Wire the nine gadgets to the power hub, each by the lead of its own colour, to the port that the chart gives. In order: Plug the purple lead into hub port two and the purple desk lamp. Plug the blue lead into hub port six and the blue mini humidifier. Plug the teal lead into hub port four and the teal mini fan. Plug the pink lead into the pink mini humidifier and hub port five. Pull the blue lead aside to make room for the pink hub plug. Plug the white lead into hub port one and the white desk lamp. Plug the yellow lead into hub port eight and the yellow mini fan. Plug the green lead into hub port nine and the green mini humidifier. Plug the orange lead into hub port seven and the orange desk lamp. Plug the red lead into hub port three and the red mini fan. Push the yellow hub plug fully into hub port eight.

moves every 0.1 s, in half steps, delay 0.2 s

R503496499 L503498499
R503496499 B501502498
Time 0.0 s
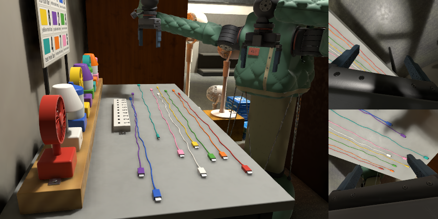C518 R481525579500600500426500567110e474488704 L587537488500600500574500433110e704497445

B504508494
B507515488
B511522481
B515530475
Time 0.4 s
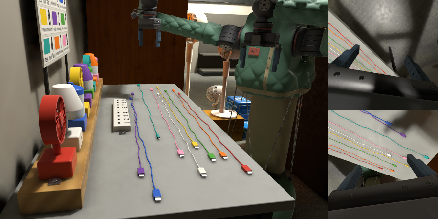C518 R481525579500600500427500568110e476488703 L586536487500600500573499432110e703497443

L503498499 B519537469
B522542464
B525548460
B528553456
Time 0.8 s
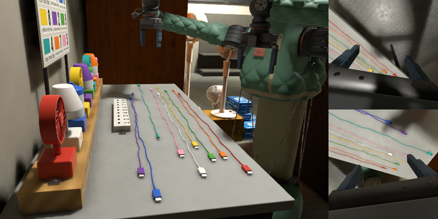C518 R482525578500600500433500574110e486488703 L580537478500600500568500426110e694497427

B530557452
B530558451
B533562447
B534563447
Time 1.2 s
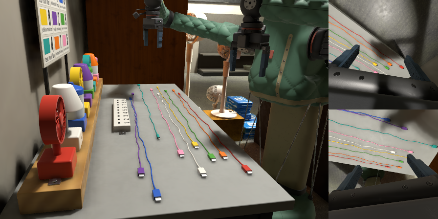C518 R485525578500600500443500582110e505488701 L568537465500600500557500418110e675497400

B534563447
B532560449
B531559450
B530558452
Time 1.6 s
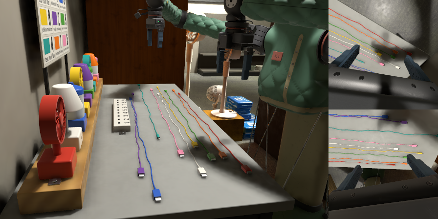C518 R488525576500600500457500590110e527488695 L551537452500600500543500410110e647497371

B528554455
B526548459
B523544462
B519538468
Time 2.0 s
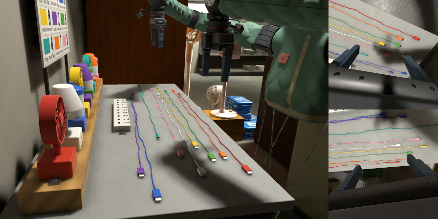C518 R490525575500600500470500595110e546488687 L536537443500600500530500405110e618497349

B516531474
B513525480
B508517486
B504509492
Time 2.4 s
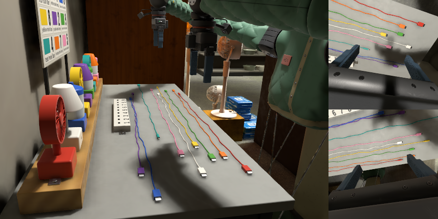C518 R491525574500600500478500598110e559488680 L526537439500600500522500402110e597497337

hold
hold
hold
hold
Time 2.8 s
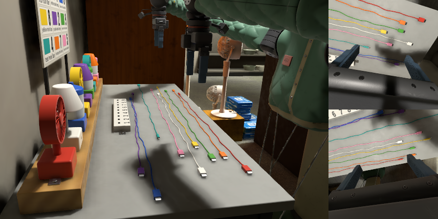C518 R492525574500600500481500598110e562488678 L523536438500600500519500402110e591497333

hold
hold
hold
hold
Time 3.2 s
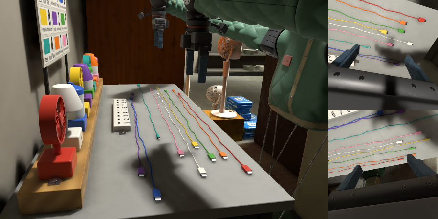C518 R492525574500600500481500598110e562488678 L522537438500600500519500402110e590497333

R499502502501506503497 L499502495499496502497
R493510503502512504490 L493508489495488504491
R487522506506520506500 L486514480491480507500
R480530509508528510484 L479520473489474507484
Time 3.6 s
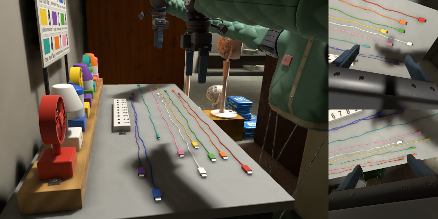C518 R491526575499600500484500599110e562488678 L522537438499600499522499402110e591497333

R475540515509536512500 L472528465487466511500
R470548519510544515489 L468534460484458511490
R469552521511546516500e483506490 L465536458483454513500
R469552521511546516490e479502485 L465536458482454515490
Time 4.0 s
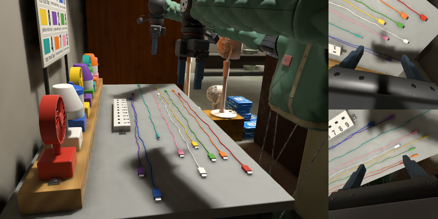C518 R486534578493600507508493599081e561490678 L516543432495599489543493410081e590498333

R469552521511548516500e475504483 L466534456482454515500
R469550521511548516490 L467534457480456514489
R469550521511546516500 L467534457480456514500e475502515
R470550522511546516489 L467534457483456513490e473502519
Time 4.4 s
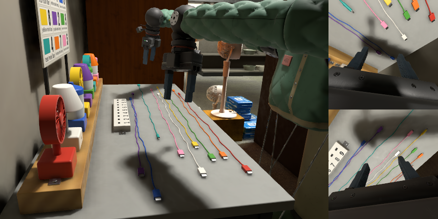C518 R479546582486597519543488589061e559491676 L508551422492596473572487432061e588499335

R472550520511546516500 L469532458483456513500e469486524
R473548519511546516490 L469534458482456515490e467478527
R472548520511546516500 L468532460482456515500e466470529
R473552521511546516491 L469536458483454513494e461474535
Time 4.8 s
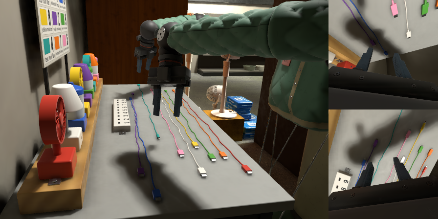C518 R471558587485593533573488568040e554493673 L501559413495591458591488462041e583498338

R470552522511546516500 L466546456483456513500e455474540
R469556521511544516500 L465560453483460513500e454496538
R468556523509538512500 L467562457487468511500
R470556519507532511500 L473562463490476508500
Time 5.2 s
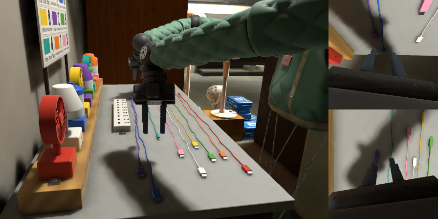C518 R464570592488588545593494537030e547496667 L493569404503584445600494496034e577491344

R477540514507524509500 L482544475492484505500
R487526511503516507500 L490530485496490502500
R496510507 L497510493
R502500501 L502500497499500502500
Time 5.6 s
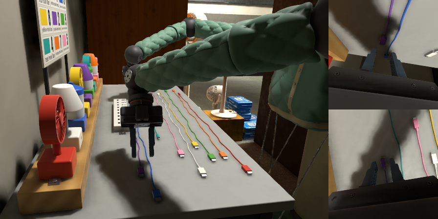C518 R458582596493585552599499515030e541500662 L487581397509580440599499513034e571496348

R504494498502500501500
R502496497
hold
hold
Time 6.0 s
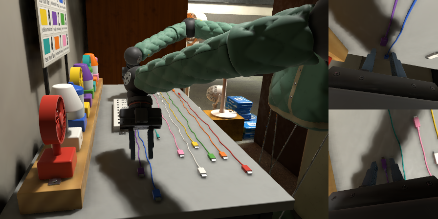C518 R458582597493585553599500513030e540500662 L487582397509579440599500514034e570496348

hold
R503494499 L504496498
R505492499
R504492498 L504496498
hold
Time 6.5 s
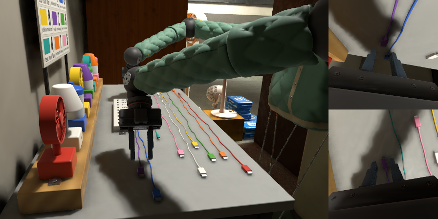C518 R458583597493585553599500513030e540500662 L487582397509580440599500514034e570497348

hold
R503496499
R503500499500500500495 L504502498500500500495
R502510501 L503510495
R502518504500500500491 L501520494502500501491
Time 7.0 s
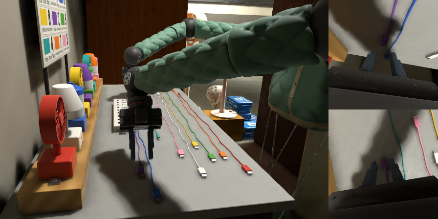C518 R458582597493585553599500513030e540500662 L487582397509580440599500514034e571496348

R501524505 L500526493
R501524503 L499526495
R500518500 L499520497
R503512499 L503514499
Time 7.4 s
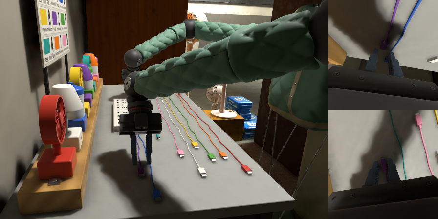C518 R458585598493585553599500513021e540502662 L487585396508580440599500514025e571499348

R503506499 L504506498500500500500
R503504499500500500479 L504506498500500500475
hold
R501494498
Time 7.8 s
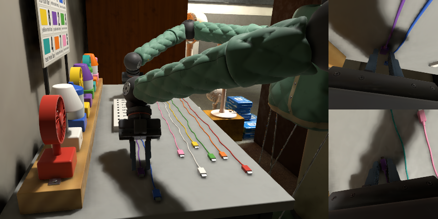C518 R457590598493585553599500513021e539503661 L486590395508580440599500514025e570500348

hold
hold
L503496499
hold
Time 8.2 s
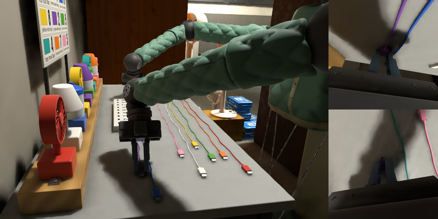C518 R457590598493585553599500513012e539503661 L486590395509580440599500514016e570501348

hold
R503482495e488492486 L501484503
R503468490500498500500 L500470507502498501500
R499450474500488500500 L501456522507492509500e492486509
R496438456500476500500 L498448538513484517500
R491428437500464500500 L496442554518478525500
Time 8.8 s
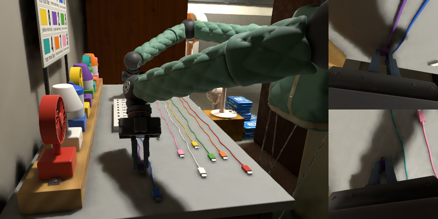C518 R457587597493585553599500514012e539502661 L486587396509580441599500515016e570500348

R488424423500456500500 L494444560521472531500
R486426415500452500500 L491442565523470535500
R484432411500448500500e475466464 L491442569526470534500
R484448406500448500500 L492452575526470534500
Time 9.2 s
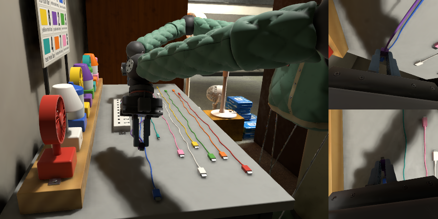C518 R455573585480585549592500538012e538496658 L485576407502587452594515531016e572496347

R482462405499450502500 L492464575526470534500
R482476405499450502500 L491480576526470534500e489514507
R481476400500448500500 L488488582526470534500e479518515
R482476398500448500500 L489490584523470535500e475524518
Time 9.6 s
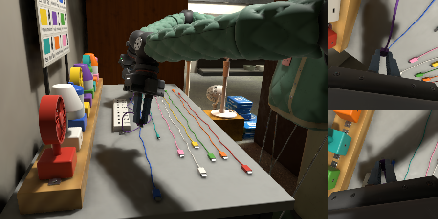C518 R451562565463585538572500570012e533489652 L483566423488594468578529555016e573496346

R484476399499450502500 L490490583525470536500e474526520
R486478403499450502500 L491492581526470534500e473526521
R487474401500450500500 L491488581526470534500e471524525
R486478403498450499500 L491490581523472535500e465530531
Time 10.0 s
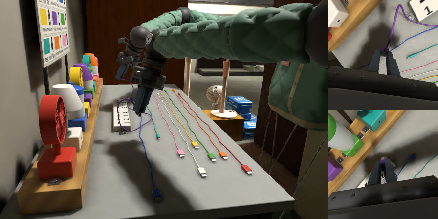C518 R447559546453585524544499590012e528486643 L480564439472593479558535574016e569499349

R486476403497450501500 L490488583523470535500e462534533
R488478416499456502500 L488488582525470536500e459530541
R492484432500464500500e479508462 L489488580525470536500
R495488450498474499500e482506468 L489486580526470534500
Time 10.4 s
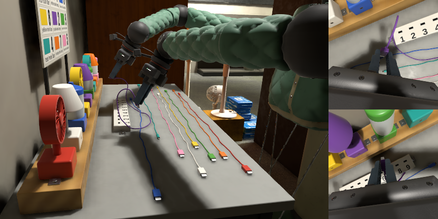C518 R443553522447585502503500600012e523484635 L477562459450585487526529592016e563504354

R498486468499484502500 L486490573524470533500
R501496487 L466524549521472531500
R501496494500498500500 L442548526519476530500
L436560501516482524500
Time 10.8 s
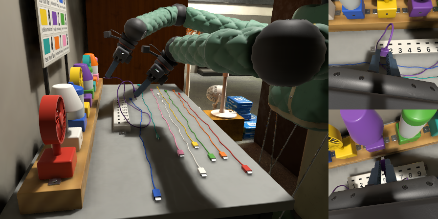C518 R442551510448585491483500598012e520483630 L474560476432573488499514599016e554510364

L443558489511488516500
L462546489505494510500
L482530491
L494514494
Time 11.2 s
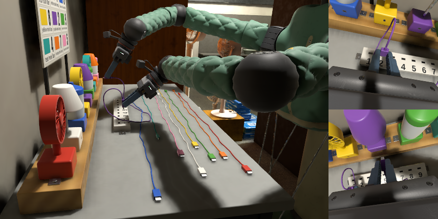C518 R441551510448585490482500598012e520484630 L461572479423562486483501599016e550524370

L500504496500498500500e496504507
hold
hold
hold
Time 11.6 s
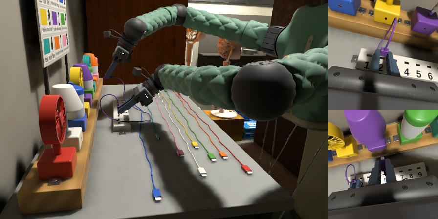C518 R442551510448585490482500598012e520483630 L459577478421560485482500598016e550527371

hold
L501496498
L501496498
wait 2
L503504502501500503500
L504512505
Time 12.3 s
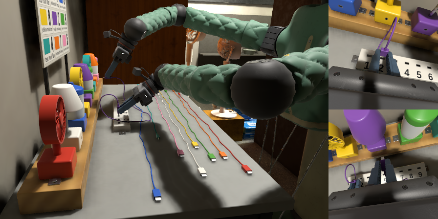C518 R441551510448585490482500598012e520483630 L458577478422560485481500598016e550526371

L503514502501502503500
L503508499
L503506499
L503506499
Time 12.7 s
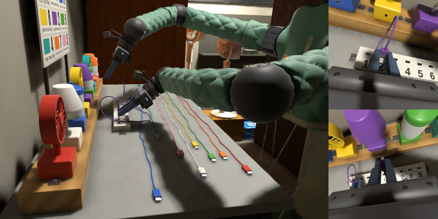C518 R441551510448585490482500598012e520484630 L459579479421559486482499598016e550528371

L501506498
L501508498
L503512499
L503520499
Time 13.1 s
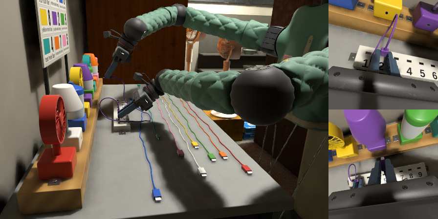C518 R441551510448585490482500598012e520483630 L459581478420559486482499598016e550530371

L503522499
hold
L503522499501500494500
hold
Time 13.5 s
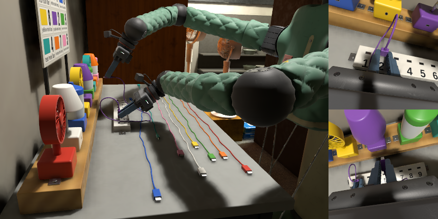C518 R442551510448585490482500598012e520484630 L459581479419556485482499598016e550531371

L503520499
L503514499
L503504499e497500505
L503494499e497492501
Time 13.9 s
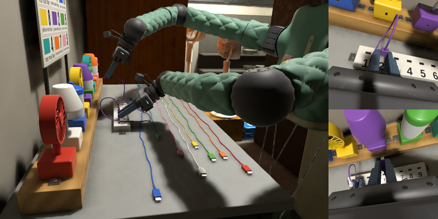C518 R442551510448585490482500598012e520484630 L459581479419556485482500598016e550531371

L502484497
L500480493
L497480489
L498488492
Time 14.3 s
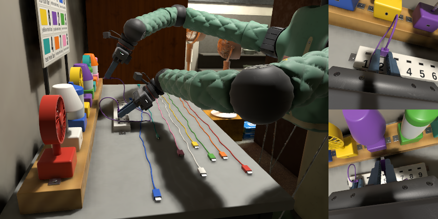C518 R441551510448585490482500598012e520484630 L458580478420559486482499598016e549529371

hold
hold
hold
hold
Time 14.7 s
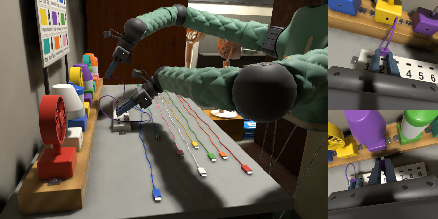C518 R442551510448585490482500598012e520484630 L458578477420559486482499598016e550528370

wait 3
L503498499
hold
hold
L503496499
L505498503
L508502510
L508504510
L505504503
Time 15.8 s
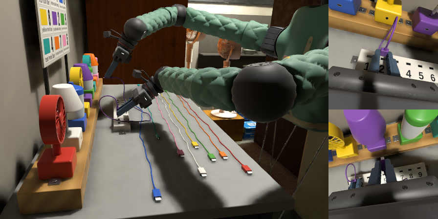C518 R441551510448585490482500598012e520484630 L458578478420559486482499598016e550528370

L503504499
L503504499
L503506499
L502508497
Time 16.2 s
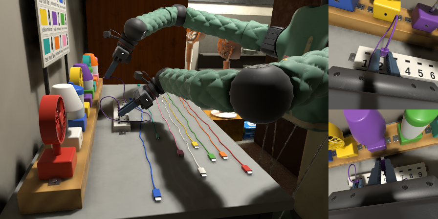C518 R441551510448585490482500598012e520484630 L459580479420559486482499598016e549529371

L502510497
L503516499
L503518499
L503514499501500498500
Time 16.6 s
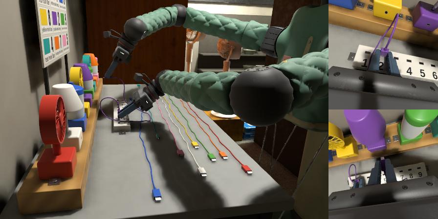C518 R441551510448585490482500598012e520484630 L459582479420558486482499598016e550530371

hold
hold
L503516499
L503518499
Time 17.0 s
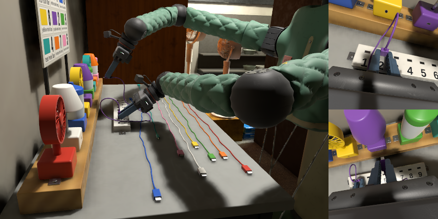C518 R442551510448585490482500598012e520484630 L459582479419557486482499598016e550531371

hold
hold
L504504498e498498503
L504500498502500497510
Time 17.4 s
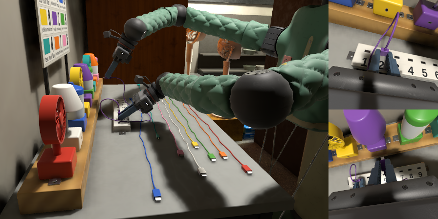C518 R441551510448585490482500598012e520484630 L459583479419557486482499598016e549532371

L503498499501500498506
hold
L504498498
L505496499
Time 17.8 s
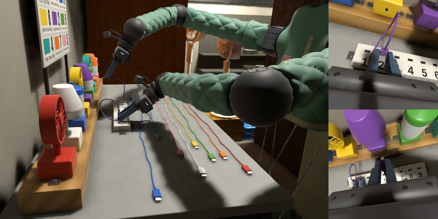C518 R441551510448585490482500598012e520484630 L459583479420558486482499598019e549531371

L512486500
L521472503499500497500
L535452504495506490500
L547434507488514481500
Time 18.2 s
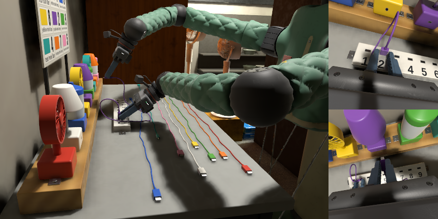C518 R441551510448585490482500598012e520484630 L460582479420558486482499598022e550530371

L556418508481522473500e500420493
R502498497 L561416504477528468500
R500498484 L553436474475532464500
R497504470 L543468437474532461503
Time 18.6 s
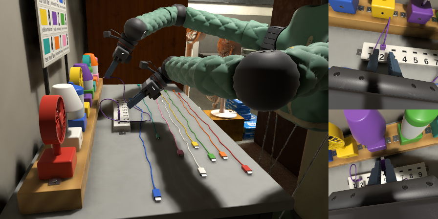C518 R441551510448585490482500598012e520483630 L468570481426567488492509599022e550519369

R491532464 L532490405476530462500
R486562468 L528502388476530462500e555470440
R484582481 L527508381474530461500e554474446
R483580494 L527506385476530462503e552476452
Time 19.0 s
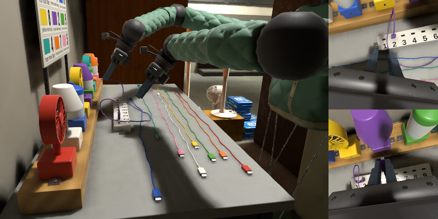C518 R440554505448585491482500598012e517485625 L478562469444582489520526594025e558505359

R484562500 L527508385476530462500
R485534498 L527502381473530463500
R492512498 L529502382473530463500
L527504381476530462504
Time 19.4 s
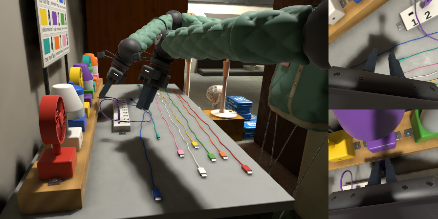C518 R436571502448585491482500598012e514493621 L483564443466593483549533581028e571499347

L527504381474530461500e525488482
L526504383473530463500e519486488
L524502382472530465500e519492488
L524506379473530463500e519496488
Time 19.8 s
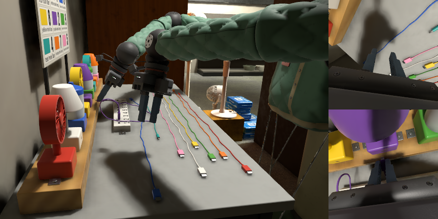C518 R435573502448585491482500598012e513494620 L489565417487595471575528560032e580496340

L524522382475530464500e511502493
L523542392476528467503e506510494
L520556409477524472500e496518500
L513558428481518477500
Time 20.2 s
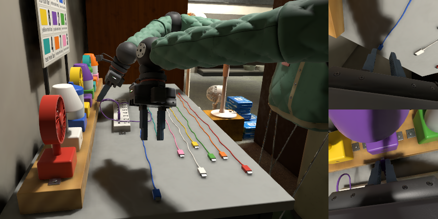C518 R435573502448585491482500598012e513494620 L494568391504589455592515536032e587494336

L510546452486512485500
L505528473492508490500
L504510489
L503500499
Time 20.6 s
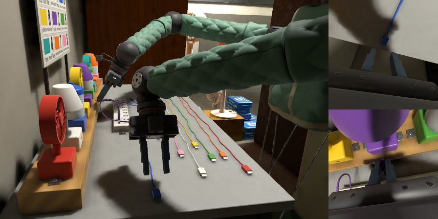C518 R435573502448585491482500598012e513494620 L497581374512581443598501522035e588497335

hold
hold
hold
hold
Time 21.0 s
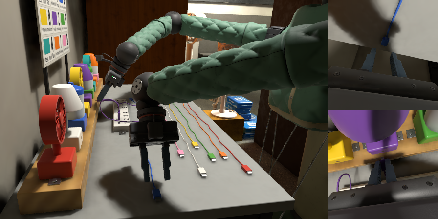C518 R435573502448585491482500598012e513494620 L497582373512580441598500520035e588497335

R501498503 L501496503
R501500505 L501496505
L501496505
hold
R502496501
hold
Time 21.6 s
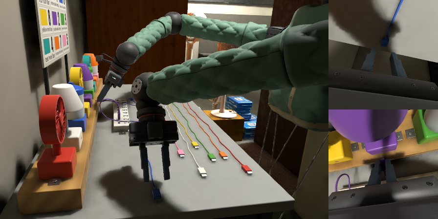C518 R434573502448585491482500598012e513495620 L497582373512580441598500520035e588497335

R498496503
R490496508498498499500
R488496509499498497500
R491496504
R494496499
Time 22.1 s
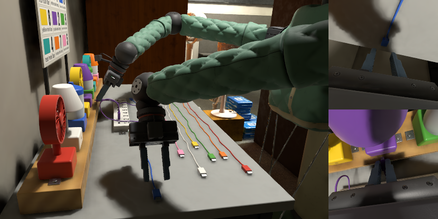C518 R433573503448585490481500598012e513495620 L497582373512580441598500520035e588497335

R493498500
R493498500
R491496499
R488496500
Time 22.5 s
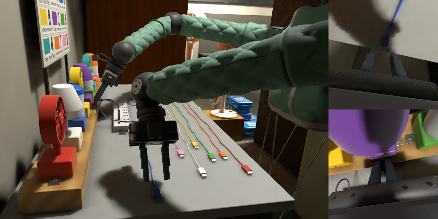C518 R431573503449585490481500598012e513495620 L497582373512580441598500520035e588497335

R486498501
R486498501
hold
hold
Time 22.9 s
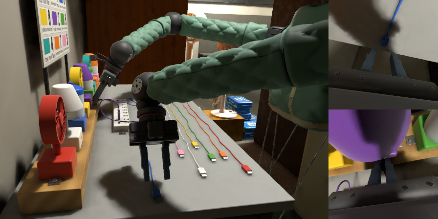C518 R430573502450586490481500598012e512495618 L497582373512580441598500520035e588497335

hold
R497498501
R501498503498500503510
R501498503499500502506
hold
R502496501
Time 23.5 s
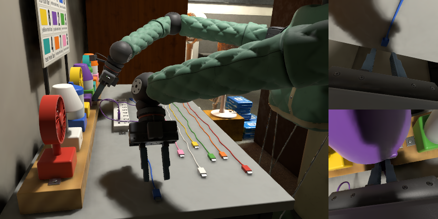C518 R429573502450586490481500598012e512495618 L497582373512580441598500520035e588497335

R502494501499500502500
R508484502
R514468504499502502500
R519444507500510500500e501474491
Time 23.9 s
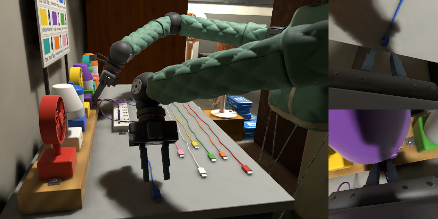C518 R429573502449586490481500598018e512495618 L497582373512580441598500520035e588497335

R524422510500522500500
R530408516500536500500
R535412528500546500503
R530446551502550501500
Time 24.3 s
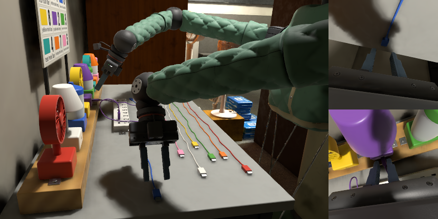C518 R433560504448585496493500600018e514489620 L497582373512580441598500520035e588497335

R528488573500552500504
R526516588501552498500e505504515
R528526594501554498500e506508517
R529528592500554500500e505516519
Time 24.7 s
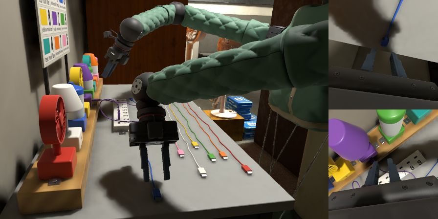C518 R440552516450585515530501595022e517482622 L497582373512580441598500520035e588497335

R530528590502552501505e505520519
R530528590503552499500e505522522
R530530590501552498500e505526522
R530528590500552500500e508526526
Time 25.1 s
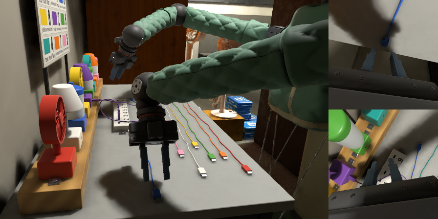C518 R445557533458585532561500579027e520483629 L497582373512580441598500520035e588497335

R531530589500552500503e510526527
R531544591500550500500e510530527
R530560586500544500500e508540526
R526566574502536501500
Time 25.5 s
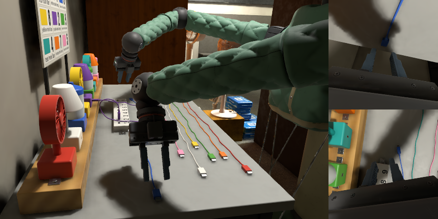C518 R452565555476585547589500545030e523488637 L497582373512580441598500520035e588497335

R521564559500526500500
R514544539500516500500
R511528525500510500500
R507512511
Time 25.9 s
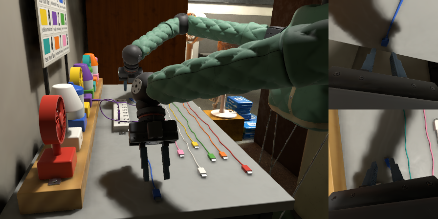C518 R457580570488585551597500523030e527495645 L497582373512580441598500520035e588497335

R503502502500502500500
hold
hold
hold
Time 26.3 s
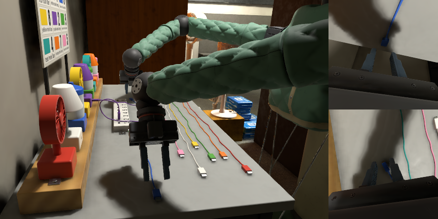C518 R458582572489585552598500519030e528497646 L497582373512580441598500520035e588497335

hold
hold
R503496499
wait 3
R503500499500494500500 L501508498500502500494
R504506498500486500494 L502518497500502500490
R504512498500474500500 L503524495
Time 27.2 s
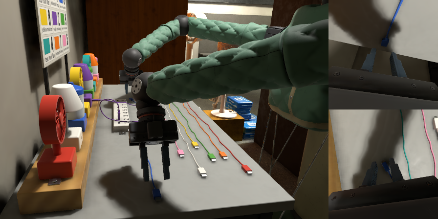C518 R458582571489585552598500520030e528497646 L497582373512580441598500520035e588497335

R502516497500468500492 L503524495
R503516495500470500500 L504522498
R504516498500476500500 L503516499
R503520499500484500500 L502508501
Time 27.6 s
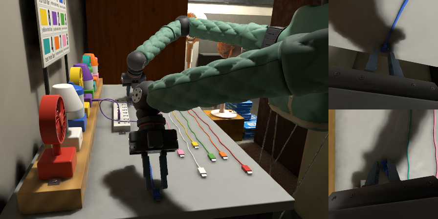C518 R458585571481585549593500536020e529498648 L497587372512580441598500519025e588500335

R502520501e489508487
R502510501
R503500499
hold
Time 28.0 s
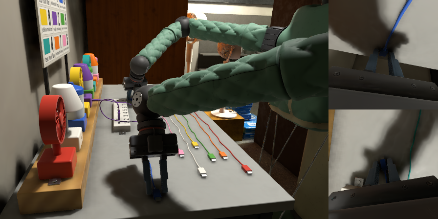C518 R458590570475585547588500547020e529499649 L497590372512580441598500519025e587501335

R502498501500500500479 L503496499500500500475
R502498501
hold
hold
L502498501
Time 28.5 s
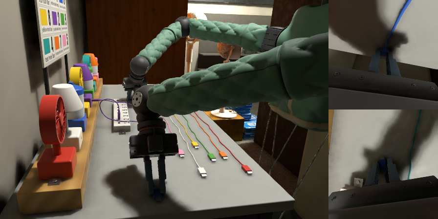C518 R458591570475585547588500547019e529499649 L497590372512580441598500519016e587501335

hold
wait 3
R502484497 L501484503
R504466493500498500500 L499470509501498503500
R508444491500488500500 L497456533505492510500
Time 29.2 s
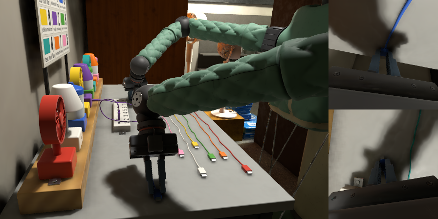C518 R458590570475585547588500547012e529499649 L497590372512580441598500519016e587501335

R510428487500476500500 L493450559511486516500e479486515
R511414481500462500500 L486442585516478524500
R511410478500454500500 L481440601521472531500
R510422480500450500500 L479440609523472535500
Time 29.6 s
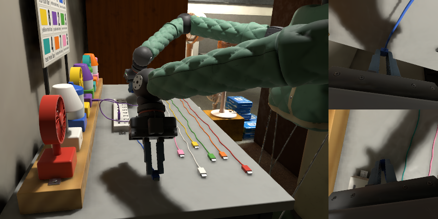C518 R459577568469585543581500558012e532495651 L495581382509584446596507527016e587498335

R508442484500450500500e526482523 L479442609523472535500e469496521
R505458487500450500500e527488525 L478454615524472533500e464496525
R508466486500448500500e527498528 L475466623524472533500e455504532
R507470488499448502500e529504529 L476480626523472532500e448512536
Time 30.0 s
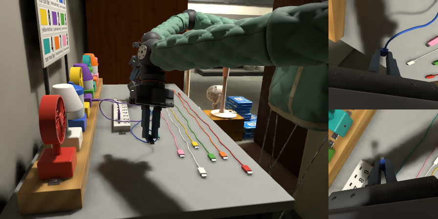C518 R461563563456585529554500584012e539489658 L491568405496592462583524549016e583496338

R510472487499448502500e529506529 L475488627521474531500e445512541
R510470487500448500500e529506529 L475492627521476531500
R511470486500450500500e525508524 L475492627521476531500
R510474487498456499500e521506520 L476492626521474531500
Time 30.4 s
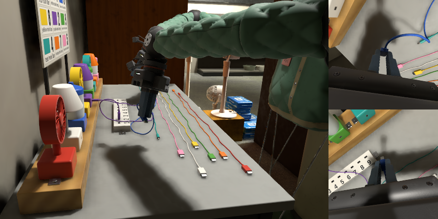C518 R463557561448585510518500598012e547489666 L485565433480595475565532569016e574496345

R509478489498464499500 L477492624521474531500
R508482491500472500500 L476492626521476531500
R506488494500482500500 L475490623521476531500
R503492495 L476490621521476531500e435522580
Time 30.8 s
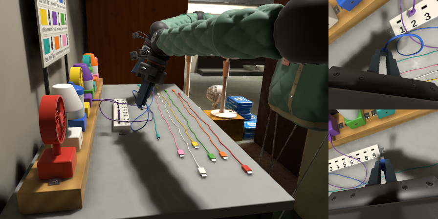C518 R464552559448585493487500599012e553490672 L479563460462591483542533585015e561499357

L475488623521474531500
L475486623521474531500
L476488621521476531500
L477490619521476531500e443530603
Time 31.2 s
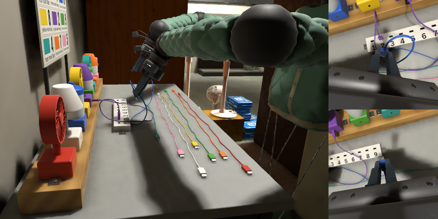C518 R464551558448585490482500598012e555490673 L473561488445583488518526595015e548503373

R504496498 L473494615521476531500e447530608
L456518581519476530500
L437548544519478527500
L433560511514484523500
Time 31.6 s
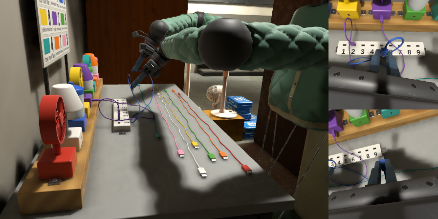C518 R464551558448585490482500598012e555490673 L468560511432572488498514599015e535508395

L442558491509488517500
R504496498 L463542487504494509500
L480532490502498504500
L494514494
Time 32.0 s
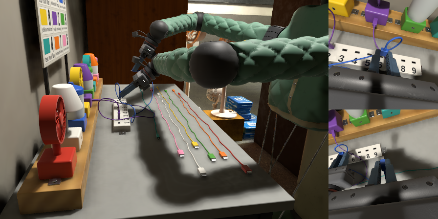C518 R464552558448585490482500598012e554490673 L454572517422561486483501598015e532520404

hold
hold
hold
hold
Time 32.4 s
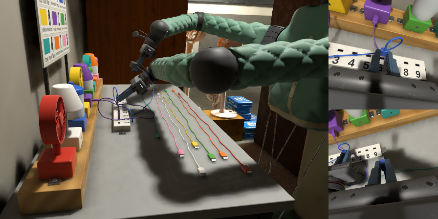C518 R464551558448585490482500598012e555490673 L451576516422560486482500598015e532524404

L501496498
R504496498 L501496494e498502508
Le498498508
R502496497
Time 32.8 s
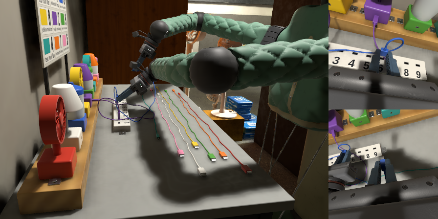C518 R464551558448585490482500598012e555490673 L451577515422560486482500598015e532524404

hold
hold
L506504501
L511512504
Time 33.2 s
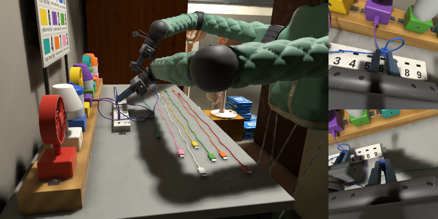C518 R464551558448585490482500598012e554490673 L451577515422560486482500598015e532522404

L511512502
L504510500502498501500
L498504499
L495498501
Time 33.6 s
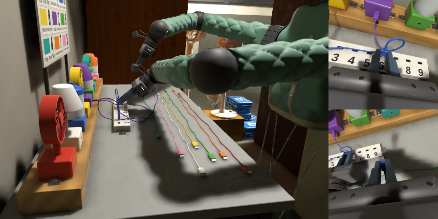C518 R464551558448585490482500598012e554490673 L452579516422560485482500598015e532524404

L490496501
L489496503
L493496503
hold
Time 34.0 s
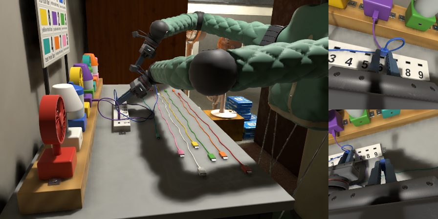C518 R464551558448585490482500598012e554489673 L450580516422560485481499598015e532525405

L511496497
L516496496
R504496498 L514496497
hold
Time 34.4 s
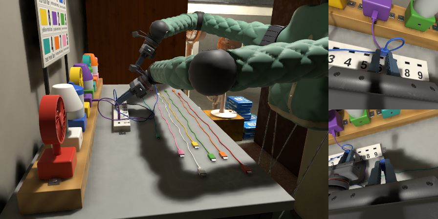C518 R464551558448585490482500598012e554489673 L451580516422560485481499598015e532525406

L503500499
L500502500
L501504498
L503508499
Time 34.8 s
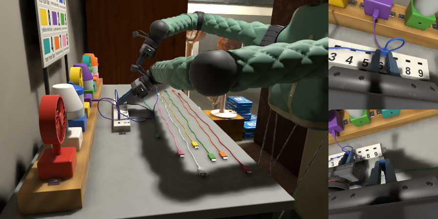C518 R464551558448585490482500598012e554489673 L452580516421560485481499598016e532525405

L503516499
L503522499
L503522499
hold
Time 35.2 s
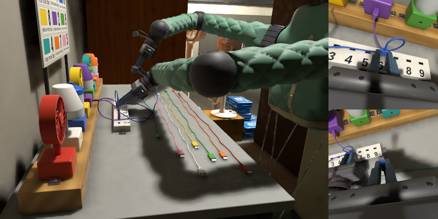C518 R465551558448585490482500598012e554489673 L452581516421559485481499598015e532526405

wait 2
L503504499
L503500499500502496510
L503498499499502497506
hold
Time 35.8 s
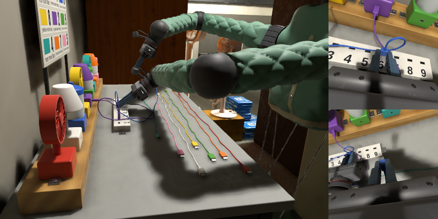C518 R464552558448585490482500598012e554490672 L452583516421559485481499598015e532527406

hold
hold
hold
L504496498
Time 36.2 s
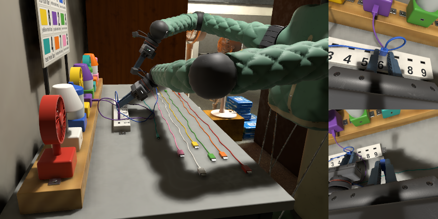C518 R464551558448585490482500598012e554490673 L452583516421560485482500598021e532527405

L510486499
L521472503e497488505
L535448507497508493500e499466495
L549428508491520488500e502452485
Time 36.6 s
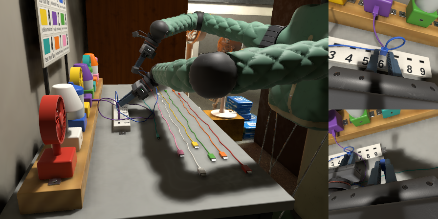C518 R464551558448585490482500598012e554490673 L453581517421560485482500598021e532527405

L558412504486530480500e507434474
Re491506495 L565412497483538474500e513426466
L566436460481540473500
R502498497 L563468419481542473500
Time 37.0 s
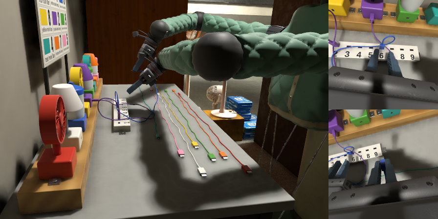C518 R465551558448585490482500598012e555490673 L464566518427568493499509600021e533515401

R500498484 L558496392481540473500
R497496466e470488473 L557506382481538473503e565480392
R496496441e452480455 L558508381483538474500e570480395
R495496420e436478436 L559506379483540474500e574486400
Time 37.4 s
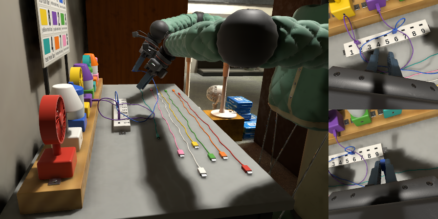C518 R464552556448585490482500598012e553490672 L477561501441581503531520593021e543504381

R492498397e422476416 L560508377481538473500e574490407
R489498382e414476399 L558508376481538473500e577492415
R488496372e413478389 L559508375483540471500e580496422
R489496374e421484387 L559506379483538474500e576498431
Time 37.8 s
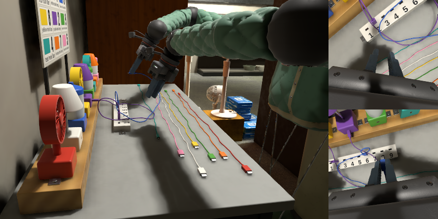C518 R463551540448585490482500598012e542484660 L488562478456590506557522579024e559500359

R490496373499498502500e426488383 L560504377483538474500e575498438
R491494375e431492382 L560504377481538473503e572500446
R491496375e438496379 L557506378480538474500e569502451
R491498375e442498374 L556508380480538474500e567506459
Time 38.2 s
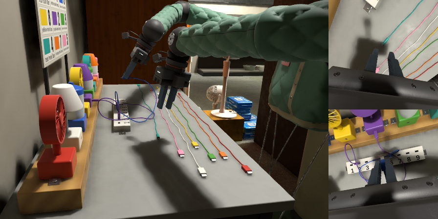C518 R459551509448585490481500598012e525479636 L501565448479598503583516553024e578498342

R489496374 L552510391482534475500e557504464
R488496376 L543510409486530477500
R489498379 L531506437489522484500
R490496377 L522504460493514489500
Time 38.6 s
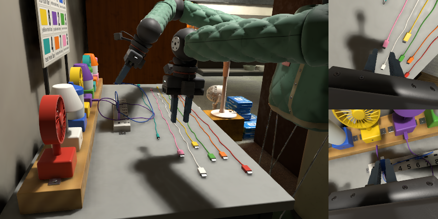C518 R456551481448585490481500598012e514477610 L513567423496600494596506527027e594498331

R488496376 L511500481496508495500
R487502382e481516369
R484532402 L501496503498500499500
R480564432
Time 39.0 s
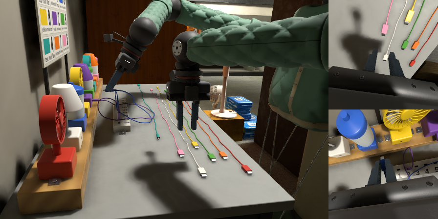C518 R453552453448585490481500598012e507478584 L516568415502599490598500518027e600498328

R478584466
R480580490
R482558503
R485532502
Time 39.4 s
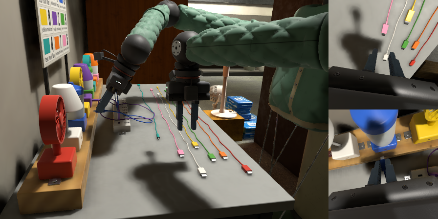C518 R450564440448585490481500598012e504485566 L516568415502599489598500518027e599498329

R493512500
R499502502
hold
hold
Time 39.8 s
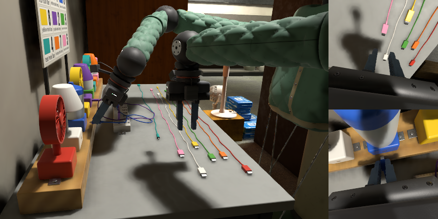C518 R446573439448585490481500598012e503491564 L516568415502599489598500518027e599498328

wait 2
R502496504 L502496504
R502496508 L501496505
L500496507
L501498505
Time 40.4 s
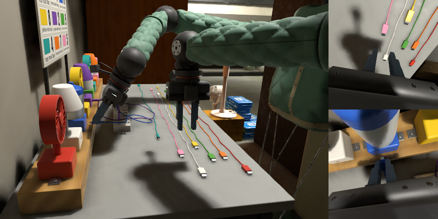C518 R446573440448585490481500598012e503491564 L516568416502599489598500518027e599498329

hold
hold
R497498505501500498500 L502496501
R490498508
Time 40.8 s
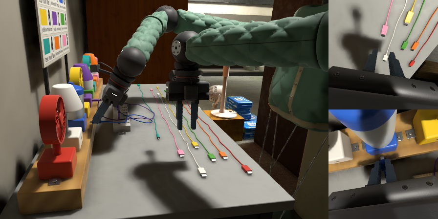C518 R446573440448585490481500598012e503491565 L516568416502599489598500518027e598498329

R490496505
R492496502
R495496501
R495496501
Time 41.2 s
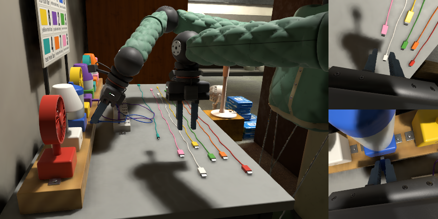C518 R444574441449585490481500598012e503492565 L516568416502599489598500518027e598498329

R493496500
R491496499
R488496500500502500500
R486496501
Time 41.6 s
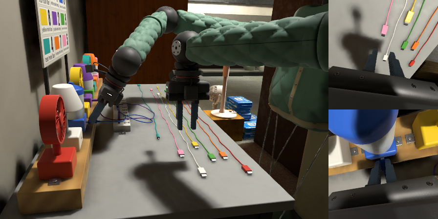C518 R443574441449585490481500598012e503492564 L516568416502599489598500518027e598498329

R487496499499500502500
hold
hold
hold
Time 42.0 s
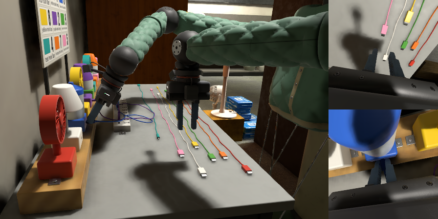C518 R441574440450586491482500598012e503493563 L516568416502599489598500518027e598498329

R499496502
R501496503499500502510
R501496503499500502506
hold
hold
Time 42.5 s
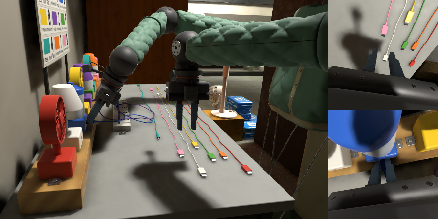C518 R441574440450586491481500598012e503493564 L516568416502599489598500518027e598498329

R503494502
R508482502
R514466504500502500500
R521442508500512500500
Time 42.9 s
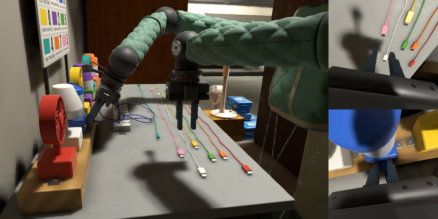C518 R441573440449586491481500598018e503492564 L516568416502599489598500518027e598498329

R525420513502524501500
R530402527501538503500
R533404550502546504500e515442495
R523440586503538502500
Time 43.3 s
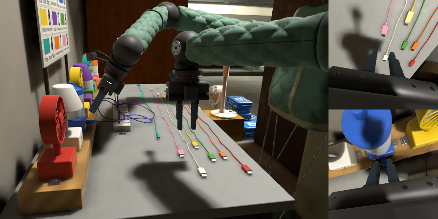C518 R444562442448585495490499600018e504485564 L516568416502599489598500518027e599498329

R513482618502528501503
R505506639500524500500
R504512640500524500500 L499496506
R507510635502522501500 L496498511496500500500
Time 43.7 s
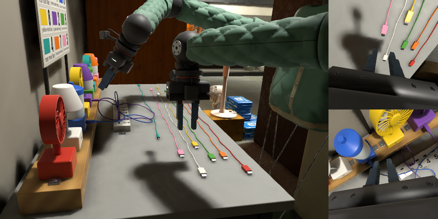C518 R450549458447584511518498598018e507475574 L516568416502599489598500518027e598498329

R508510633502522501500e513504583 L490498524491500499500
R507510635502522501500 L478498545483500497500
R507512635502522501503 L466498564477500496500e390480574
R506512634503522499500 L458500582470500496500e372474596
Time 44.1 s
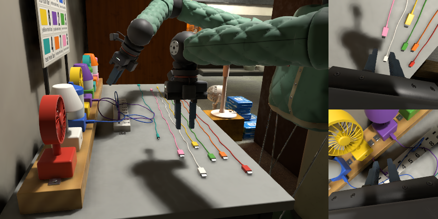C518 R451552487449584520534499594021e510474595 L515568419503599486598500518027e594497331

R506510630503522499500 L453502593465500496500e361476619
R507510628502520501500 L452510595466500494500e366486630
R511508630502520501500 L453522591468500495500e377496634
R511508630502522501500 L465540574477502496500e405490620
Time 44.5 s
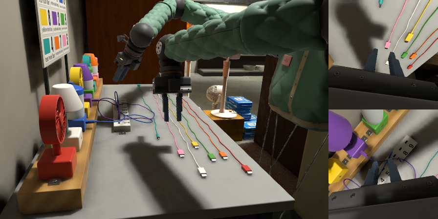C518 R452555515452583528548498587024e516475616 L506569435506594466598500518027e569491350

R511506630502522501504 L475554553485502498500e432494594
R510506627502522501500 L484546530493500500500e457508560
R510508627502522501505 L491532518497500501500
R511508626502522501500 L499514506
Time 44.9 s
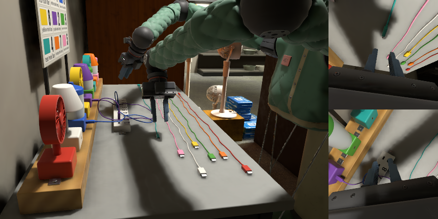C518 R453558544457583536561498579024e526478636 L497578451510585449598500518027e550488374

R511508630502522501500e550524572 L502504501
R510508627502522501500 L501498498
R509508629502522501500
R509510629502522501500
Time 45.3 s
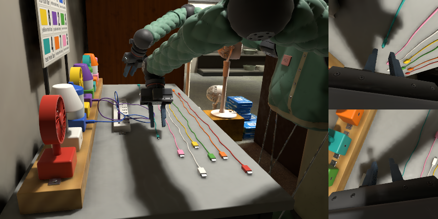C518 R455560572462582543573498568029e538482655 L496582454510585448598500518027e546490378

R510508627502520501503e551528554
R509506625503520502500e550524549
R509506625503522502505e547524542
R509506625502522501500e546526539
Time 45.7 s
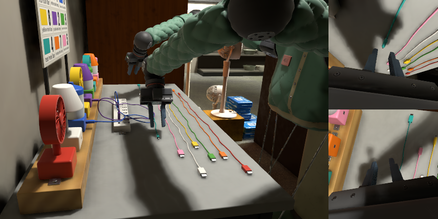C518 R457563601469582549583498555029e552488670 L496582454509585448598500518027e546490378

R511510626502522501500e546528537
R511528621501524503500e536530529
R510548611502526504500e520528517
R510558592503526502500
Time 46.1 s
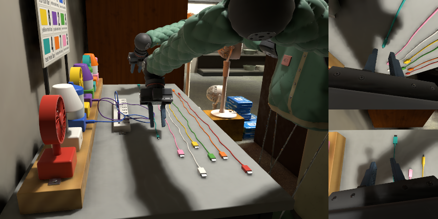C518 R458565625476581554590498543034e565494681 L496582454509585448598500518027e547490378

R510560569502524501500
R507546546502518501500e487522495
R505528526502510501500e487522495
R503510514e489518496
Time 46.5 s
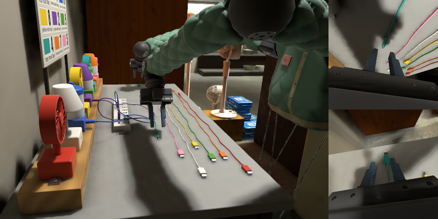C518 R460578649487580558597500523034e570500685 L496582454509585448598500518027e547490378

hold
hold
hold
hold
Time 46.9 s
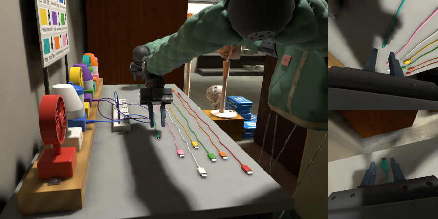C518 R461582653489580559598500518034e571504686 L496582454509585448598500518027e547490378

hold
R502496497
R503496495 L503498495
L503498495
hold
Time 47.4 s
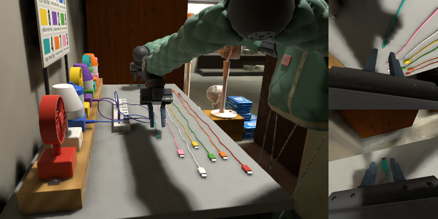C518 R460582653489580559598500518034e571504685 L496582454509585448598500518027e547490378

hold
R502506501500502500495 L504508498500502500494
R501516503500502500491 L503518495500506500490
R500522504 L503524495500506500500
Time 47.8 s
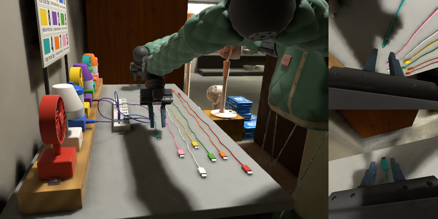C518 R461582653489580559598500518034e570504685 L496583453509585448598500518027e547490378

R502524504 L503524495500506500500
R503520502 L502522497
R502514501 L504518498
R501506498
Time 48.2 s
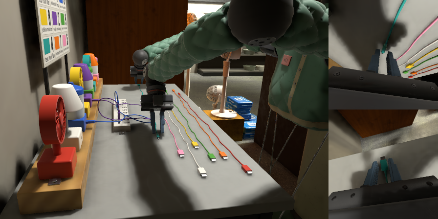C518 R460588654490580559598500518025e569505685 L496588453507585447599500513017e546492377

Re485506491
R503496499 L501498498
R503496499500500500475 L501498498500500500482
hold
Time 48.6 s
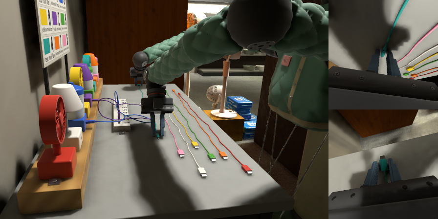C518 R460590654490580559598500518025e569506685 L496590453507585447599500513017e546494378

L503498499
hold
hold
hold
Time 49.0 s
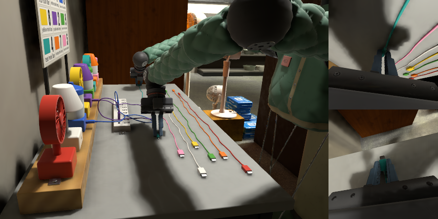C518 R460590654490580559598500518016e569506685 L496590453507585447599500513008e546494378

R502482497 L502484501
R504468489499502502500 L501468505500502500500
R507454465491508507500 L497446510500514500500e497470512
R509446438483516513500 L493432512500528500500e500458512
R510440410473522519500 L489418514502540501500e505450510
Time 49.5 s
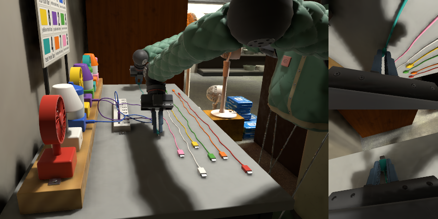C518 R461586652490580559599501516016e570506685 L496586454506585447599500511008e546493378

R510440394469526521500 L488418516500548500500
R512438383465530523500 L484424516500552500500
R511440381464530525500 L484440511500552500500
R510454378465528523500 L486458508500550500500
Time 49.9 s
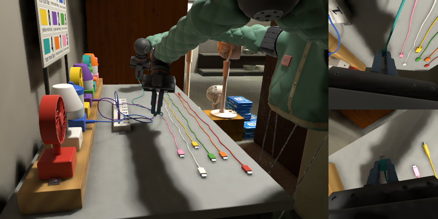C518 R462574632486589543599517497016e569503685 L493569457489585448598500479008e549481378

R509466368466528522500 L486468508502554501500
R510480366467528520500e458488473 L484474507502554501500
R509488368469526521500e458488473 L486476508500552500500
R509490368470524522500e452496467 L488476509499552502500
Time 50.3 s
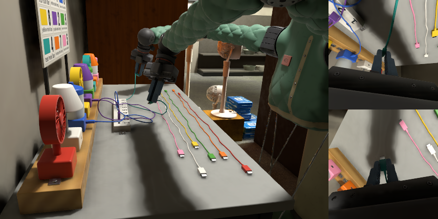C518 R464566609479594526592528473016e566502682 L489561459472585455585500447008e554475374

R511492369469524521500e450498463 L488474509501552503500
R511492369470524519500e448496462 L488474509502552501500
R510490363469524521500e440498452 L489474507500552500500
R508492370472524520500e438504449 L490480505500544500500
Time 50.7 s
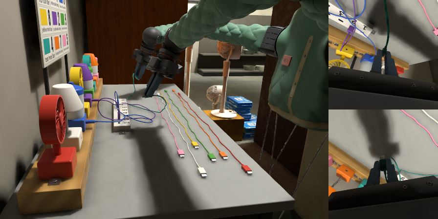C518 R466564577466594508578533446016e558500677 L485556462455584471553500415008e559472368

R509490372472524520500e437506446 L491482507500538500500
R509490368469524521500e434506439 L496486507500528500500
R508490370469524521500e432506434 L501490503502518501500
R510488371470526522500e426510421 L502492501
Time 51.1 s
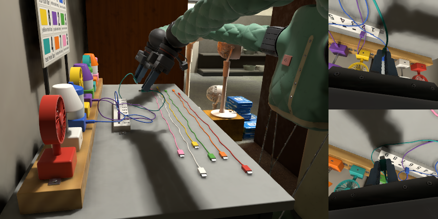C518 R467562548452588496561530427016e546499667 L483552463448585487524499403008e565472361

R510488371470526522500e424516412
R510486371470524522500e426520406 L503496499500500500500
R505494375470524522500e428532403
R478518401472524520500e440550410
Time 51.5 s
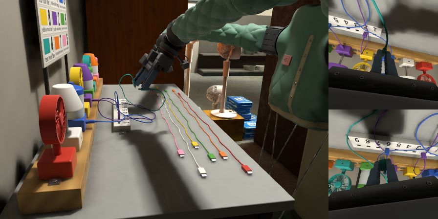C518 R469561520438577488541519411016e531500651 L483551463447584490519500402008e566472360

R452546425473522519500e451564426 Le493506503
R440560457478518517500e467568450
R443558482483514513500e482558468 Le492502505
R463548496
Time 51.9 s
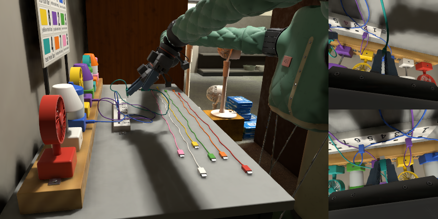C518 R464565501427566485525507403016e518509633 L483552463448585490519500402008e566473360

R478530501498502503500
R492514502
hold
R500498500500500500500
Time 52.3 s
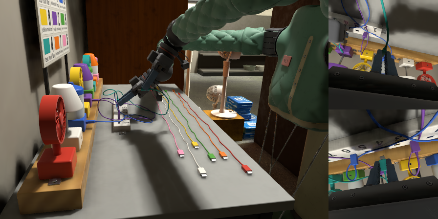C518 R454576498422561485519500402016e516517629 L483551463447584490519500402008e567472360

hold
hold
hold
hold
R503498502
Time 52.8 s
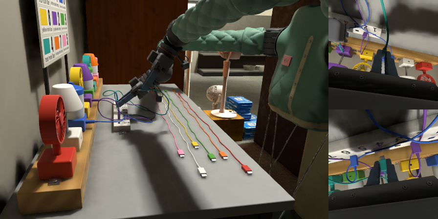C518 R454577498422561485519500402016e516518629 L483551463447585490519500402008e567472360

hold
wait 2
R504504498
R506512494
R505514496
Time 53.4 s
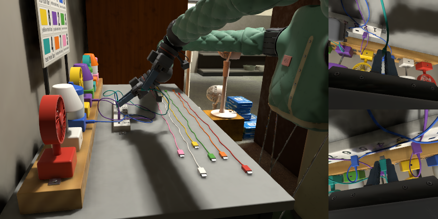C518 R454577499422561485519500402016e516518629 L483551463447585490519500402008e567472360

R503510499
R504504500
R507498500
R513496501
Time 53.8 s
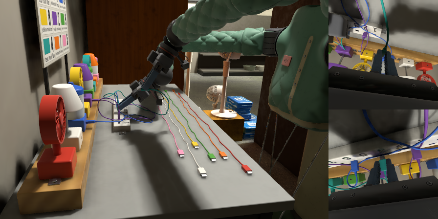C518 R455580498422561485519500402016e516520628 L483551463447585490519500402008e567472360

R515496502
R511496502
hold
R495498497e495498490
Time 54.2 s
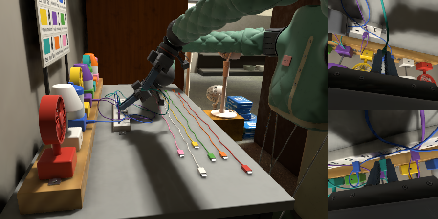C518 R457580499422561485519500402016e516521629 L483551463447584490519500402008e567472360

R488498493
R492496493
R499496497
R500498500
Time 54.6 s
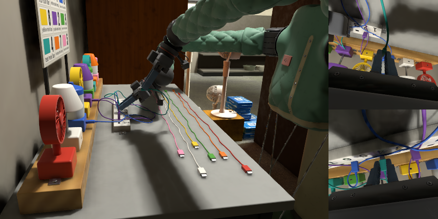C518 R455580498422561485519500402016e515520628 L483551463447585490519500402008e566472360

R501500498
R503504499
R503508499
R503516499
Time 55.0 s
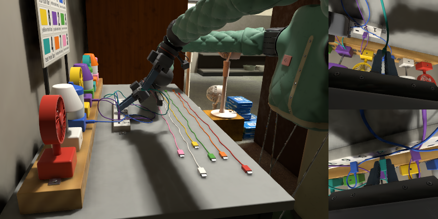C518 R455581498422561485519500402016e515520628 L483551463447584490519500402008e566472360

R503522499
R502520501
hold
R502512501
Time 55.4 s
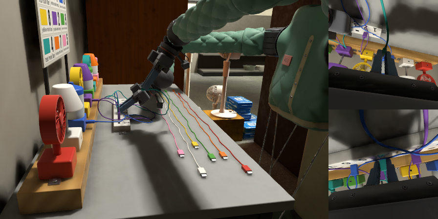C518 R455583498421559485519500402016e515522628 L483551463447584490519500402008e566472360

R502512501499500497500 L500498500
hold
hold
R502506501
R502500501500500496510
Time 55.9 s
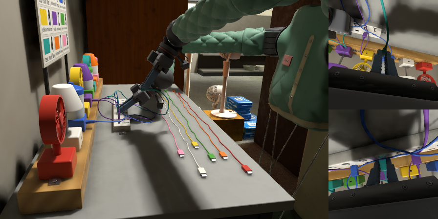C518 R455583498421559485519500402016e515523628 L483551463447584490519500402008e566472360

R502498501499500497506
hold
hold
hold
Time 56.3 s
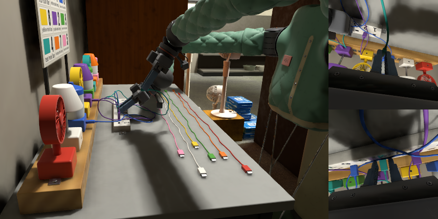C518 R455583498421560485519500402025e515522628 L482552463448585490519500402008e566472360

hold
R503496499
R511488502e497492493
R521472503501500498500
R536450506509492493500
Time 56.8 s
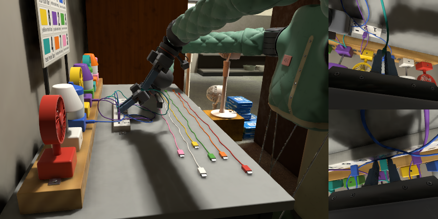C518 R455583498422560485519500402022e516522628 L483551463447584490519500402008e566472360

R550430507519484488500
R558416512527476481500e507424511
R559416522532470477500e514410515
R547440554534468474500
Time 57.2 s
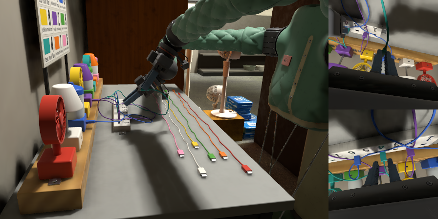C518 R462573499425565484525505403022e517514631 L483551463447585490519500402008e566472360

R535466589537466473503 L502498501
R523492617534468474500e555472580 L496498514
R515506630533470476500e559482580 L487498529
R513510638534468474500e561492577 L475498553
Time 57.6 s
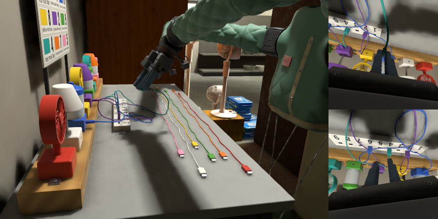C518 R472561510441580487549522416022e524498641 L483551463447584490519500402008e566472360

R515510635533470476500e559498568 L465498570
R513506634533470476500e556498559 L454496589
R513506634535470477500e553502555 L448498602
R515506635535470477503e552502550 L446498610
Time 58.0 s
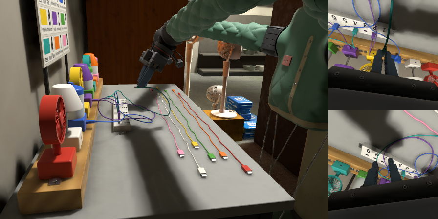C518 R475563539459591497571530436025e539495659 L477551474448585490519500402008e558471370

R515506635536470475500e545508541 L446496610
R514504637536468475500e545510538 L445496611
R514504637535468477500e546508537 L446496610
R511502637535470477500e541512532 L446496610
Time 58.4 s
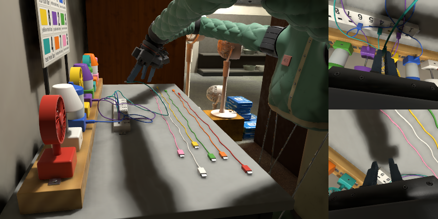C518 R478565568474596513588529463028e552496671 L465552498448585490519499402008e544472392

R512506635535470477500e539514528 L443496610
R511522630535470477500e534516525 L443496610
R511542621534472478503e525518517 L444496613
R510554597529476483500 L444494609
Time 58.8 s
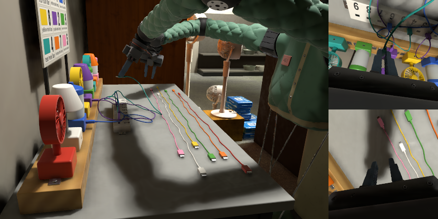C518 R480567598486594532598518491028e563498680 L452552522448585490519499402008e534475416

R507558574523480486500 L444496609
R505544550518486490500 L443496610
R505528531511492493500 L445502607
R503510514505496499500 L450532584
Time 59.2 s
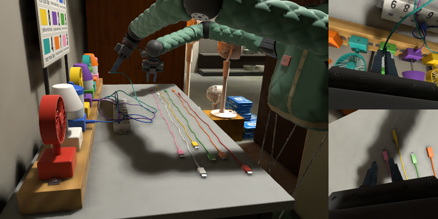C518 R482578620491587548599503512028e570502685 L439552547448585490519499402008e529481443

L456564553
R502496497 L465580523
L476578502
L482558491
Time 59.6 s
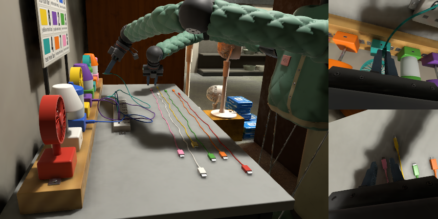C518 R482583624492585552599500516031e570504685 L428559567448585490519500402008e527491468

L486536492
L493512496
hold
hold
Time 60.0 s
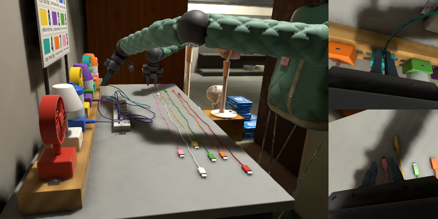C518 R482583624492585552599500516031e570504685 L423573567448585490519500402008e527501472

hold
R501496498
hold
L502496497
R502496497
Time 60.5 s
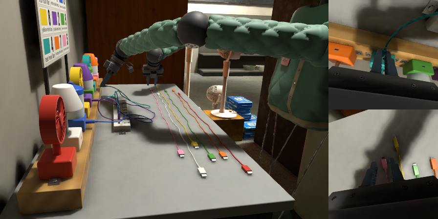C518 R482583624491585552599500516031e570504685 L423574567447585490519500402008e527501472

L505496496
hold
hold
hold
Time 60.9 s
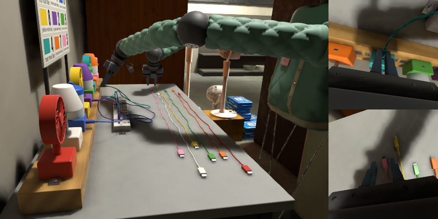C518 R482583624491585552599500516031e570504685 L423574567447585490519500402008e527501472

L498496492
L494496487501500498500
L493496489
L494496494
L497494498
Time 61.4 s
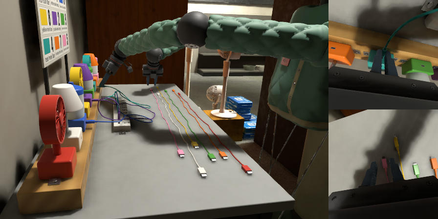C518 R482583624491585552599500516031e570504685 L421574565448585490519500402008e527501471

L495494497
L493496496
L491496495
L487496495
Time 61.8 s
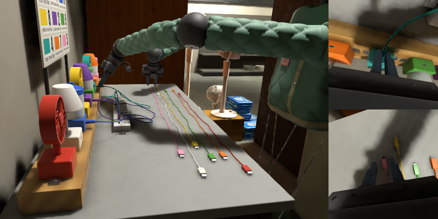C518 R482582624491585552599500516031e570504685 L420573565448585490519500402008e527502472

R501496498 L483496494
hold
hold
hold
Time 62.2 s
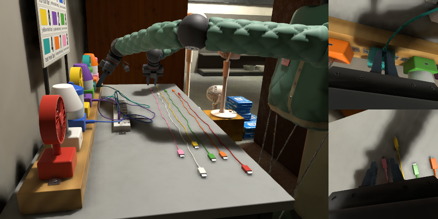C518 R482582624491585552599500516031e570504685 L418573564449586490519500402008e527503473

hold
L498496496
L499496497501500503510
L501496498501500503506
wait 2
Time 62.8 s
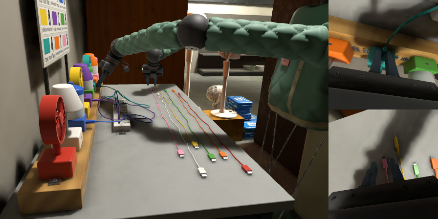C518 R482582624492585552599500516031e570504685 L417573564449585490519500402018e527503473

L504494498
L508484498
L514468499499498502500
L522442499499490502500
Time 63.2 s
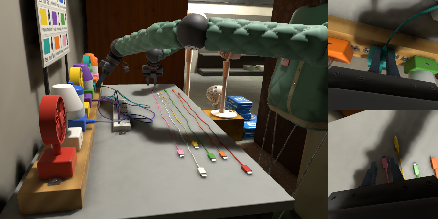C518 R482582624491585552599500516031e570504685 L418573564448585490519500402014e527503473

L530420497499478502500
L539404489497464501500
L550404472497456501503
L560440436497458501500
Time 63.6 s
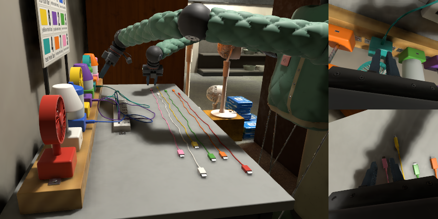C518 R482582624491585552599500516031e570504685 L422560564449584484530500405014e528495472

L567482400500464500504
L567508384500470500500
L571514382498472499500
L572514384496472500500
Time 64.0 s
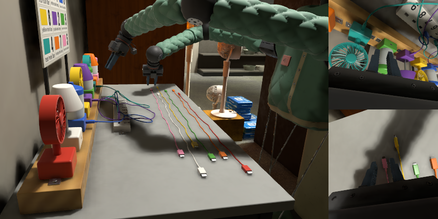C518 R482582624491585552599500516031e570504685 L435550549455584469556500417018e529483463

L572514387497472501504
L570514391498474499500
L571514386498472499500
L571516382498472499500
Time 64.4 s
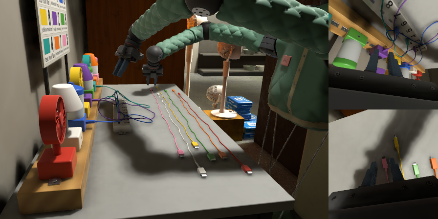C518 R482582624491585552599500516031e570504685 L450553525461583460571499430022e530477440

L572516384498472499504
L571516386498472499500
L572514387498472499500e520500424
L571514389498472499500
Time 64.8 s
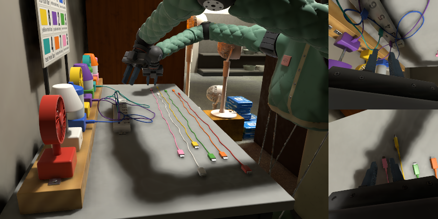C518 R482582624491585552599500516031e570504685 L465557500469582452584499446026e534474419

L573514385498472499503
L572516387498472499500
L572516384498472499500
L571516389498472499500
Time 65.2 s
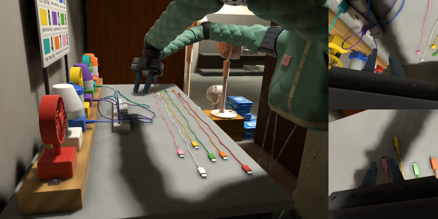C518 R482582624491585552599500516031e570504685 L478560480478582446592499461029e540473400

L572516387498472499504e541510420
L573516385498472499500e547506421
L572518392498472499500
L569536397497470501500
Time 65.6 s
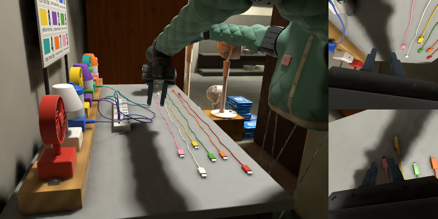C518 R482582624491585552599500516031e570504685 L495563453490581442599499483033e550473380

L560552408499472502500
L550562425500474500500
L541562440498476499500
L527546463498484499500
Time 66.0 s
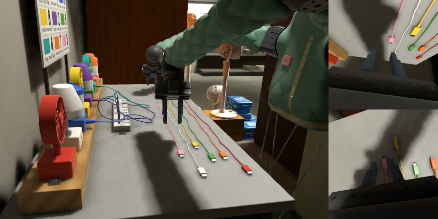C518 R482582624491585552599500516031e570504685 L508573431502580441600500504033e561477363

L518528478500490500500
L512512488
hold
hold
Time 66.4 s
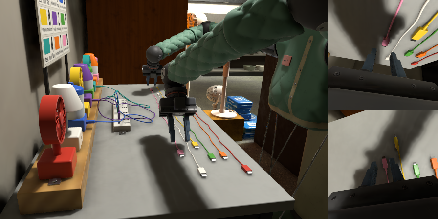C518 R482582624492585552599500516031e570504685 L513582424509580441599500515033e565484357

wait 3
L502498501
hold
hold
L501498498
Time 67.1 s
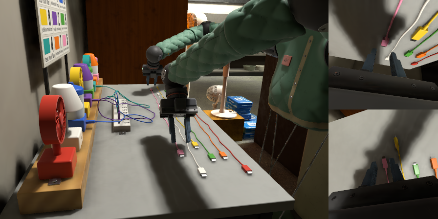C518 R482582624491585552599500516031e570504685 L514582424509580441599500515033e565485356

hold
R503498499500500500494 L501500498500500500496
R502506501 L502508497
R501516503500500500490 L504516493500500500492e490508508
R501522503 L504524493
R503524502 L503526495
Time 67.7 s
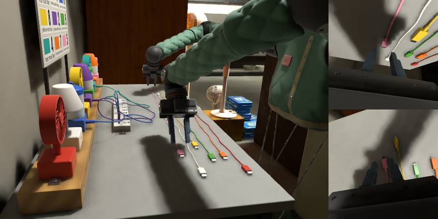C518 R482583624492585552599500516024e570504685 L513583424509580441599500515030e565485356

R502520501 L503524495
R503514499 L502518497
R503506499
R503500499 L503500499
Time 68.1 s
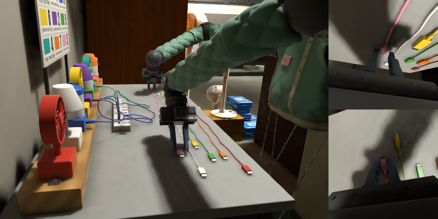C518 R482588625492585552599500516021e569505685 L514588423509580441599500515025e564488357

hold
R501496498500500500479 L503498499499500502475
hold
hold
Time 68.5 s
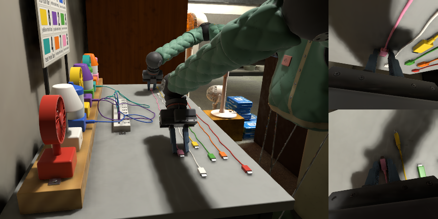C518 R482590625492585552599500516021e569506685 L514590423509580441599500515025e563489357

hold
hold
hold
R503482495 L502484501
R502468492500498500500 L499468506502498501500
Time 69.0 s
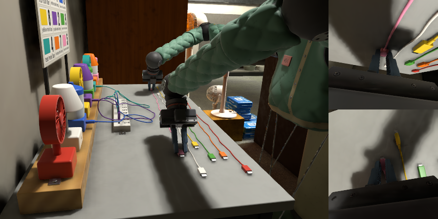C518 R482590625492585552599500516012e569506685 L514590423509580440599500515015e563489357

R491454492500488500500 L494456522507492509500
R476444493502474501500e492480493 L486450538513484517500
R460438492502462501500 L480444553520478526500
R451438492500454500500 L475442562521472531500
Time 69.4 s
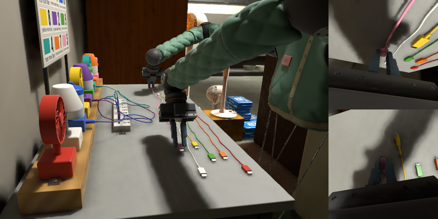C518 R481585624490585552598500520012e570505685 L513585425508581442598503518015e564486357

R446444496500448500500 L470442566524470533500e495488509
R439454501500448500500 L470444566524472533500
R431468505500450500500 L468452569524470533500
R423480507499448502500 L464466576525470536500
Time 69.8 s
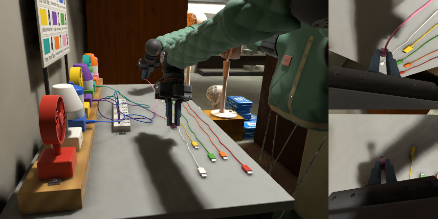C518 R470573623473585546586500551012e572502686 L507573439500590456590519538015e565483357

R420488508499448502500 L457480579525470536500
R422490509501448503500 L456488581525470536500e467514532
R422490509501448503500 L457492584525470536500e463514538
R425490509499448502500e478490487 L458492582523472535500e461518542
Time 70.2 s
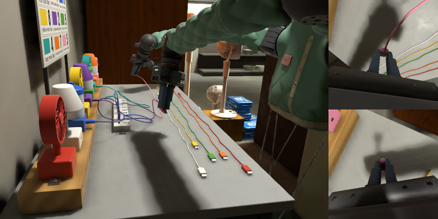C518 R454568624459585532561499579012e573502687 L498565455484594471572531562015e562483360

R423488507500448500500 L455490583525472536500e459522545
R423488507499448502500 L456488581525470536500
R420494505499448502500 L456490581525470536500
R419502503499452502500 L456490581523472535500
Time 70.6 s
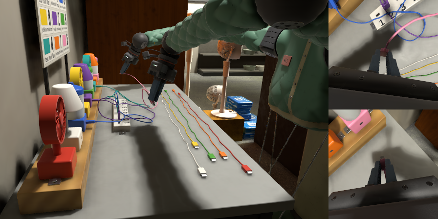C518 R438567626450585516530499595012e571500685 L490564471467593481551534579015e554485369

R424514494500460500500 L454488580523472535500e454530561
R431524487500468500500 L454488580525470536500e454532565
R454526487500482500500 L456488576525470536500e455530571
R475520492 L455494571523470535500
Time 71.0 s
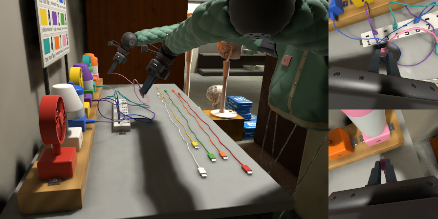C518 R418568627448585495490500599012e562500680 L478562492445583488519526595015e545490380

R491508495 L442520549522472534500
L428548522519478530500
L430560500514482523500
L442558488510488515500e486560524
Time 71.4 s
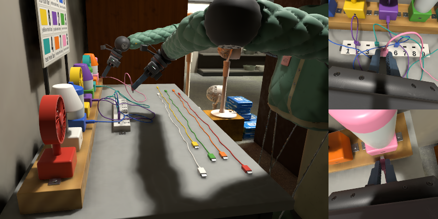C518 R411573626448585491482500598012e556500676 L467562507429569487492510599015e537497393

L462546489505494510500e489540522
L482532491e492528516
L493516496e494522510
hold
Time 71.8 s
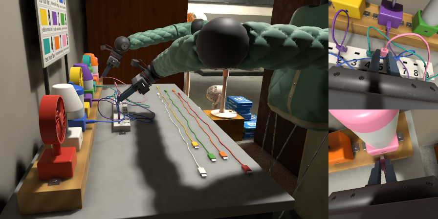C518 R411574625448585491482500598012e556501676 L454574506422561486482500598015e534508397

hold
hold
hold
R496494502499498502500 L497504501
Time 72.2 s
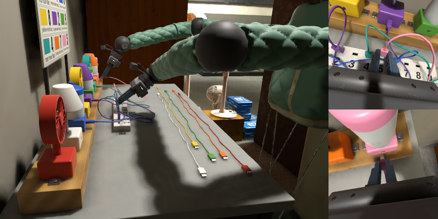C518 R411573626448585491482500598012e556499676 L453577506422561486482500598015e534510398

R491496507 L493512503
R492496505 L496514502501498503500
R493496500 L500510500
R495494497 L509502501500500500500
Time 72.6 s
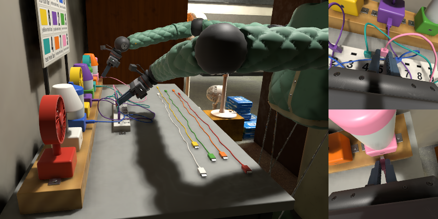C518 R410573626448585490481500598012e556499675 L452578506422561486482500598015e534511398

R496494495 L517498503
R493496496 L523496504
R491496495 L523496504
R487496495501500503500 L521498503
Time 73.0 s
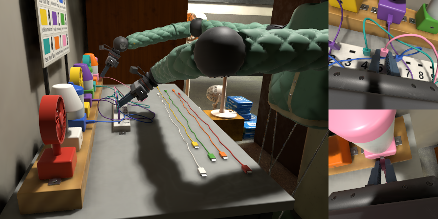C518 R408574627448585490481500598012e554499674 L453580507422560485481500598015e534513399

R484496495 L519500504
L512502503
R492496498 L504502500e496500511
L493502496e496500511
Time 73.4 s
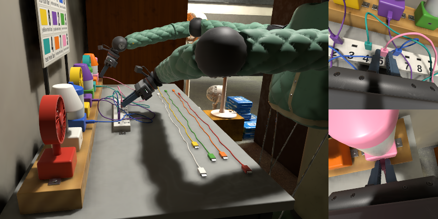C518 R407574626448585490481500598012e552499673 L457580508421560485481500598015e534513399

L481498493
L480496490
L484496492
L493496496
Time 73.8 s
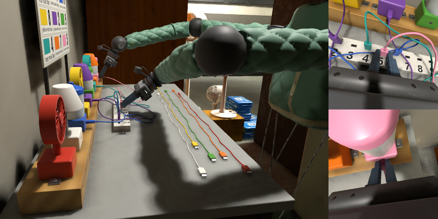C518 R406574626449585490481500598012e552500673 L456580508422560485481500598015e534512399

hold
hold
hold
L497498498
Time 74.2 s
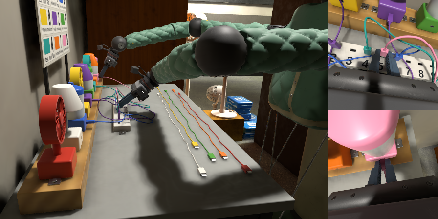C518 R406573626449585490481500598012e552499673 L453580507422560485481500598015e534512399

L493498496
L491498495
L490498494
L490498494
L491498495
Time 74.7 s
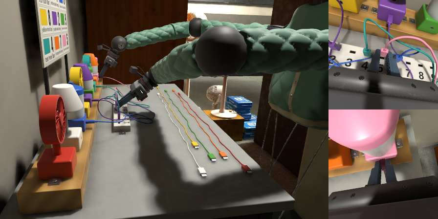C518 R406573626449585490481500598012e552499673 L452580506422560485481500598015e534513399

L495498497
L501498498
L511498502
L517498503
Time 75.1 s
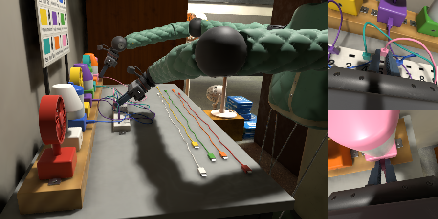C518 R406573626449585490481500598012e552499673 L450580506422560485481500598015e534513399

L519496504
L516496505
hold
hold
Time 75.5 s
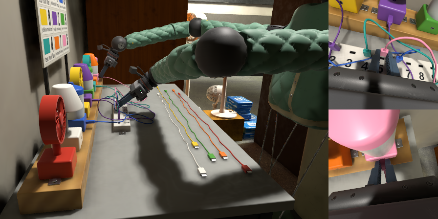C518 R406573626449586490481500598012e552499673 L452580506422560485481500598015e534513399

hold
L504492498
L503486499
L497486498
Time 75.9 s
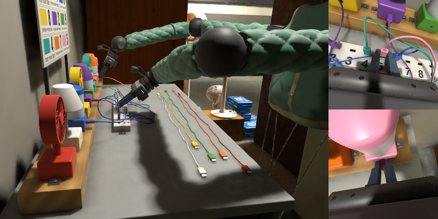C518 R406573626449586490481500598012e552499673 L453580507422560485481500598015e534513399

L492492498e495498509
L489498496e496500511
L489502496
L495506497
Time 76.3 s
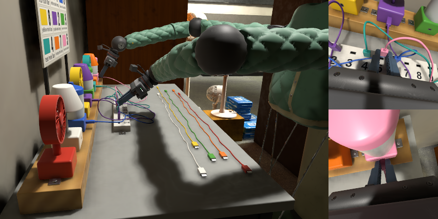C518 R406573626449586490481500598012e552499673 L452578507422560485481500598015e534512399

L498506499
L501504498
L503500499
L507498500
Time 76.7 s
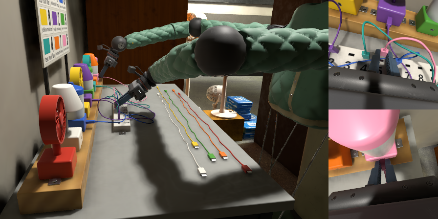C518 R406573626449585490481500598012e552499673 L450580506422560485481500598015e533512399

L513498501
L518498501
L520496502
L523496504
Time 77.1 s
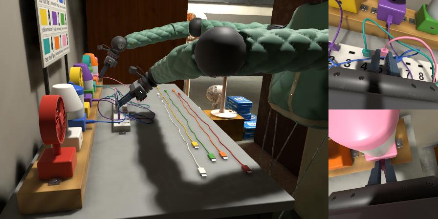C518 R406573626449585490481500598012e552499673 L452580507422560485481500598015e534513399

L528498508
L531498514e495502513
L534502521
L535502523
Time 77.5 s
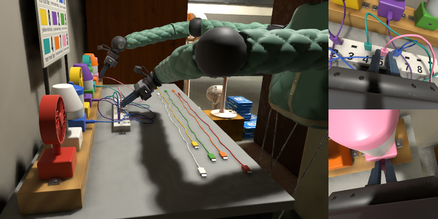C518 R406573626449585490481500598012e552499673 L456580508421560485481500598015e534513399

L535500523
L530508520
L525518517
L528520519
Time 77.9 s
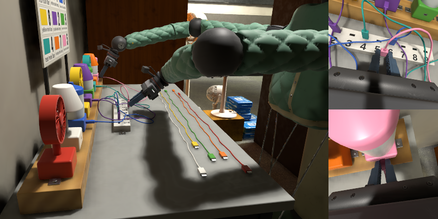C518 R406573626449585490481500598012e552500673 L464581513422560485481500598015e532514402

L533518520e492514525
L534510521
L532502517
L522498511
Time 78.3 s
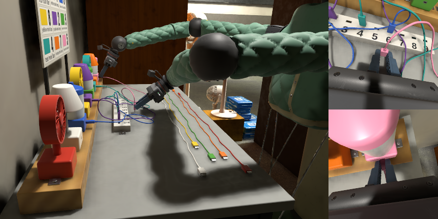C518 R406573626449586490481500598012e552499673 L470585518422560485481500598015e531517405

L508490502
L498474496
L490458489
L482450480
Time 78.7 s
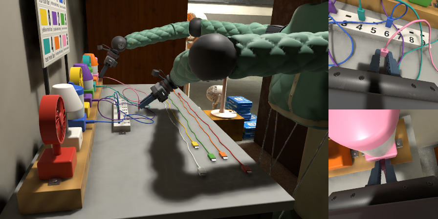C518 R406573626449586490481500598012e552499673 L474584520422560485481500598015e531517407

L472450469e507470481
L457468458
L445484451
L441504455
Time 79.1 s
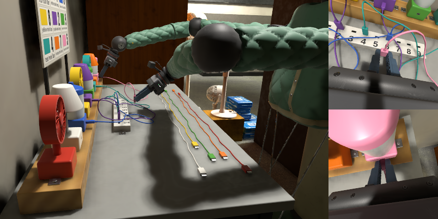C518 R406573626449585490481500598012e552499673 L470576516422560485481500598015e532511403

L442508465e503512490
L456508480e499510502
L471506487e497508510
L488502493
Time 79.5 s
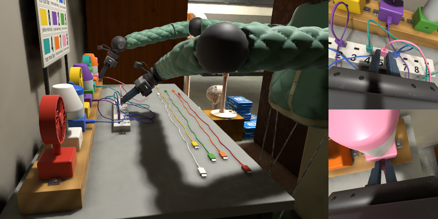C518 R406573626449586490481500598012e552499673 L455576507422560485481500598015e534511398

hold
L503496499
hold
hold
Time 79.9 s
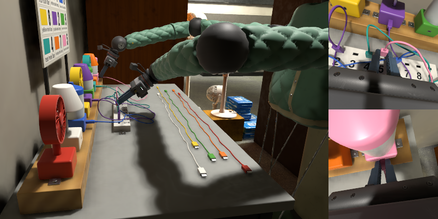C518 R406573626449585490481500598012e552499673 L452577506422560485481500598015e534511397

hold
R495496497
R499496497500500504510
R499496497500500504506
hold
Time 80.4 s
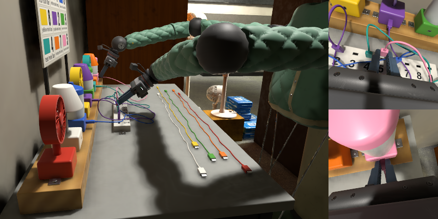C518 R406574626449585490481500598012e552499673 L452577506422560485481500598015e534511398

hold
R505492499
R509482501
R515466502500502500500
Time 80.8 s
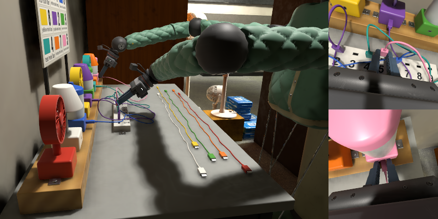C518 R406574626448585490481500598018e552499673 L452577505422560485481500598015e534511397

R524440503498508496500
R532420501496516491500e501478498
R543404491495524485500e499468495
R549404473492530481500e493466489 L504496498
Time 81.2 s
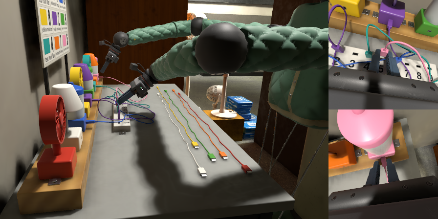C518 R409565627449585491486502599018e556498675 L452577506422560485481500598015e534511397

R551438435491532480500e478470478 L513492498
R547476398491530483500e461472465 L523482500
R545498378493528484500e451476457 L540472496501500498500
R547504374493526484500e445480451 L558466488502500497500
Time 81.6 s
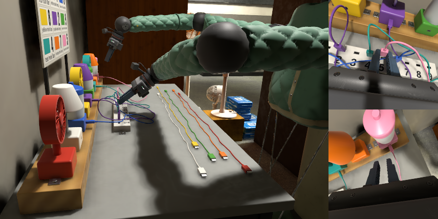C518 R419549617458591496508508599018e557491675 L454576506422560485481500598015e534510397

R547502374493526484500e447482449 L571472471
R547500374493526484500e442480442 L575480456
R546502376493524484500e443480440 L572488446
R545502378493524484500e442484437 L570494442
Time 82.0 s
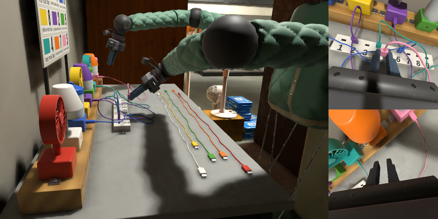C518 R429551591468595499529511595018e549485668 L467570501422561486481499598015e537507391

R545502375492526486500e441484432 L567496442
R546504376492526486500e441484427 L560498450
R545504378493526484500e442488426 L544496461
R544502380493526484500e443492424 L529496475
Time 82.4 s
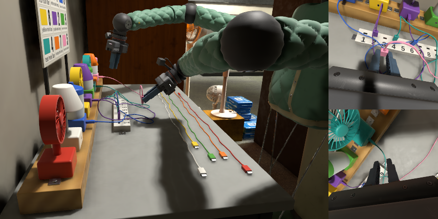C518 R438552564478598499548511587018e539480656 L481569490422561486482499598015e544505378

R544502380492524486500e446494423 L513498489
R545500378492524486500e448496420
R546500376492526486500e448498415 L503496499
R546502376492526486500e450500412
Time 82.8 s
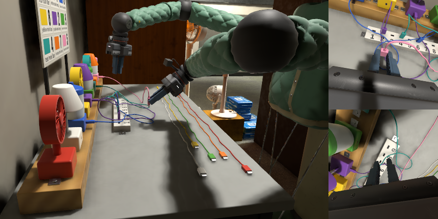C518 R447553537489599497565509575018e529476642 L486569485423562486481499598015e548505372

R546504373493526484500e451504410
R543512379492524486500e453514411
R534540390492524486500e454528414
R525572408494520487500e457542420
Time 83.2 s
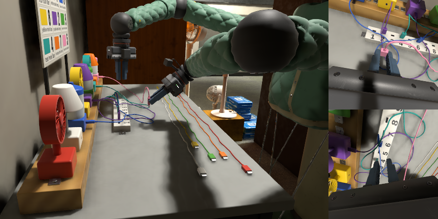C518 R457555510500600493579505561018e520474625 L486569485423562486481499598015e548505372

R517582433495514492500
R511578458496510495500
R507556481
R503536495
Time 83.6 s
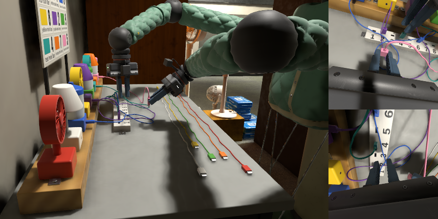C518 R461570493506599489587500549018e512480610 L486569485423562486481499598015e548505373

R502516501
hold
hold
hold
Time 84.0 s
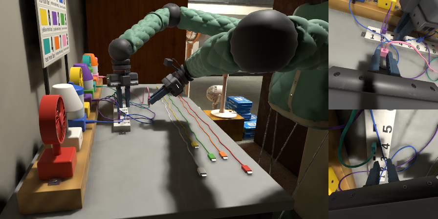C518 R462577491507599488587500548018e510485608 L487569485422562486481499598015e548505372

hold
R502498501
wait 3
R504506500500502500497
R504518500500502500496
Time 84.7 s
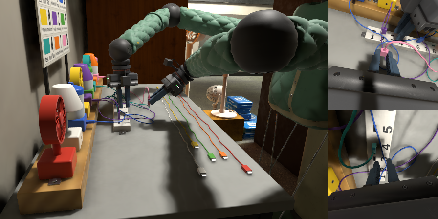C518 R462577491507599488587500548018e510485608 L486569485423562486481499598015e548505372

R503524502
R503526502
R503522502
R503516499
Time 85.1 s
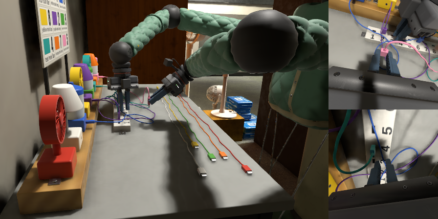C518 R462581492507599488588500548014e510487608 L486569485423562486481499598015e548505372

hold
hold
R503498499500500500486
hold
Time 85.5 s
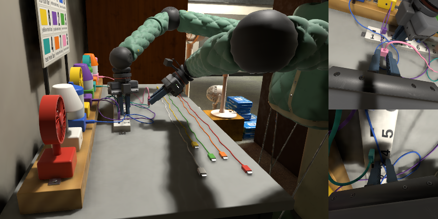C518 R462585492507599488588500548014e509489608 L486569485422562486481499598015e548505372

hold
hold
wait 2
R510496503499492502500e498506496
R520494510496484502500e502504508
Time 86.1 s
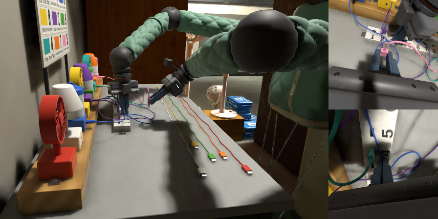C518 R462585492507599488588500548002e509489608 L486569485423562486481499598015e548505372

R528490519492478502500e507514527
R533488527489472503500
R529490534486470503500
R521494536482472503500
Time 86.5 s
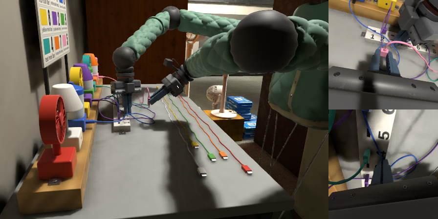C518 R465584494507599485582503557002e511489612 L486569485423562486481499598015e548505373

R517496538481472505500
R516498540481470505500
R511496537480472507500
R507498539479474508500
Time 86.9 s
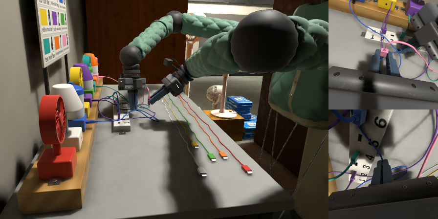C518 R470584502508596475568513572002e516494627 L486569485423562486481499598015e548505372

R502498536478476510500
R496498537478476510500e526538546 L500498500
R491498539478476510500 L493498508
R491498539477476512500 L482498517
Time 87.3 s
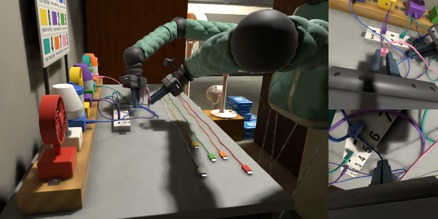C518 R471583510509593463553527581002e523501641 L486569485423562486481499598015e548505372

R488498539477476512500 L467498532
R485498537477478512500 L453498544e468504553
R478498536476478513500 L443498557e463504562
R478498533476478513500 L436498560500500500500e463510566
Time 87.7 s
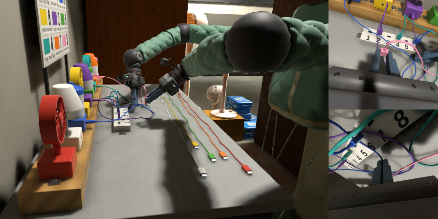C518 R469584519510585448532547582002e531509652 L482569489423562486481499598015e545506376

R482498526482484510500 L433504553e466516564
R490498517489488507500 L431510545e470520561
R495496509493494503500 L433520525e480524541
L438526510e485530533
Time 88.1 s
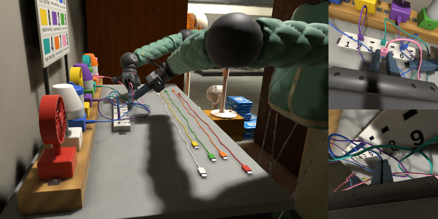C518 R464584527512576436515562577002e536517658 L468570502423562485481500598015e538506390

L455522501e488528521
L471516499e493520515
L488504497
hold
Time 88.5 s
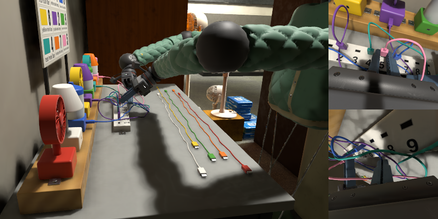C518 R463584528512574434512565575002e537518659 L454576506423562485481500598015e534510397

hold
hold
hold
hold
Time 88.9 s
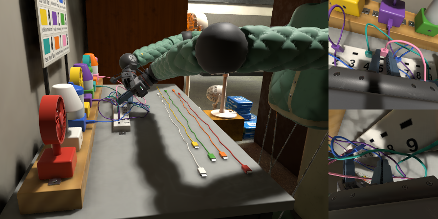C518 R463584528512574434513565575002e537518659 L453577506423562486481499598015e534510398

R504498498
R505496496
L504496498
R502496497
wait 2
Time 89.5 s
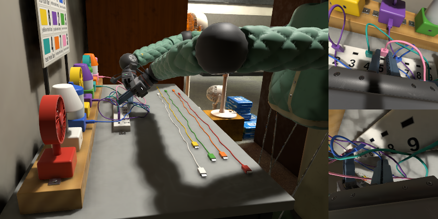C518 R463584528512574434513565575002e537518659 L453577506423562486481499598015e534510397

hold
L504504505
L505512508501500498500
L504512505
L503506502
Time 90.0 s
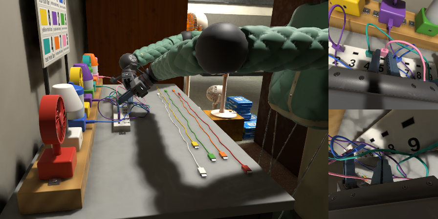C518 R463584528512574434513565575002e537518659 L453577506423562486481499598015e534511398

L503504499
L503506499
L503508499
L501510498
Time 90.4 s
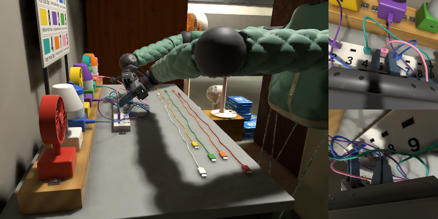C518 R463584528512574434513565575002e537518659 L453580507423562486481499598015e534513398

L501516498
L501522498
L501520498
L501514498
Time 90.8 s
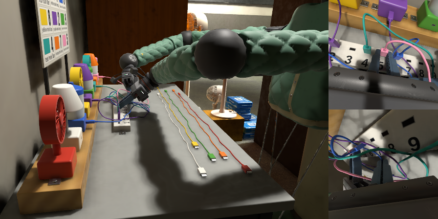C518 R463584528512574434512565575002e537518659 L453582507423562486481499598015e534514399

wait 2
L501506498
L501500498499500497510
L501498498499500497506
hold
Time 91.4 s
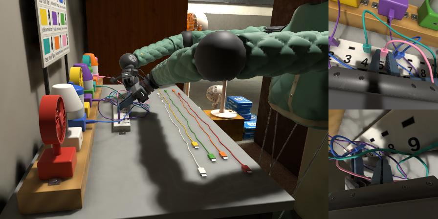C518 R463584528512574434513565575002e537518659 L453583507422561486481499598015e534515399

hold
R503494499502500501512 L505494499
L513484498
R503494499 L522470502501502498500e499484502
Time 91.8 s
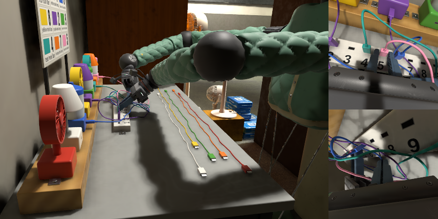C518 R463584528512574434513565575002e537518659 L453583507423562485481500598021e534515399

R501486505 L536450506493508491500
R500470516 L549432508487516483500
R498448531502504501500 L558420509481524473500
R494426541506508501500e514470515 L561416499478530466500e512424488
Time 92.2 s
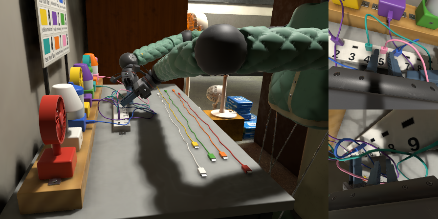C518 R463583528512575434512564576014e537518659 L457577507424564486484502599021e534509398

R491408550516520500500e516448516 L565438466475532464500e523432465
R491404553527532502503e519438516 L565468427475532464503e535452442
R502430555531540502503e522446518 L565492396475532464500e544470426
R514462558534542502504 L565504380476532462505e552482414
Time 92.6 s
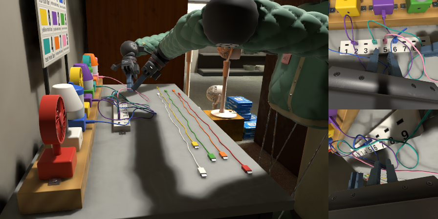C518 R461569537507578438518560578014e542510665 L470562506438578489507519598021e538493392

R527492563534542502500 L565510376474532461500e554484418
R533506562534542502503 L564508378475532464500
R537510567534544502500 L565508376473532463500
R537508562534542502500 L565508376473530463503
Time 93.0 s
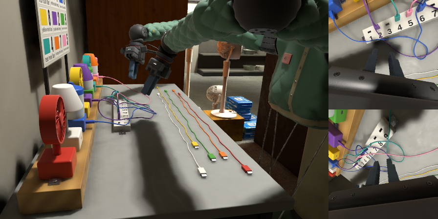C518 R464559550489591459542541581018e549499670 L484562483457589486537531588026e550486374

R539510563534542502500 L566508374475530464500e556492438
R539510563534542502505 L567508370475532464500e558488442
R541508564535542500500 L566506371473532463500e555492447
R542508565537544501500 L566506371473532463503e554496453
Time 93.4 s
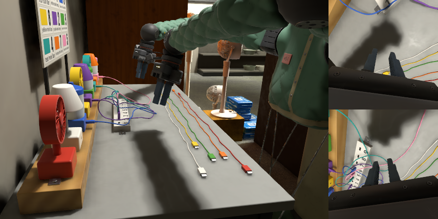C518 R471562564479597488567523571021e555496674 L498564456477594476564533570029e563483358

R544506563537542501500 L563504372473530463500e553498455
R544510563535542500504 L565508373473530463500e554496458
R544526566532542501500 L560524380475530464500e544506466
R548548568532540501500 L556544387476530467500e534520471
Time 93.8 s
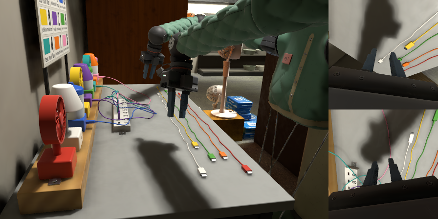C518 R480564579479596520586509550026e556494675 L511566429495592462586524546032e577481346

R542562558528532500500 L544556407480524472500e519520481
R536566545521524501500 L533560429483520478500e502526492
R527556533514516499500 L525550450487514483500e494526499
R520534521508510498500 L519532469493508489500e492518502
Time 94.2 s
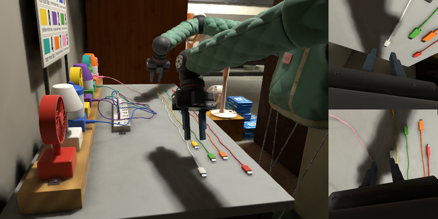C518 R489573593487588545597502524030e556496675 L522574406506584447597507523032e587483338

R511514509 L509512485496504495500
R505502503502502501500
R503496499502500501500
L501498498
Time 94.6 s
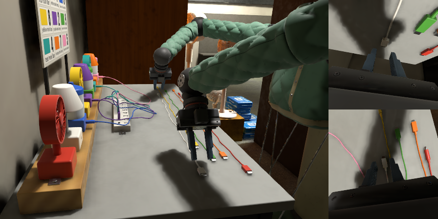C518 R493582598492585552599500516030e556499676 L526582399510580441599500516032e587486337

hold
hold
hold
R502496501
hold
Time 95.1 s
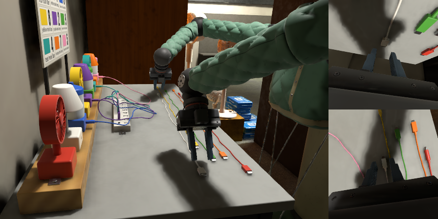C518 R493582598492585553599500516030e556499675 L526582398510580440599500516032e587486337

hold
hold
R502506501500500500495 L502510497500500500496
R502516501500500500491 L503520495500500500492
R501522503 L502524492
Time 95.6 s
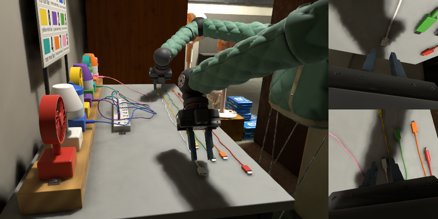C518 R493582598492585553599500516030e556499676 L526582398510580440599500516032e587486337

R501524503 L503526495
R502522501 L504524498
R503516499 L504518498
R503508499 L502510497
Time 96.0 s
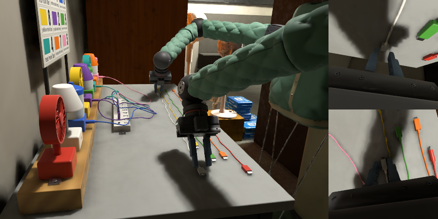C518 R493588599492585553599500516021e555500675 L526588397510580440599500516024e586489337

L501502498500498500500
L503498499
R503498499500498500479 L503498499502500501475
hold
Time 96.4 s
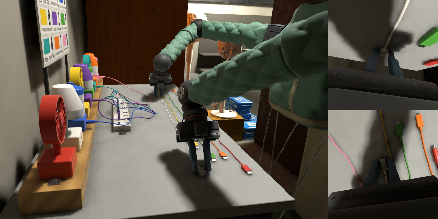C518 R493590599492585553599500516021e555501675 L526590397510580440599500516024e586490337

hold
hold
hold
hold
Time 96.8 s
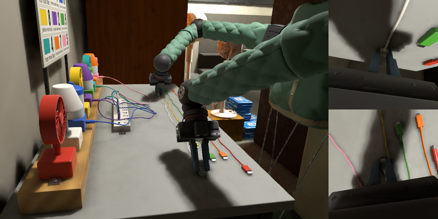C518 R493590599492585553599500517012e555501675 L526590397510580441599500516016e586490337

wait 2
R500484496 L501484503
R500466488499498502500 L500470507499498502500
R498446468499486502500e484476484 L493456519505492510500
R490430447500472500500e473466475 L484448535513486517500e500482504
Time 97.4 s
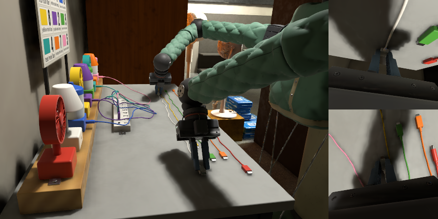C518 R493588599491585552599500517012e555501675 L526588398510580441599500516015e586490337

R483418427501458498500e466462468 L477444547518478525500
R481418416500450500500e465458465 L470444554521472531500
R477426407500446500500e461460460 L467444559524470533500
R473438402500444500500e456464453 L464442560525470536500
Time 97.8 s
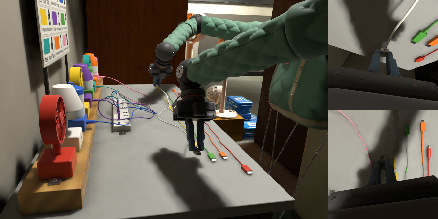C518 R490573586479585549592500540012e552495672 L522578406505586450595512530015e588486337

R471456401500444500500e455468450 L463454562525470536500
R470468395499444502500 L459466564526470534500
R470474395499446502500 L455480567524472533500
R471476396500446500500 L452488569523472535500
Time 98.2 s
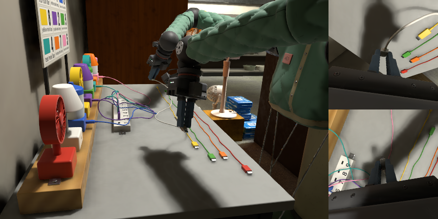C518 R483562565461585536567499574012e544486663 L513567420490594466579528554015e588484337

R471474394499444502500e459482447 L449492574525470536500e462514524
R471474394499444502500e463482450 L450490572525470536500
R472474395497446501500e464486451 L451490571525470536500
R475474398498446499500 L451490571525472536500
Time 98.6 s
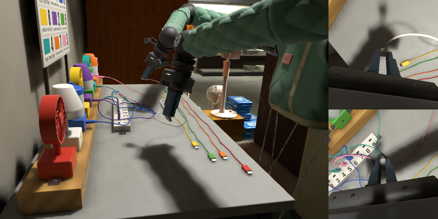C518 R476557542450585517532499595012e536482653 L502565435472594479557533575015e582486341

R477476407500450500500 L450490572524472538500
R481482423499458502500 L449490570522470537500
R487486443497470501500 L449490570523470535500
R493490465497482501500 L452488569523472535500e446536542
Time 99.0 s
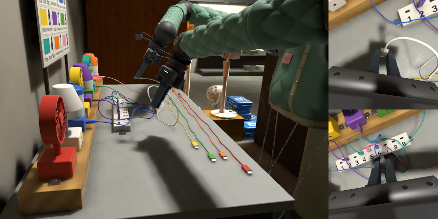C518 R471552520447585497493499600012e529478643 L491563451452587487529530591015e574490346

R499494483 L452488569524470538500e444534550
R500496496500498500500e493504489 L449494562524470538500e444542550
Re495500492 L436522541521474531500e451562543
L424548517519476527500e461574535
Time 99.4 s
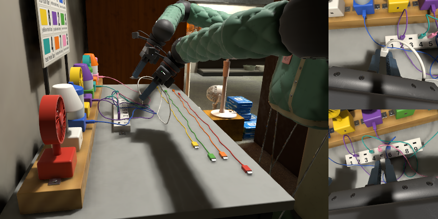C518 R469551514448585490482500598012e527478639 L479561466433574488501516599015e563496355

Re494506494 L429562497514482523500e473576526
L443558489510488518500e482560517
L462550489505494510500
L481526493
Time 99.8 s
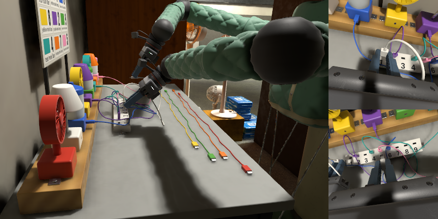C518 R469552514448585490482500598012e527476639 L464571469423562486483502599015e555508363

L495516497
hold
hold
hold
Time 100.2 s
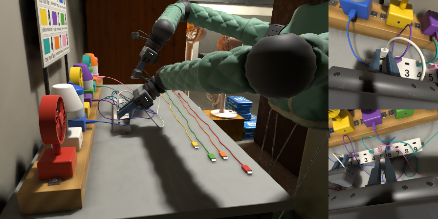C518 R469551514448585490482500598012e527477639 L460577468421560485482500598015e553514364

L503504502
L506512506501498503500
L506512506
L503508502
L503504499
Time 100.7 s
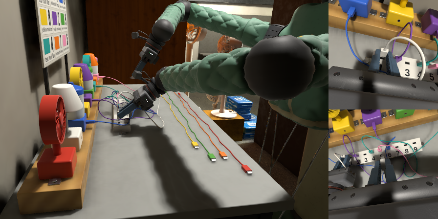C518 R469551514448585490482500598012e527477639 L460579469421560485481500598015e553516365

L503506499
L503506499
L501512498
L501518498
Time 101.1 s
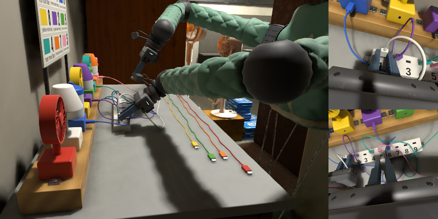C518 R469551514448585490482500598012e527477639 L460581469421559485481500598015e553517365

L501524498
L501522498
hold
hold
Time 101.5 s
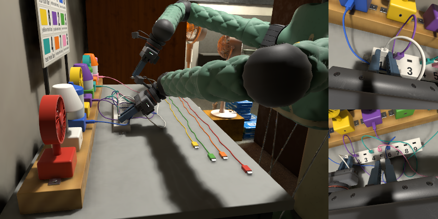C518 R469551514448585490482500598012e527477639 L460583470420558485481500598016e553520366

hold
hold
hold
hold
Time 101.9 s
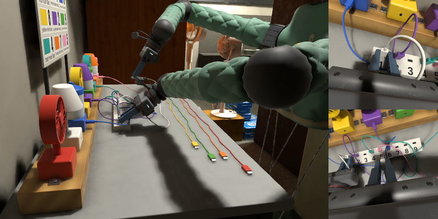C518 R469551514448585490482500598012e527478639 L460583470420558485481499598015e553520366

hold
L501508498e496500507
L501502498500502496510e496496507
L501500498500502496506
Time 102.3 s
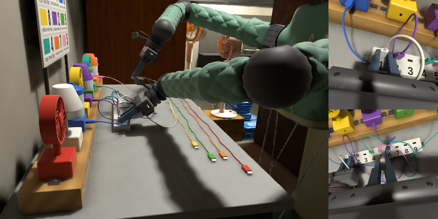C518 R469551514448585490482500598012e527478639 L460583470420558485481500598015e553520366

hold
hold
hold
hold
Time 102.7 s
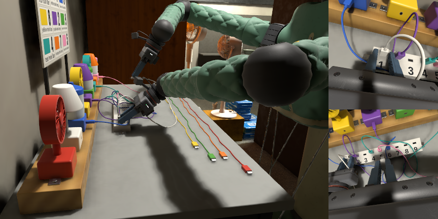C518 R468551514448585490482500598012e527477639 L460583470421559485482500598026e553519366

hold
hold
L504496498
L512488500
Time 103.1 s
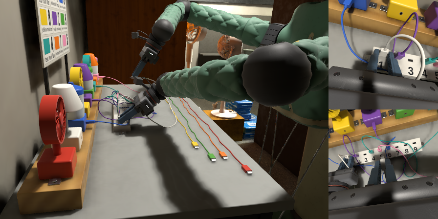C518 R469551514448585490482500598012e527477639 L460583470421560485482500598021e553518366

L520474502
L534454506496508495500
Re495506492 L546434509493516489500e511448486
L555416510488526481500e518422478
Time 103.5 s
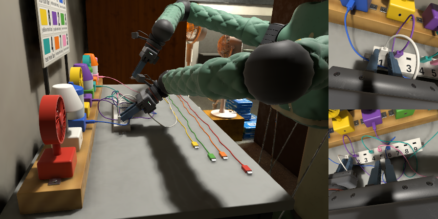C518 R469551514448585490482500598012e527477639 L463580470421560486482500598021e553517365

Re494510494 L560414508484536476500e523418477
L562434498481540473500
L562468482481540473503
L561486469481540473500
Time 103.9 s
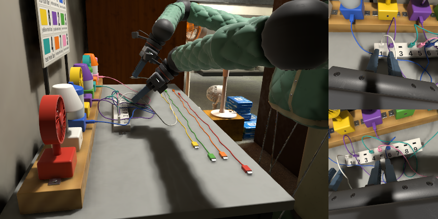C518 R469551514448585490482500598012e527476639 L475563472428570496505512599021e558501360

L561502460481540473505
L563508456481540470500e542474465
L563510456481540470500e539474470
L562506458481542473500e537480473
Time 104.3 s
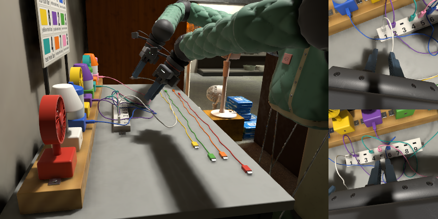C518 R469551514448585490482500598012e527477639 L488562465444583504537521590026e568492351

L562508458481542473504e533488476
L562508455480540472500e528488480
R502496497 L563506454480540472500e525488485
R501496487 L562506455483538471500
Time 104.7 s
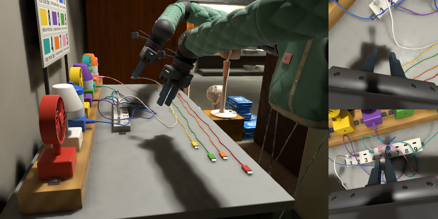C518 R469551514448585490482500598012e527477639 L501564456464593505567522570030e577486344

R500498469 L562506455481538473503
R496498441 L565512450480540472500
R494498417 L566522449480540472500
R491498394e447494394 L562532451482536475500e511508490
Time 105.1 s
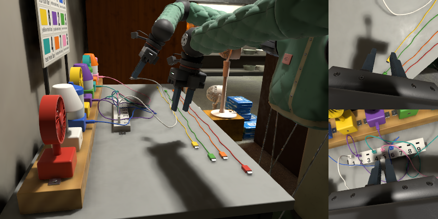C518 R468551509448585490482500598012e525477636 L514565446484599499588515545033e584484340

R489496382e448494380 L555538456486528480500e508510491
R490496373e450500370 L544532466490520485500
R490496373e457504369 L531522479493512489500
R489496374e463510371 L517510491496506495500
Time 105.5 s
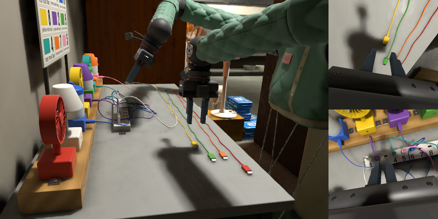C518 R466551486448585491482500598012e516475615 L527573436499599490598503521033e588484337

R489496374e470512372
R490496377e477516372
R489496374e482518370 L501496503
R489498374e488524369
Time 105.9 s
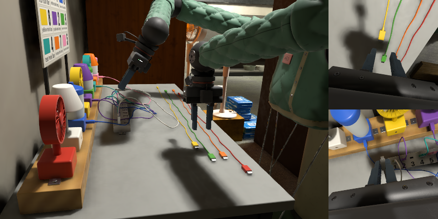C518 R463551458448585491482500598012e508474588 L529575434502599488599500516033e589485336

R488496376e495524369
R488496376
R488500381
R484532402
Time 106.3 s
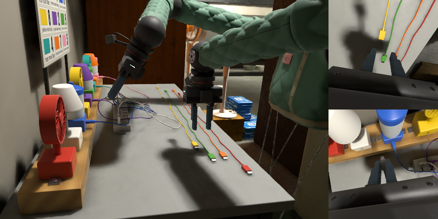C518 R460551430448585491482499598012e506476561 L529575434502599488599500517033e589485336

R478564428
R477582465
R479580492
R480560502
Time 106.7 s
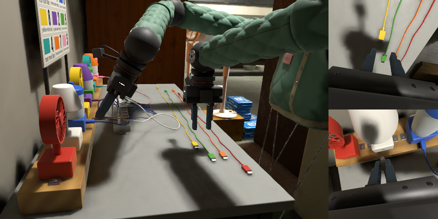C518 R456561409448585491482499598012e507484538 L529575434502599488599500517033e589485337

R483534501
R492512502
hold
hold
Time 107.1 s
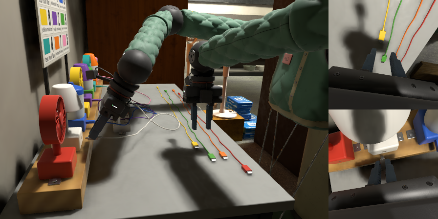C518 R452572409448585490482500598012e507493534 L529575434502599487599500517033e589485336

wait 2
R501498503
R500498504 L502496504
R501498505 L501496505
L501496505
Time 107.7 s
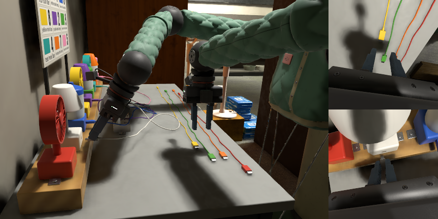C518 R452573409448585490482500598012e507493534 L529575434502599488599500517033e589485336

R502496504
hold
R501496503
R500496504
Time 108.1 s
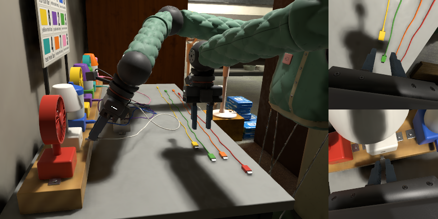C518 R452573409448585490482500598012e507493535 L529575435502599488599500517033e588485337

R496496507
R492496509499498502500
R491496507
R492496502
R493496500
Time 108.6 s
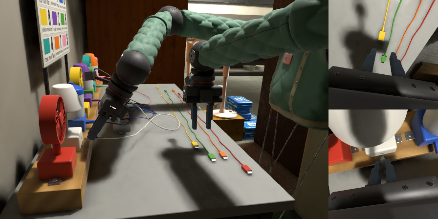C518 R450573410447584490481500598012e506493536 L529575434502599488599500517033e588485337

R493496500
R492496502
R490498501
R486498501
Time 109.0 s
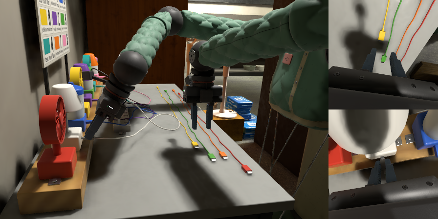C518 R449573410447584490481500598012e506494535 L529575434502599488599500517033e588485337

R483498501
R484498500
hold
hold
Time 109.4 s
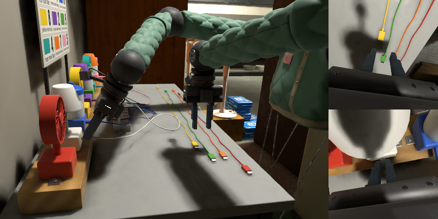C518 R447573410448585490481500598012e506495535 L530575435502599487599500517033e588485337

hold
R496498502
R498498503498500503510
R498498503499500502506
hold
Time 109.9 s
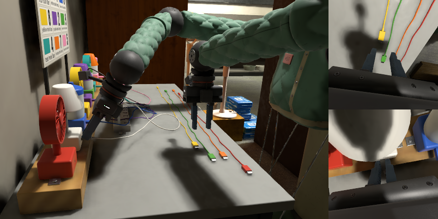C518 R447573410448585490481500598012e506495535 L529575435502599488599500517033e588485337

R501498503
R503494502
hold
R503492502
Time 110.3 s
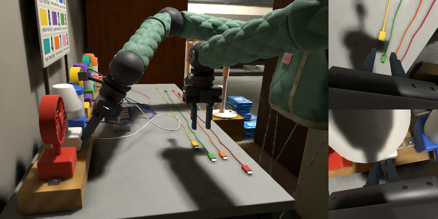C518 R447574410448585490481500598018e506495535 L529575434502599488599500517033e588485337

R510482503 L500500504494500499500
R513466505500502500500 L499502506488500497500
R520440510500512500500 L497504510479500497500
R527418514500526500500 L497508510472500497500
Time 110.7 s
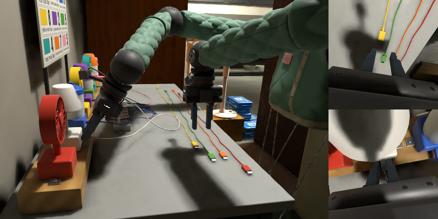C518 R447572410448584490481500598018e506494535 L529575435502599486599500517033e587485338

R534402530500538500500 L495512513462500493500
R536406552500544500500 L493512512457500493500e407480589
R530442590500538500500 L491512515459500494500
R526484620500528500500 L492512514465500496500
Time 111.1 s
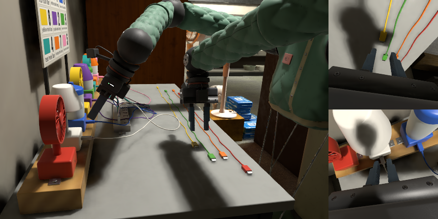C518 R453556413446584499498500600018e508483536 L528578436506594466599500517033e574481348

R521506636500524500500 L493514512474500496500
R520510633501522498503 L497512510485500498500
R521510632501520498500 L500506504494500499500
R522508630501520498500e499496595
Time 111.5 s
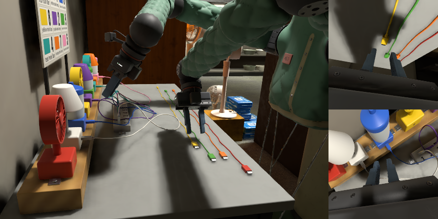C518 R458550436447584511522501598018e507475552 L526581439510582443599500517033e559478365

R521508636501522498500
R521510636501520498500
R521512636501520498500
R520512633501520498500
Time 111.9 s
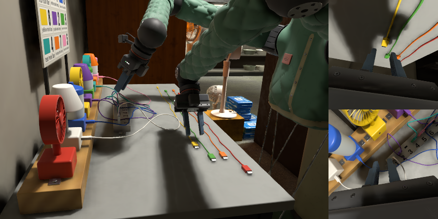C518 R462552464450584519536501593021e507472575 L526582439510580441599500517033e557479367

R520512633500520500500
R522510634500520500500e522510599
R523510633501522498500e527506595
R523510633501522498503
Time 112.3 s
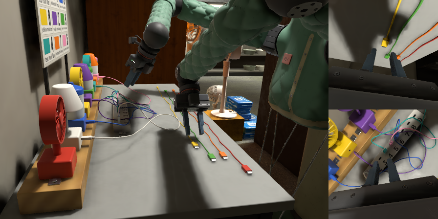C518 R467555493453585526550501587021e511473599 L526582439510580441599500517033e557479367

R523510633503520499500
R521510632501520498500 L502498501
R521510632501520498500
R524510631500520500500e549522593
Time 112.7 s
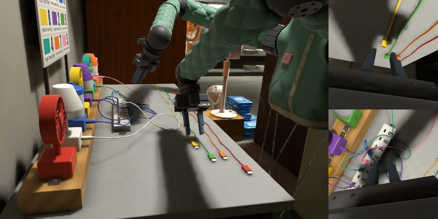C518 R471557522458584533562501578022e519474622 L526582439510580441599500517033e557479367

R523508628500520500500e555520591
R523508633502522501500e559526592
R522510630503522499500e561530585
R523508628501520498500e568532585
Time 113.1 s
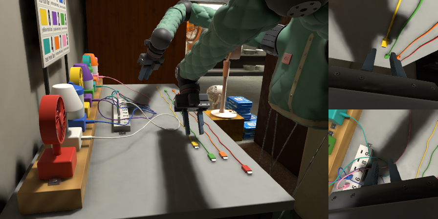C518 R476560551463585538573501568024e532478646 L526582440510580441599500517033e557479367

R523506628500520500500e575532585
R524508627500520500503
R523508628503520499500
R523508626503520499500
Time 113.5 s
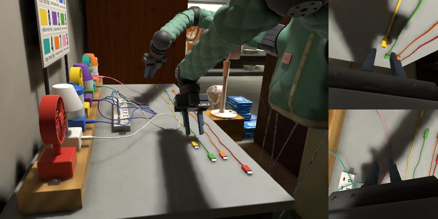C518 R480562580470585543583501556024e549484667 L526582440510580441599500517033e557479367

R522508627500520500500e584538562
R522510623500520500500
R523526621502524501500
R522546611502526501500
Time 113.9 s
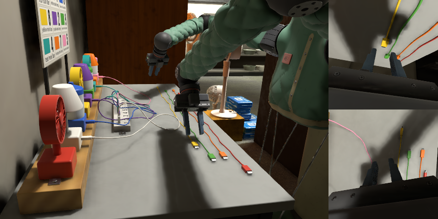C518 R485565608477585547590500543027e569494683 L526582440510580441599500517033e557479366

R517558587503526499500
R515560568501524498500
R511548544500518500500
R509528528502510501500
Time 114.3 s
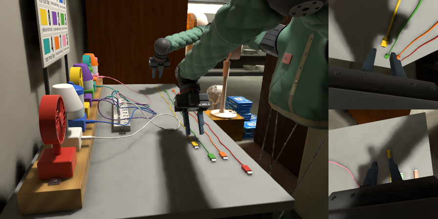C518 R489575632487585551597500525027e584504692 L526582440510580441599500517033e557479366

R504510512502504501500
R503500502
hold
hold
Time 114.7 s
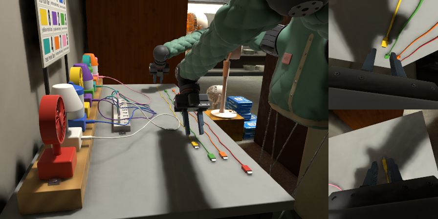C518 R491583639492585553599500516027e587507693 L526582440510580441599500517033e557479366

hold
hold
R502496497
R503494495 L503498495
R503494495
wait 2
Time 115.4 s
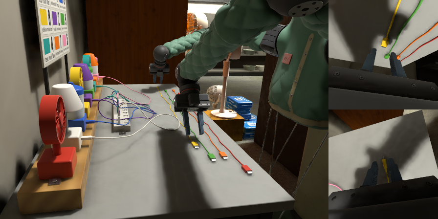C518 R491583639491585552599500516027e586507693 L526582440510580441599500517033e557479366

L503498499
R503498499500500500495 L503500499500500500495
R502506501 L503508495
R501516503500500500491 L504518493500500500494
R502522504 L504524493
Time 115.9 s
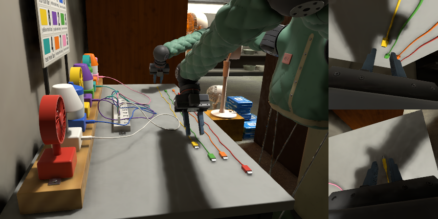C518 R491582638491585552599500516027e586507693 L526582439510580441599500517030e558479366

R502524504500498500500 L503524495
R502522501 L502522497499498502500
R503516499e488508497 L501518498
R503508499 L503510499500500500500
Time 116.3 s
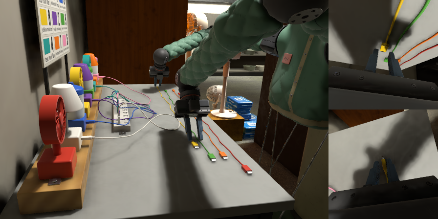C518 R491588639491585552599500517018e586508693 L526587438510580441599500517024e557483366

hold
hold
R502494497500500500482 L501498498500500500476
L501498498
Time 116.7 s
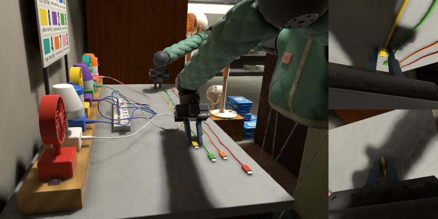C518 R491590640491585552599500517018e586509693 L526590438510580440599500517024e556484366

hold
hold
hold
hold
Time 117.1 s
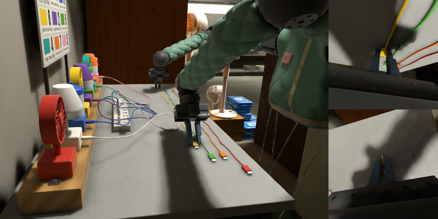C518 R490590639491585552599500517008e585509693 L526590438511580440599500517016e556484366

R502482497 L502484501
R502464489500498500500 L500470507501498503500e499486506
R495446474500486500500 L490456524507492509500e499478509
R485432458502470501500 L480450541513486517500
R476418443502456501500 L469442559520478526500
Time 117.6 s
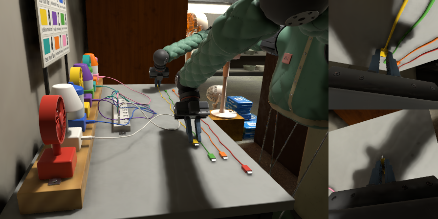C518 R490587638491585552598500518008e586509693 L526587439510580441598501518016e556482366

R470416433500450500500 L463442569523472532500
R468426429500448500500e476474490 L458444573523472532500
R464438425500444500500e472472488 L455442578523470535500
R460456427499446502500e466476482 L454454580523470535500
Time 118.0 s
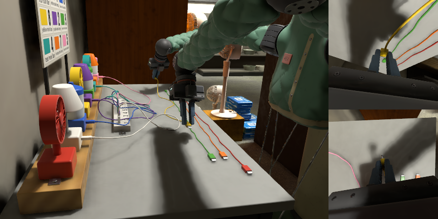C518 R485571627476585548589500545008e584506692 L520576451504588452593514534016e557478367

R461470425499446502500 L448466586525472536500
R459474424500446500500 L443478592525472536500e467508543
R460476422500446500500 L441488595524470533500e460510555
R460474420497444501500 L437492597525470536500e457516560
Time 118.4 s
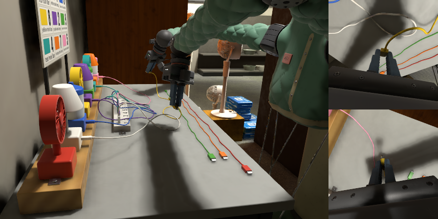C518 R476561611459585534563500578008e579501690 L508566469489594468577529557016e554475373

R460474422497444501500 L437492597525472536500e457522560
R461472421500446500500 L438490596525472536500e457524563
R463474422500446500500 L438490596524470538500e456524574
R468476429499452502500 L438490596524470538500e456526576
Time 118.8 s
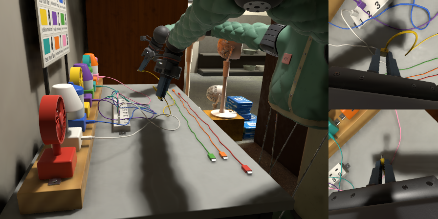C518 R467557595449585514526500597008e573498686 L495564490471593480553533578015e546477385

R473480444499460502500 L438490596525472536500e459528580
R484484457499470502500 L439488594523472535500
R490488473500482500500 L438488591523470535500
R497492486500492500500 L437488593524470538500
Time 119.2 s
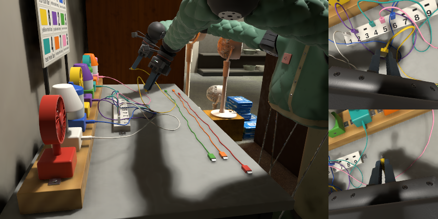C518 R459552580447585495490499600008e566494682 L480562511450586487525528593015e537480400

L435494585524472538500e467540594
L427522559522474534500
L421548527517476529500
R502496497500498500500 L425562501514482523500
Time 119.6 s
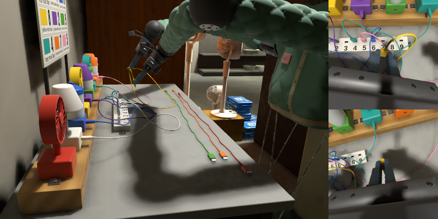C518 R458551576448585491482500598008e564493680 L466561531433573488498514599015e530487419

R502496497 L441556490510488518500
L463546487e492544521
L484530492501498505500
L495514497
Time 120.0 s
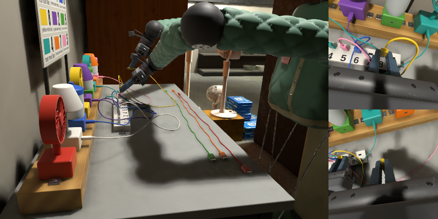C518 R458552576448585490481500598008e564493680 L450573534423562485482501598015e527500426

L499504497
hold
hold
L510504499
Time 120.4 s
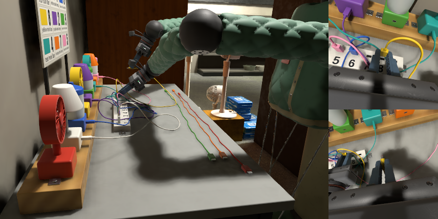C518 R458551576448585490481500598008e564493681 L447577534422561485481500598016e526502427

L515510502
L512514500
L504510500
L501504498
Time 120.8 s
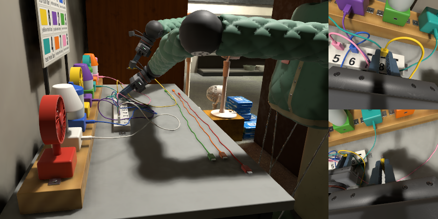C518 R458551576448585490481500598008e564493681 L449579534422561485481500598016e526503427

L499498502
L494496506
L489496510
L488496512
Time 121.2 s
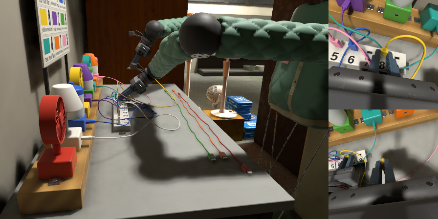C518 R458551576448585490481500598008e564493681 L449580534422561485481500598016e526504428

L488496512
L493496508
hold
L510496492
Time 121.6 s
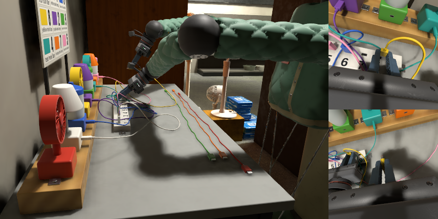C518 R458551576448585490481500598008e564493681 L446580537422561485481500598016e525505431

L514496485
L514496485
L511496490
L506498494
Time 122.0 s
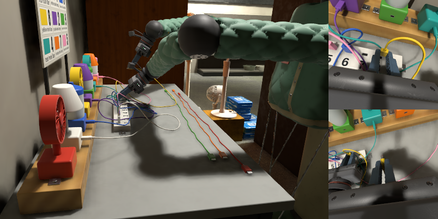C518 R458551576448585490481500598008e564493680 L447580536422561485481500598016e526505429

hold
hold
hold
L501498498
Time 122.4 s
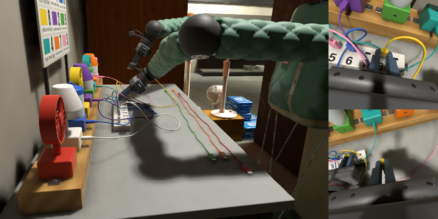C518 R458551576448585490481500598008e564493681 L448580535422561485481500598016e526505428

L501500498
L501506498
L501510498
L501516498e497514517
L501524498
L501522498
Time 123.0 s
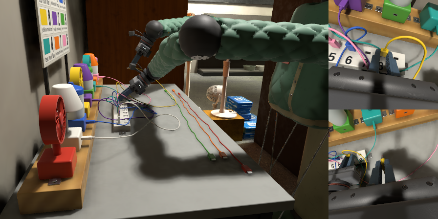C518 R458551576448585490481500598008e564493680 L448581535422560485481500598016e526506428

hold
hold
L502506497
L502502497500500496510
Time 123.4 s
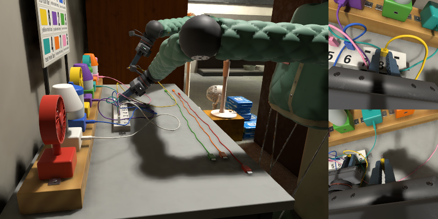C518 R458551576448585490481500598008e564493680 L448583535421559485481500598016e526506429

L502500497500500496506
hold
hold
L504496498
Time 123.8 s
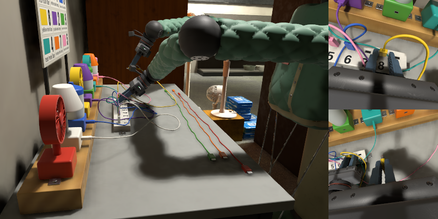C518 R458552576448585490481500598008e564493680 L448583535422561485481500598022e526506429

L512488500
L522474502498502499500
L536450506493508491500
L547430507487516483500
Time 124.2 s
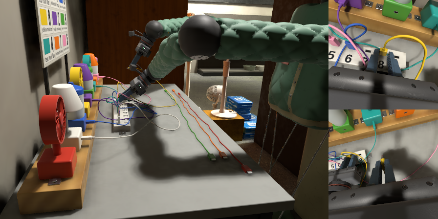C518 R458552576448585490481500598008e564493681 L449582535422561485481500598022e526506428

L556418508481524473500e509430493
L563418500477528468500
L568438468477530465500
R500498496 L573468429475530464503
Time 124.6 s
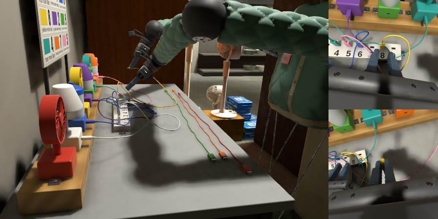C518 R458551576448585490481500598008e564493681 L459567537430570488496513599022e527494426

R500498481 L571490401477528465500
R500498465 L573502385477528465504e531480409
R496496441 L572508384477528468500e534484413
R493496419 L576508382477528468500e537488415
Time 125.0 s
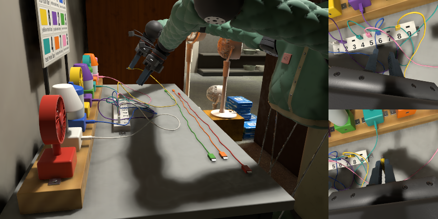C518 R458552574448585490481500598008e563493680 L475561521447584488523528593026e533482411

R493496395e419470428 L576508382478526466500e539494416
R490496380e410468413 L574506381476526467503e540494421
R488494372e406472404 L575508379476528467500e543494425
R489496374e413480401 L573508383477528468500e545494429
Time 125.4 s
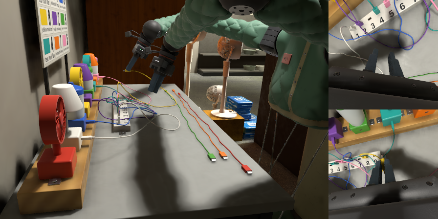C518 R456552558448585490481500598008e551487670 L488563499463591484546533582026e542478391

R491496375e417482397 L573504383477526468500e546494432
R490496373e420484389 L574504381477526468503e547498433
R491496371e425488385 L575504379476526467500e550498437
R491498371e431494382 L573504378476528467500e550498439
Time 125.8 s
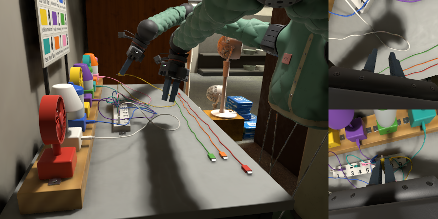C518 R452551527448585490481500598008e533481649 L506565470482594472572532562032e553475374

R489496374e438496381 L572504380477528468500e551500442
R489496374e443498377 L571506382477526468500e552500445
R489496374e449504376 L568524387477526468500e542512453
R488502376e454510374 L563542395477526468503e530522462
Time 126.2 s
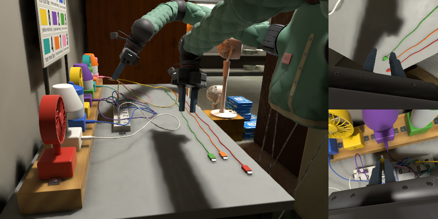C518 R449551499448585490481500598008e519477625 L521566445497591459589521540032e566473359

R483532396 L553556413480524472500e514530476
R479566427 L540560433483518478500e500534488
R479582464 L526546457486512485500e492528498
R482580491 L516528477492508490500e492518502
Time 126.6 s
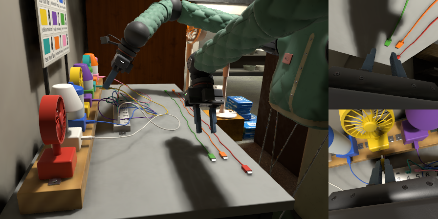C518 R447554476448585491481499598008e510478600 L532575426506585447597507522035e574475350

R484560504 L510510492496504495500e493512503
R487534502 L505500499
R493512500
hold
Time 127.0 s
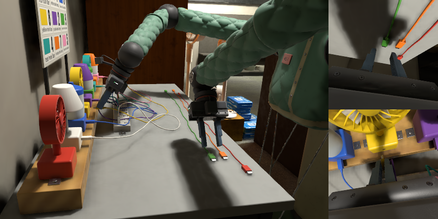C518 R442572471448585490481500598008e506487593 L536582419509580441599500516035e574479349

hold
hold
hold
hold
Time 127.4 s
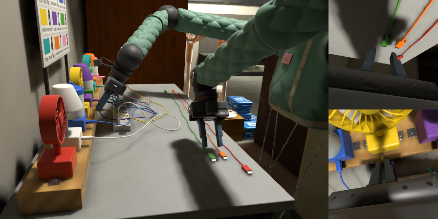C518 R441573470448585490481500598008e505489592 L536582418509580441599500516035e575479349

R502498504
R501498505 L501496505
R501498505
hold
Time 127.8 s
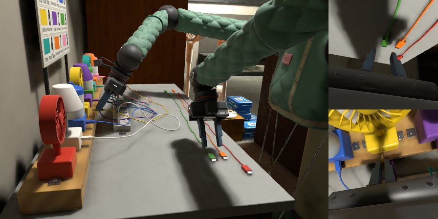C518 R441574471448585490481500598008e506489592 L536582419509580441599500516035e574479349

hold
hold
R496496507
R491496511500502500500
R490496508
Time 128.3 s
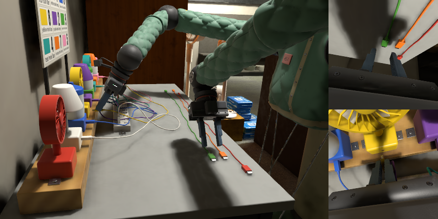C518 R441574471448585490481500598008e506489592 L536582419509580441599500516035e574479349

R493496503
R494496499
R494498499
R493498500
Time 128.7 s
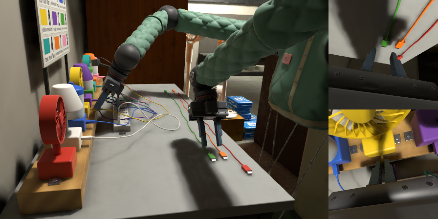C518 R438573472448585491482500598008e506489593 L536582419509580441599500516035e574479349

R490496501
R486496501
R482496499
R484498500
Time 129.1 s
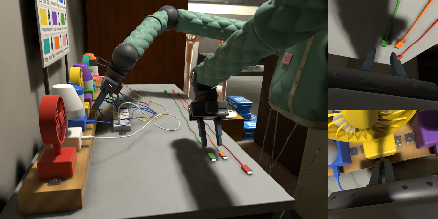C518 R437573472449585491482499598008e505489592 L536582419509580441599500516035e574479349

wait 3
R496498502
R501498503499500502510
R501498503499500502506
hold
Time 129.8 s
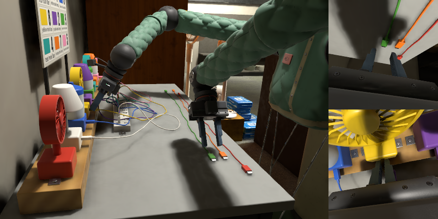C518 R435574471449585491482499598008e505490591 L536582419509580441599500516035e574479349

hold
R502492504
R509480505
R513466505
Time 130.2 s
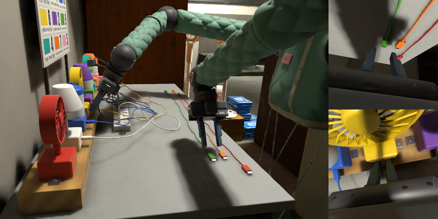C518 R435574471448585491482500598014e505490591 L536582419509580441599500516035e574479349

R521440508500512500500
R529418510500526500500
R537404524500538500500e509450489
R544408547500548500503e513446501
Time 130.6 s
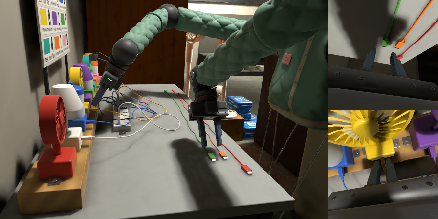C518 R438567473448585493485500599014e506486593 L536582419509580441599500516035e574479349

R548444583500544500500e515468533
R551488613500536500504e518492567
R550512630500534500500e521506582
R549514628501532498500e523508579
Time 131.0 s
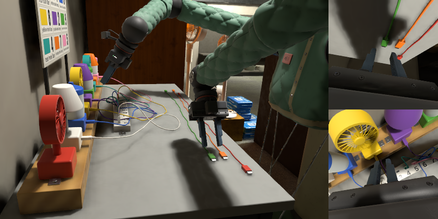C518 R446550482447585508516500599017e510474597 L536582419509580441599500516035e574479349

R550516626501530498500e526510581
R551516624501530498503e529514583
R552516627500532500500e533516585
R552516627500532500500e537518583
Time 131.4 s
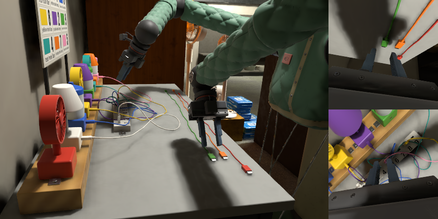C518 R456553506450585519536500593018e516474616 L536582419509580441599500516035e574479349

R553516630501532498500
R553516625501530498503
R553516625501530498500
R553516625501532498500e554526584
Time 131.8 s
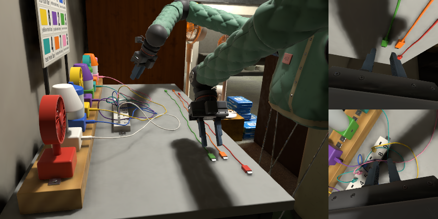C518 R468557536457585531559501581021e526476637 L536582419509580441599500516035e574479349

R553516625501532498500e560526583
R553516625501530498503e565530581
R554516624502530501500e569534579
R554514624502532501500e575538578
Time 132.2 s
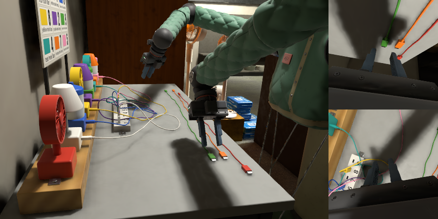C518 R479560563465585539575501566024e539482657 L536582419509580441599500516035e574479349

R555514622501532498500e578544572
R554518624501532498503e583546568
R550534614501532498500e575546557
R548552603500532500500 L501498498
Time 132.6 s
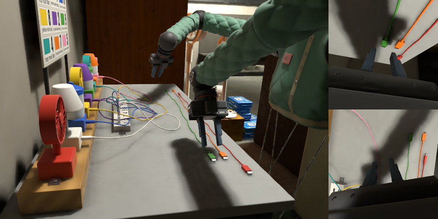C518 R490564590475585546588500547027e558490676 L536582420509580441599500516035e574479349

R540562585502528501500
R532562563503524499500
R520546540501516498500
R513528524500510500500
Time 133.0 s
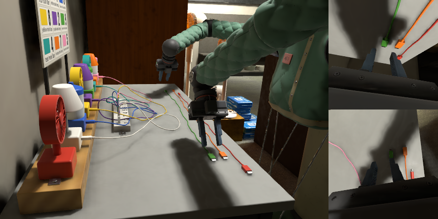C518 R500575613486585551597501526030e575501688 L536582420509580441599500516035e574479349

R509510512
R505500503
hold
hold
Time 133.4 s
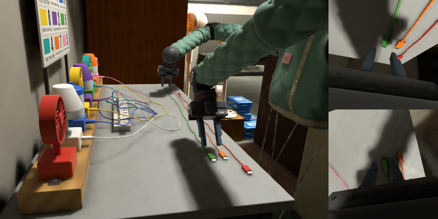C518 R503582619491585552599500517030e580505690 L536582419509580441599500516035e574479349

hold
R501496498500502500500
R503502499500502500495 L504504498500500500494
R502510501 L503514495
R501520503500498500491 L504522493500500500490
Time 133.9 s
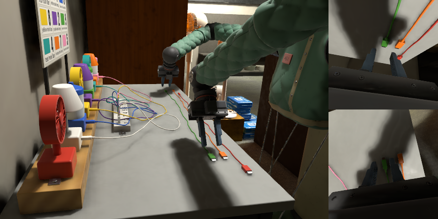C518 R503583619491585552599500516030e580505690 L536582420509580441599500516035e574479349

R501524503 L504526493
R503524502e489514496 L503524495
R503520499e487510495 L502520497
R503512499 L503514499
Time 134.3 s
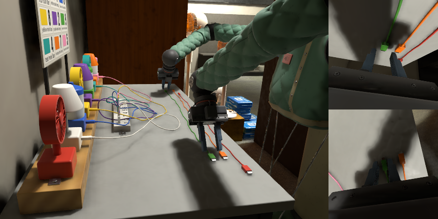C518 R503587620491585552599500517021e579506690 L536587419510580441599500516035e573482349

hold
R503498499
R503498499502500501479 L501498498500498500475
hold
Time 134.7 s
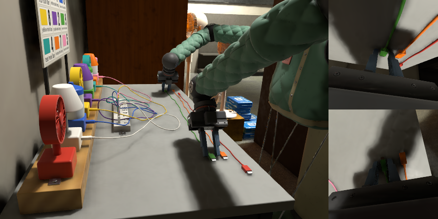C518 R503590620491585552599500517021e579507690 L536590418510580441599500516025e572484349

hold
hold
hold
hold
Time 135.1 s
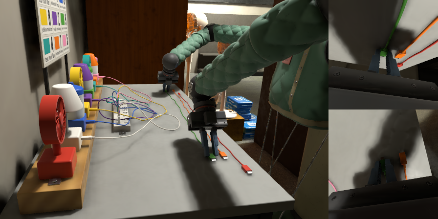C518 R503591620491585553599500517012e578507690 L536590418510580441599500517015e572484349

hold
hold
R503494495 L503500495
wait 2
L504500498
hold
R501496498
R502484497 L503488499
R502468492 L502476504
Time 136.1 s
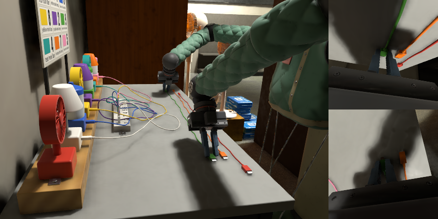C518 R503590620491585553599500517012e578507690 L536590418510580440599500516015e572484349

R490450482500488500500 L493460524505494508500
R473434472500472500500 L479450546511488516500e490478517
R457422463500460500500 L466446568516480524500
R445418455500452500500 L456444585521474531500
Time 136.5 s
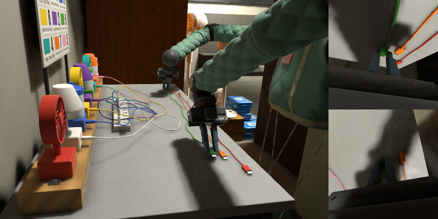C518 R502584618489585552598500521012e578506690 L535585420509581442598502518015e573482349

R436422452500446500500e473470484 L451442594524470533500
R431434452499444502500e472470481 L450440596526470534500
R424450452499444502500e471476482 L446448601525470536500
R421466453499446502500e467480480 L443462603523472535500
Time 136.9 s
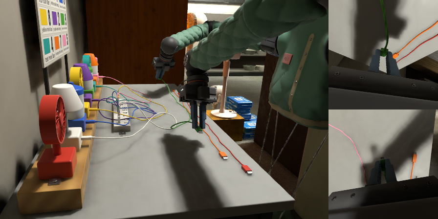C518 R490569609473585545585499553012e575501688 L526574438501589455591518537015e570477354

R418474453499446502500e463484476 L438478607523472532500
R418476453499446502500e465484477 L436490611523474532500
R418476451499444502500e465484477 L435492612523474532500
R422476451499444502500e467488478 L437492609521476531500
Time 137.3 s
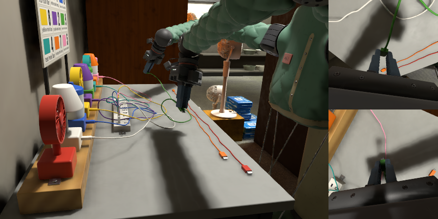C518 R473560599457585530557500582012e570496684 L513565460486594470574530560015e561475364

R422472451499444502500e463486473 L437492609521474531500
R424474452499446502500 L434490610523474532500
R431476456499450502500 L434490610523474532500e446522586
R440480459499456502500 L433492611523474532500e446524594
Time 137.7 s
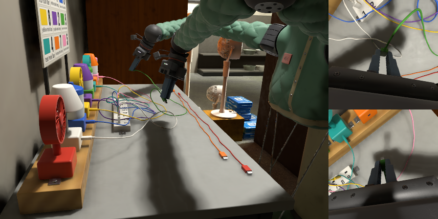C518 R457556590449585512523500597012e564493680 L501564482472594479556534575015e549477379

R459484471499470502500 L436490606521476531500e451528594
R473488479500480500500 L435488608521476531500e453530598
R488492488500488500500 L435488608522474534500e455532601
R498494496 L437490605522474534500e460532605
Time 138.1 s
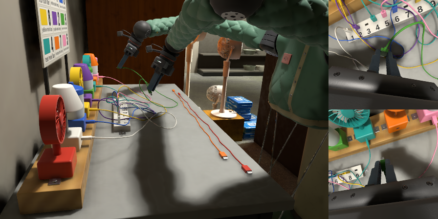C518 R441552581447585493487500599012e558491676 L484563509453587487529530591015e538481398

L436490606520474533500
L434492603521474531500
L423514577521476531500
L417544541519478530500
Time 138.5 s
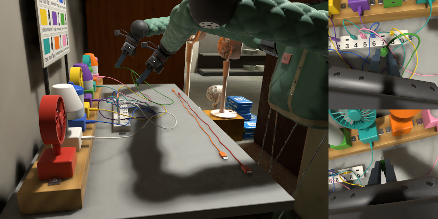C518 R439551579448585490482500598012e557490675 L470561533436576488504519598015e530486420

L425558509515482525500e486566547
L437560492510486518500
L456546488505492510500
L477534491501498505500
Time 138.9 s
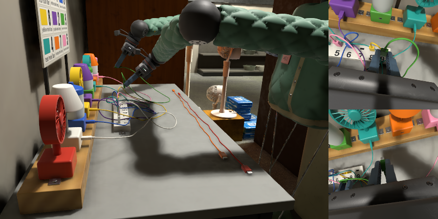C518 R439551579448585490482500598012e556490674 L453569544424564486485504599015e526497434

L491518495501500503500
L498506496
hold
hold
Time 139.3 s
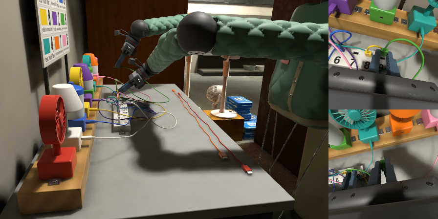C518 R439551579448585490482500598012e557490675 L446577543422561485481500598015e525504436

hold
hold
L505504503
L506510506
L504510505
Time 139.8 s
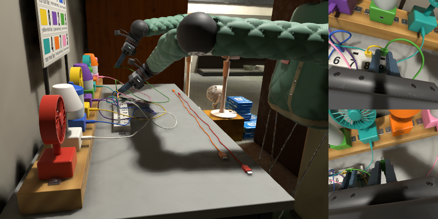C518 R439551579448585490482500598012e557490675 L446577543422561485481500598015e525504436

L503506502
L503506499
L502506497
L502506497
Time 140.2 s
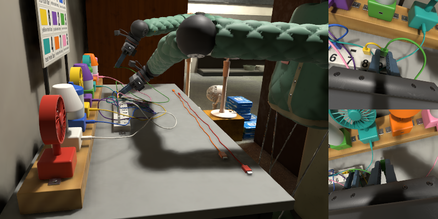C518 R439551579448585490482500598012e557490675 L446580544422561485481500598015e525505437

L501510498
L501518498
L501524498
L501522498
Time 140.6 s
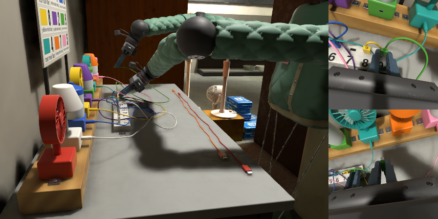C518 R439551579448585490482500598012e556490675 L446581544421560485481500598015e525506437

hold
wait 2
L501506498
L501502498500500496510
L501500498502500497506
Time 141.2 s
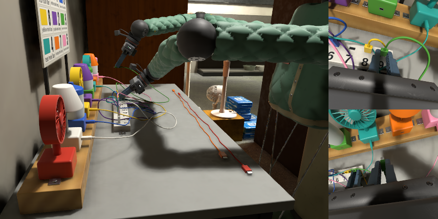C518 R439551579448585490482500598012e556490674 L446582544421559485481500598015e525508438

hold
hold
hold
hold
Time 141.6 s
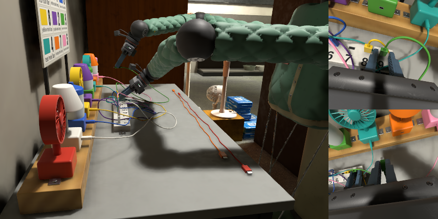C518 R439551579448585490482500598012e556490675 L446583544421560485481500598024e525508438

L504496498
L512486500e499498509
L521472501499502497500e499486509
L535450504493508491500
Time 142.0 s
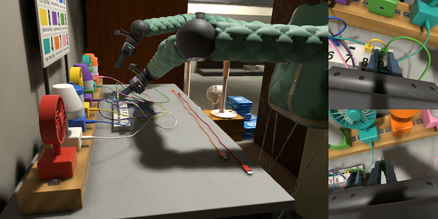C518 R439551579448585490482500598012e556490675 L447583544422560485481500598021e525508437

L547434507489514484500
L556418508482522475500
L562420502477528468500
L566440472477530465500
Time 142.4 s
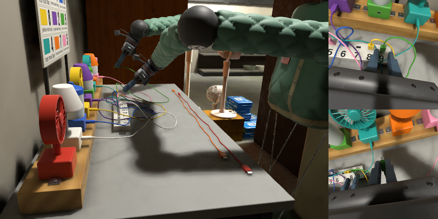C518 R439551579448585490482500598012e557490675 L455571546426566487490507599021e525499435

R502498497 L573462437477530465503e516456442
R500498484 L577486406477528468500
R499496467 L577500395479526469500
R496496444 L577508388479524469500
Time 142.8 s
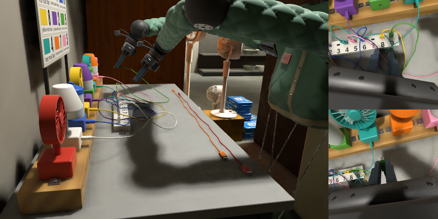C518 R439551579448585490482500598012e556490674 L469560537441580489515524596025e529486426

R495496422e445482448 L577508388480524472500e529490413
R493498400e431478433 L576508389480524472500e532488419
R491498383e421480418 L578506386478524470503e535490418
R492498378e420482412 L577506388479524469500e537494422
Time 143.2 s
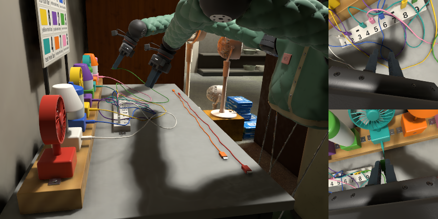C518 R438551565448585490482500598012e549487668 L485562514457589486539532586024e535481405

R489504382e425488408 L576506385479526469500e539494423
R483534404e431506417 L576506385478524470500
R480568432 L579506384478524470503
R481584465 L577504388478524470500
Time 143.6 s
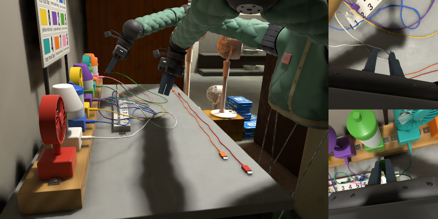C518 R435553540448585490482500598012e534482651 L501564489473594478561534571027e545477386

R484576488 L574504388478524470500
R485558498 L577504383479526469500e553498431
R488532497 L577504383481524470503e556498433
R493510496 L576502385480524472500e555500440
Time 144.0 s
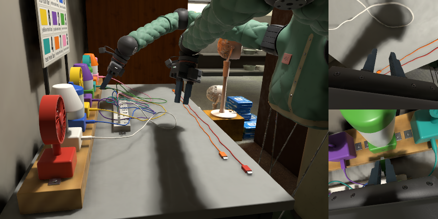C518 R430570533448585490482500598012e526488642 L518565465488594467580529553030e556476370

L576508385478524470500e553506443
L569524392478524470500e542514453
L564546401478524470500e530528462
L552560417480522474500e514534476
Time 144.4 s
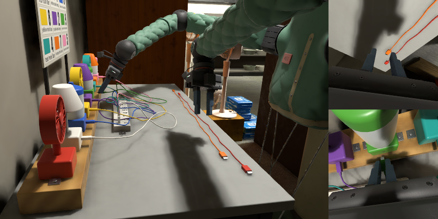C518 R429573533448585490482500598012e524491640 L533567441500589455593517534033e570474355

L541562436483520478500e501534487
L528546456487514483500e494526494
L521530473492508490500e494520499
L510512487
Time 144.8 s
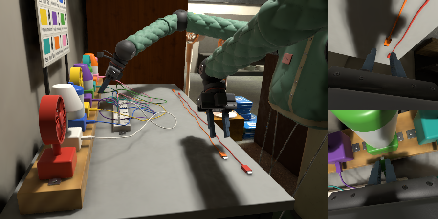C518 R428573533448585490482500598012e524491640 L543579425508581443599503517033e575479348

L505502496
hold
hold
R497498505
R492500509501500498500
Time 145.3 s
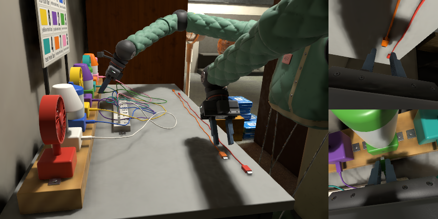C518 R428573533448585490482500598012e524491640 L545582422508580440599501515033e575481348

R490498505
R491496499
R494496499
R495498497
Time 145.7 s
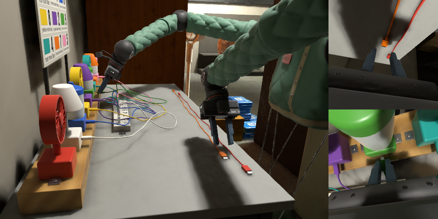C518 R427573534448585490482500598012e524491640 L545582422508580440599501515033e575481348

R493498496
R492496498
R489496498
R485496498
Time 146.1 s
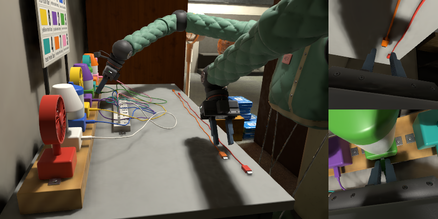C518 R425573533449585490482500598012e523491639 L545582422508580440599501515033e575481348

hold
hold
hold
hold
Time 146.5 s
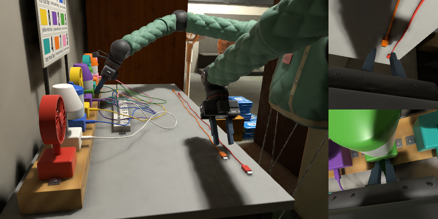C518 R423573533449586491482500598012e523491638 L545582422508580440599501515033e575481348

R498496499
R501496498499500502510
R501496498499500502506
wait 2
R503494499
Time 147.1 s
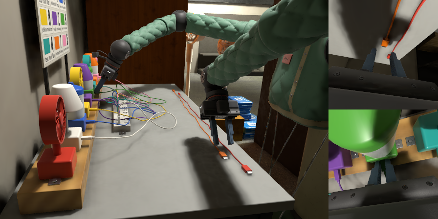C518 R423573533449586490482500598012e523491638 L545582422508580440599501515033e575481348

R507484500e495496490
R512468503500502500500e498486492
R520444505500512500500
R527422509500524500500
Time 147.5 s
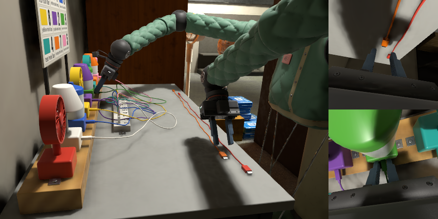C518 R424573533449585490482500598018e523490638 L545582422508580440599501515033e575481348

R536408514500536500500
R545406527502546501500
R564440553502548501500e518468513
R582484577500544500503e530490539
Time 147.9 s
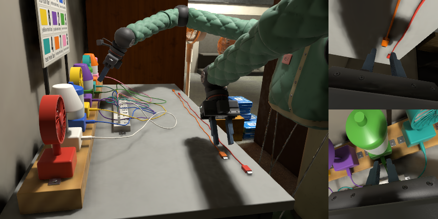C518 R429558535448585499498501600018e526483640 L545582422508580440599501515033e575481348

R589510593501542498500e536506552
R589518596501542498500e538514553
R589522593500540500500e541516555
R589522593501540498504
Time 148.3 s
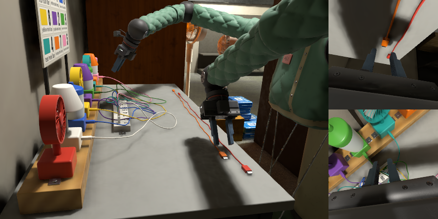C518 R445551551450585516532500595021e534479650 L545582422508580441599501515033e575481348

R590520594501540498500
R593520593501540498500
R592520592503540499500
R592522592503540499503e553528551
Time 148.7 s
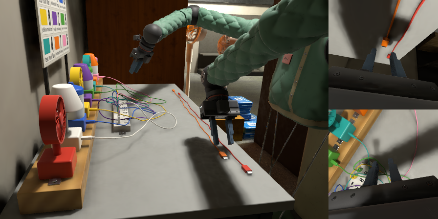C518 R464556571457585530558501581025e546483664 L545582422508580440599501515033e575481348

R591520590501540498500e560526552
R593518591501540498500e566534554
R593522591501540498500e568542550
R593526591501542498500e574546551
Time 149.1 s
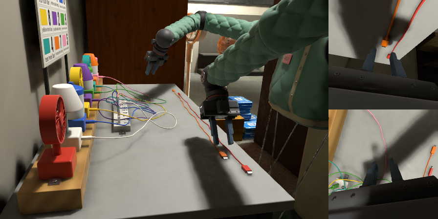C518 R483561591468585542580501561028e560490677 L545582422508580440599501515033e575481348

R585540584501538498500e567548540
R578556575500536500503e562546533
R566564561502530501500
R551560547503524499500
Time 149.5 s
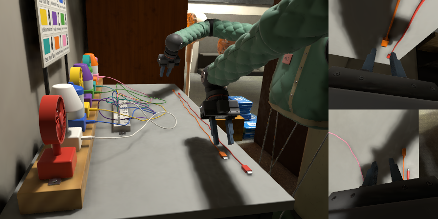C518 R502568610481585549594500535028e578500689 L545582422508580440599501515033e575481348

R534544530501516498500
R522528518500510500500
R514510508500506500500
R506500501
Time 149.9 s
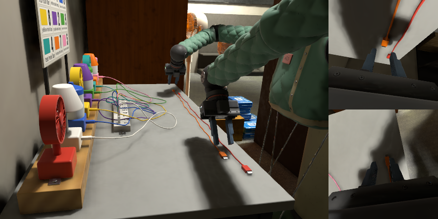C518 R513581621491585552598500517031e588508694 L545582422508580440599501515033e575481348

hold
hold
R502506501500500500494 L502508497501500498495
R502518504500500500490 L503518495501500498491
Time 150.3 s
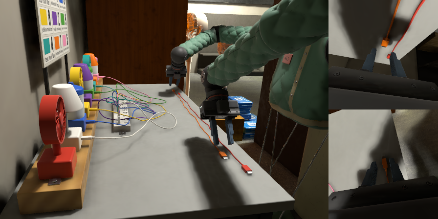C518 R515582622492585552599500515031e590509695 L545582422508580440599501515033e575481348

R502524504 L504524493
R501524503 L504526493
R502520501 L502524497
R503516499 L501518498
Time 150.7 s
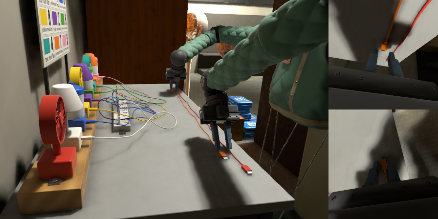C518 R515587623492585552599500515021e589509695 L545587421509580441599500515024e574484347

R503506499 L501508498
R503500499
hold
R501496498500500500479 L503498499499500502475
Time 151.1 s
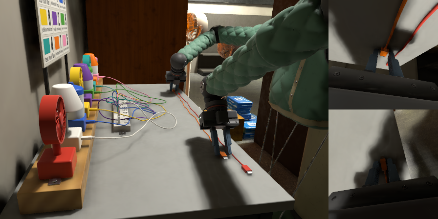C518 R515590623492585552599500515021e589510694 L545590421509580441599500515024e573486347

hold
hold
hold
hold
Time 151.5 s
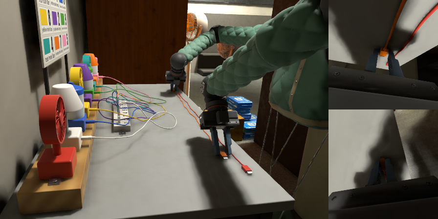C518 R515590623492585552599500515012e589510694 L545590421509580440599500515024e573487348

hold
hold
hold
R502484497 L502484501
R500468493500498500500 L499468509502498501500
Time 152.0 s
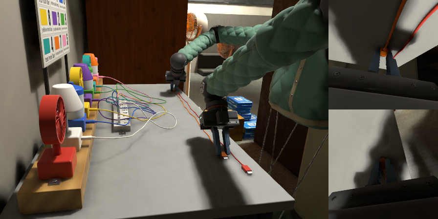C518 R514590623492585552599500515012e589510694 L545590421509580440599500515015e573487348

R483452485500486500500 L488456528507492509500e495476509
R464444478500474500500 L473450545513484517500e493476512
R444442473502462501500 L460444562518478525500e489480514
R430440469502454501500 L451444573521472531500e485486517
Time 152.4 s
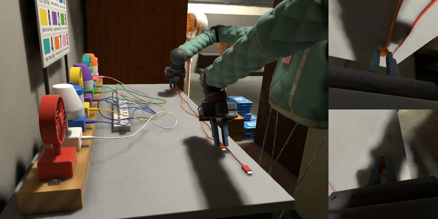C518 R512583621489585551598500522012e589509694 L543583426507582443598504519015e573483348

R419442468500448500500 L447442580524470533500e483486520
R415452467499448502500 L446444582526470534500e480484525
R400466468499448502500 L439452589527470537500
R390482469499448502500 L432466594525470536500
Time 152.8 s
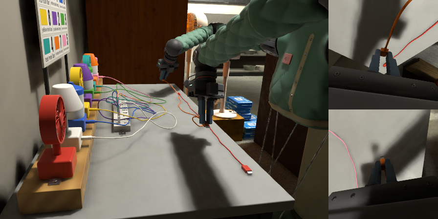C518 R495572615472585545584499554012e584505692 L532571442498591458589521541015e571479352

R383490469499446502500 L424482599525470536500
R385492470499448502500 L421490600523470535500e442514558
R386490469499448502500 L422492603525472536500e441514563
R388488470499448502500 L422492603525472536500e441518567
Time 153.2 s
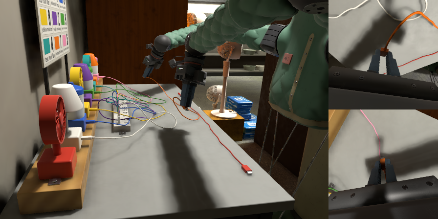C518 R471568609457585530557499582012e576501688 L516565463481594473569532565015e563478360

R390488469499448502500 L423492601525472536500e442524570
R387490467499448502500 L419490603525470536500e440530576
R386496469499448502500 L419490600525470536500e443532580
R390502469499450502500 L419490600525470536500e444532585
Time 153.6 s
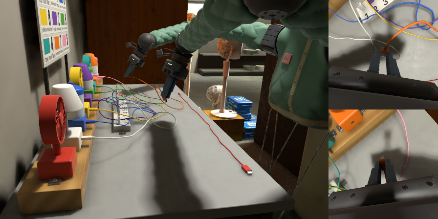C518 R445567602449585511521500598012e566497682 L499564486462591483544534583015e551480374

R404512473499458502500 L420488601525472536500e445534591
R424522480499470502500 L421488600525472536500e449538593
R450524486499482502500 L422490598525470536500e451542601
R475522492 L419494592522470537500
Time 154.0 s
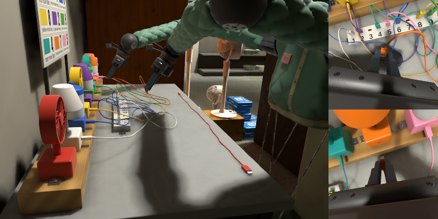C518 R423569596448585493487500599012e554494673 L480561508443582489516524596015e540485392

R492512498 L416518566522474534500
L412546534519476530500
L424558503516482524500e482572538
L438560491510488518500e487564529
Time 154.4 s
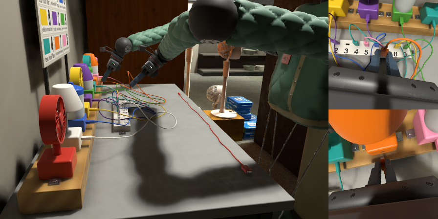C518 R417573595448585490482500598012e548496669 L464563525429569487493511599015e531494411

L462546489505494510500e492548516
R503496499e487510490 L481534493501498505500e494536517
L493516496
hold
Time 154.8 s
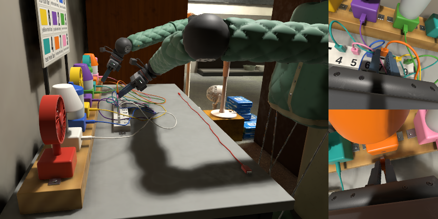C518 R417573595448585490482500598012e548495669 L450575524422561485482500598015e528505416

hold
hold
hold
hold
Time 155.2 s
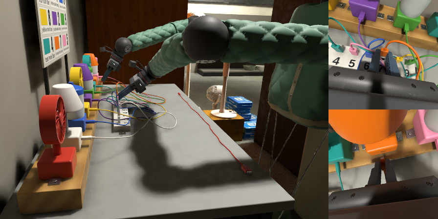C518 R417573595448585490482500598012e548496669 L449577525422560485482500598015e528506416

hold
hold
L502496497
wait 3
R499496502 L509504505
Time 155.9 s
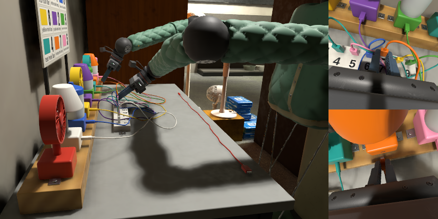C518 R417573595448585490482500598012e548496669 L449577524422560485482500598015e528507416

R494496506 L514512511
R495496504 L511514509
R499496502501500503500 L505510503
L501504498
L499500497503500499500
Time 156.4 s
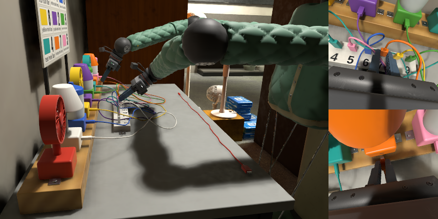C518 R416574596448585490482501598012e548496669 L451579526422560485482501598015e528508418

L498496496
L496496495
R499496497
R495496497 L501498498
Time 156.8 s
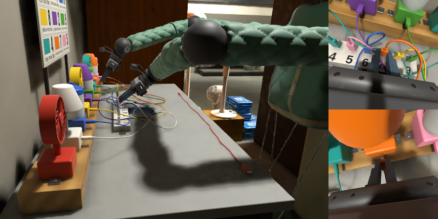C518 R415574596447584490482500598012e548496669 L450580526422561486482500598015e528509417

R493496496 L503500499
R495496497 L503502499
R495496497 L503504499
R490496497 L501510498
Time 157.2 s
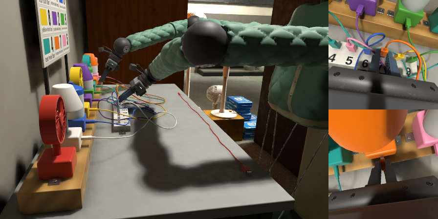C518 R414573596447584490482500598012e547496668 L450581525422561486482500598015e528509417

R489496496500500500500 L501516498500500500500
R484496495 L501522498
L501522498
hold
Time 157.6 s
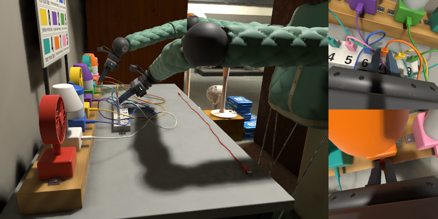C518 R413573595448585490482500598012e546496667 L450582526421560486482500598015e528511418

hold
R497496498 L501506498
R501496498501500503510 L501500498502500497510
R501496498501500503506 L501498498502500497506
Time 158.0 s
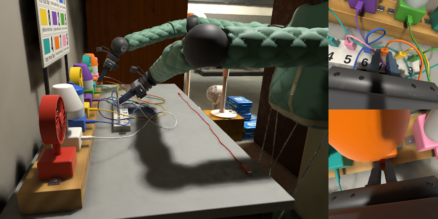C518 R412573595449585490482500598012e545496666 L450583526421559485482500598015e528511418

hold
hold
hold
hold
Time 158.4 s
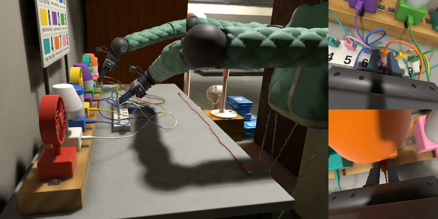C518 R412574595448585490482500598018e545496666 L449583525422561486482500598021e528511417

R505494499 L505498499500500500500e497502512
R510482499 L512488500
R515468502500502500500 L523472504498500499500
R523454504500514500500 L536448506493508491500
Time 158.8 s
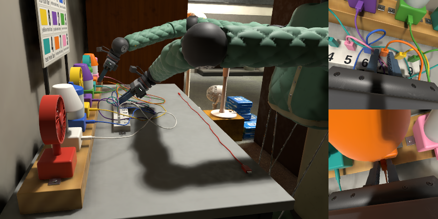C518 R412573595448585491482500598018e546496667 L450582525422561485482500598021e528510418

R534448509500530500500e503480499 L549430508488516481500
R550452509500544500500e508476502 L559416507481524473500
R569464509500552500503 L566416500478528466500
R599484510500554500500 L573438467477530465500
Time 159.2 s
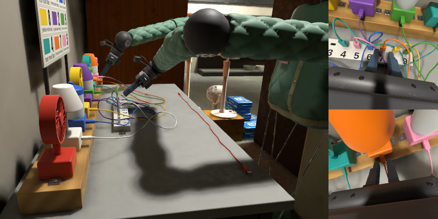C518 R418564597447585498497500600018e549493669 L458571527427567487490508599021e529502416

R623500509500552500500 L579468431477530465503e526456437
R634506506501550498500 L581492404477526468500e533466422
R637506505501550498500 L583502393480524472500
R639508506501552498500e524510519 L583508389481524470500
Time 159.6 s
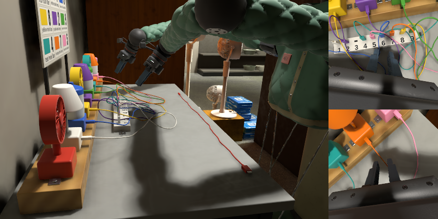C518 R440562599450584519536501593021e556492675 L474560518442581489516524596025e533488406

R636508507501552498504e518508513 L581508388481524470500
R640510507499552497500e520510514 L582506386480524472500
R641510506499552497505e516514512 L584506387478524470503
R641508506501550498500e516512512 L584506387479524469500
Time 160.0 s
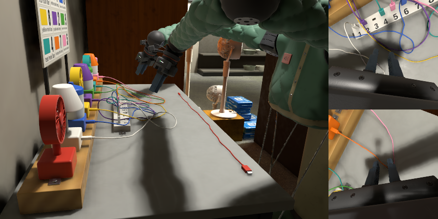C518 R466563600458584534564501577021e564494681 L489562497456589486536531588024e543483386

R640512505501550498500e514514511 L583506384481524470500
R635530504499550497500e509518505 L583506384480524472500
R625548502500546496500e502520504 L583506384480524472503
R601560502500536496500e499524502 L581506388480524472500
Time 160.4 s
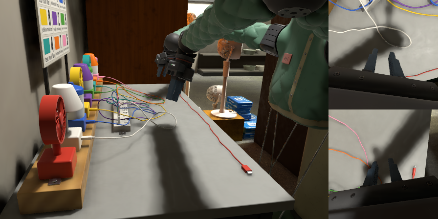C518 R499566602475584548590502543026e571497685 L509564470474594478561533572027e557479367

R576564501501526498500e492520498 L581506388478522470500
R553550501501518498500 L581504388478522470500
R536532498499512497500 L582502383481524470503
R520514498 L583504384481524470500e577504441
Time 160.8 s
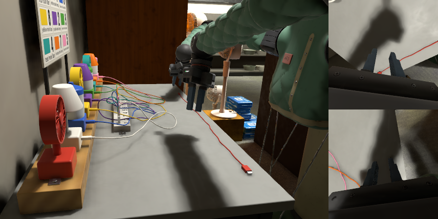C518 R519579602488584552598501521026e573502687 L526565446489594467579529555030e572478352

R508502498500502500500 L581506385480524472500
L578522390478524470500
L572542399478524470500e548528463
L560560415480522472500e525528478
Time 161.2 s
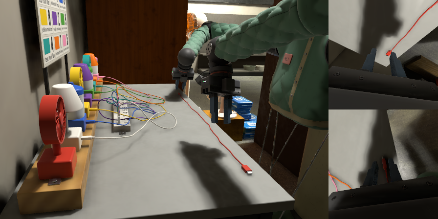C518 R522582602491585552599500516026e573504687 L544567421501589455592517536033e590479338

L545562436483520478500
L530548457489514484500
L522530471493508489500
L512512484496504495500
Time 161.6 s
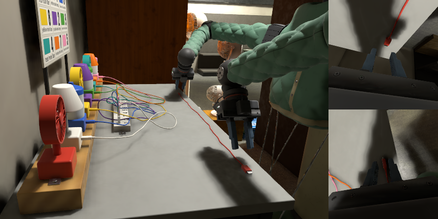C518 R522582602491585552599500516026e573504687 L555579405508582443598503519033e598484331

hold
hold
hold
hold
L501500498
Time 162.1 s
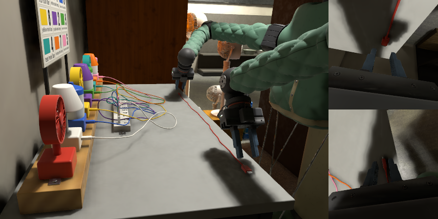C518 R522582602491585552599500516026e573504687 L557582403510580441599500516033e599487330

L502500501
hold
hold
hold
R502506501500500500496 L502508497500500500495
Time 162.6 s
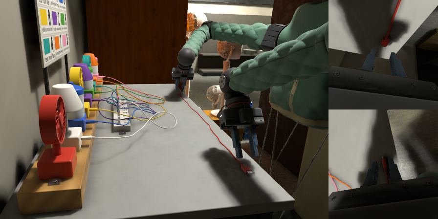C518 R522582602491585552599500516026e573504687 L557582403510580441599500516033e598487330

R501518503500498500492 L504520493500500500491
R501524503 L504526493
R501524503 L503526495
R502522501 L502524497
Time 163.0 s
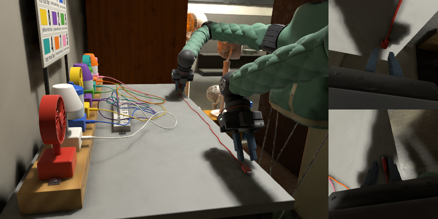C518 R522585603491585552599500517017e573504687 L557585402510580441599500516024e598488330

R503518499 L502518497500498500500e486506508
R503508499 L503510499
hold
L503498499
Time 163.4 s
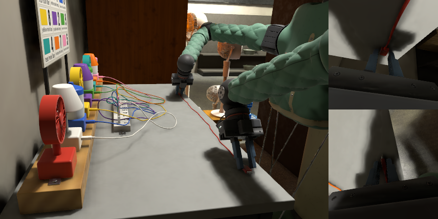C518 R522590603491585552598500517018e572506686 L557590402511580441599500517024e597490331

R503496499500500500482 L503498499500500500475
hold
L501498498
hold
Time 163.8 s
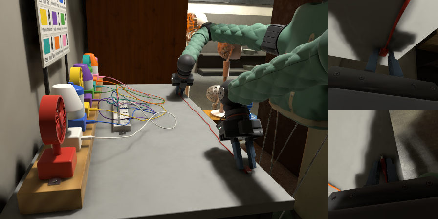C518 R522590604491585552598500517018e572506687 L557590402511580441598500517016e596490331

hold
hold
R503482495 L502484501
R500464488500498500500e488486493 L498470508501500503500
R491446472500486500500e478476487 L488458523507494509500
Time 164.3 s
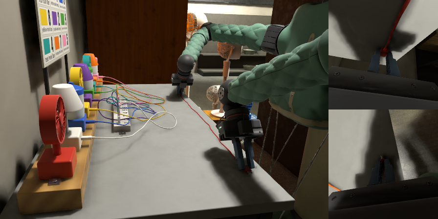C518 R522590604491585552598500517008e572506687 L557590402511580441598500517015e596490331

R480432455500470500500e469466481 L475450538513486517500
R471422440502458501500e461460476 L459446552518478525500
R465418430502450501500e456456469 L449444562521472531500
R458426426500446500500e456458464 L444444567523470535500
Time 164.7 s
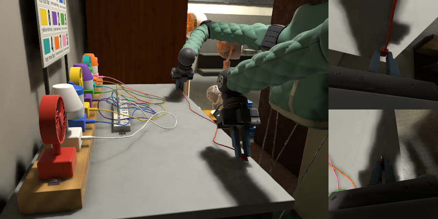C518 R520580598485585551596500529008e569502685 L554582407508583445597505522015e597487331

R454438421500446500500 L440442569525470536500
R451456419499446502500 L435450573525470536500
R449470418499446502500 L430466577525470536500e458496526
R446476419500446500500 L423480582523472535500e446496535
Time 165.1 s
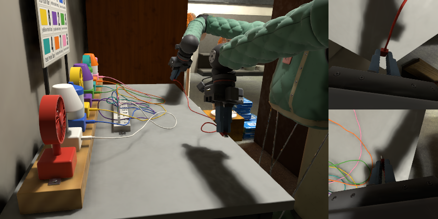C518 R512566584469585543581499559008e561493678 L543571419499591458588521542015e594483334

R447476417500444500500e462474463 L415488584525472536500e439506540
R449476418497446501500e467478466 L416492585525470536500e436516541
R448474415497444501500e467480466 L414490586525470536500e433518546
R451476415499444502500 L414492586525472536500e432520550
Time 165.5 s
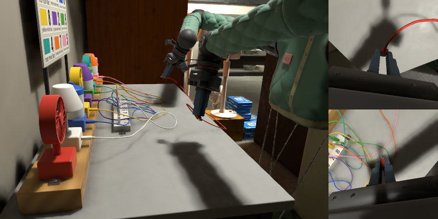C518 R498559564453585525546499589008e552487670 L524565439480595474566533567015e583482341

R453476418499448502500 L415492584525472536500e434526551
R456476425497452501500 L412490587524470538500e430528558
R464480436497458501500 L414490586524470538500e430530563
R476486455500470500500 L415488584525470536500e432534566
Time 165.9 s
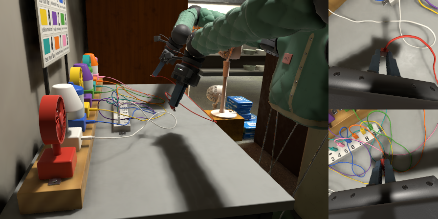C518 R487555546447585504507499600008e546482664 L505563458460590484540532586015e569484351

R485490470500482500500 L416488582525470536500e433540569
R493492484499490502500 L413488583524470538500e432546574
L414494574524472538500e439550571
L409522550522474534500e449564562
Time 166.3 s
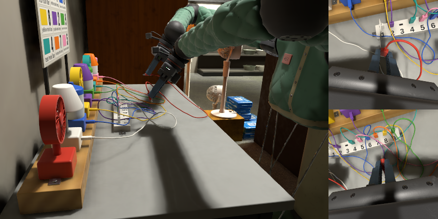C518 R481552535448585491483500599008e542480660 L486561477441580488511522597015e555490366

L410548521517478529500e462572547
L423562500514482523500e474576531
L441556490510488518500e485562517
L462546489505494510500
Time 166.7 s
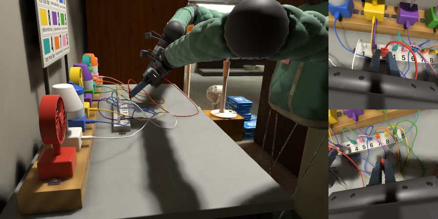C518 R480552535448585490481500598008e542481660 L466566489426566487488506599015e544501378

L482534491501498505500
L493518496
hold
hold
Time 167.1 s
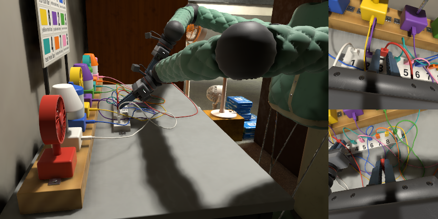C518 R480552535448585490481500598008e543480660 L456576487422561485482500598015e542510381

hold
hold
hold
L504496498
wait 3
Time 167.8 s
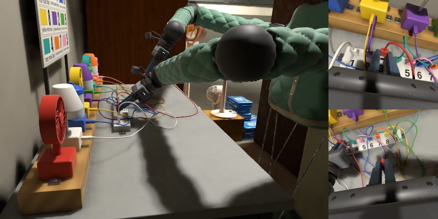C518 R480552535448585490481500598008e543480660 L456577487422560485482500598015e542511381

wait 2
L505502503
L505510508
L504512505
L503508502
L503506499
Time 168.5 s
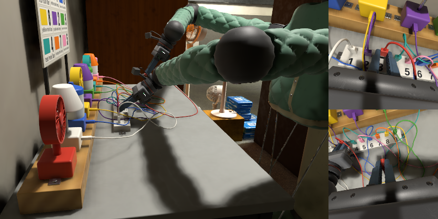C518 R480552535448585490481500598008e543480660 L457579488422561485482500598015e542512381

L503506499
L504506498
L501508498
L501516498
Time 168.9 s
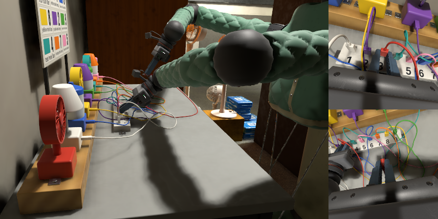C518 R480552535448585490481500598008e542480660 L457580488422560485482500598015e542514382

L501522498501498498500e496516507
L501520498e496512507
hold
hold
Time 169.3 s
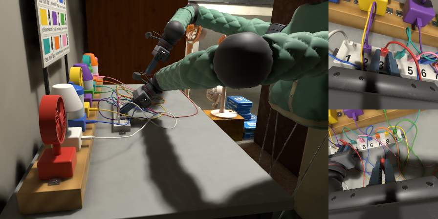C518 R481552535447585490481500598008e542480660 L457583488421560485481500598016e542515382

hold
hold
L501504498
L501500498502500497510
L501498498501500498506
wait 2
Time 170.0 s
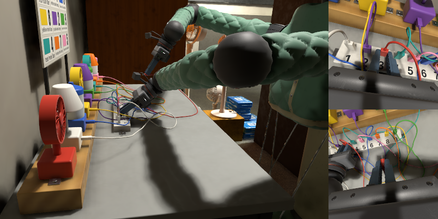C518 R480552535448585490481500598008e542481660 L457583488422560485481500598015e542515382

L505494499
L513484501
L521472503500502500500
L531456507495512497500
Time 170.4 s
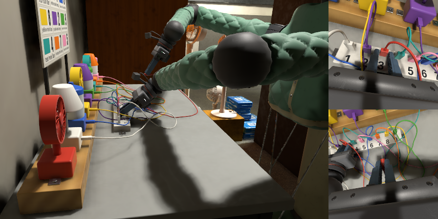C518 R480552535448585490481500598008e543480660 L457583488422560485481500598021e542515382

L538442507490524494500e511448481
Re492504493 L543430510484534492500e516432477
L545428511480542490500e522428476
L546436504478546489500e530434466
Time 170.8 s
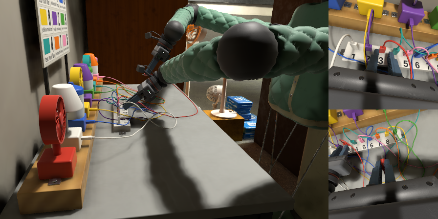C518 R480552535448585490481500598008e542480660 L462575489422562490490504599021e543508379

L546438493480548490504e538432460
L550460467478546489500e550444444
R503498495 L552480440478546489507e565454431
R500498484 L553488427478548489500e575462422
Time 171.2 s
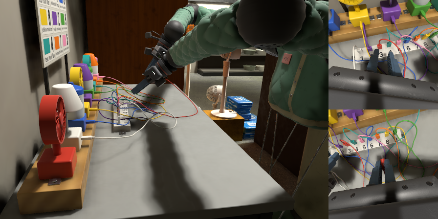C518 R480551535448585490481500598008e543480660 L472560491425566506524519595021e551491371

R500498469 L556492422479548488504e579464426
R496498444 L556492419479546488500e582460433
R495496420 L556492419478546489503e583460440
R492496397 L556494419478548489500e580470445
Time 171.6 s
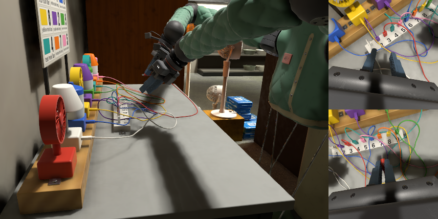C518 R480552532448585490481500598008e540479657 L484558476435574519557530577032e567481355

R489496382 L557492417478548489504e579474450
R489498374500500500500 L557494417478546489500e576480455
R491498375 L558494418477546488503e571490459
R489496374 L558492418477548488500e568502461
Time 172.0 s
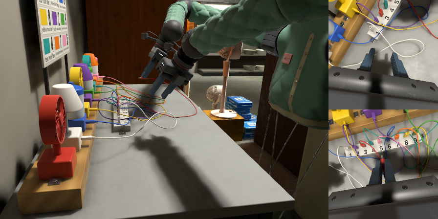C518 R478551511448585490481500598008e527475637 L495556459449582527581536546040e586473342

R489496374 L558492418477548488504e564510464
R490496377 L557494420479546488500e559514468
R490496377 L557492417477546488503e558516470
R489496379 L557492417477546488500e554516472
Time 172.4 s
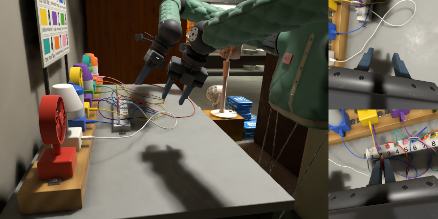C518 R475552483448585491482500598008e515472610 L508555442465590527594534509047e604472332

R489496379 L557492417477546488503e549516476
R489496379 L557492417477546488500e547516479
R489498379 L555490416477548488504e546516481
R489496379 L555490416475548487500e541522483
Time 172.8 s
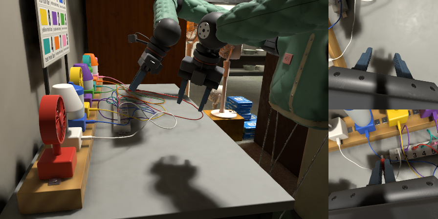C518 R472552456448585491482500598008e508472583 L520554423481596522592525471053e619475325

R489494379 L555490416477546488500e539540482
R489496379 L549492427478538489500e537540480
R489496379 L540492438482532491503e528524489
R488496381 L528494456485524493500
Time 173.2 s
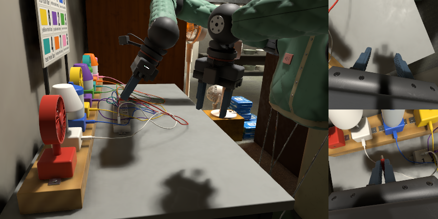C518 R469552428448585491482500598008e507474557 L532553405494599510577511437057e631481320

R488496381 L518494474490516497500
R486496380 L509494489
R487500382 L504496498498502499500
R482534405 L502498501498500499500
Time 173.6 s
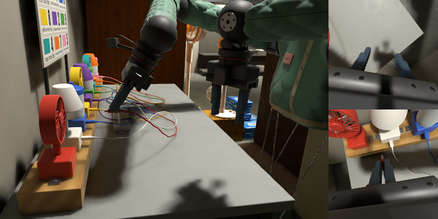C518 R467552401448585491482499598008e511479530 L538552395499600501564501423060e638485318

R476566434
R476580469
R479578492
R479558504
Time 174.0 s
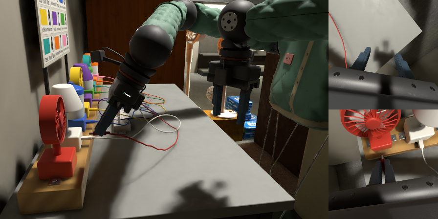C518 R463560379448585491482500598008e517490508 L538552394500600500563500423060e638485318

R485534502
R492510502
hold
hold
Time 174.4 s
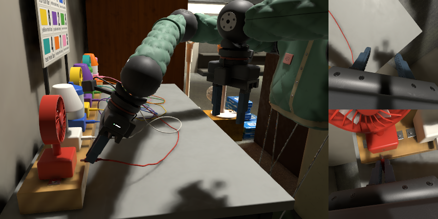C518 R458573378448585490481500598008e518498504 L538552394500600500563500423060e638485318

hold
hold
hold
R501498505 L501496505
L500496507
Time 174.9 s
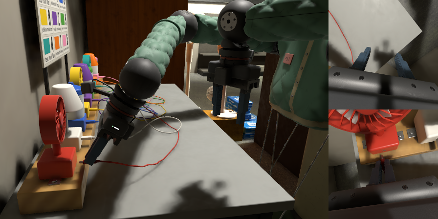C518 R458574378448585490481500598008e518499504 L538552394500600500563500423060e638485318

R501496505
hold
hold
R497496505
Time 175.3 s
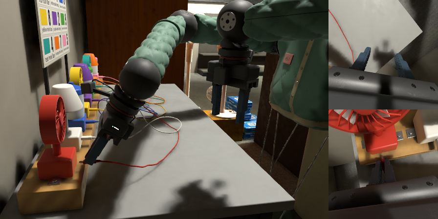C518 R458574378448585490481500598008e517499505 L538552395500600500563500423060e637485318

R492496509
R490498508
R492496505
R495496501
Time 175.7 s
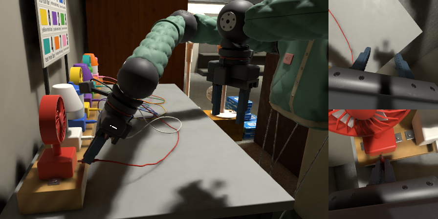C518 R456574379448585490481500598008e517499505 L538552394500600500563500423060e637485318

R495496501
R493496500
R490496501
R487496499
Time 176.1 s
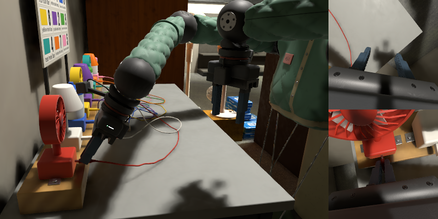C518 R455574379448585490481500598008e517500505 L538552394500600500563500423060e637485318

R482496499
R484496500
hold
R490496501
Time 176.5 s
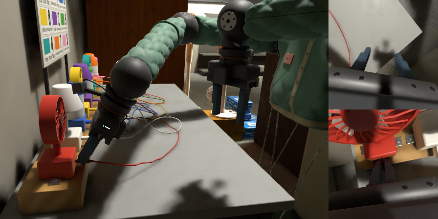C518 R454574379449586491482499598008e518501503 L538552395500600500563500423060e637485318

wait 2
R496496502
R501496503499500502510
R501496503499500502506
hold
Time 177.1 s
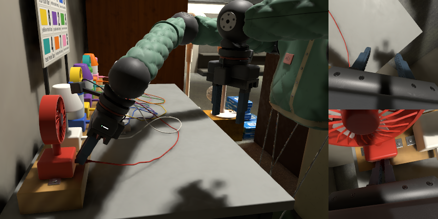C518 R453574379448585491481500598008e518501503 L538552394500600500563500423060e637485318

hold
R502492504
R509480505
R513468505497502501500
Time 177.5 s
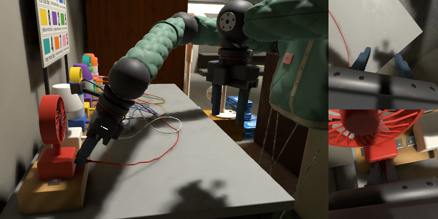C518 R452574379448585491482500598014e518501504 L538552394500600500563500423060e637485318

R520456510489510498500
R527448514481520496500
R531440519473530495500
R531440523466538494500
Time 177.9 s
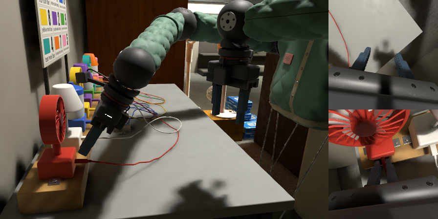C518 R456567380448585489487505599014e517497506 L538552394500600500563500423060e637485318

R529444525466538491500
R529446529465540493500
R522462548465540493500
R518482571465540493503
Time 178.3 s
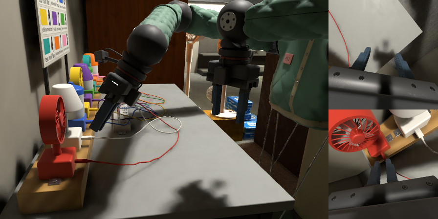C518 R462555384448584482514529595014e513490517 L538552395500600500563500423060e637485318

R509494590465540493500
R507500597465538493500
R507502600465538493500
R509504598465540493500
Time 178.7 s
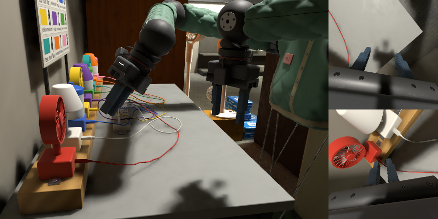C518 R465552400446580476542551575017e507487535 L538552395500600500563500423060e637485318

R508504596465540493500
R507502597465540493503
R506502599465538493500
R506504599465538493500
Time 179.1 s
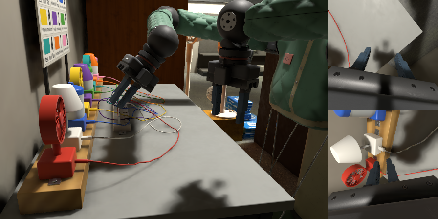C518 R466553418442577472561563547017e503492559 L538552395500600500563500423060e638485318

R506502602465540493500
R509502598466540494500e506546587
R507502597466540494500e510544588
R507504597466538494503e514550585
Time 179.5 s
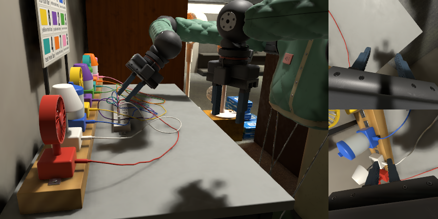C518 R468554443437571469574567504020e502501583 L538552395500600500563500423060e638485318

R507504600465538493500e519550589
R506502602465540493504
R506504599466540494500
R506500599466540494500
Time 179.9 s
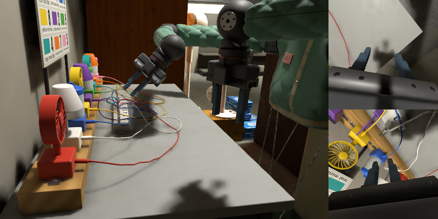C518 R469555464432567470573559465024e506510604 L538552395500600500563500423060e638485318

R507502600465540493500e535546582
R506504602465540493500e539542582
R507504600466538494500e542540574
R505506604466540494503e547540582
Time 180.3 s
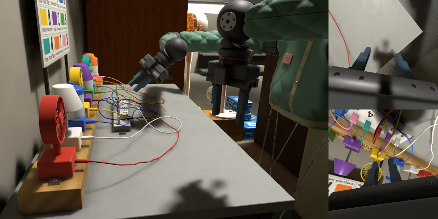C518 R470556485427563475560542431024e513520623 L538552395500600500563500423060e638486318

R497510610465540496500e554540584
R490516613466538494500e560534583
R487520604471532494500e558526574
R486518590476526497500e552520561
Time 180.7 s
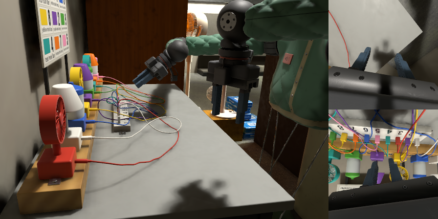C518 R470558509423561481537518409027e525528642 L538552395500600500563500423060e638486318

R489514568483520497500e539514544
R493506543489512498500 L502496501
R498504520496506500500
R500500507
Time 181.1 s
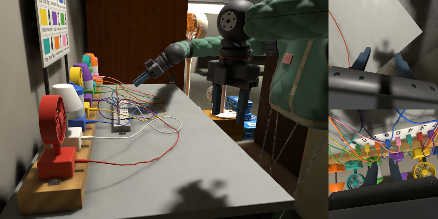C518 R468562526422560485520501402027e536532657 L538552395500600500563500423060e638486318

hold
hold
hold
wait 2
R503498499
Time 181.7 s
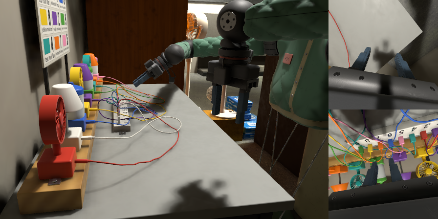C518 R467562527421560485519500402027e538532658 L538552395500600500563500423060e638486318

hold
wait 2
R496504507
R487516513
R478530522
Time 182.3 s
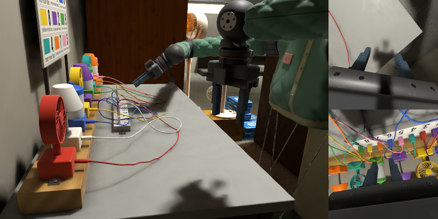C518 R467562527421560485519500402027e538532658 L538552395500600500563500423060e638486318

R471542529
R462550533
R455550532e509512505
R456544523
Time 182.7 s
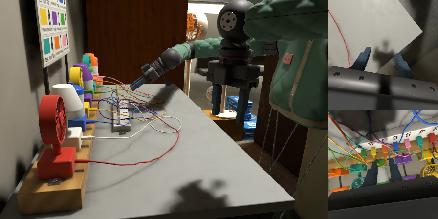C518 R464567530421560485518500402027e540535660 L538552394500600500563500423060e638486318

R461532511
R469522505
R478512501
R482508499
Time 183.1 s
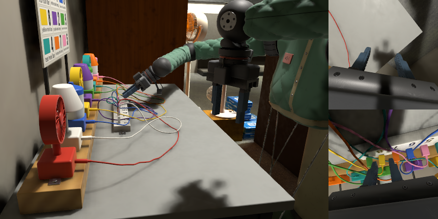C518 R453579535422560485519500402027e542537661 L538552395500600500563500423060e638485318

R486506496
hold
R500500500
R501498503500500500473
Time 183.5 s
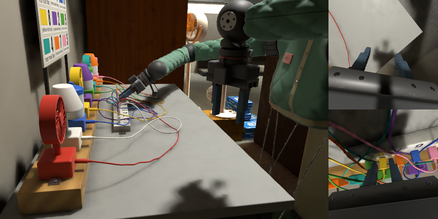C518 R448582535422560485519500402027e540539659 L538552395500600500563500423060e638485318

hold
hold
hold
hold
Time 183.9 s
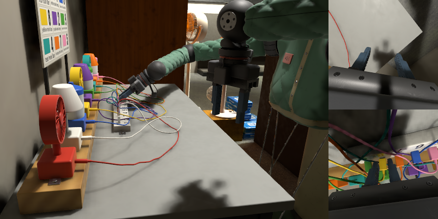C518 R448582535422560485519500402016e540539659 L538552395500600500563500423060e638485318

R502498501
R502502501
R502506501
R502510501
hold
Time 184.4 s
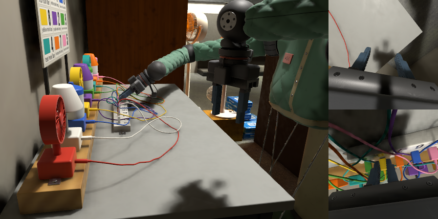C518 R448582535421560485519500402016e540539659 L538552395500600500563500423060e638485318

hold
R502502501
R502496501499500497510
R502496501499500497507
hold
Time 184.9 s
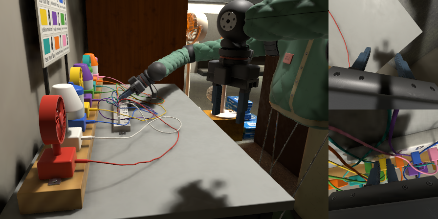C518 R448582535421559485519500402016e540540659 L538552395500600500563500423060e638485318

hold
R503494502
R514490504e497494498
R527482505e501488505
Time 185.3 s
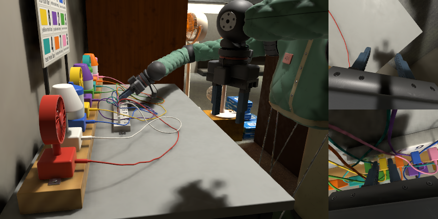C518 R448582535422560485519500402023e540539659 L538552395500600500563500423060e638485318

R546466502
R564450499
R574428498
R575408499500500500513e504468512
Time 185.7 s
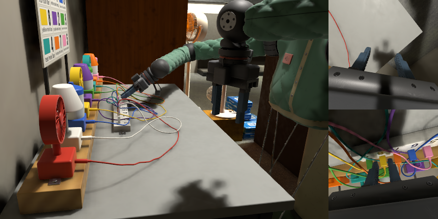C518 R454578535422560485518500402023e542537661 L538552395500600500563500423060e638486318

R573402499e503464511
R570400500500500500530e500462504
R564408501e500464507
R555426502500500500508e500472504
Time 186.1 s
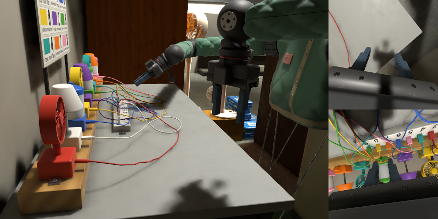C518 R469561535422560485519500402030e544530665 L538552395500600500563500423060e638486318

R538446502
R524466503
R512480503
hold
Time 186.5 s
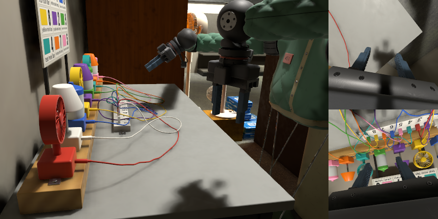C518 R481545535421560485519500402060e545524667 L538552395500600500563500423060e638485318

R502498501
hold
hold
hold
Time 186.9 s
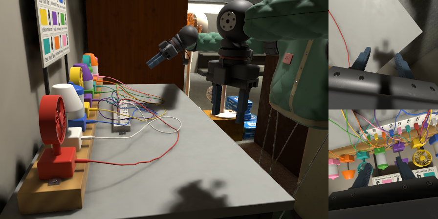C518 R482543535422560485519500402060e545523667 L538552395500600500563500423060e638485318

hold
hold
hold
hold
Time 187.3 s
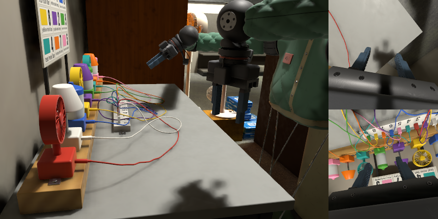C518 R482543535421560485519500402060e545523667 L538552395500600500563500423060e638485318

hold
hold
hold
hold
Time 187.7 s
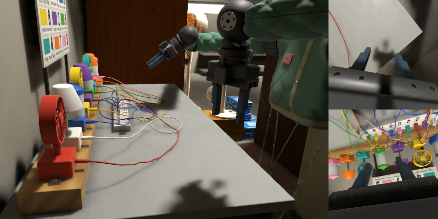C518 R482543535421560485519500402060e545523667 L538552395500600500563500423060e638485318

done
